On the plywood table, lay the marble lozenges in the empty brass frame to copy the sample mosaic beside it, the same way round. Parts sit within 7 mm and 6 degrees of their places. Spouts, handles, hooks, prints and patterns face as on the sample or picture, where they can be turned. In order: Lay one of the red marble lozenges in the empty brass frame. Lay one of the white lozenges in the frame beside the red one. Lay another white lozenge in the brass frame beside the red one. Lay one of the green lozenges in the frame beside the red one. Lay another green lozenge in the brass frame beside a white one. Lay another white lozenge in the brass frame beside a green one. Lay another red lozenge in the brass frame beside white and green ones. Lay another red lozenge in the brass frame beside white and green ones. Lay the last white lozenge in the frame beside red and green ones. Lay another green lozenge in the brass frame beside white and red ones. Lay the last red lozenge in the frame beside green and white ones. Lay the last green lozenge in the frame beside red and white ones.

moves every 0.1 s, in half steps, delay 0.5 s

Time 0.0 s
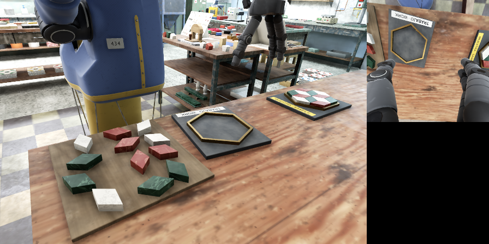C528 R558539425500600500583500555152t500408677i515590678m485590678e450434403

R501498504
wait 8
R498500500t500501500i500499500m500499500
R486504493t500509500i500491500m500491500
R470512482500498500500t500512500i500488500m500488500
R451520469500496500500t500511499i500489499m500489499
R437528459500494500500t500508499i500490499m500490499e448510455
R427534449500492500500t500506500i500489500m500489500e437510449
R420536445500492500500t500506500i500488500m500488500e430514447
R415538443500494500500t500506500i500488500m500488500e426518445
R415538443498494500500t500507500i500488500m500488500e425518450
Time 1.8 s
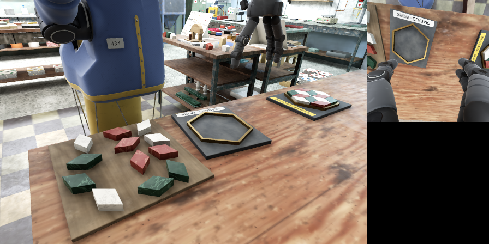C528 R554541422500600500583500556138t500419677i515580679m485580679e445435398

R415538443498492502500t500508500i500488500m500488500e425520452
R416538445500492502500t500509500i500488500m500488500e426520456
R416538445500492502500t500509500i500488497m500488497e422522458
R415538443500494500500t500509500i500488492m500488492e423522462
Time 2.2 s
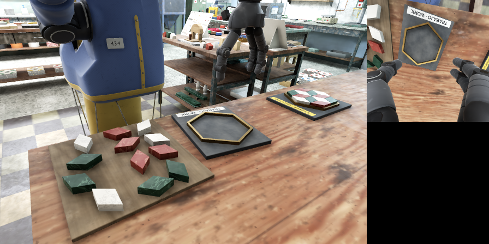C528 R538549411500600500580500560116t500427677i515566678m485566678e429437387

R415538443498494500500t500509500i500487486m500487486e422524465
R415538443498492500500t500510500i500493491m500493491e422524468
R415538443498492502500t500510497i500496493m500496493e423528470
R418538445500492502500t500512490i500498494m500498494e424528474
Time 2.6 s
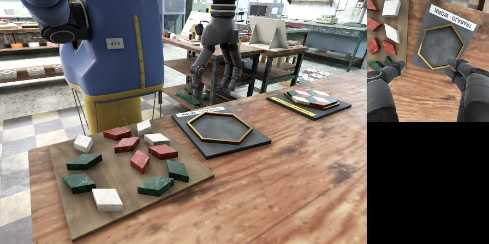C528 R522556400500600500577500564095t500436677i515553678m485553678e417440379

R424538448500494500500t500512485i500498495m500498495e428528477
R429538453498494500500t500511489i500499499m500499499e437528480
R439536459t500509499i500495498m500495498e447528482
R449538467498496502500t500499500i500500499m500500499e456528482
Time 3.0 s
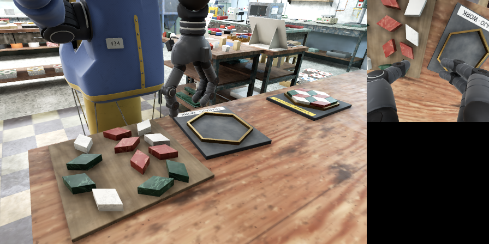C528 R504565387501600500573500568068t500447677i515537666m485537666e399445372

R458538472500496500500t500500496i500500499m500500499e464528485
R465538476500496500500t500497497i500502501m500502501
R472534483t500500496
R482530491i500501500m500501500
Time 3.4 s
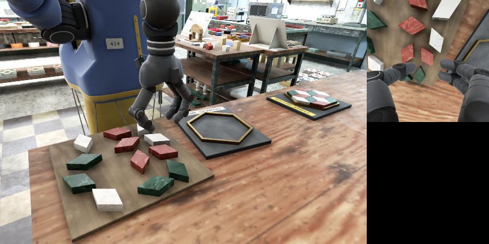C528 R487574375501600500570499572049t500463663i515535660m485535660e383450367

R491522496t500500498
R495516497498498500500
R496510501
R498504502
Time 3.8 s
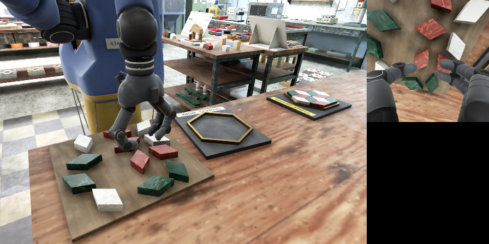C528 R477582368501600500567499574047t500464661i515534660m485534660e375455364

R501500504
hold
hold
hold
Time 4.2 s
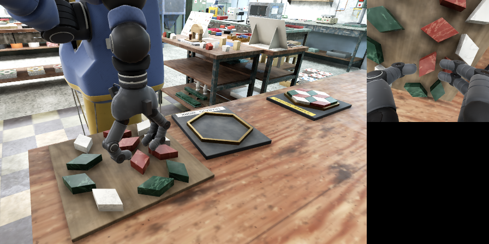C528 R475588366500600500567500574048t500464658i515534660m485534660e374459362

hold
hold
R501494504
hold
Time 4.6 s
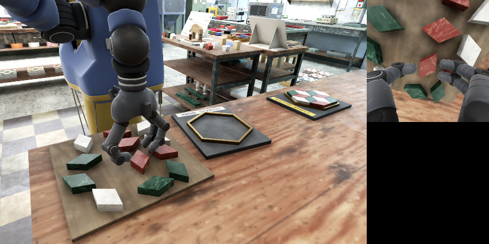C528 R474589367500600500566500575048t500464658i515534660m485534660e374459362

R501496504
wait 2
R501508504t500505500i500495500m500495500
R499518506
R499516506i500495500m500495500
R501506504t500506500i500495500m500495500
R500498502i500495500m500495500
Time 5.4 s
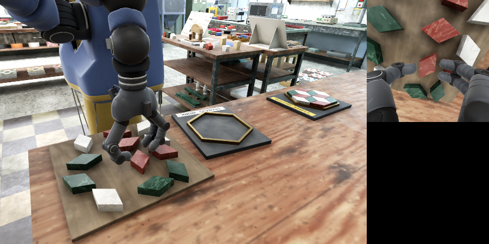C528 R474589367500600500566500575048t500464658i515534660m485534660e374459362

Ri500495500m500495500
Rt500499500i500499500m500499500
Rt500503498i500497498m500497498
Rt500507496i500494497m500494497
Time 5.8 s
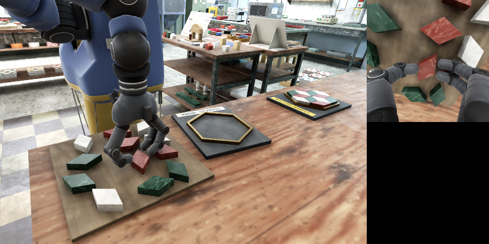C528 R474592367500600500566500575039t500468658i515530660m485530660e374461361

Rt500509496i500493497m500493497
Rt500510496i500492497m500492497
R501488504
R501478504e502488508
R503466505
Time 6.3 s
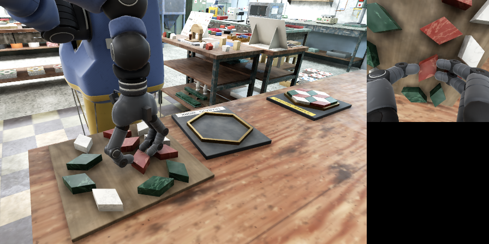C528 R474592367500600500566500575034t500470659i515527660m485527660e374461361

R510458510500502500500
R531456522500508500500
R556462538500512502500
R584474555500518502500e583484508
R601482568500522500500e600488509
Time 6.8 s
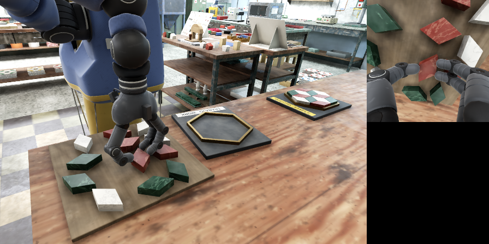C528 R474590367500600500566500575034t500471659i515527660m485527660e374460362

R606488573500524500500e606496510
R604494573500524500500e608504509
R604500573500524498500e609510513
R604500571500522498500e605512516
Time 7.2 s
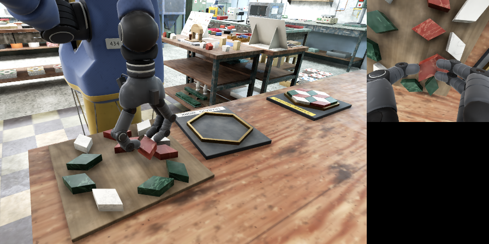C528 R480582371500600500570500571034t500471659i515527660m485527660e379455364

R597502566502520498500e600516519
R587504560502518498500e587516519
R569506550500516498500
R552508539500512498500
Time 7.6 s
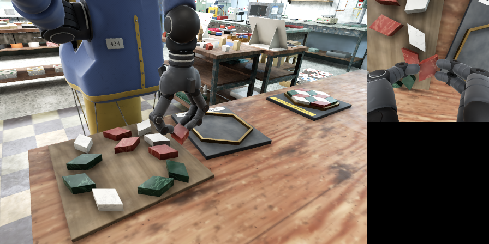C528 R502580385499600500581501558034t500471659i515527660m485527660e402453367

R533506524
R519506515
R510502508
R505500505
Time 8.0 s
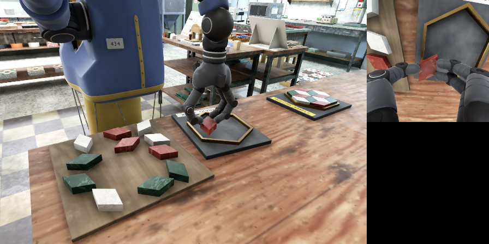C528 R522582399499600500589501545034t500471659i515527660m485527660e424455372

hold
hold
R501496504500502500500
hold
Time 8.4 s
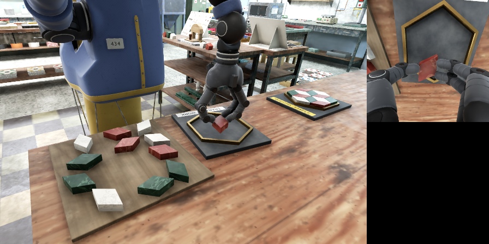C528 R531584405500600500592500540034t500471659i515527660m485527660e433458374

R500498502
hold
hold
R499498504
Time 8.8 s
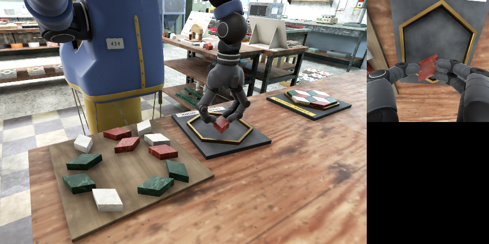C528 R531584405500600500592500540034t500471659i515527660m485527660e434458374

R499504504
R499508504
R501508504
R501508504
R500508502
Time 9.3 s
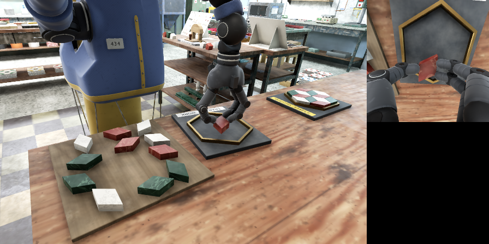C528 R531584405500600500592500540034t500471659i515527660m485527660e434458373

R500508502
R500506502e504504499
R501508504e506504501
R501508504
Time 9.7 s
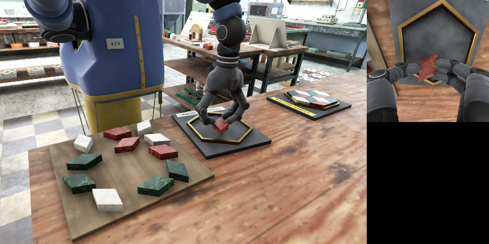C528 R531586405500600500592500539034t500471659i515527660m485527660e434459373

R498508502
R498506502
R500504502
hold
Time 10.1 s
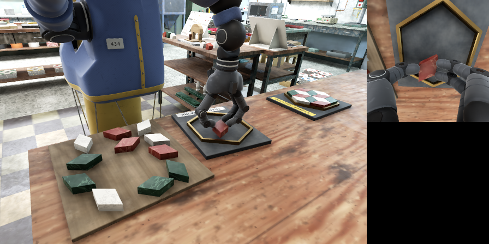C528 R531588405500600500592500540034t500471659i515527660m485527660e435460373

hold
hold
R501500504t500505498i500496499m500496499
Rt500499500i500499500m500499500
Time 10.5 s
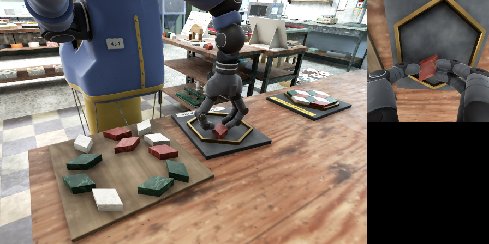C528 R531590405500600500592500540034t500471659i515527660m485527660e435461372

R500498502t500498500i500502500m500502500
R500496502t500497500i500503500m500503500
Rt500495500i500506500m500506500
Rt500494500i500506500m500506500
Rt500496500
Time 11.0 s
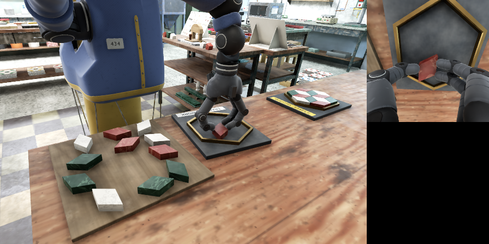C528 R531591405500600500592500540034t500471659i515527660m485527660e435462372

hold
R500494502
R498484502
R494472501
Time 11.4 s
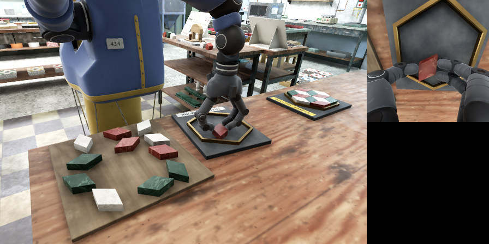C528 R531591405500600500592500540040t500468659i515530660m485530660e435462372

R477466496500494500500
R453466487500490500500e450474494
R424472474500484500500
R400480469500480500500
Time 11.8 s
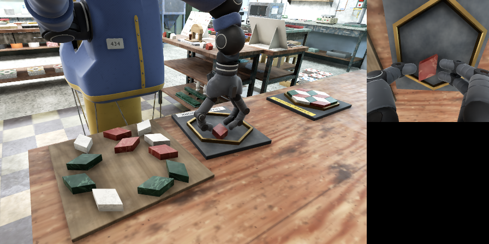C528 R531591405500600500592500540048t500464659i515534660m485534660e435462372

R391490464500478500500e393490474
R391500464500478502500e398494479
R400512469498478502500e408504479
R413522472498482502500e418514479
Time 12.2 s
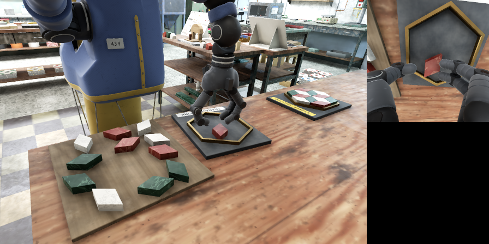C528 R526585404500600500590500543048t500464659i515534660m485534660e429457372

R428524477500486502500e435518482
R446520484500490502500e453516487
R466514491498494502500e472510491
R481510496e484510493
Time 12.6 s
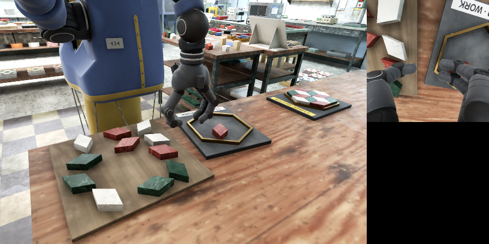C528 R504583396501600500583499556048t500464659i515534660m485534660e406454367

R492504500e491508494
R496500503500500500500e495506497
hold
hold
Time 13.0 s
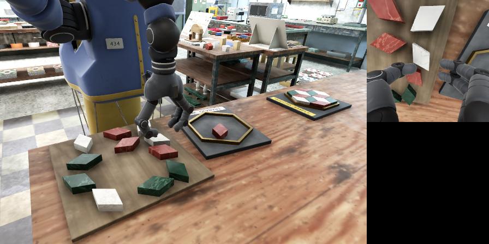C528 R488587390500600500576499565048t500464659i515534660m485534660e391457364

R500498502
hold
R500500502t500504500i500496500m500497500
R499508504t500505500m500496500
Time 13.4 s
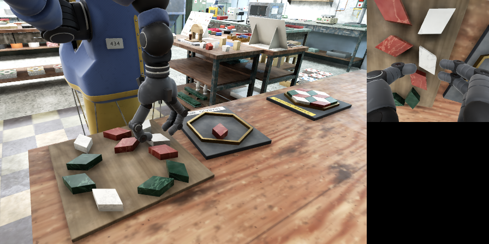C528 R485589389500600500575500566048t500464659i515534660m485534660e389458363

R499516504i500495500m500495500
R499514504t500506500i500495500m500495500
R500506502i500495500m500495500
Rt500504500i500495500m500495500
R501498504t500499499i500499499m500499499
Rt500502497i500497498m500497498
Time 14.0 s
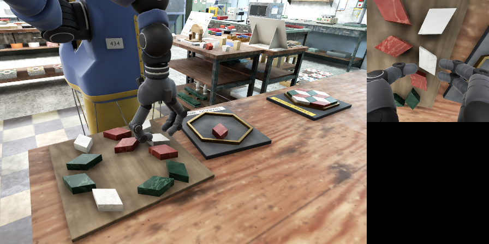C528 R485590390500600500575500566042t500467659i515532660m485532660e389458363

Rt500506496i500494497m500495497
Rt500509496i500493498m500494498
hold
R500496502t500510496i500492498m500493498
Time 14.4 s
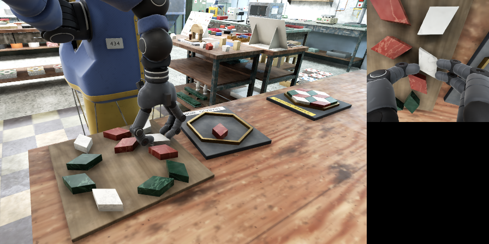C528 R485592390500600500575500566034t500471660i515527661m485527661e390460362

R500488502
R501478504t500510496i500492497m500492497
R503466505500498500500
R509458506500496500500e499476515
R527458515500486500500
R548464527500474500500
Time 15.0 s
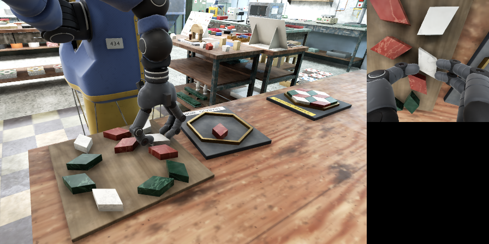C528 R485592390500600500575500566034t500470659i515527660m485527660e390459362

R571476539500462502500
R587486546498454502500e592484521
R592494551500450500500e597486526
R590496552500450498500e593490528
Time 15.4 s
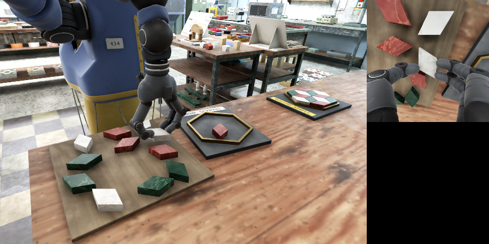C528 R485587390500600500574500567034t500470659i515527660m485527660e389456364

R582500545500454498500e585498526
R573504541500460498500e578502523
R560508535500468498500e563506518
R546508528500476498500e547508513
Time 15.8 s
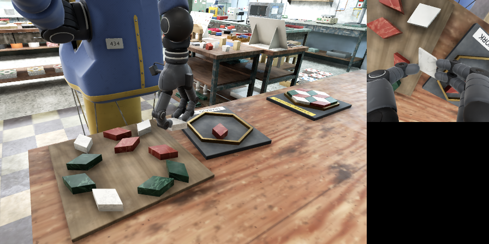C528 R499582397499600500554500584034t500470659i515527660m485527660e403451368

R530508518500486500500e530510506
R518504511e519508502
R507502507
R503500504500500498500
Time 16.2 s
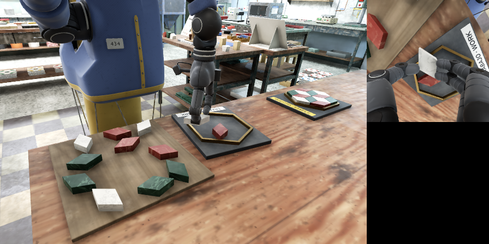C528 R517582406499600500523500597034t500470659i515527660m485527660e422449374

hold
hold
hold
R501500504
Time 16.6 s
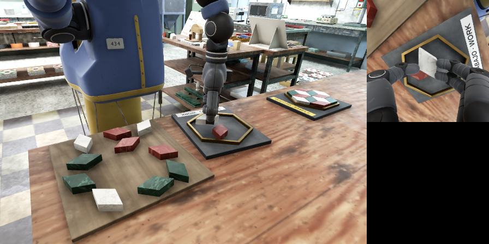C528 R524584410499600500512500599034t500470659i515527660m485527660e431450377

R501504504
R501508504500498500500
R500508502
R502508502500500500500
R502506502
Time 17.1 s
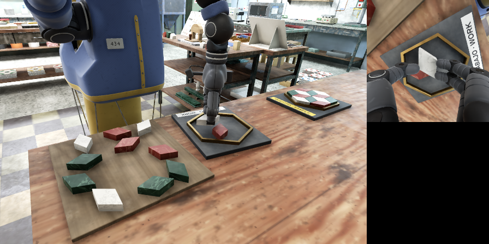C528 R524585410500600500512500599034t500470659i515527660m485527660e431451377

R502508502
R502508502
R500508502
R500508502
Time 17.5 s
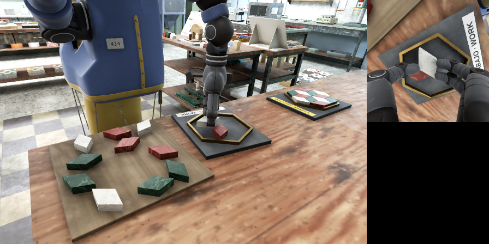C528 R524587410500600500511500599034t500470659i515527660m485527660e431452376

hold
R500500502
hold
hold
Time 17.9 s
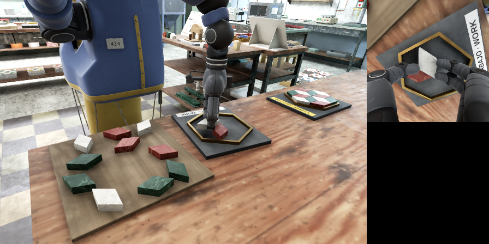C528 R525589410500600500511500599034t500470659i515527660m485527660e432453376

Rt500505498i500496499m500496499
Rt500500499i500499500m500499500
R500494502t500498500i500502500m500502500
Rt500497500i500503500m500503500
R501494504t500494500i500507500m500506500
Ri500507500m500507500
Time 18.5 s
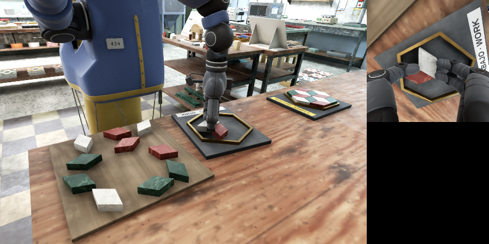C528 R525590410500600500511500599034t500470659i515527660m485527660e432454375

hold
hold
R500486502
R495472497
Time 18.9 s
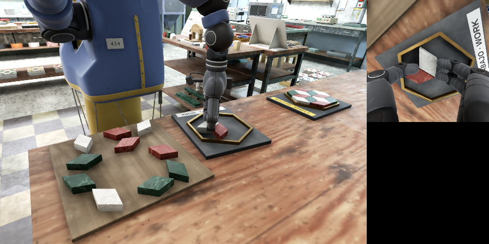C528 R525590410500600500511500599038t500468659i515529661m485529660e432454375

R482464481500498500500e467478500
R463464458e445478492
R441468430500496500500e421482483
R423476409500494500500e403490474
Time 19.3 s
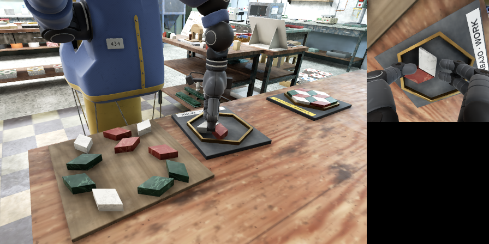C528 R525589410500600500511500599048t500464659i515535661m485535660e432454375

R417484398500494500500e399498473
R415494399500494502500e404504476
R417498398498492502500e408508479
R417496400e411508483
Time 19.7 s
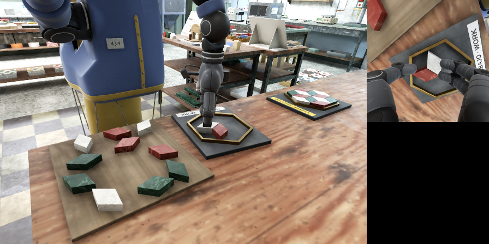C528 R519583404500600500510500599048t500464659i515535661m485535660e425450375

R417496400498494500500e407532472
R415498399498494500500e406544470
R412508397498494502500e414542476
R417516400498494502500e419556473
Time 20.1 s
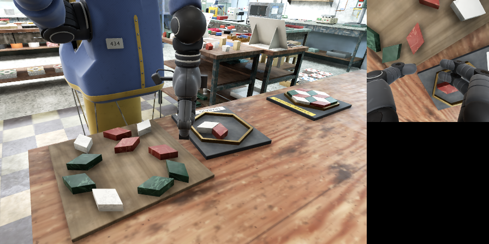C528 R499580379500600501504499600048t500464659i515535661m485535660e399449369

R425524409498494502500e429558473
R431526418498494502500e444544483
R444524436e462526491
R460520453496498501500e476518494
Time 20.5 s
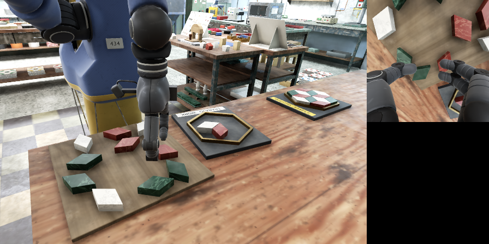C528 R483580360501600501500499600048t500464659i515535661m485535660e383453365

R476512470496498501500
R484508483
R493504493
hold
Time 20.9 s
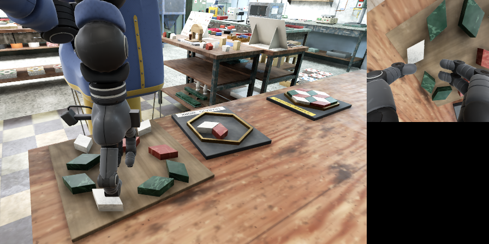C528 R467586340500600501496499600048t500464659i515535661m485535660e367463361

R500498502500500500500
hold
hold
hold
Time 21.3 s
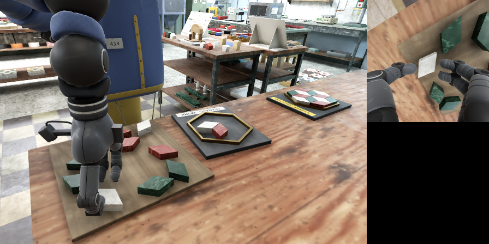C528 R462589334500600500495500600048t500464659i515535661m485535660e362466360

R501506504500502500500t500504500i500495500m500495500
R499514504
R498514502498502500500
R498506502t500506500i500494500m500495500
Ri500494500m500495500
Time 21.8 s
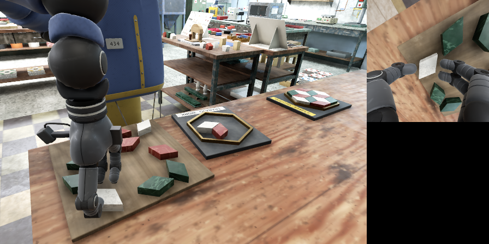C528 R462589334500600500495500600048t500464659i515535661m485535660e362466360

Ri500494500m500495500
Rt500500499i500498499m500499499
Rt500504497i500496497m500497498
Rt500508496i500493496m500494497
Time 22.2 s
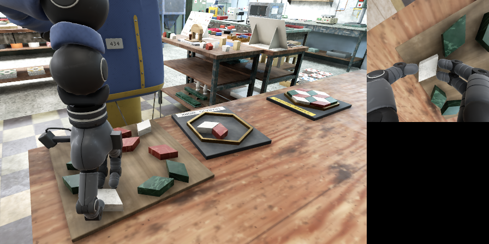C528 R462592334500600500496500600040t500468659i515530661m485530660e362467359

Rt500509496
R501496504t500510496i500492498m500493498
R501488504
R501478504i500492497
R503466505t500510495m500492497
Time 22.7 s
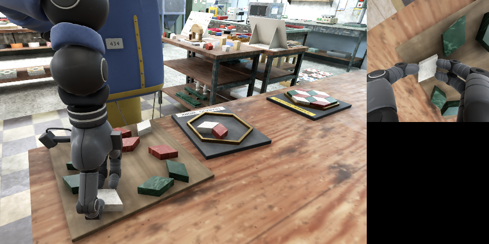C528 R462592334500600500496500600034t500470659i515526660m485527660e362468359

R510456510500496500500
R532456526500490500500e524476508
R556462544500482500500e546474507
R582476565500474500500e570478503
R599484576500468500500e586482501
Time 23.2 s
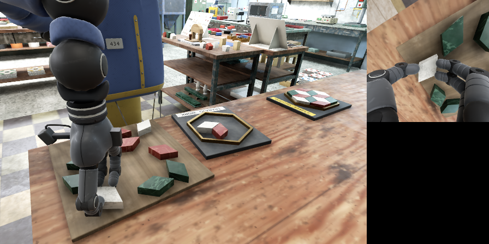C528 R462589334500600500496500600034t500470659i515526661m485527660e362466360

R604492583500466500500e596486503
R603496586500466500500e597490505
R603498586502466500500e600492509
R605496585502464498500e600492513
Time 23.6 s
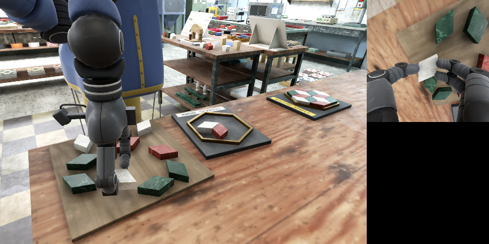C528 R470582340500600500486500599034t500470659i515526661m485526660e366461362

R605496585500466498500e601494517
R604494583500466498500e604496520
R604498583502466500500e605498524
R602500584502466500500e603500528
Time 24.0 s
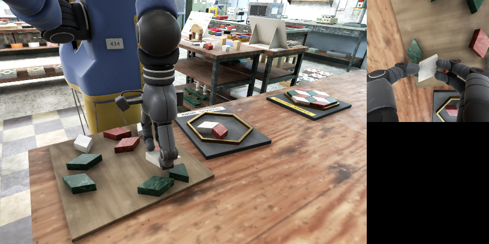C528 R492581357499600499463500593034t500470659i515526661m485526660e386457363

R595502577500468498500e596504530
R585502569500472498500e585506530
R568506556500478498500e568508525
R550508545500484498500e553510518
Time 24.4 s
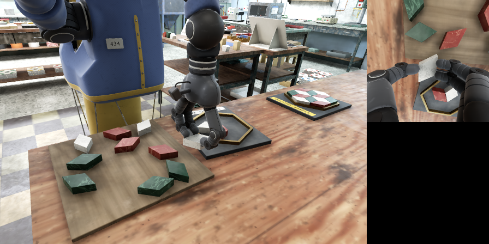C528 R514581375499600500440500580034t500470659i515526661m485526660e409454367

R532508530500490498500e534512508
R520506517e521512502
R510502508e510510500
R503500505e504506497
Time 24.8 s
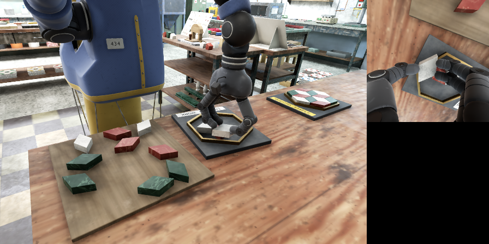C528 R533582390499600500424499565034t500470659i515526661m485526660e430454375

hold
hold
hold
hold
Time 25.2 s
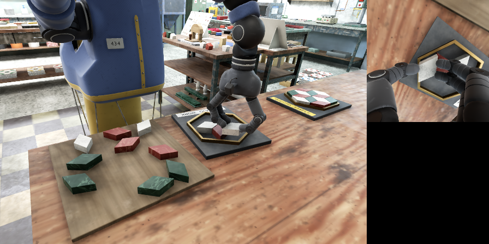C528 R539585395500600500420500560034t500470659i515526661m485526660e439455378

R500498502
R500502502
R500506502
R501508504
R499508504
R497508507
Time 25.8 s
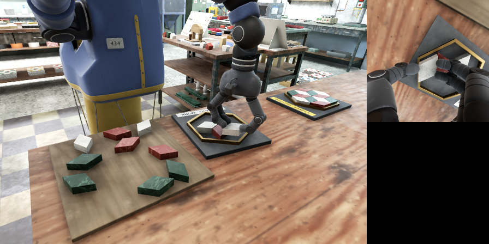C528 R540585396500600500420500560034t500470659i515526661m485526660e439455378

R497508505
R499508504
R500508502
R500508502
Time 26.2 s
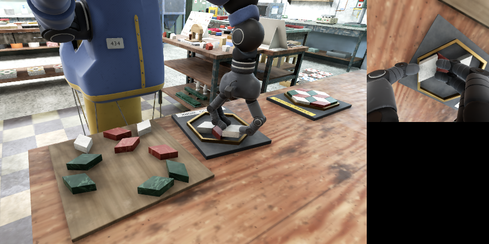C528 R540587396500600500420500560034t500470659i515526661m485526660e439456377

R500504502
R500500502
hold
hold
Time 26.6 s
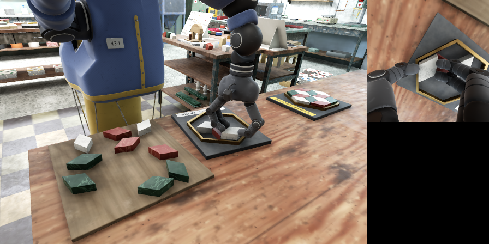C528 R539589396500600500420500560034t500470659i515526661m485526660e440457377

Rt500505498i500496499m500496499
R500496502t500501500i500499500m500499500
R500494502t500498500i500502500m500502500
R500492502t500497500i500503500m500503500
Rt500494500i500507500m500507500
Rt500495500i500507500m500507500
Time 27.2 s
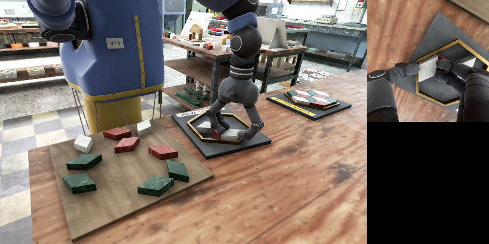C528 R539590396500600500420500560034t500470659i515526661m485526660e440458376

hold
Ri500503499
R501496504
R498484502
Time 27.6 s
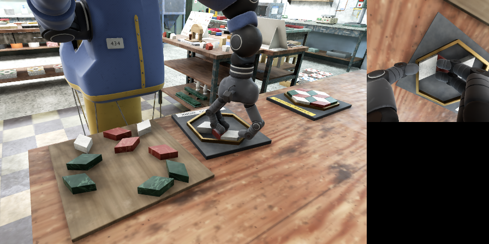C528 R539590396500600500420500560038t500468659i515528661m485528661e440458376

R496472499
R483464485
R465464468e458482492
R442468444e435482482
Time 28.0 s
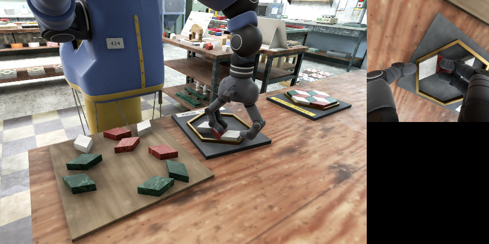C528 R539590396500600500420500560048t500464659i515534660m485534661e440458376

R424476425502502500500e420486475
R417486419
R417494419500502502500
R417498419
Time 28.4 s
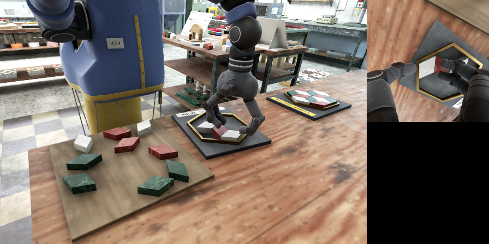C528 R537584393500600500420500560049t500464659i515535660m485535661e437456376

R417500421e423504481
R417506419498502500500e425508482
R417514421e423532470
R424522425e427552459
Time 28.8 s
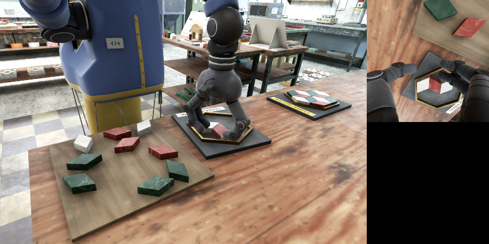C528 R521580377501600501421500561049t500464659i515535660m485535661e420452372

R432530432500502502500e440546467
R445526448
R460518463
R475510476
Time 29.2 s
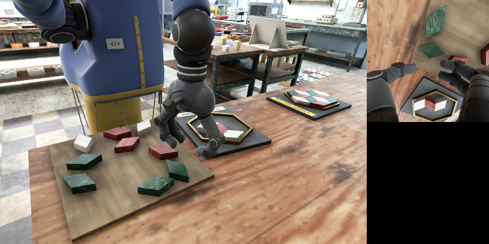C528 R503581360500600500421500562049t500464659i515535660m485535661e402453367

R485508487
R493504495
R498502500e496520491
Re496520491
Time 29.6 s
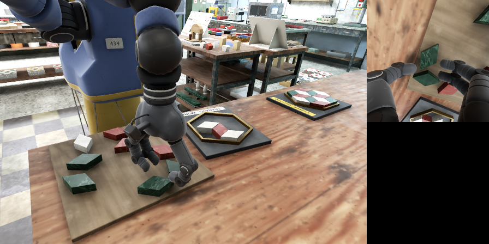C528 R489587346500600501422499562049t500464659i515535660m485535661e389461361

hold
R500496502
hold
R500498502t500504499i500495500m500496499
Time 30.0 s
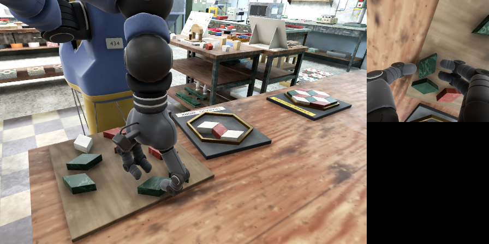C528 R486589343500600501422499562049t500464659i515535660m485535661e385462360

R500506502t500505499m500495499
R500516502498502500500i500495500
R498514502t500506500i500495500m500495500
R499506504i500495500m500495500
R501498504t500504500i500495500m500495500
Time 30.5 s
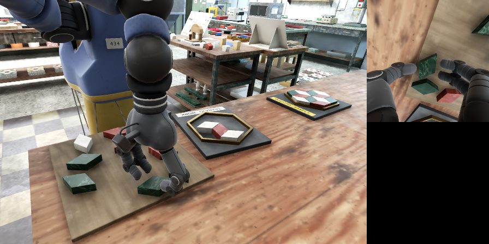C528 R486589343500600501422499562049t500464659i515535660m485535661e385464359

Rt500499500i500499500m500500501
Rt500502498i500498499m500498499
Rt500506497i500495498m500496498
Rt500509496i500494497m500494497
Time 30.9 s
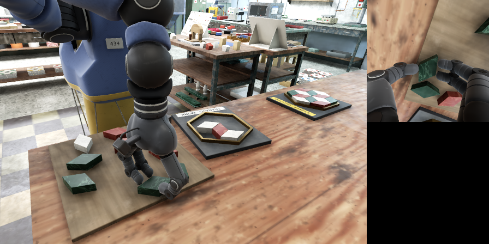C528 R486592343500600500422500563038t500469658i515529660m485530660e385466359

hold
Rt500510496i500492497m500492497
R500490502
R501478504
R503464505
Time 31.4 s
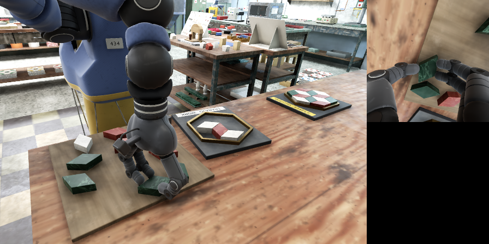C528 R486592343500600500422500563034t500470659i515527660m485527660e385466359

R509456513500504500500
R525456532500514500500
R544464557500524500500e532488508
R565474581500534500500e555492508
R578484597500540500500e570500504
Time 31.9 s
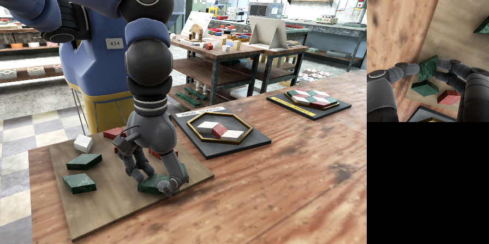C528 R486590343500600500422500563034t500470659i515527660m485527660e385465359

R584492604500544500500e580508504
R584496604502546500500e585512506
R584496604502546500500e585514510
R582496604500546500500e588514513
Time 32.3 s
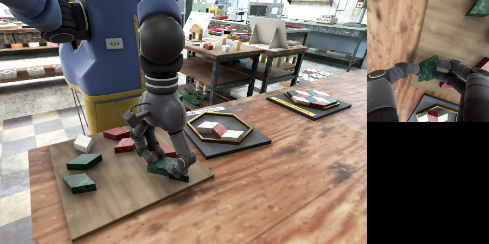C528 R493582351500600500431500572034t500470659i515527660m485527660e388461361

R582498606500546500500e593516516
R584498604502546498500e591516519
R578502597502542498500
R568504586500538500500
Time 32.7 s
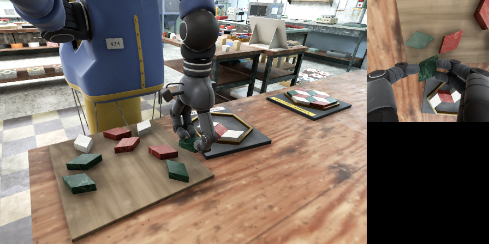C528 R510581372500600500458500591034t500470659i515527660m485527660e404461363

R554506569500530500500e566510524
R541508553502520498500e549486531
R525506534502512498500e529482525
R514504522
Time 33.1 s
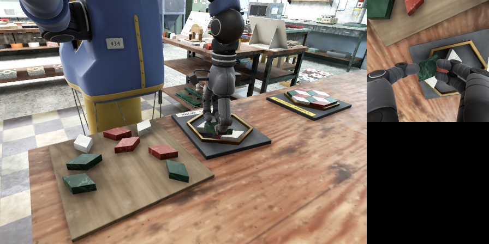C528 R528582394500600500491500600034t500470659i515527660m485527660e424463367

R506504511
R503500504500500500500
hold
hold
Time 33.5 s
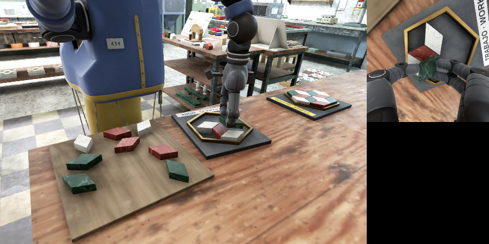C528 R538584407500600500510500599034t500470659i515527660m485527660e439463373

R501498504
R503502504
R502506502
R500508502
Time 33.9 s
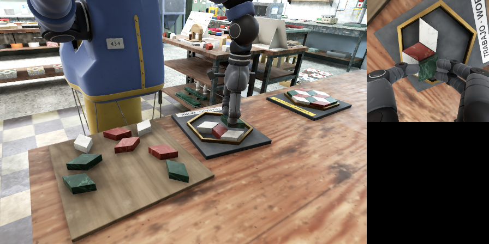C528 R540585409500600500512500599034t500470659i515527660m485527660e442463375

R500508502
R498508500
R498508500
R498506502
R498506502
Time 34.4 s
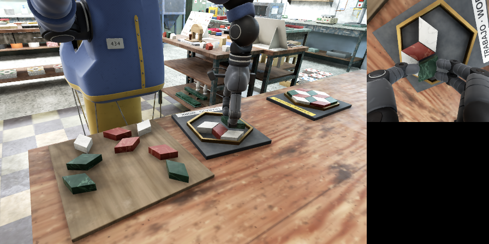C528 R540586409500600500511500599034t500470659i515527660m485527660e442463375

R500506502
R500506502
hold
hold
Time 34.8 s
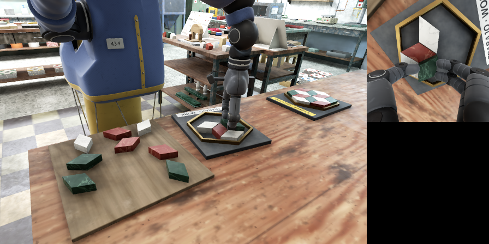C528 R540588408500600500511500599034t500470659i515527660m485527660e442465374

hold
R501498504t500505497i500496499m500496499
R501496504t500500501i500499500m500499500
R500494502t500498500i500502500m500502500
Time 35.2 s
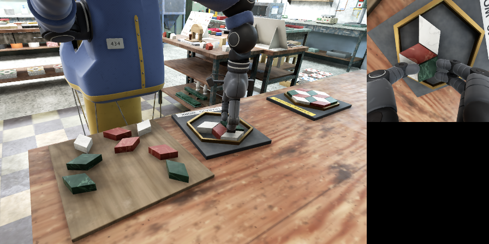C528 R540590408500600500511500599034t500470659i515527660m485527660e443466373

R500492502t500497500i500503500m500503500
Rt500493499i500508500m500508500
hold
Rt500497500
hold
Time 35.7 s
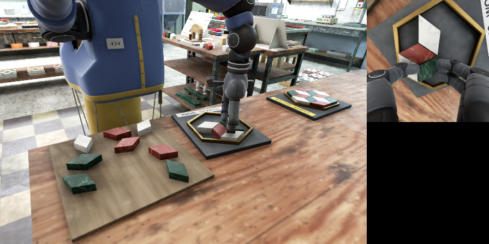C528 R540590409500600500511500599034t500470659i515527660m485527660e443466373

R500496502
R500484502
R498472498
R482466483500502500500
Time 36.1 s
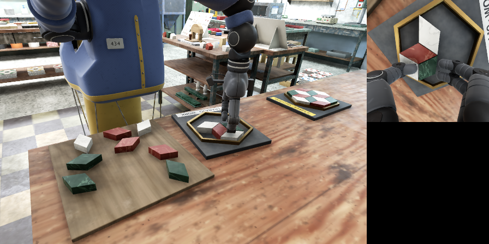C528 R540589408500600500511500599046t500464659i515533660m485533660e443466373

R464466462500504500500e453482487
R442470436500508500500e428484476
R428476414500510500500e412490468
R420486406500510500500e406500466
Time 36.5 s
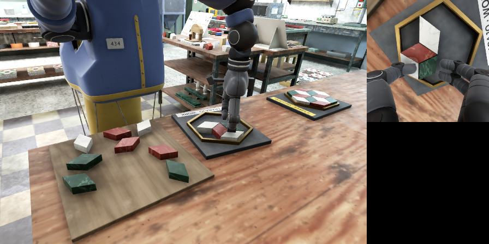C528 R540588408500600500511500599048t500464659i515534660m485534660e442465374

R420496406500510500500e410506469
R421506408498512500500e415512470
R423514409498510502500e419518471
R426524417498510502500e427524474
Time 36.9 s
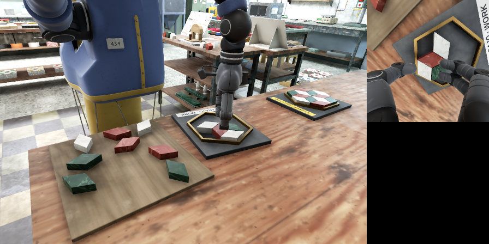C528 R530581398500600500516500599048t500464659i515535660m485534660e432461371

R434528423498510500500e437524478
R447524439498508500500
R460518455
R476512472
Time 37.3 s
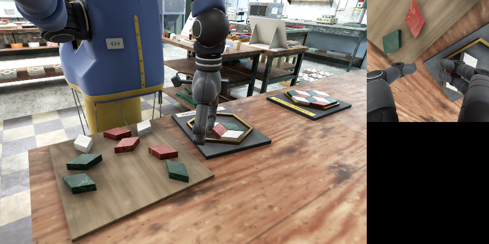C528 R513582377501600500523500597048t500464659i515535660m485534660e411461364

R485510485
R493506495
R498502500500502500500
hold
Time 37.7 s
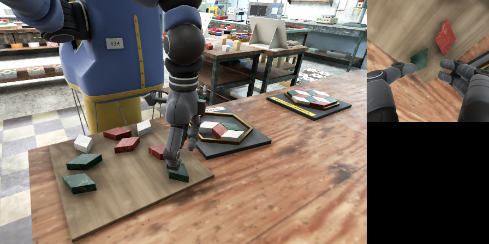C528 R500587362501600500529499596048t500464659i515535660m485534660e397466359

hold
hold
R500506502t500505499i500495500m500495500
R498514502
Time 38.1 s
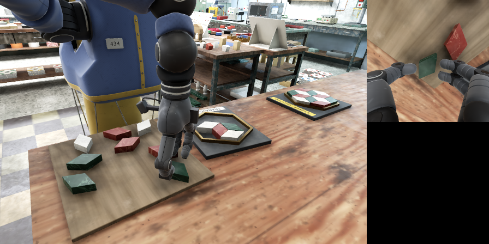C528 R497590358500600500529500596048t500464659i515535660m485534660e394468358

R498514502t500504500i500495500m500495500
R500506502t500506500i500495500m500495500
Ri500495500m500495500
Ri500495500m500495500
Rt500500499i500499499m500499499
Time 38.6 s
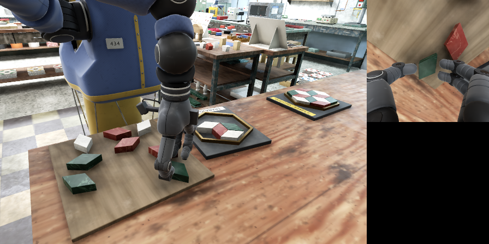C528 R497591358500600500530500595044t500466659i515532660m485532660e393468358

Rt500502498i500498499m500498499
Rt500504498i500497499m500497499
hold
R501496504
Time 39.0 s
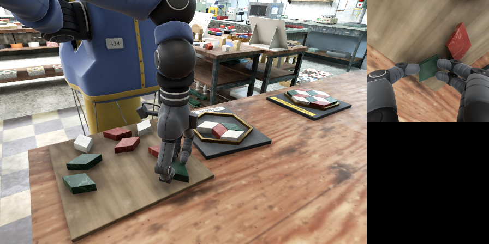C528 R497592358500600500530500595035t500470659i515528660m485528660e394470357

R501490504
R501480504
R501466506e502480510
R505456513e502474512
R514456538498498500500t500505498i500496498m500496498
R525462564498494500500
R537476593500492502500t500506497i500495498m500495498
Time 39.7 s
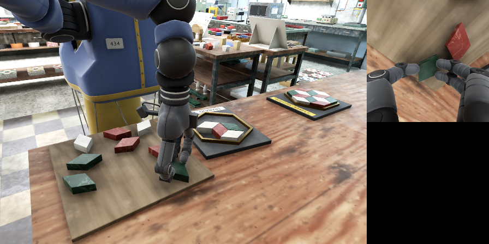C528 R497592358500600500530500595034t500470659i515527660m485527660e393470357

R546486611500490502500e558488513
R550494621500490500500t500508497i500494498m500494498e566490515
R548494621502490500500e567492517
R546498621502490500500e571496519
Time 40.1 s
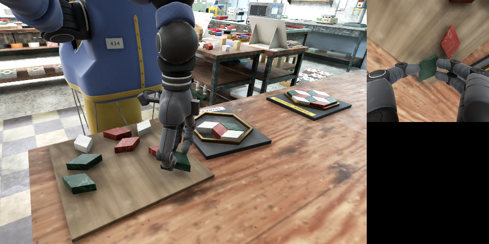C528 R499585361501600500529500596034t500470659i515527660m485527660e394464360

R546500619502490500500t500509496i500493497m500493497e576498522
R544502611502490500500
R540504598502490500500t500510495i500492497m500491497
R532506579
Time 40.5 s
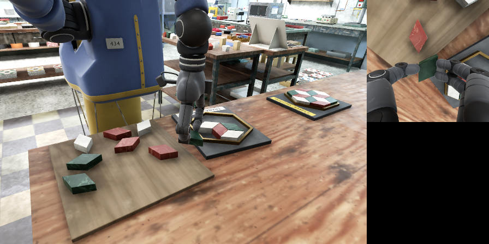C528 R507582383500600499523501597034t500470659i515527660m485527660e406461363

R524508560500496500500
R514508540
R509506525
R505502513
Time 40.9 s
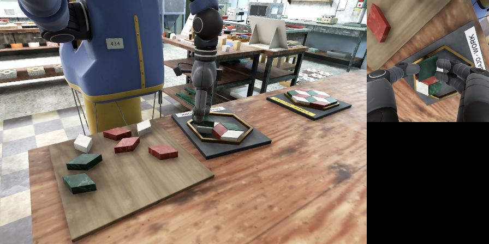C528 R518582410500600499515501599034t500471659i515527660m485527660e426459370

R504500507
hold
R500498502
hold
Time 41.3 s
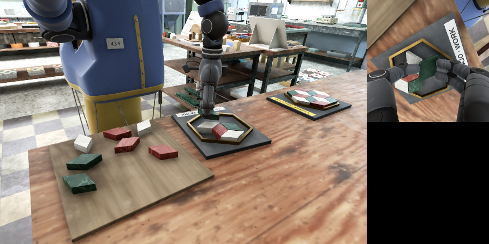C528 R522584421499600499512501599034t500471659i515527660m485527661e433460372

hold
hold
R501500504500498500500
R501504504
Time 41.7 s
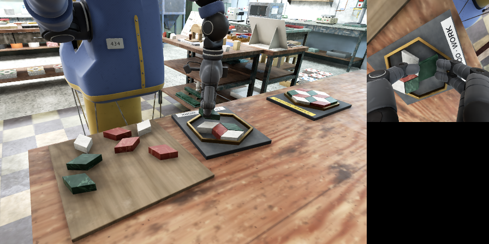C528 R523585422500600500512500599034t500471659i515527660m485527661e434461372

R500508502e500502498
R500508500
R500508500
R500508498
R500508498
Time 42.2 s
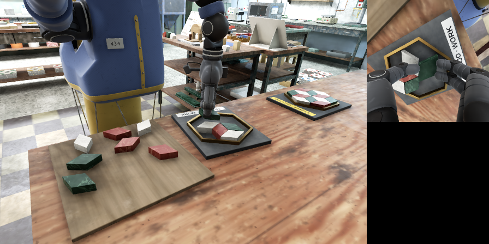C528 R523585422500600500511500599034t500471659i515527660m485527661e434461372

R500508500
R501508504
R501506504
hold
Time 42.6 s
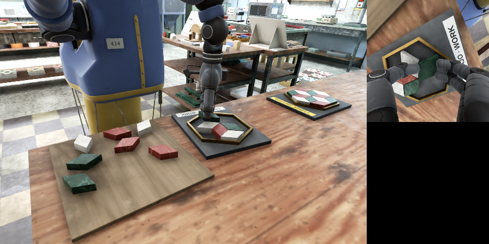C528 R523588422500600500511500599034t500471659i515527660m485527661e434461372

hold
hold
Rt500505498i500496499m500495498
Rt500499500i500499500m500499500
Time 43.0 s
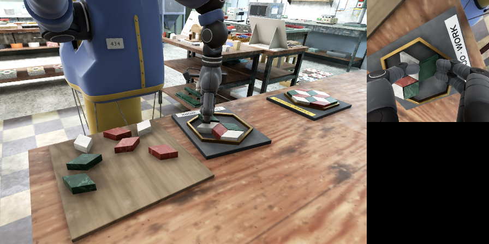C528 R523590421500600500511500599034t500471659i515527660m485527661e435463371

R500494502t500498500i500502500m500502500
R500492502t500497500i500503500m500503500
Rt500494500i500507500m500507500
Ri500507500m500507500
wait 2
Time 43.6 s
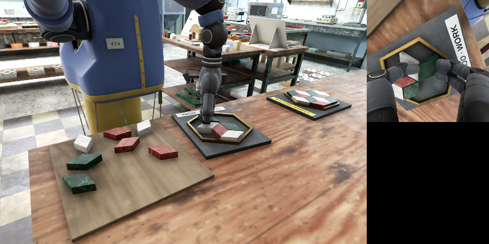C528 R523590421500600500511500599034t500470659i515527660m485527661e435463371

R501486504
R496472503500502500500m500500499
R476464494500504500500
R452464485500506500500
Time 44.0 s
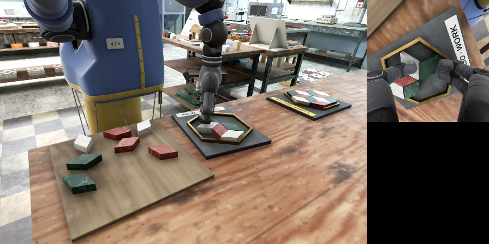C528 R523590421500600500511500599047t500464659i515534661m485534661e434463371

R424470476500508500500e416484478
R404476468500512500500e397486474
R393486466500514500500e388496471
R391494464500514502500e386506472
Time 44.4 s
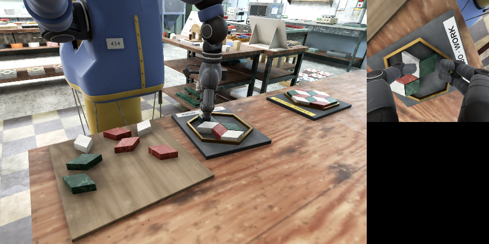C528 R522586421500600500512500599048t500464659i515535661m485535660e433462371

R393498464500514502500e385510476
R393500466500514502500e384512480
R393508466500512502500e384520482
R395518466500512502500e387528486
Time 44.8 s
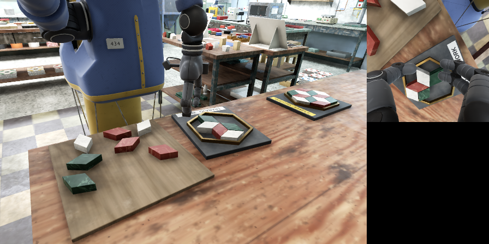C528 R505580415501600500519500598048t500464659i515535661m485535660e416458367

R402526468498512502500
R411526473498512502500
R430524477500510502500
R448520484500506502500e440524498
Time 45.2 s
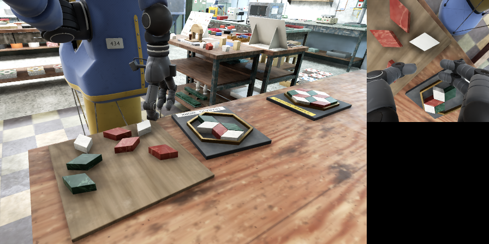C528 R482581407501600500529500596048t500464659i515535661m485535660e391459362

R466514491
R481508496
R492504500
hold
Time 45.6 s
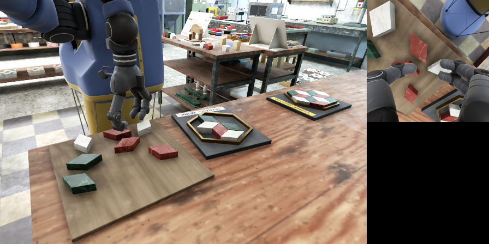C528 R462586400501600500537500593048t500464659i515535661m485535660e369465360

hold
R500498502
hold
hold
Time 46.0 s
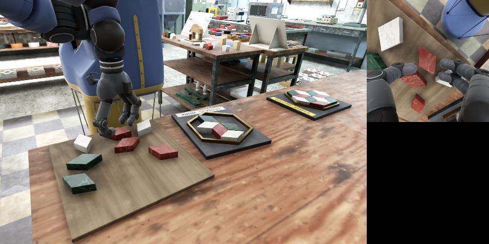C528 R455589397500600500539500592048t500464659i515535661m485535660e360469359

R501508504500502500500t500504499i500496499m500496500
R501516504i500495499m500495500
R501514504500502500500
Rt500506500i500495500m500495500
R501500504i500495500m500495500
Rm500495500
Rt500499500i500501500m500499500
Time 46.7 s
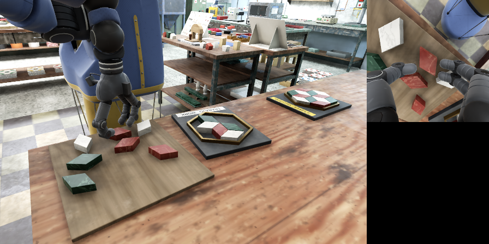C528 R455590397500600500539500592047t500465659i515534660m485534660e360470359

Rt500502499i500498499m500498499
hold
R500498502t500503499m500497499
R500496502
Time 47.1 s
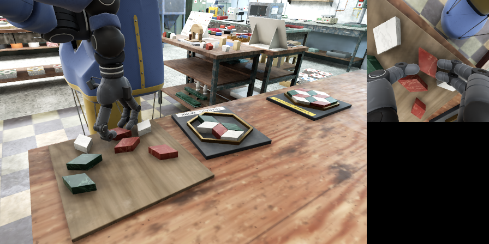C528 R455593398500600500540500592035t500470659i515528660m485528660e360471358

R500490502
R501480504i500498500
R505466505498498500500t500504498i500497499
R512456508498494500500m500496499
R538458517500482500500t500503499i500497499m500496499e528470509
R566466526500468500500t500503500i500497500e564466506
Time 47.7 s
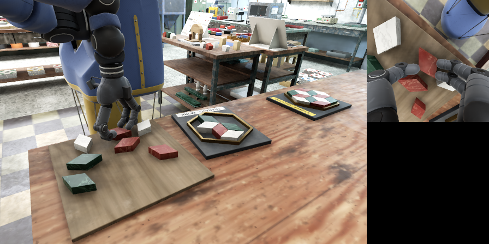C528 R455592398500600500540500592034t500470659i515527659m485527660e360471358

R573478528500466500500t500503502i500497502m500496501e576474505
R544490518500480500500i500497501e541492500
Rt500503501i500496501m500496501
R496498503t500504500i500495500m500495500
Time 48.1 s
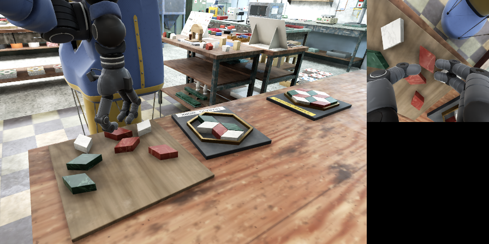C528 R456586398500600500537500593028t500474657i515525659m485524659e360468360

Rt500504500i500495500m500495500
Rt500504500i500495500m500495500
Rt500503500i500495500m500495500
Rt500504500i500495500m500495500
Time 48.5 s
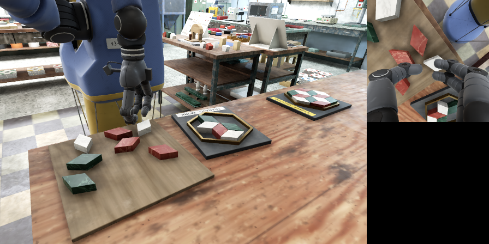C528 R468582402500600500519500598022t500477659i515521660m485521660e373461361

Rt500504500i500495500m500495500
Rt500504500i500495500m500495500
Rt500504500i500495500m500495500
R500498502t500496500i500507500m500508500
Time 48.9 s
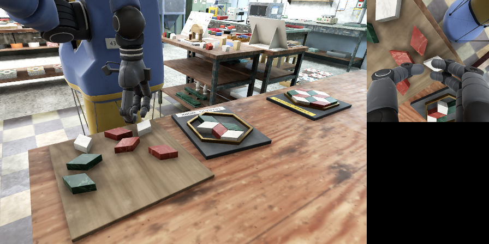C528 R467582402500600500519500598011t500482659i515515660m485515660e373462361

R496500501500502500500t500486500i500517500m500517500
R492502500500504500500t500478501i500520500m500523500
R487506498500508500500t500482501i500519500m500519500
R485508497500510500500
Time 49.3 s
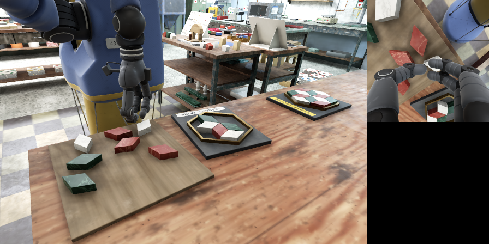C528 R467582402500600500519500598001t500486659i515510660m485509660e373462361

R485508495500510500500
R485508495498510500500
R485508495498510500500t500500499
R483508497500510500500
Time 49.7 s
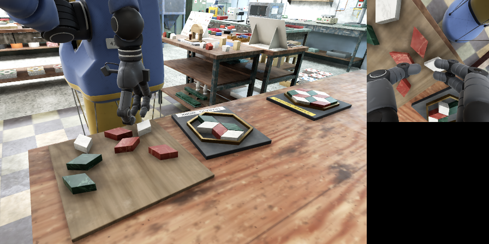C528 R466583402500600500521500598033t500470660i515525660m485526660e372462361

R483508497500508500500
R483508495500508502500
R483508495500510502500
R483508495500510500500
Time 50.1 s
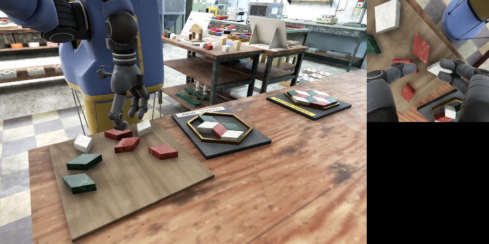C528 R463585400500600500529500596048t500463660i515534660m485534660e369465360

R485508497498508500500e479508498
R489506498498508500500e486504501
R494502499
R494500501500504500500
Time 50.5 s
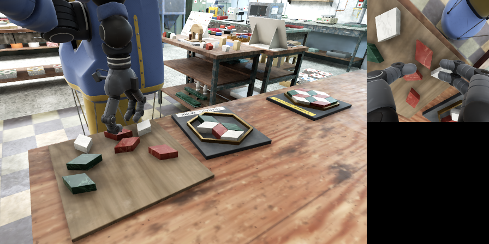C528 R459587399500600500535500594048t500464659i515534660m485534660e365467359

hold
hold
hold
R499508504t500505500i500495500m500495500
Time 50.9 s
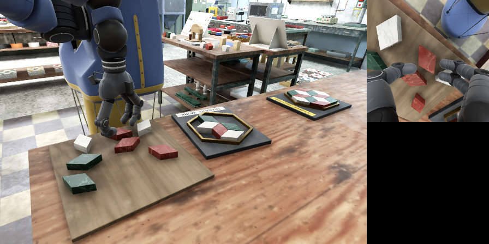C528 R456589398500600500541500591048t500464659i515534660m485534660e362468359

R497516505500502500500
R497514505i500495500m500495500
R500506502t500506500i500495500m500495500
Ri500495500m500495500
Rt500501500i500495500m500495500
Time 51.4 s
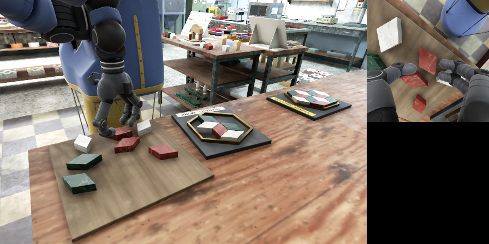C528 R455590397500600500542500591048t500464659i515534660m485534660e361469359

Rt500501498i500499499m500498499
Rt500502498i500498499
Rt500504498i500498499m500497499
hold
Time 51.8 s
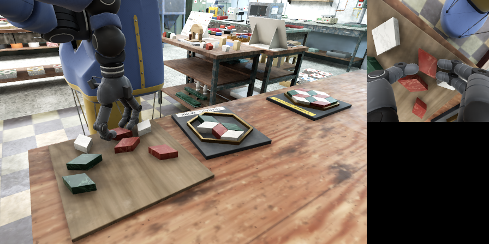C528 R455593398500600500543500590036t500470659i515528660m485528660e361471358

R501496504m500497499
R501490504
R501480504
R503466504
R509456506500496500500t500505499i500497499m500496499
R531456514500484502500t500505498i500497499m500495498e524468509
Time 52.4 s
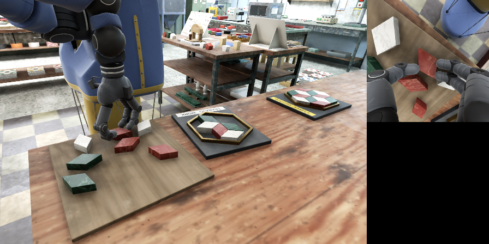C528 R455592398500600500543500590035t500470659i515527660m485527660e361471358

R558464523500472502500i500497499m500494498e558466507
R586478532500460500500t500504499i500497500m500496499e590472503
R600488539500450500500t500503499i500497499m500497499e608480501
R586492534500456500500t500502502i500497501m500497501e593486504
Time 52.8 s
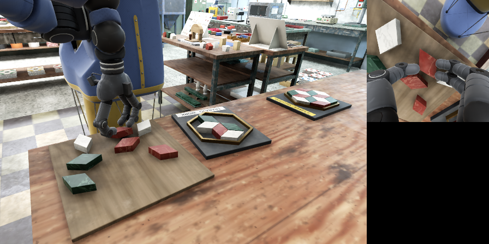C528 R455589398500600500543500590033t500471659i515525660m485527660e360469359

R544496518t500502502i500497501m500497501
Rt500503502i500497502m500497502
Rt500504501i500496501m500496501
R498498502500500498500t500504500i500495500m500495500
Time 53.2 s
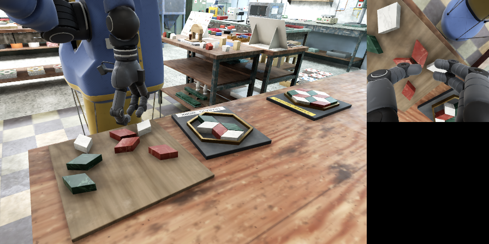C528 R466582402500600500525500597024t500476657i515522659m485522659e372462361

Rt500504500i500495500m500495500
Rt500504500i500495500m500495500
Rt500504500i500495500m500495500
Rt500504500i500495500m500495500
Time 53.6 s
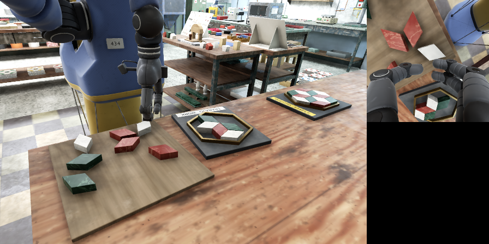C528 R477581406499600500506500600017t500479659i515519660m485519660e385459362

Rt500497500i500505500m500505500
R499500504500494500500t500487500i500515500m500515500
R497502505500486500500t500479501i500517500m500521500
R495506507500476500500t500482500i500518500m500518500
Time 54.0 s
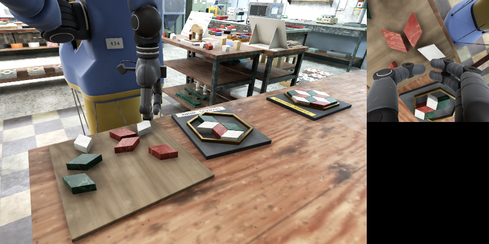C528 R477582406500600500506500600007t500484659i515513660m485513660e385459362

R495508507500468500500i500513500m500512500
R496510509500466500500t500496499
R494510509500466500500e498504498
R494510509498464500500
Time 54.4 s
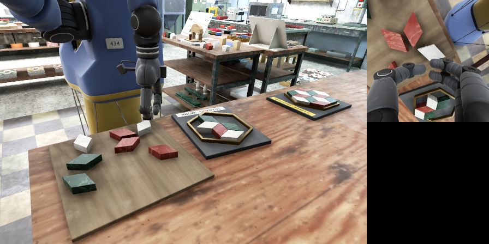C528 R477582406500600500504500600011t500482659i515516660m485516660e385460362

R494510509498464500500
R494510509500464500500
R494510509500466500500
R493510507500466500500
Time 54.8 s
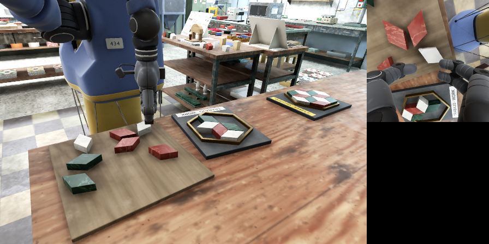C528 R476584407500600500483500599047t500464659i515534660m485534660e385461361

R494510509500466500500e496504499
R496508509500468500500
R495504507500474500500
R497504505500480500500
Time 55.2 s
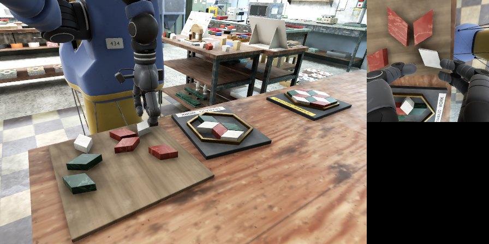C528 R475586408500600500458500591048t500464659i515535660m485534660e385461361

R499502504500486500500
R501500504
hold
hold
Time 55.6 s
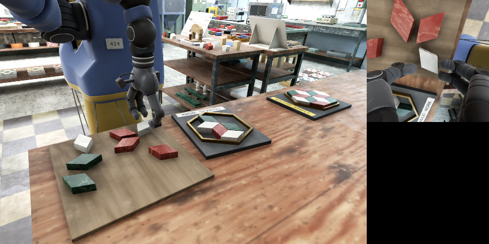C528 R473589409500600500437500578048t500464659i515535660m485534660e386462361

R499506504500496500500t500505500i500495500m500495500
R499514506500492500500
R501514504i500495500m500495500
R501506504498496500500t500505500i500495500m500495500
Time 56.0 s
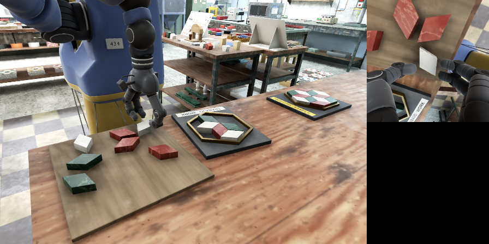C528 R473590410500600500429500570048t500464659i515535660m485534660e386462360

Rt500505500i500495500m500495500
R501498504500500500500i500495500m500495500
R500498502t500500499i500498499m500499499
Rt500504497i500496498m500496498
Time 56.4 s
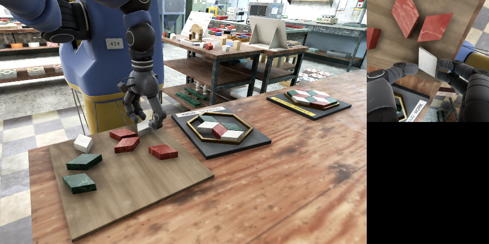C528 R473592410500600500427500568040t500468659i515531660m485530660e386464360

Rt500507496i500494497m500494497
Rt500509496i500494497m500494497
Rt500510496i500492497m500492497
hold
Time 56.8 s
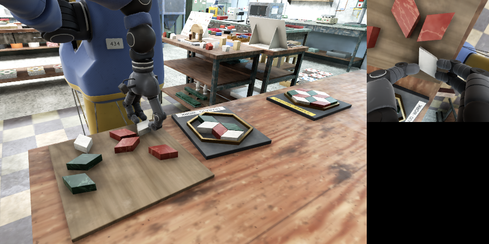C528 R473592410500600500426500567034t500470660i515527661m485527661e387464360

hold
R501494504
R501490504
R500480502
R500472502
R505466505500502500500e487480509
R512464508500506500500e498478511
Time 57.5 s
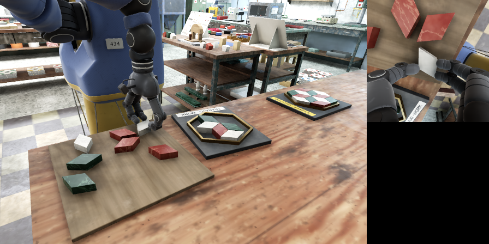C528 R473592410500600500426500567034t500470659i515527660m485526660e387464359

R527468513500514500500e516480511
R547474519500522500500
R569480529500532500500
R587484536500540500500
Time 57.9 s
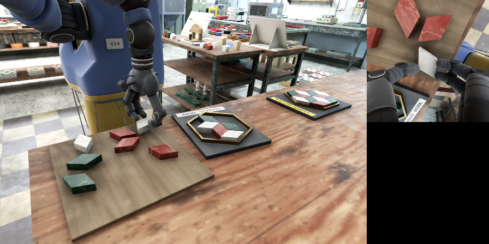C528 R473588410500600500426500567034t500470659i515527660m485526660e385461361

R598492542498548500500e603496516
R605496545500552500500e608500521
R609498546500554498500e609508523
R607500544500554498500e602514523
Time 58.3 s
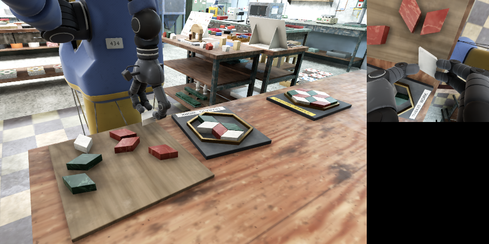C528 R478583412500600500433500574034t500470659i515527660m485526660e390457363

R598502542500550498500e594518524
R589504537500544498500e584520522
R571506531500534498500e567520517
R554508524500524498500e549518513
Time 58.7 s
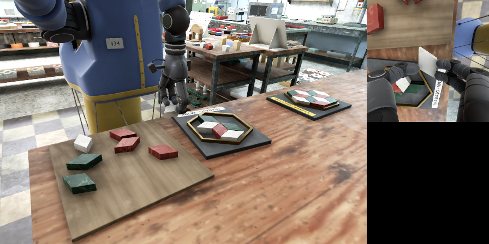C528 R498581420499600500461500592034t500470659i515527660m485526660e412456367

R534508516500514498500
R520506510
R511502504
R505500503
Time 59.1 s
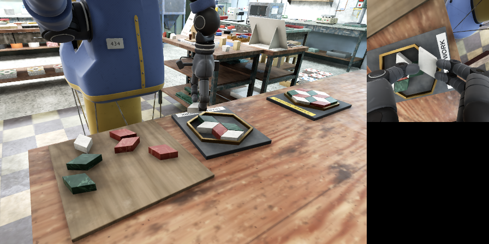C528 R519582429499600500497500600034t500470659i515527660m485526660e434459373

Rt500511495i500493498m500493498
hold
hold
R500500502
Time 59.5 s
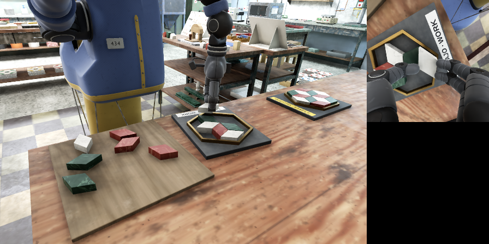C528 R528584432500600500509500600034t500470659i515527660m485526660e442461376

R500504502500502500500
R498508502
R498508502
R500508500
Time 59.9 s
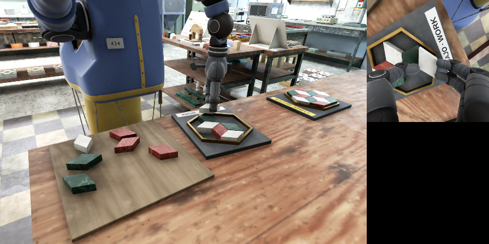C528 R528585432500600500509500600034t500471659i515527661m485527660e442462376

R500508500
R500508500
R500508500
R500508502
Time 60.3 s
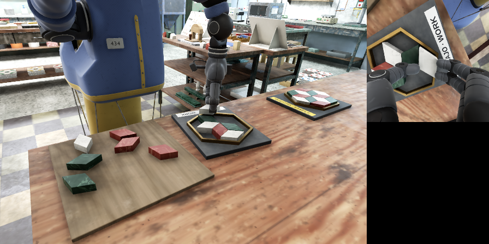C528 R528586432500600500510500599034t500471659i515527661m485527661e443463375

R500508502
R501504504
hold
hold
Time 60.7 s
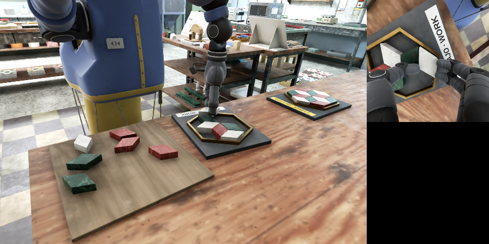C528 R528588432500600500510500600034t500471659i515527661m485527661e443464375

R498498502
hold
R500498502
Rt500507496i500494497m500494497
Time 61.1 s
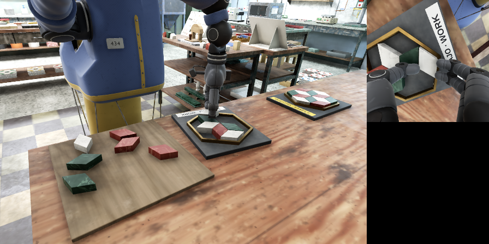C528 R528590431500600500510500599034t500471659i515527661m485527661e443465374

Rt500503499i500498499m500498499
R500496502t500499500i500501500m500501500
R500494502t500498500i500502500m500502500
R501492504t500496500i500504500m500504500
Rt500493500i500507500m500508500
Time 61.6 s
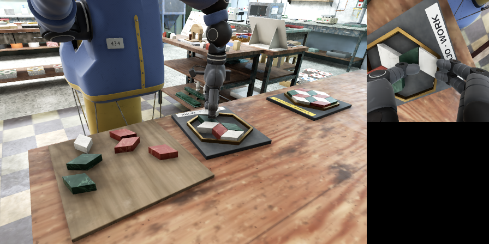C528 R528590432500600500510500599034t500471659i515527661m485527661e443466374

Rm500506500
R500498502
Ri500501499
R500496502m500500499
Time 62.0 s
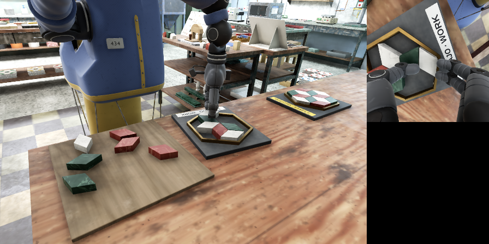C528 R528590431500600500510500599036t500470659i515528661m485528661e443465374

R500486502
R496474501t500501500
R476466491500504500500e466478494
R453464479500510500500
R423468462500516500500
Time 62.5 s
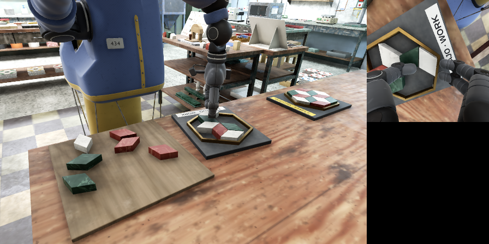C528 R528590432500600500510500599048t500463659i515534661m485534661e443465374

R402476450500522500500
R393486446500524502500e382500460
R391494446500524502500e381502466
R393498446500522502500e380508469
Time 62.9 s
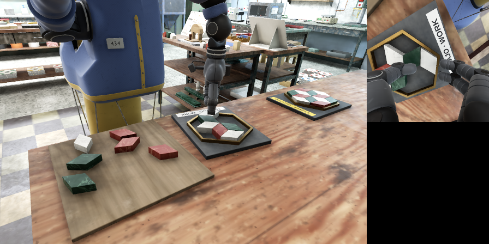C528 R526585430500600500511500599048t500464659i515534660m485534660e440462374

R393500446500522502500e376514471
R391508444498524502500e377522475
R393518446498524502500e380530479
R402524450500520502500e389512493
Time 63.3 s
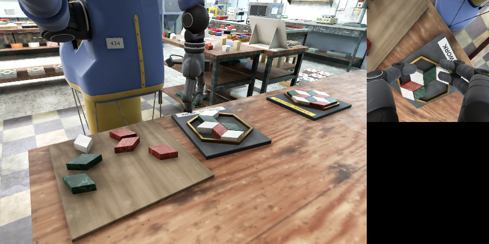C528 R507580420501600500525500597048t500464659i515534660m485534660e418460366

R412528456500518502500e401496505
R430522467498516502500e421502503
R446520476498512502500e440518498
R466514482e458518496
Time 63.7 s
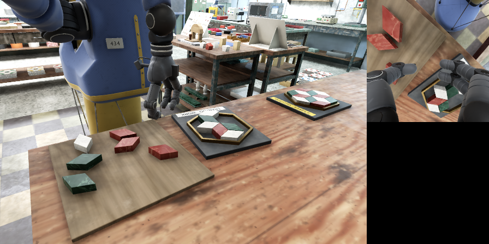C528 R484581408501600500541500591048t500464659i515534660m485534660e391462360

R480510490
R491504498
hold
hold
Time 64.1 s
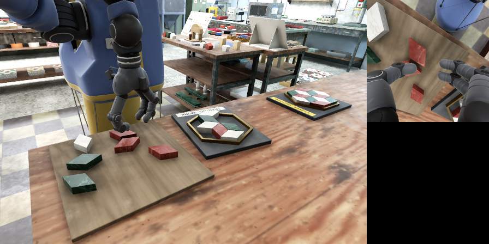C528 R465587398501600500554499584048t500464659i515534660m485534660e370464360

hold
R496506503500502500500t500504499i500495500m500495500
R495514503
R495512503i500495500m500495500
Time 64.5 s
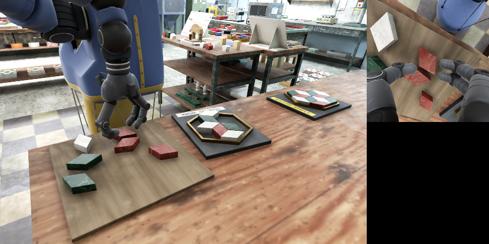C528 R459590395500600500556500583048t500464659i515534660m485534660e364466360

R498506502t500506500i500495500m500495500
Ri500495500m500495500
Ri500495500m500495500
Rt500500499i500499500m500499500
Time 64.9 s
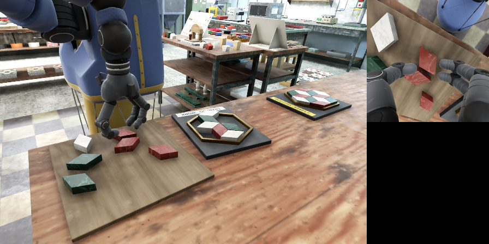C528 R459590395500600500556500583046t500465659i515533660m485533660e364467359

Rt500503498i500497498m500497498
Rt500507496i500494497m500494497
Rt500509496i500493497m500493497
R501498504t500510496i500492497m500492497
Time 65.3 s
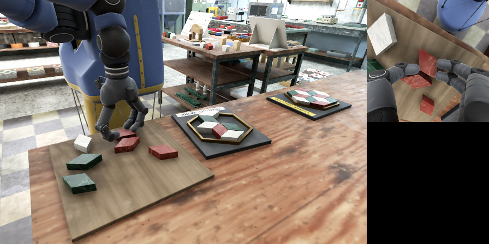C528 R458592395500600500556500583034t500471659i515527660m485527660e364468359

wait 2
R500494502
R500488502
R500480502
R503472504
R505466505500498500500
R512462508500494500500e498478511
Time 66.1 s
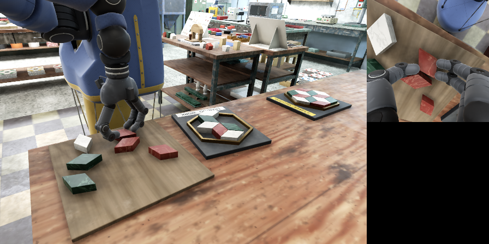C528 R458592396500600500556500583034t500470658i515527660m485527660e364468359

R525466513500486500500
R538472519500478500500
R558480525500468500500
R574484532500458500500e580480504
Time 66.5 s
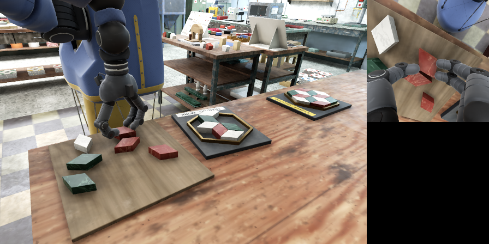C528 R458589395500600500556500583034t500470659i515527660m485527660e363467360

R587490536498450500500e597480507
R591494539498448500500e602484508
R594498541500446500500e602490510
R594496541500446500500e598490513
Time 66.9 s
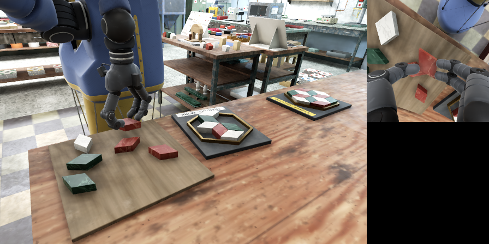C528 R463583398500600500548500588034t500470659i515527660m485527660e367462361

R592496541500446498500e593494516
R594496541500446498500e592494521
R593496539500446498500e591494525
R593496539500446498500e589494529
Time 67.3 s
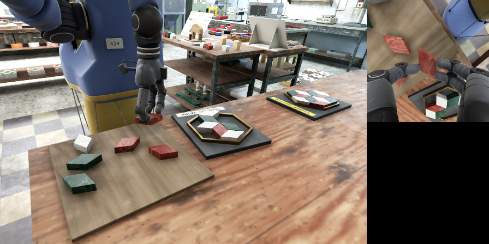C528 R480581404499600499516501599034t500470659i515527660m485527660e388457363

R594498541500446498500e588496532
R592500541500448500500e588498534
R585502536500452500500e580500535
R578504532500456498500e569502531
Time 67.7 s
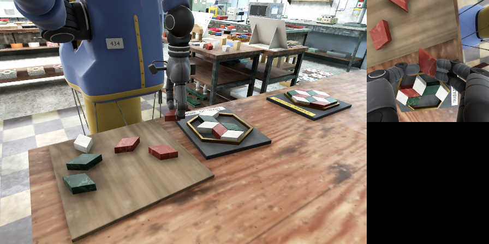C528 R500581412499600500476500597034t500470659i515527660m485527660e410455368

R560506527500466498500e554506524
R547506521500476498500e542506518
R529508515500486498500e529508511
R518504509500494498500e515508503
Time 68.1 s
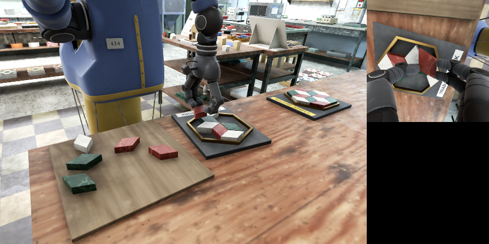C528 R520582420499600500440500580034t500470659i515527660m485527660e430453375

R507502507e506508499
R503500504e504506499
Re502504498
hold
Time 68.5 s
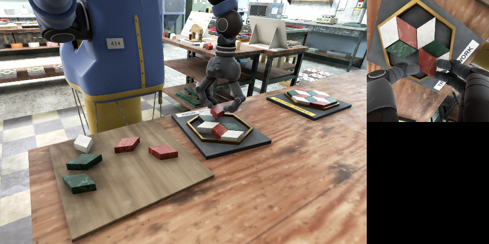C528 R534584426499600500421500562034t500470659i515527660m485527660e443453382

hold
hold
R501498504
R501502504500498500500
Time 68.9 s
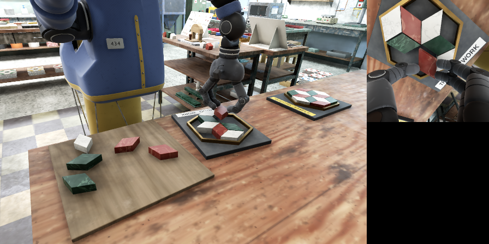C528 R536585427500600500420500559034t500470659i515527660m485527660e446454382

R500506502
R500508502
R498508500
R496506501
R494506501
R496508501
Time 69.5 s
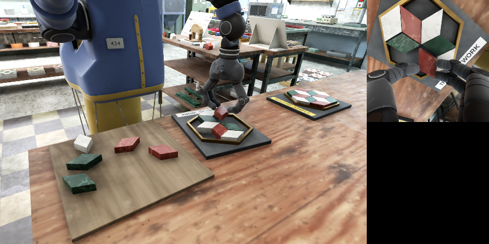C528 R536585427500600500419500559034t500470659i515527660m485527660e446454382

R498508502
R500508502
R501506504
hold
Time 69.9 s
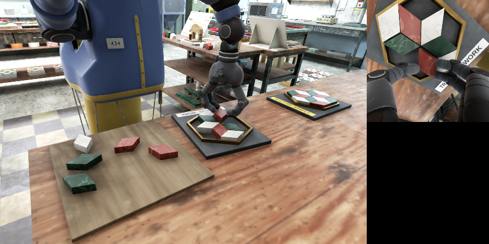C528 R536588426500600500419500559034t500470659i515527660m485527660e446455381

hold
R500498502t500509496i500493498m500493498
R500498502t500504498i500497499m500497499
R500496502t500499500i500501500m500501500
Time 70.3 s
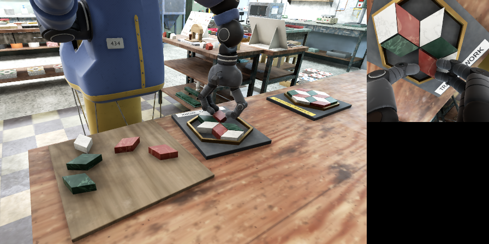C528 R535590426500600500419500559034t500470659i515527660m485527660e446457381

Rt500498500i500502500m500502500
Rt500496500i500504500m500503500
Rt500493500i500507500m500507500
Rt500495500
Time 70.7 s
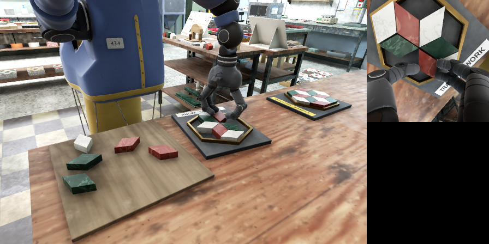C528 R535591426500600500419500559034t500471659i515527660m485527660e447457381

hold
hold
R501496504
R501494504
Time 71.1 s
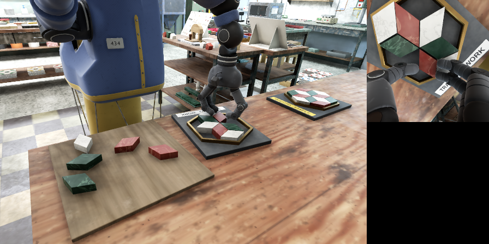C528 R535590426500600500419500559041t500467659i515531660m485530660e446457381

hold
hold
hold
R498484502
R496472499
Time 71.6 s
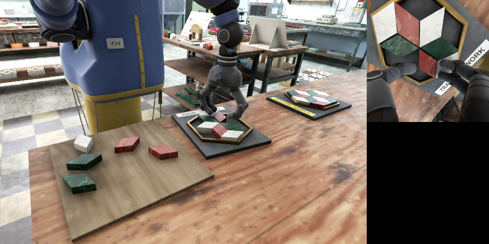C528 R535590426500600500419500559048t500464659i515534660m485534660e446457381

R480464490500498500500e469476498
R457464478500494500500
R431466461500490500500
R412476448500486502500
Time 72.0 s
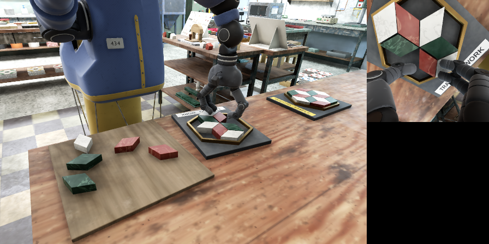C528 R535590426500600500419500559048t500464659i515534660m485534660e446457381

R403486442500484502500e398486467
R403492442500484502500e394490470
R403496444500486500500e395496472
R403498444498486500500e395500474
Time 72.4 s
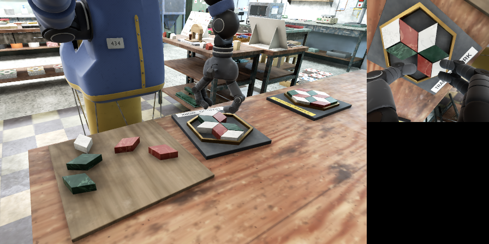C528 R526582421501600500417501555048t500464659i515534660m485534660e435451378

R401498444498484502500e396502478
R403500444500484502500e394508480
R403508442500486502500e393512483
R403518444498486502500e399520483
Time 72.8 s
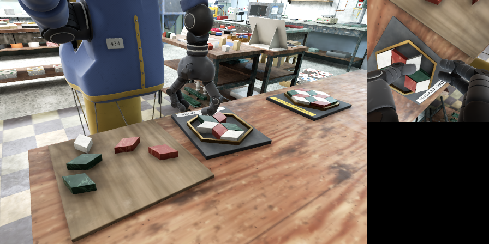C528 R508580410500600500412500547048t500464659i515534660m485534660e418449373

R410524448498486502500e407526486
R421526452498488502500e418528486
R436524464498490502500e435524490
R452520473
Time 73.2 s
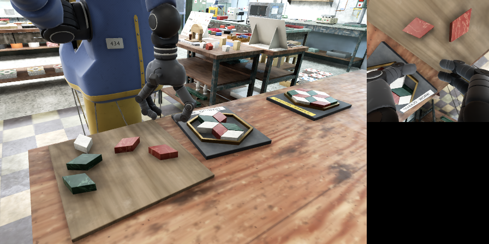C528 R487580397501600500407501536048t500464659i515534660m485534660e394449368

R470514483498496500500
R482508491e475530487
R491504498e484534483
Re491530485
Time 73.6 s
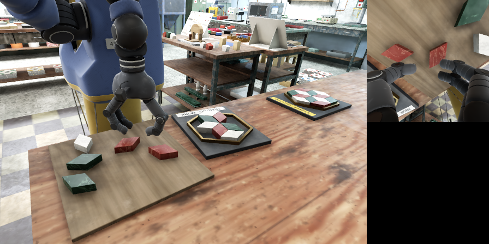C528 R469586386500600500404500527048t500464659i515534660m485534660e373454365

hold
hold
hold
R500498502
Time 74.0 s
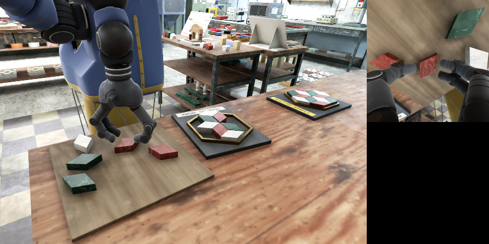C528 R463589382500600500403500525048t500464659i515534660m485534660e364460363

hold
hold
R500498502
hold
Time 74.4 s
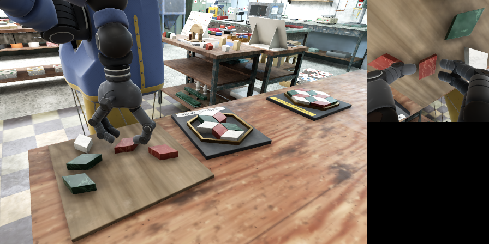C528 R463589382500600500403500525048t500464659i515534660m485534660e364461362

hold
R501506504t500505500i500495500m500495500
R501514506
R501514506i500495500m500495500
Rt500506500i500495500m500495500
R500500502i500495500m500495500
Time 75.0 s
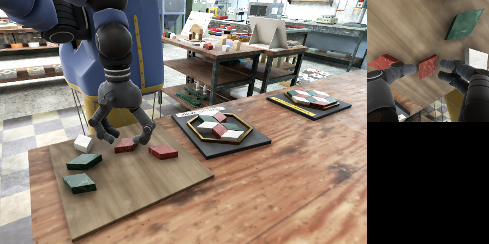C528 R462590382500600500403500525048t500464659i515534660m485534660e364461362

Rt500499500i500495500m500495500
Rt500500499i500498499m500498499
Rt500505497i500496498m500496498
Rt500509496i500495497m500495497
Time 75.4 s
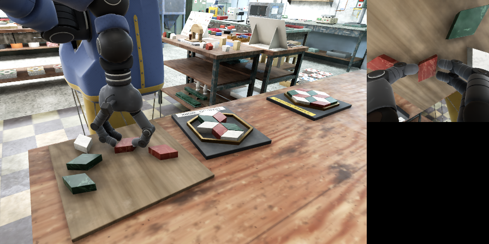C528 R463592382500600500403500525038t500468659i515529660m485529660e365463361

Rt500510496i500494497
Rt500511496i500493498m500493498
hold
Ri500492497m500492497
R501494504
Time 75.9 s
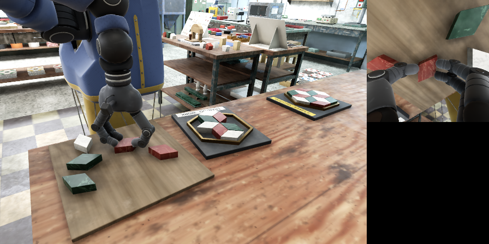C528 R463592382500600500403500525034t500469659i515526660m485526660e365463361

R501490504
R500480502
R503472504
R505466505500498502500
R512464510500496502500
R526466517500490500500
R542472528500484500500
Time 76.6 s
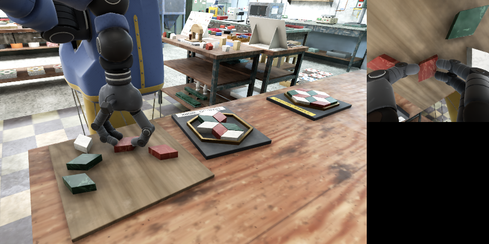C528 R463591382500600500403500525034t500470659i515526660m485526660e365463361

R563480541500476500500e564478506
R579486550500470500500e587476507
R593490559500466500500e602482508
R598494564500464500500e608488509
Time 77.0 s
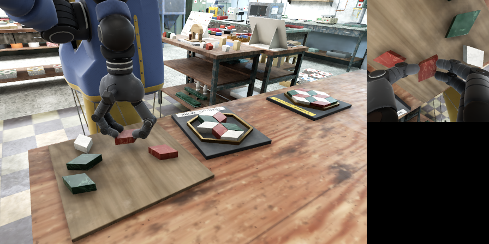C528 R464585383500600500403500523034t500470659i515526660m485526660e365459363

R601498566502462500500e611492513
R598498564502462498500e607494517
R591502559500466498500e600498519
R582506553500470498500e589502519
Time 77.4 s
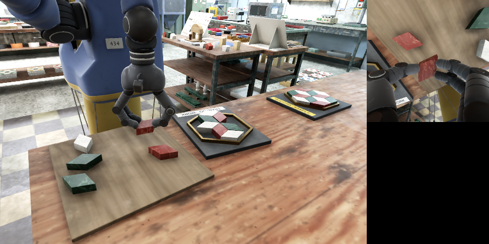C528 R481581393499600500400499501034t500470659i515526660m485526660e385453365

R566508544502476498500
R549508533502482498500
R531506522500490498500
R519504515500496500500
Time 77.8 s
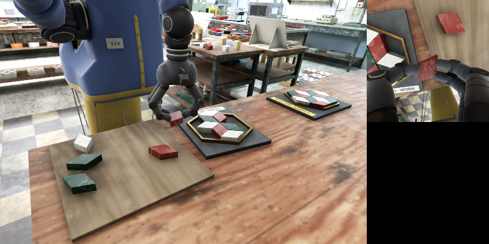C528 R499582405499600500403499477034t500470659i515526660m485526660e404451368

R510502508
hold
R500500502500500498500
hold
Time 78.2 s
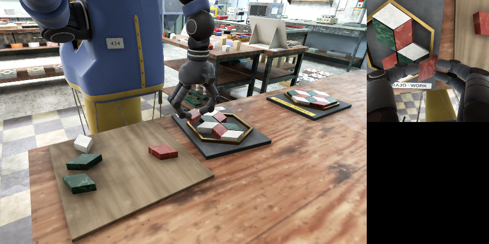C528 R512584413499600500408499461034t500470659i515526660m485526660e420451372

hold
hold
R501498504
R501502504
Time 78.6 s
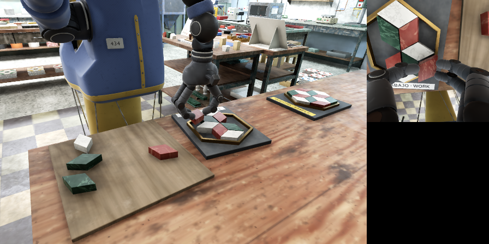C528 R514585414499600500408499460034t500470659i515526660m485526660e424452373

R501506504
R501508504
R503508504
R505508503
R505508503
R505508503
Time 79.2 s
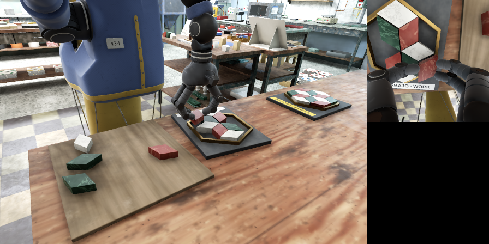C528 R514585414500600500408500460034t500470659i515526660m485526660e424452373

R502508502
R500506502
R499504504
hold
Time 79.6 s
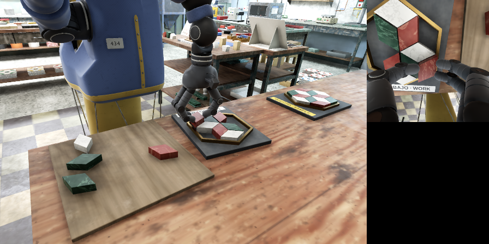C528 R514588414500600500408500460034t500470659i515526660m485526660e425454372

hold
hold
Rt500506497i500496498m500496498
R500496502t500501500i500499500m500499500
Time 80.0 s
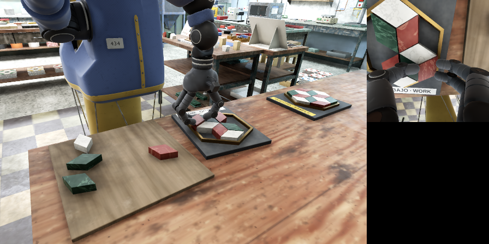C528 R515590414500600500408500460034t500470659i515526660m485526660e426456372

R500494502t500499500i500501500m500501500
R500492502t500497500i500503500m500503500
Rt500494500i500506500m500506500
Rt500494500i500507500m500507500
hold
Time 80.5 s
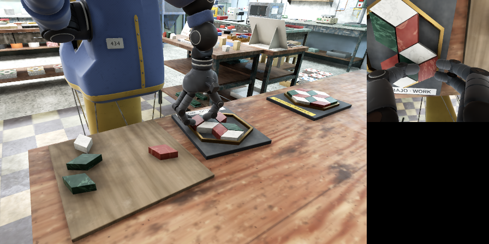C528 R515590414500600500408500460034t500470659i515526660m485526660e426456372

hold
R500486502
R496472501e487482507
R476464494500502500500t500501500
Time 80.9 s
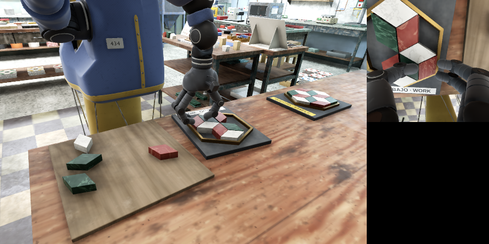C528 R515589414500600500408500460044t500465659i515531660m485531660e426455372

R453464487500506500500
R422468475500510500500
R398476467500512500500e392492481
R387486463500514502500e382496481
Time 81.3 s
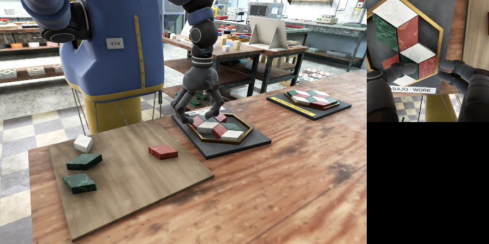C528 R515588414500600500408500460048t500463659i515534660m485534660e425455372

R387494463500514502500e380504481
R389498463498514502500e380512483
R389498463498514502500e377514488
R389498465500514502500e374518492
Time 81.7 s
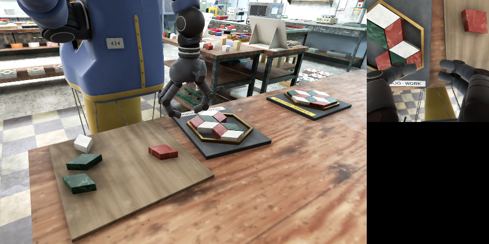C528 R502581410500600500406500465048t500464659i515534660m485534660e413450371

R389500463500514502500e371522497
R387508463498514502500e374530501
R389516465498512502500e376540502
R398524467498512502500e387544504
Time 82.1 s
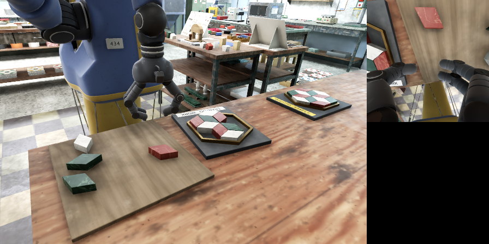C528 R478580402501600500403501475048t500464659i515534660m485534660e387450367

R411528471500512502500e399546506
R428524476498508502500
R446520482498506502500
R464514491
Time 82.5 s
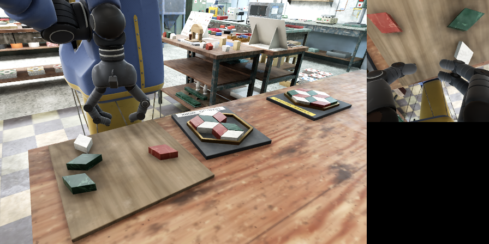C528 R451582392501600500401501486048t500464659i515534660m485534660e352457367

R479508496
R492504500
hold
R500498502
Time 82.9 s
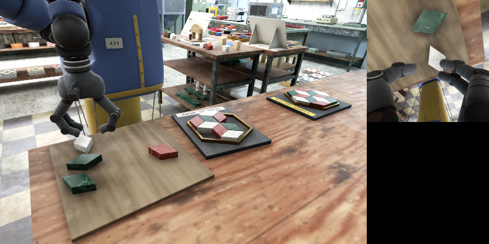C528 R436587387501600500400501492048t500464659i515534660m485534660e337464368

hold
hold
hold
hold
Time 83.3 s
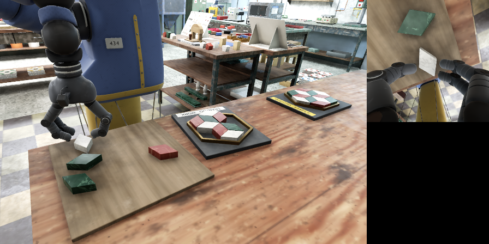C528 R432589386500600500400500493048t500464659i515534660m485534660e331468368

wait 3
R501506506500502500500t500504500i500496500m500496500
R502514508
R501512506500502500500i500495500m500495500
R501504504t500506500i500495500m500495500
Ri500495500m500495500
Ri500495500m500495500
Rt500499499i500499499m500499499
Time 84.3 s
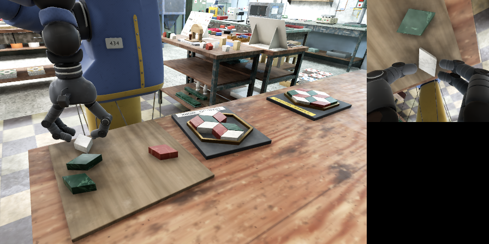C528 R432591386500600500400500494044t500466659i515532660m485532660e332468368

Rt500502497i500497498m500497498
Rt500506496i500495497m500495497
Rt500509496i500493497m500493497
hold
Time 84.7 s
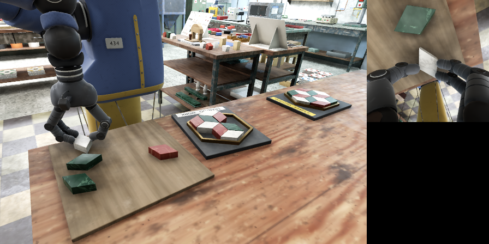C528 R432592386500600500400500494034t500471660i515527661m485528661e332469367

Rt500510496i500492497m500492497
hold
R500494502
R500488502
R501480504e492490510
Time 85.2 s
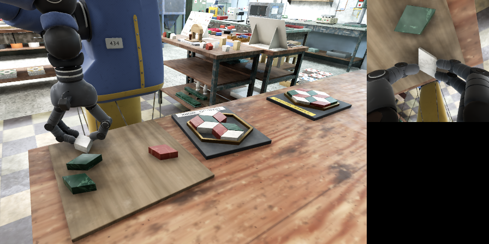C528 R432592386500600500400500494034t500470659i515527660m485527660e332469367

R503472504
R507466505500498500500
R511464506500496500500
R526466509500490500500
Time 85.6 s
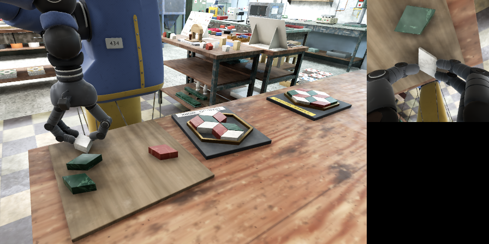C528 R432591386500600500400500494034t500470659i515526660m485527660e332469368

R544470516500484500500
R567478521500476500500e572468492
R585486528500470500500e593464488
R596492532498466500500e609470485
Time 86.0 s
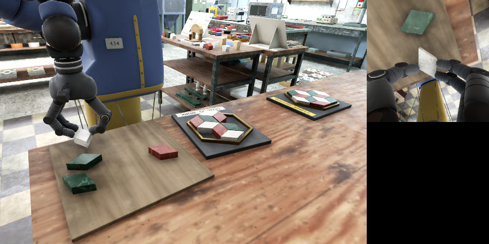C528 R433586386500600500400500493034t500470659i515526660m485526660e331466369

R602496533500462500500e613478486
R605496534500460500500e612482490
R607496534500460498500e611486494
R607496534500462498500e608488499
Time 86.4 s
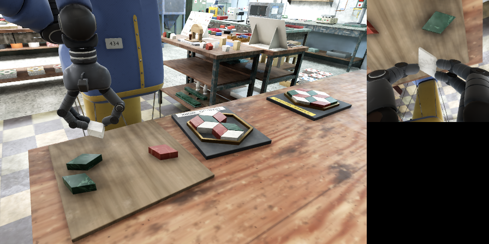C528 R444581390500600500402500479034t500470659i515526660m485526660e341460369

R607496534502462498500e607492503
R605496534502460498500e604494508
R605496534500460498500e602494512
R607496534500462498500e603498516
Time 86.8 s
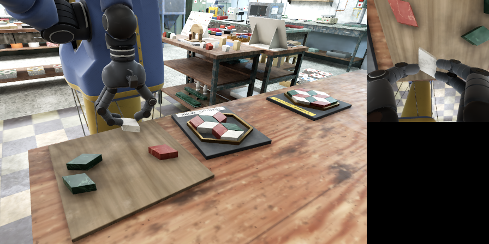C528 R465581396499600500412499453034t500470659i515526660m485526660e367453366

R607496534500462498500e602500521
R607496534500462498500e598500523
R605498534500460498500e597500528
R605498534500460498500e596502532
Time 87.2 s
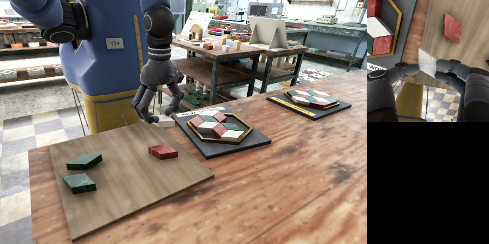C528 R488581403499600500429499430034t500470659i515526660m485526660e392449368

R604498532500462498500e592504535
R598500530500466498500e584506534
R585504528500468498500e576508534
R568508523500474498500e560510527
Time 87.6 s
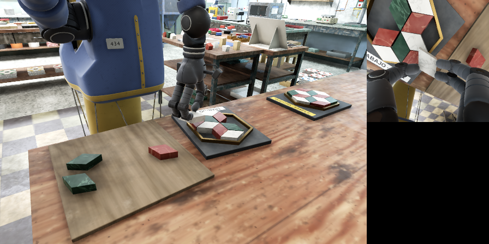C528 R510581410499600500451499413034t500470659i515526660m485526660e416448373

R553508518500482498500e547510519
R533506512500490498500
R520504506
R509504504
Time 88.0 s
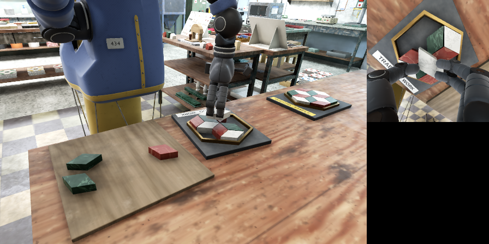C528 R532582416499600500477500403034t500470659i515526660m485526660e436448381

hold
hold
hold
R501500504
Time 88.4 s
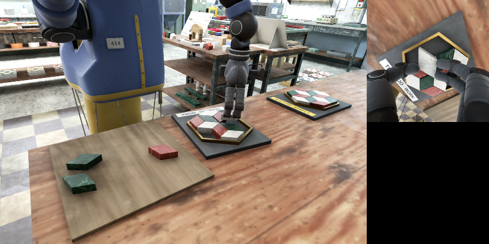C528 R542584419499600500489500401034t500470659i515526660m485526660e448450387

R501504504
R500508502
R498508502
R496506503
R496506501
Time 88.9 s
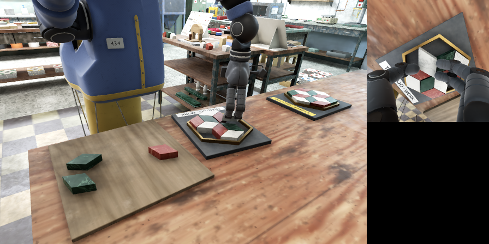C528 R542585419500600500489500401034t500470659i515526660m485526660e448450387

R496506501
R496508501
R498508502
R500508502
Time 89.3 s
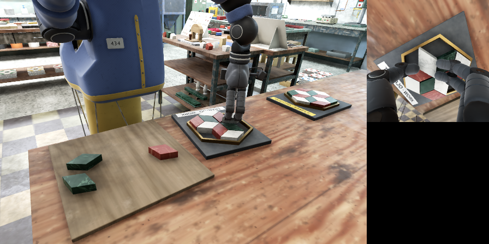C528 R542587419500600500489500401034t500470659i515526660m485526660e449452386

R500506502
hold
hold
hold
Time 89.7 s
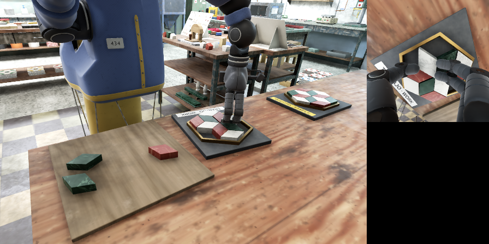C528 R541589419500600500488500401034t500470659i515526660m485526660e449452385

Rt500506497i500495499m500495499
R501496504t500501500i500499500m500499500
R501494504t500499500i500501500m500501500
R501492504t500497500i500503500m500503500
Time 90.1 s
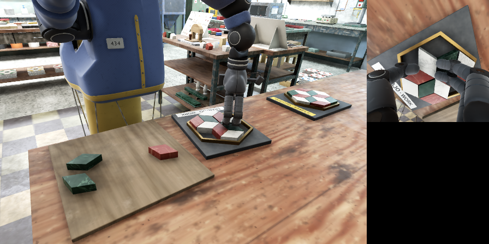C528 R541590419500600500489500401034t500470659i515526660m485526660e449454385

R500494502t500494500i500507500m500507500
Rt500494500i500507500m500507500
hold
hold
R500486502
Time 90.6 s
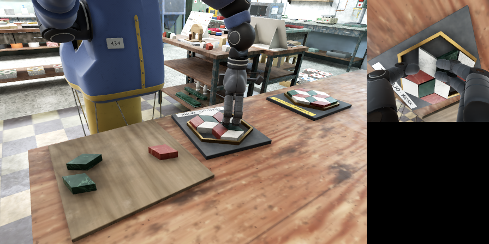C528 R541590419500600500488500401034t500470659i515527660m485527660e449453385

R496472501
R479464486500504500500
R455464470500508500500
R428468447500514500500e416482468
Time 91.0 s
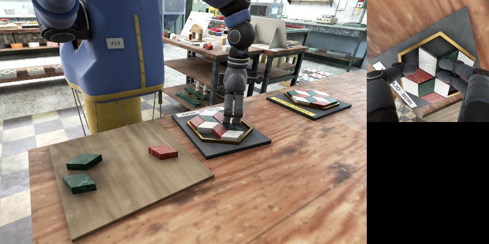C528 R541590419500600500488500401047t500464659i515533660m485533660e449453385

R407474433500518500500e398484461
R397484424500520500500e391494456
R397494424500520502500e392502458
R398500426500520502500e395508462
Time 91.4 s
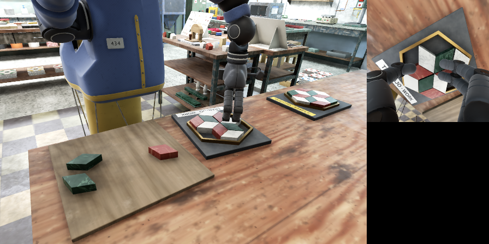C528 R538585416500600500487500401048t500463659i515534660m485534660e442449383

R400498426500520502500e391508466
R400496426498520502500e390508471
R397498424498520502500e391510477
R398498426498520502500e390512481
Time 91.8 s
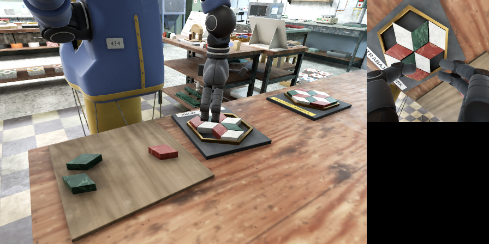C528 R522580404501600500476500403048t500463659i515534660m485534660e424447377

R398498426500520502500e391514487
R398498426500520502500e392516491
R397498424498520502500e395518494
R397508424498520502500e399526495
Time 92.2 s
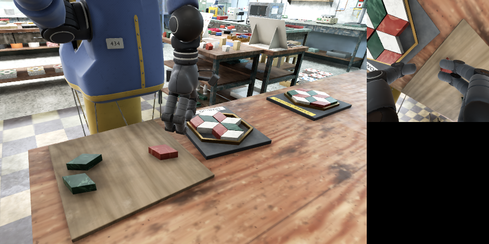C528 R500580387501600500462501408048t500463659i515534660m485534660e400448370

R400516426498520500500e401536495
R407522433498518502500e403564483
R417524441498516502500
R433526452498514502500
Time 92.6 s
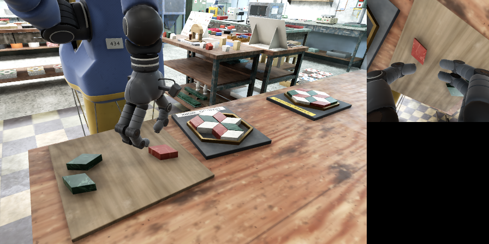C528 R478580371501600501448501414048t500463659i515534660m485534660e376451367

R450520463498510502500
R469512478
R482508489498502500500
R491504496
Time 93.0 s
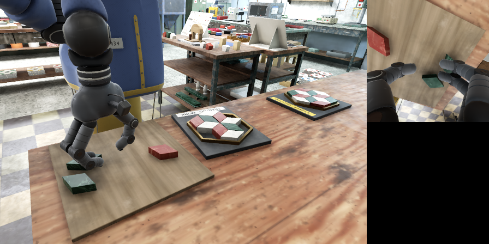C528 R457583355501600501437501423048t500463659i515534660m485534660e354459365

hold
R500498502
hold
hold
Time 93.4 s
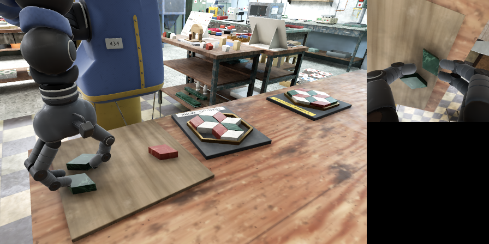C528 R445589346500600501431501427048t500463659i515534660m485534660e343467365

hold
R501506506t500505500i500496500m500495500
R500514508
R499512506i500495500m500495500
R500504502t500506500i500495500m500495500
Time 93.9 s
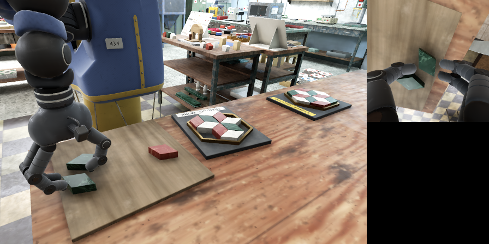C528 R444590345500600500431500428048t500463659i515534660m485534660e342467365

Ri500495500m500495500
Ri500495500m500495500
Rt500500499i500499499m500498499
Rt500502497i500498498m500497498
hold
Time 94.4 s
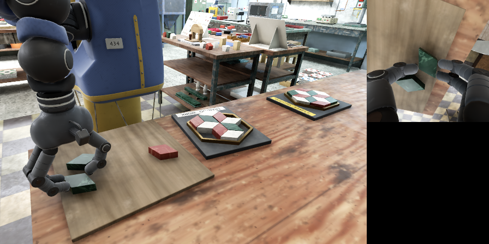C528 R443592346500600500431500428040t500468659i515530660m485530660e342468364

Rt500504498i500498499m500497499
Rt500505499i500497500
hold
Rt500506498i500496499m500496499
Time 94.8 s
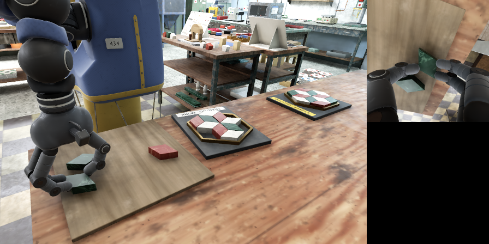C528 R444592346500600500431500428034t500470659i515527660m485527660e342468364

R501494504m500495499
R501488504
R500480502t500507497i500494498m500494498
R500472502
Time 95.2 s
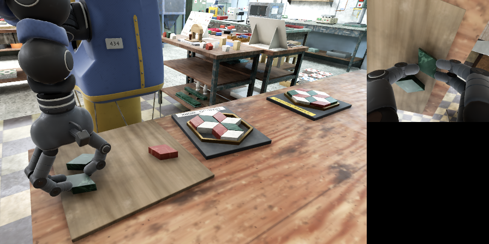C528 R444592346500600500431500428034t500470659i515526660m485526660e342469364

R503466505t500509496m500493497
R510464510e507480507
R524466520500502502500t500510496i500493498m500492497
R540470529500506502500
R557480542500508500500t500511495i500492497
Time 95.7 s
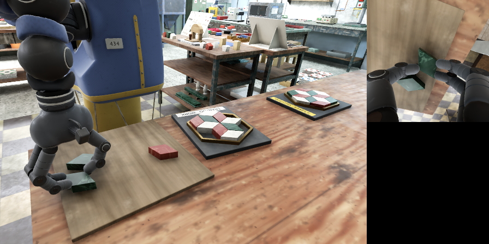C528 R444591346500600500431500428034t500470659i515526660m485526660e342468364

R574486553500510500500
R583492561500512500500e578486491
R592496565500514500500e588486491
R595496567500514498500e588492491
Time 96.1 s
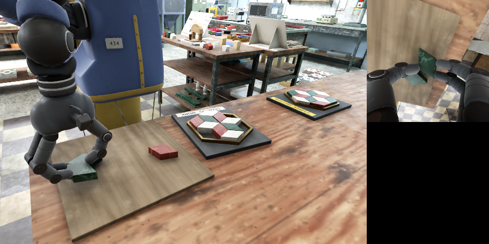C528 R447583348500600500430500429034t500470659i515526660m485526660e346462365

R593496567500514498500e590494492
R591498568500514500500e593496496
R593496567502514500500e595500497
R595496567502514498500e594500502
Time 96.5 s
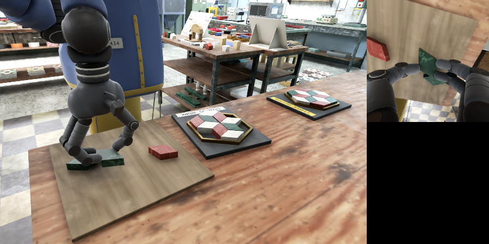C528 R460582358499600500425500433034t500470659i515526661m485526661e358460364

R593496567500514498500e593500504
R593498567500514498500e595504508
R593500567500514500500e596506510
R586502563500512498500e590510513
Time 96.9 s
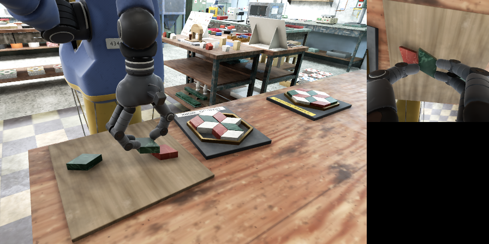C528 R480582371499600499419499442034t500470659i515526661m485526661e379457363

R576504554500510498500e578512513
R560506543502508498500e563512510
R546508536502506500500e550514506
R531506522500504498500
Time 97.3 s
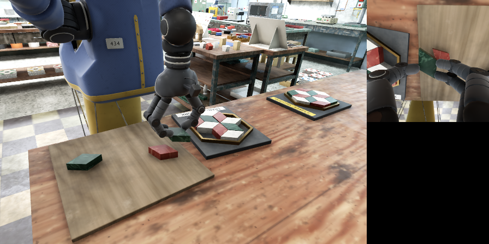C528 R500582385499600500413499451034t500470659i515526661m485526661e400456365

R517506515
R508502509
hold
hold
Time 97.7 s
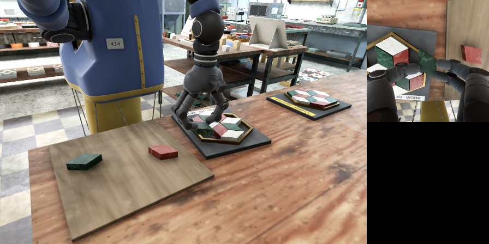C528 R516583396499600500409499458034t500470659i515526661m485526661e418457368

R500498502
hold
hold
hold
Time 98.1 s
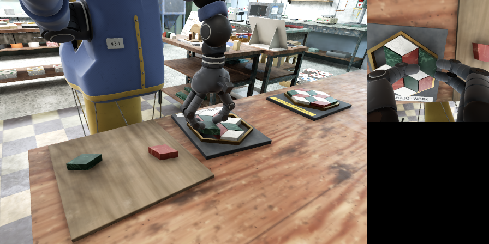C528 R521585400500600500409500459034t500470659i515526661m485526661e423458369

R501500504
R501504504
R501506504
R501508504
R501508506
R502506508
R502506508
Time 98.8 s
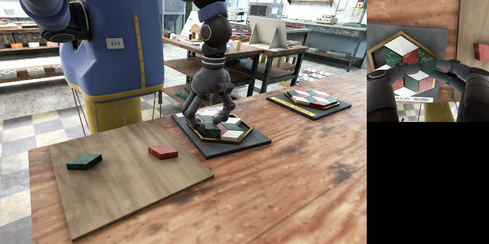C528 R521586400500600500409500459034t500470659i515526661m485526661e423459369

R501506506
R501508504
R500508502
hold
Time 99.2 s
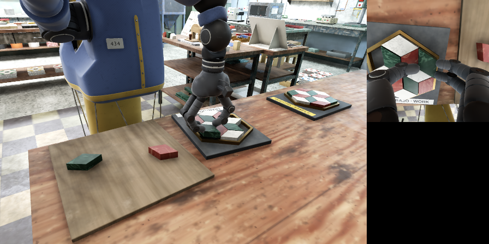C528 R521588400500600500409500459034t500470659i515526661m485526661e424460368

hold
Rt500509496i500493497m500492497
R500496502t500504499i500497499m500497499
R500494502t500499500i500501500m500501500
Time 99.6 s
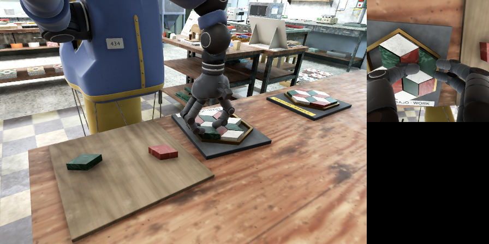C528 R521590401500600500409500459034t500470659i515526661m485526661e425461368

Rt500498500i500502500m500502500
R501494504t500496500i500504500m500504500
Rt500493500i500508500m500508500
Rt500495499
R500498502
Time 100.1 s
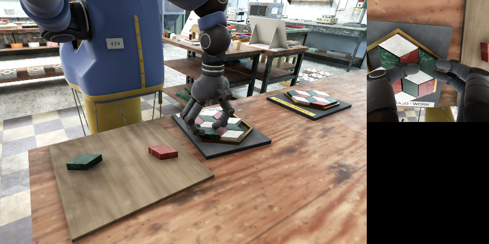C528 R521590400500600500409500459034t500470660i515526661m485526661e425462368

hold
Ri500500499m500500499
R500492502
R498480502
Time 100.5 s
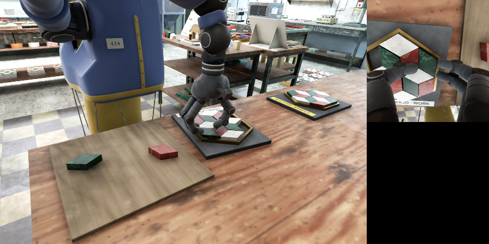C528 R521590401500600500409500459044t500465660i515532661m485532661e425462368

R487470494500496500500
R467468478500486500500
R439474459500476500500e431478491
R413486440500466500500e405484484
R401500434500462500500e396496480
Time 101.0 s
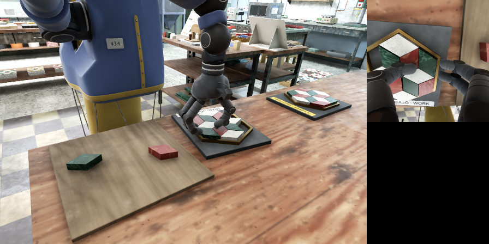C528 R521589400500600500409500459048t500464659i515534660m485534660e425461368

R406514435500464502500e404508480
R420520446498470502500e426512484
R439520459498478502500e442512487
R458516472498486500500
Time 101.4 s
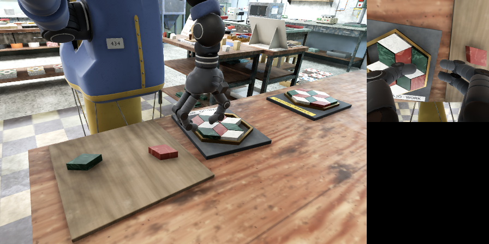C528 R514584396500600500413500451048t500464659i515534660m485534660e415457367

R474512483500492500500
R486506493
hold
R498500502
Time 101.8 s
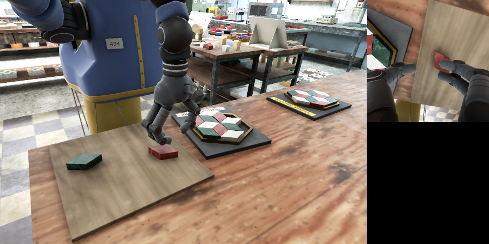C528 R494586382500600500428501430048t500464659i515534660m485534660e395457364

hold
R500498502
hold
hold
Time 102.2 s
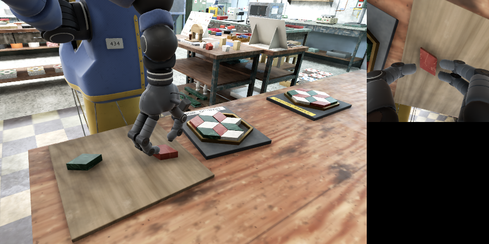C528 R488589377501600501434501425048t500464659i515534660m485534660e388459362

R501506504t500505500i500495500m500495500
R499514506
R499514504i500495500m500495500
Rt500506500i500495500m500495500
Ri500495500m500495500
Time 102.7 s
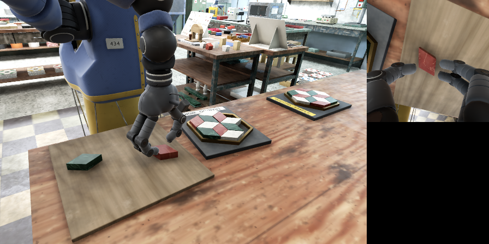C528 R487590377500600500434501425048t500464659i515534660m485534660e388459362

R501498504t500499500i500495500m500495500
Rt500500499i500499500m500499500
Rt500504498i500497499m500497499
Rt500509497i500496498m500496498
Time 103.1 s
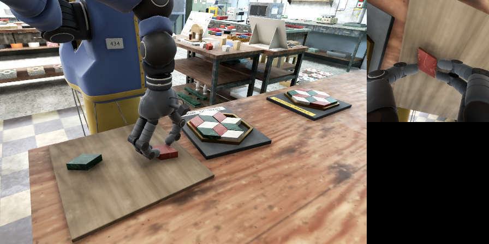C528 R487592377500600500434500425038t500469658i515529660m485529660e389461361

Rt500510496i500494497m500494497
Rt500511496i500492497m500492497
hold
hold
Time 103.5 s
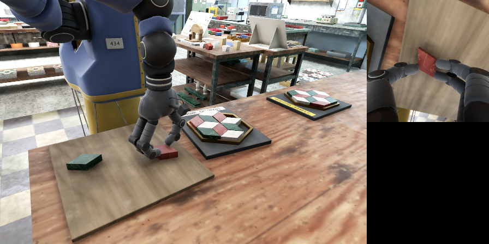C528 R487592377500600500434500425034t500469659i515526660m485526660e389461361

R501494504
R501490504498500502500
R500480502
R502470502
R505464503500504500500
R510464508500508500500e500484508
R524468516500514500500e514486507
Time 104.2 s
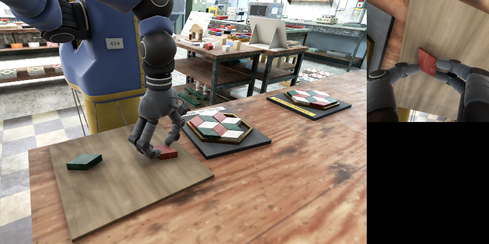C528 R487592377500600500434500425034t500471659i515527660m485527660e389461361

R539472523500524500500e532490508
R558480533500536500500
R572486543500546500500
R583492549498554500500
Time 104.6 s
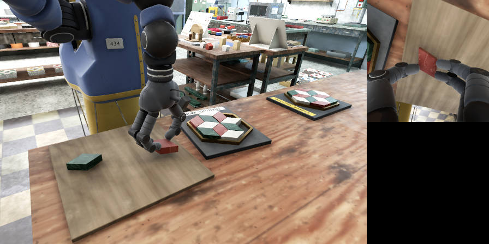C528 R488586377499600500432500427034t500470659i515527660m485527660e388458363

R588496552498558500500e589512509
R590496554500560498500e590514513
R590496554500560498500
R590498554500560498500
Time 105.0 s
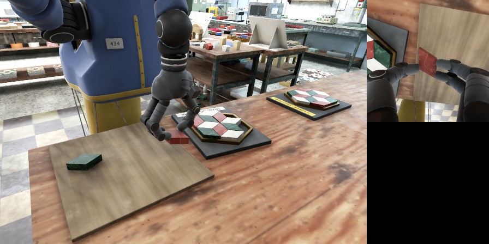C528 R499582384500600500416500446034t500471659i515527660m485527660e399456365

R592498553500560500500
R592498553500560500500
R590500554500558498500e589524527
R581502549500554498500e581524527
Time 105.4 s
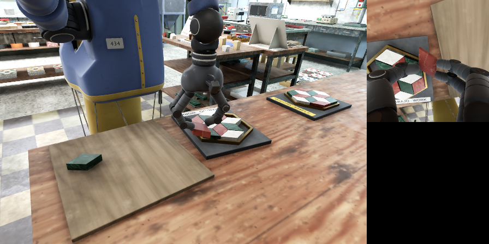C528 R516581393499600500402499482034t500471659i515527660m485527660e414457367

R574504544500548498500e573524526
R558508535500538498500e559508531
R544508528500528498500e545490534
R530504518500516498500e531492524
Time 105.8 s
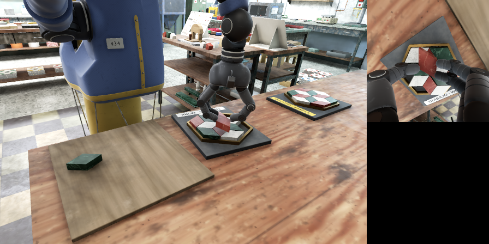C528 R535582404499600500403499525034t500470659i515527660m485527660e434462371

R517504513500508500500
R507504507
R503502504500500498500
hold
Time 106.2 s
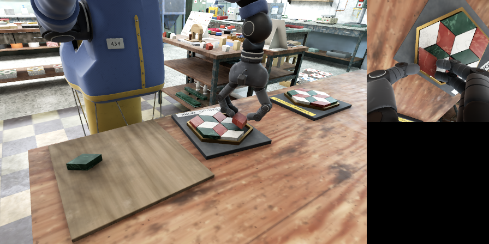C528 R550584412499600500416499555034t500470659i515527660m485527660e449465378

hold
hold
hold
R502498500
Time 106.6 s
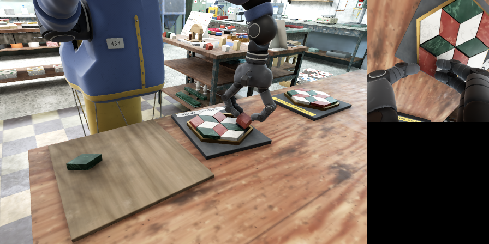C528 R553585414499600500420499560034t500470659i515527660m485527660e454464381

R502500498
R502502498
R500502500
R500504502
R499506504
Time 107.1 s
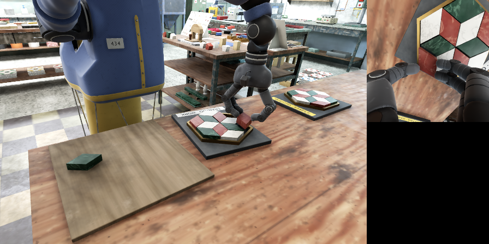C528 R553585414500600500420500559034t500471659i515527660m485527660e454464381

R497508505
R497508505
R496506503
R498506502
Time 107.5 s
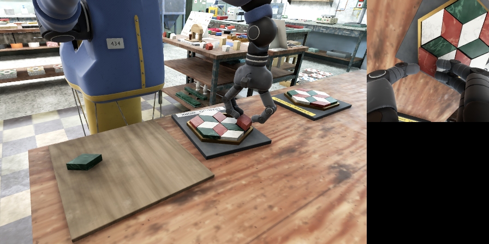C528 R553586413500600500420500559034t500470659i515527660m485527660e454465381

R500508502
R503508504
hold
hold
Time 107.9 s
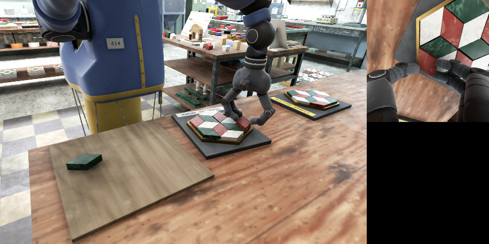C528 R553588414500600500420500559034t500470659i515527660m485527660e454466380

hold
Rt500505498i500496499m500496499
Rt500501500i500499500m500499500
Rt500498500i500502500m500502500
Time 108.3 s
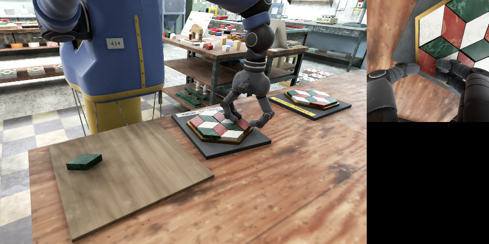C528 R553590414500600500420500559034t500470659i515527660m485527660e454467380

Rt500497500i500503500m500503500
Rt500493500i500507500m500507500
Ri500507500m500507500
Rt500496499
Rt500499499
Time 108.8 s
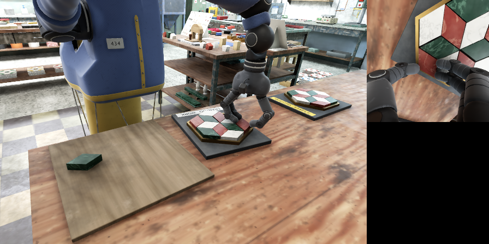C528 R553590414500600500420500559034t500470660i515527660m485527660e455468380

hold
R501494504
hold
hold
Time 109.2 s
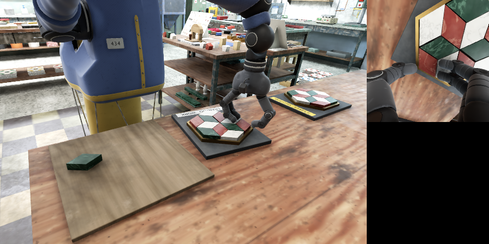C528 R553590414500600500420500559047t500464659i515534660m485534660e455467380

R498498502
hold
hold
hold
R500484502
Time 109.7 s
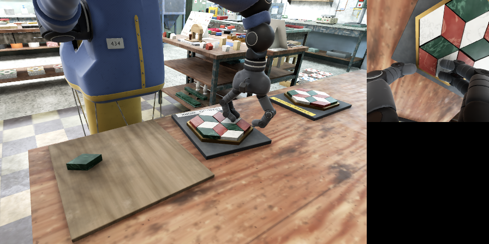C528 R553590414500600500420500559048t500464658i515535660m485535660e455467380

R496472501
R476464491
R449464479498498500500
R417468463500496500500e420472469
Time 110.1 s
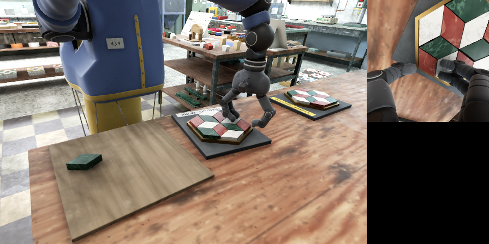C528 R553590414500600500420500559048t500464658i515535660m485535660e454467380

R393474454500496502500
R382484448
R380494448500496502500
R382498448e382498462
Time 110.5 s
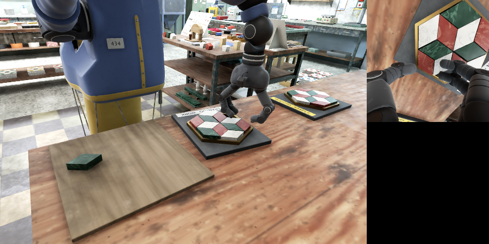C528 R549584412500600500420500559048t500464658i515535660m485535660e451465379

R384498450500496502500e382496468
R382496450500496502500e380500473
R382496448e377504475
R382498448500498502500e376508482
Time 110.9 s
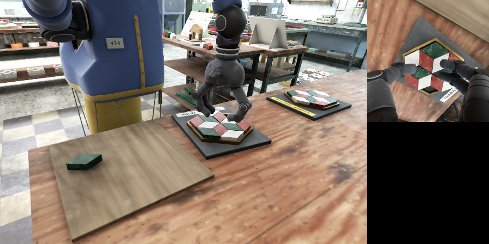C528 R523580400500600500418500557049t500464658i515535660m485535660e424459369

R382498448498496502500e375510488
R382498448498496502500e374512494
R382498448500496502500e373516499
R382506450500496502500e378524502
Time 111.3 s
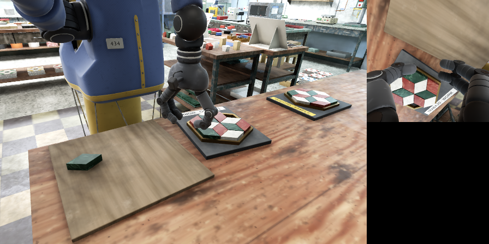C528 R501580390500600500416500555049t500464658i515535660m485535660e404459364

R384514450e378532504
R393524452498498502500e391538505
R404526458498498502500e403538507
R424524468498498502500e424534507
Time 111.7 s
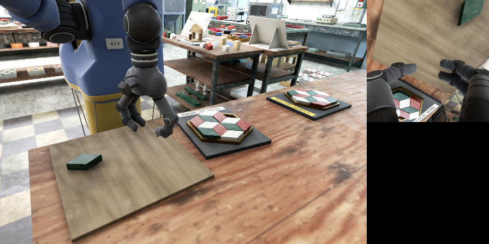C528 R476580378501600500415501553049t500464658i515535660m485535660e377460362

R442518477498498502500e446526507
R462512485
R478508492
R489504498
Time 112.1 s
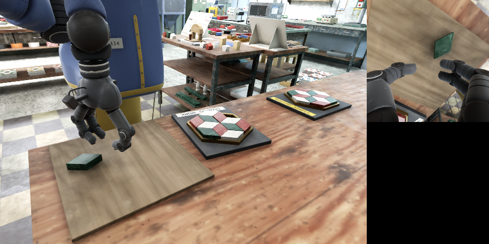C528 R452584368501600500414500551049t500464658i515535660m485535660e350466363

R498502500
R500498502
hold
hold
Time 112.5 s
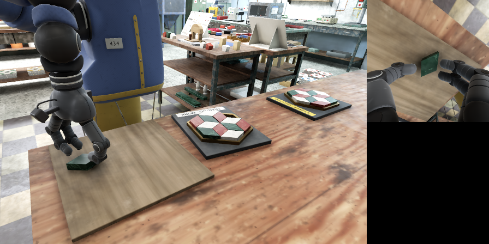C528 R441588362500600500413500550049t500464658i515535660m485535660e337472364

hold
R501508504t500505500i500495500m500495500
R501516504
R501514504i500495500
R501504504t500506500i500495500m500495500
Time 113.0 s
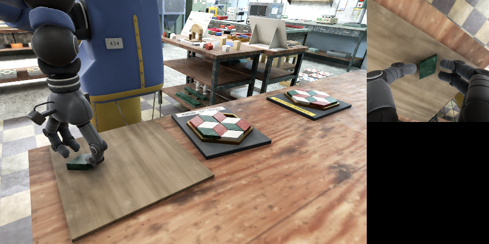C528 R440589362500600500413500550049t500464658i515535660m485535660e336472364

Ri500495500m500495500
Ri500495500m500495500
Rt500498500i500499500m500499500
Rt500502498i500497498m500497498
Rt500506497i500494497m500494497
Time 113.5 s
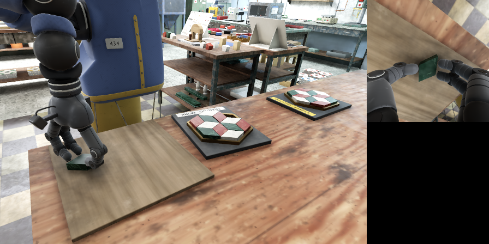C528 R440592362500600500413500550040t500468659i515530660m485530660e337474363

Rt500509496i500493496m500493496
Rm500493497
Rt500510496i500491497m500491497
hold
R500494502m500492497
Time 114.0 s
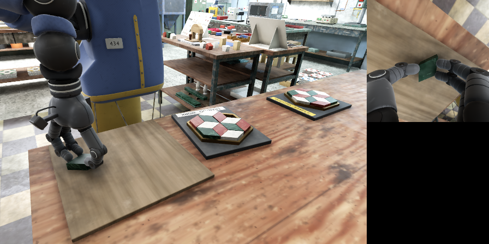C528 R440592362500600500413500550034t500470659i515527661m485527661e337474363

R500488502
R501480504
R501472504
R505466505
R512464510500504500500e505480507
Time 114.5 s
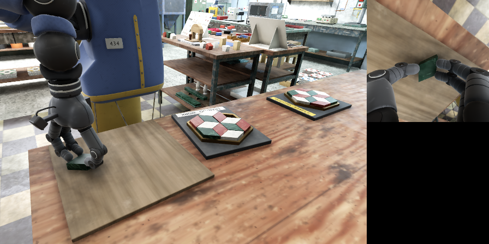C528 R440592362500600500413500550034t500470659i515527660m485527660e337474363

R526466519500508500500
R540472529500512500500
R561480541500520500500
R578486554500526500500e579480486
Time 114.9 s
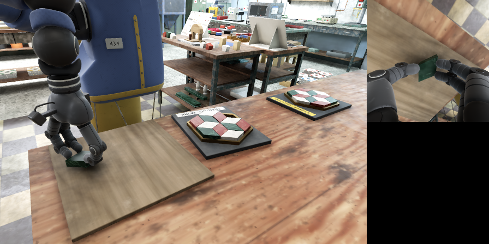C528 R440589362500600500413500550034t500470659i515526661m485526660e336473364

R592490561500530500500e595478485
R597494566500532500500e603482486
R599496568502532500500e606486489
R599498568502532498500e607490493
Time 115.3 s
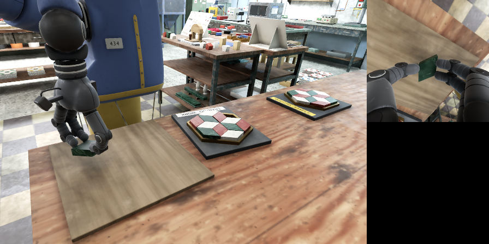C528 R445582366500600499416500554034t500470659i515526661m485526660e341468365

R599498568500532498500e605494496
R599496568500532498500e608498499
R599496568502532498500e609500505
R599496568502532498500e607502507
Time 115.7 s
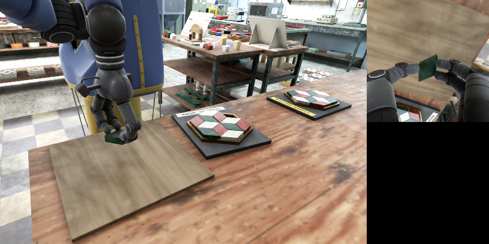C528 R463581377499600499430500571034t500470659i515526661m485526660e361462362

R597498568502532498500e609506513
R599498566500532498500e607508517
R599496566500532498500e606510522
R599496568500532500500e607510524
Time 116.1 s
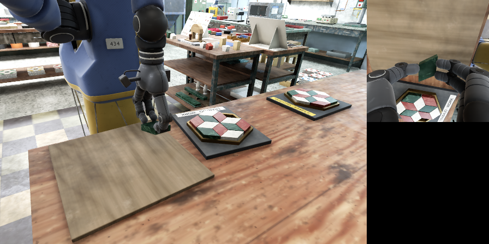C528 R487581393499600499451500587034t500470659i515526661m485526660e392459362

R599498568502532498500e603512528
R597500566500532498500
R590502562500530498500
R580504555500526498500
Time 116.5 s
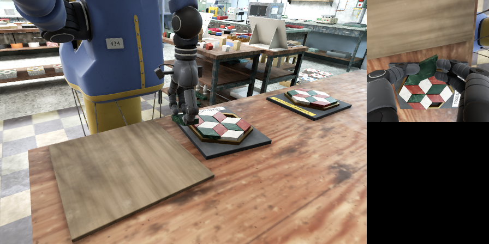C528 R505581405499600500470500595034t500470659i515526661m485526660e411459365

R564506544500520498500
R548508535500516498500e549514521
R531508524e531510514
R519506515500504500500e520510506
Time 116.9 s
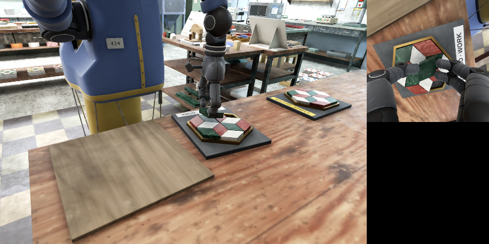C528 R526581419499600500494500600034t500470659i515526661m485526660e434461372

R509504506e508510500
R503502504500500498500e502506498
R501500504
R501496504
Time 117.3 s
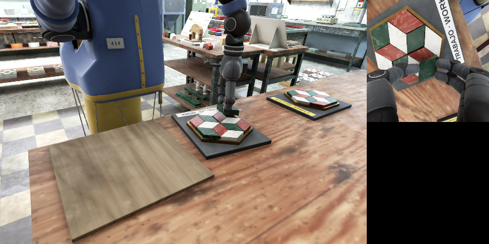C528 R540583429499600500510500599034t500470659i515526661m485526660e449464378

hold
hold
R500498502
R500502502
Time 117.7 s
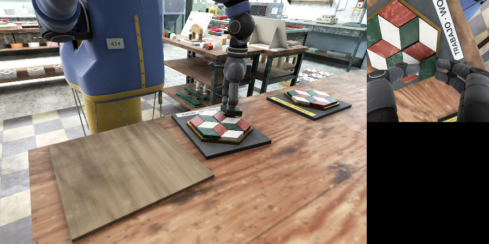C528 R543585430500600500512500599034t500470659i515526661m485526660e452465380

R500504502
R500506502
R500508502
R498508500
R498508498
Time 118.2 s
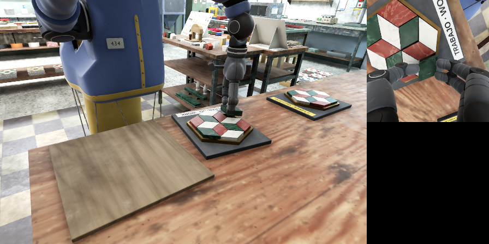C528 R543585431500600500512500599034t500470659i515526661m485526660e452465379

R498508500
R498508502
R500508502
R500508502
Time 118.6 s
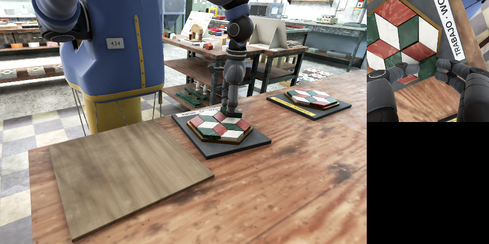C528 R543587430500600500512500599034t500470659i515526661m485526660e452467379

hold
R501498504500500500500
Rt500511494i500492497
hold
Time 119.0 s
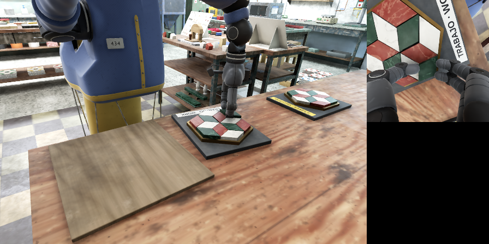C528 R542589430500600500512500599034t500470659i515526661m485526660e453468378

R500498502t500509496i500494498m500494498
Rt500503498i500497499m500498499
R500496502t500499500i500501500m500501500
Rt500497500i500502500m500502500
Rt500496501i500504500m500504500
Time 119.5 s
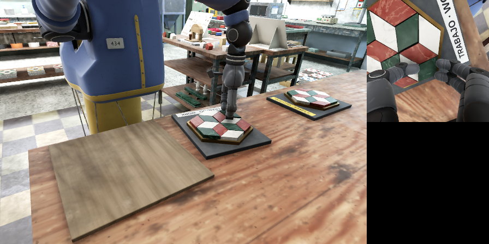C528 R542590430500600500512500599034t500470659i515526661m485526660e453469378

Rt500493500i500508500m500508500
Ri500506499
Rt500497499m500504499
hold
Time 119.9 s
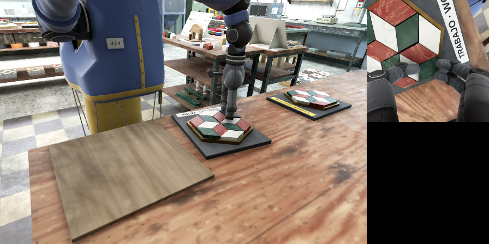C528 R542590430500600500512500599034t500470659i515527661m485527661e453469378

R500496502
R500494502t500501500
hold
hold
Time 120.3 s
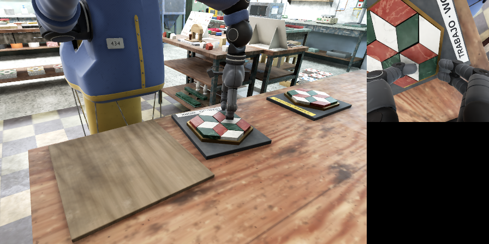C528 R542590430500600500512500599047t500464659i515533661m485533661e453469378

R501498504
hold
Rt500498503i500504506m500503506
R500486502t500495511i500508515m500507515
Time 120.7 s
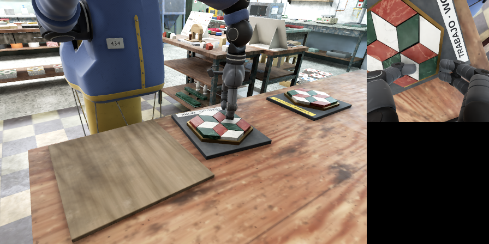C528 R542589430500600500512500599048t500464658i515534660m485535660e453468378

R498470502t500490516
R491446506e481468506
R482426510t500495506i500503504m500504504e471454508
R466410515t500498502e458446506
R453406521e450448504
R447414523e447452502
R449424520e450456504
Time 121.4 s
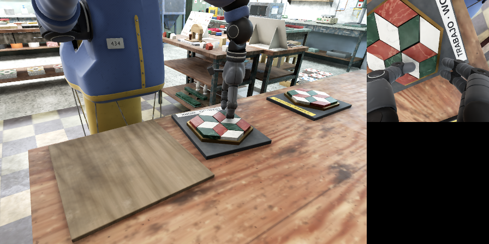C528 R542587430500600500512500599061t500458669i515542673m485542673e452467378

R459442518e458452512
R472462514e465448521
R485480509e481464518
Re493488505
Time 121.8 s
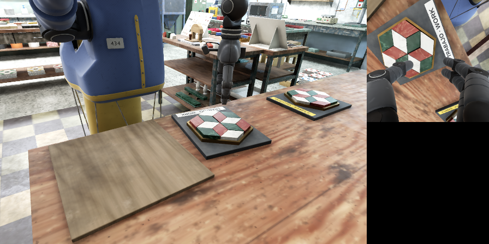C528 R536569432501600500511500599070t500453676i515545677m485546677e443455380

hold
hold
hold
hold
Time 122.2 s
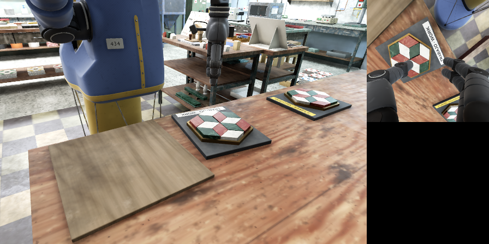C528 R527557435501600500512500599070t500453676i515546677m485546677e434444383

hold
R499498506
hold
R501498504
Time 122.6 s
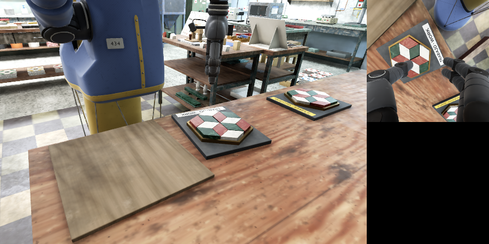C528 R526556435500600500512500599070t500453676i515546677m485546677e433442384

hold
hold
hold
hold
hold
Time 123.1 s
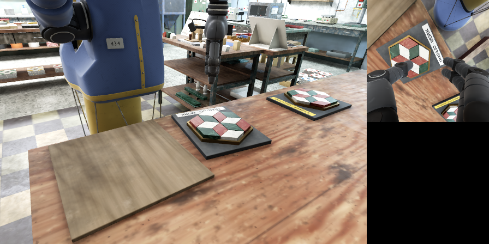C528 R526556436500600500512500599070t500453676i515546677m485546677e433442384

hold
hold
hold
hold
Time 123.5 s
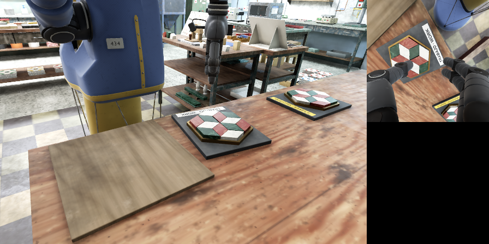C528 R526556436500600500512500599070t500453676i515546677m485546677e433442384

hold
hold
hold
hold
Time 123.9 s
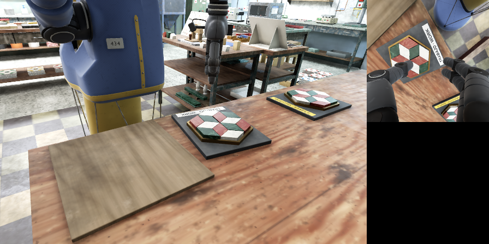C528 R526556436500600500512500599070t500453676i515546677m485546677e433442384

done
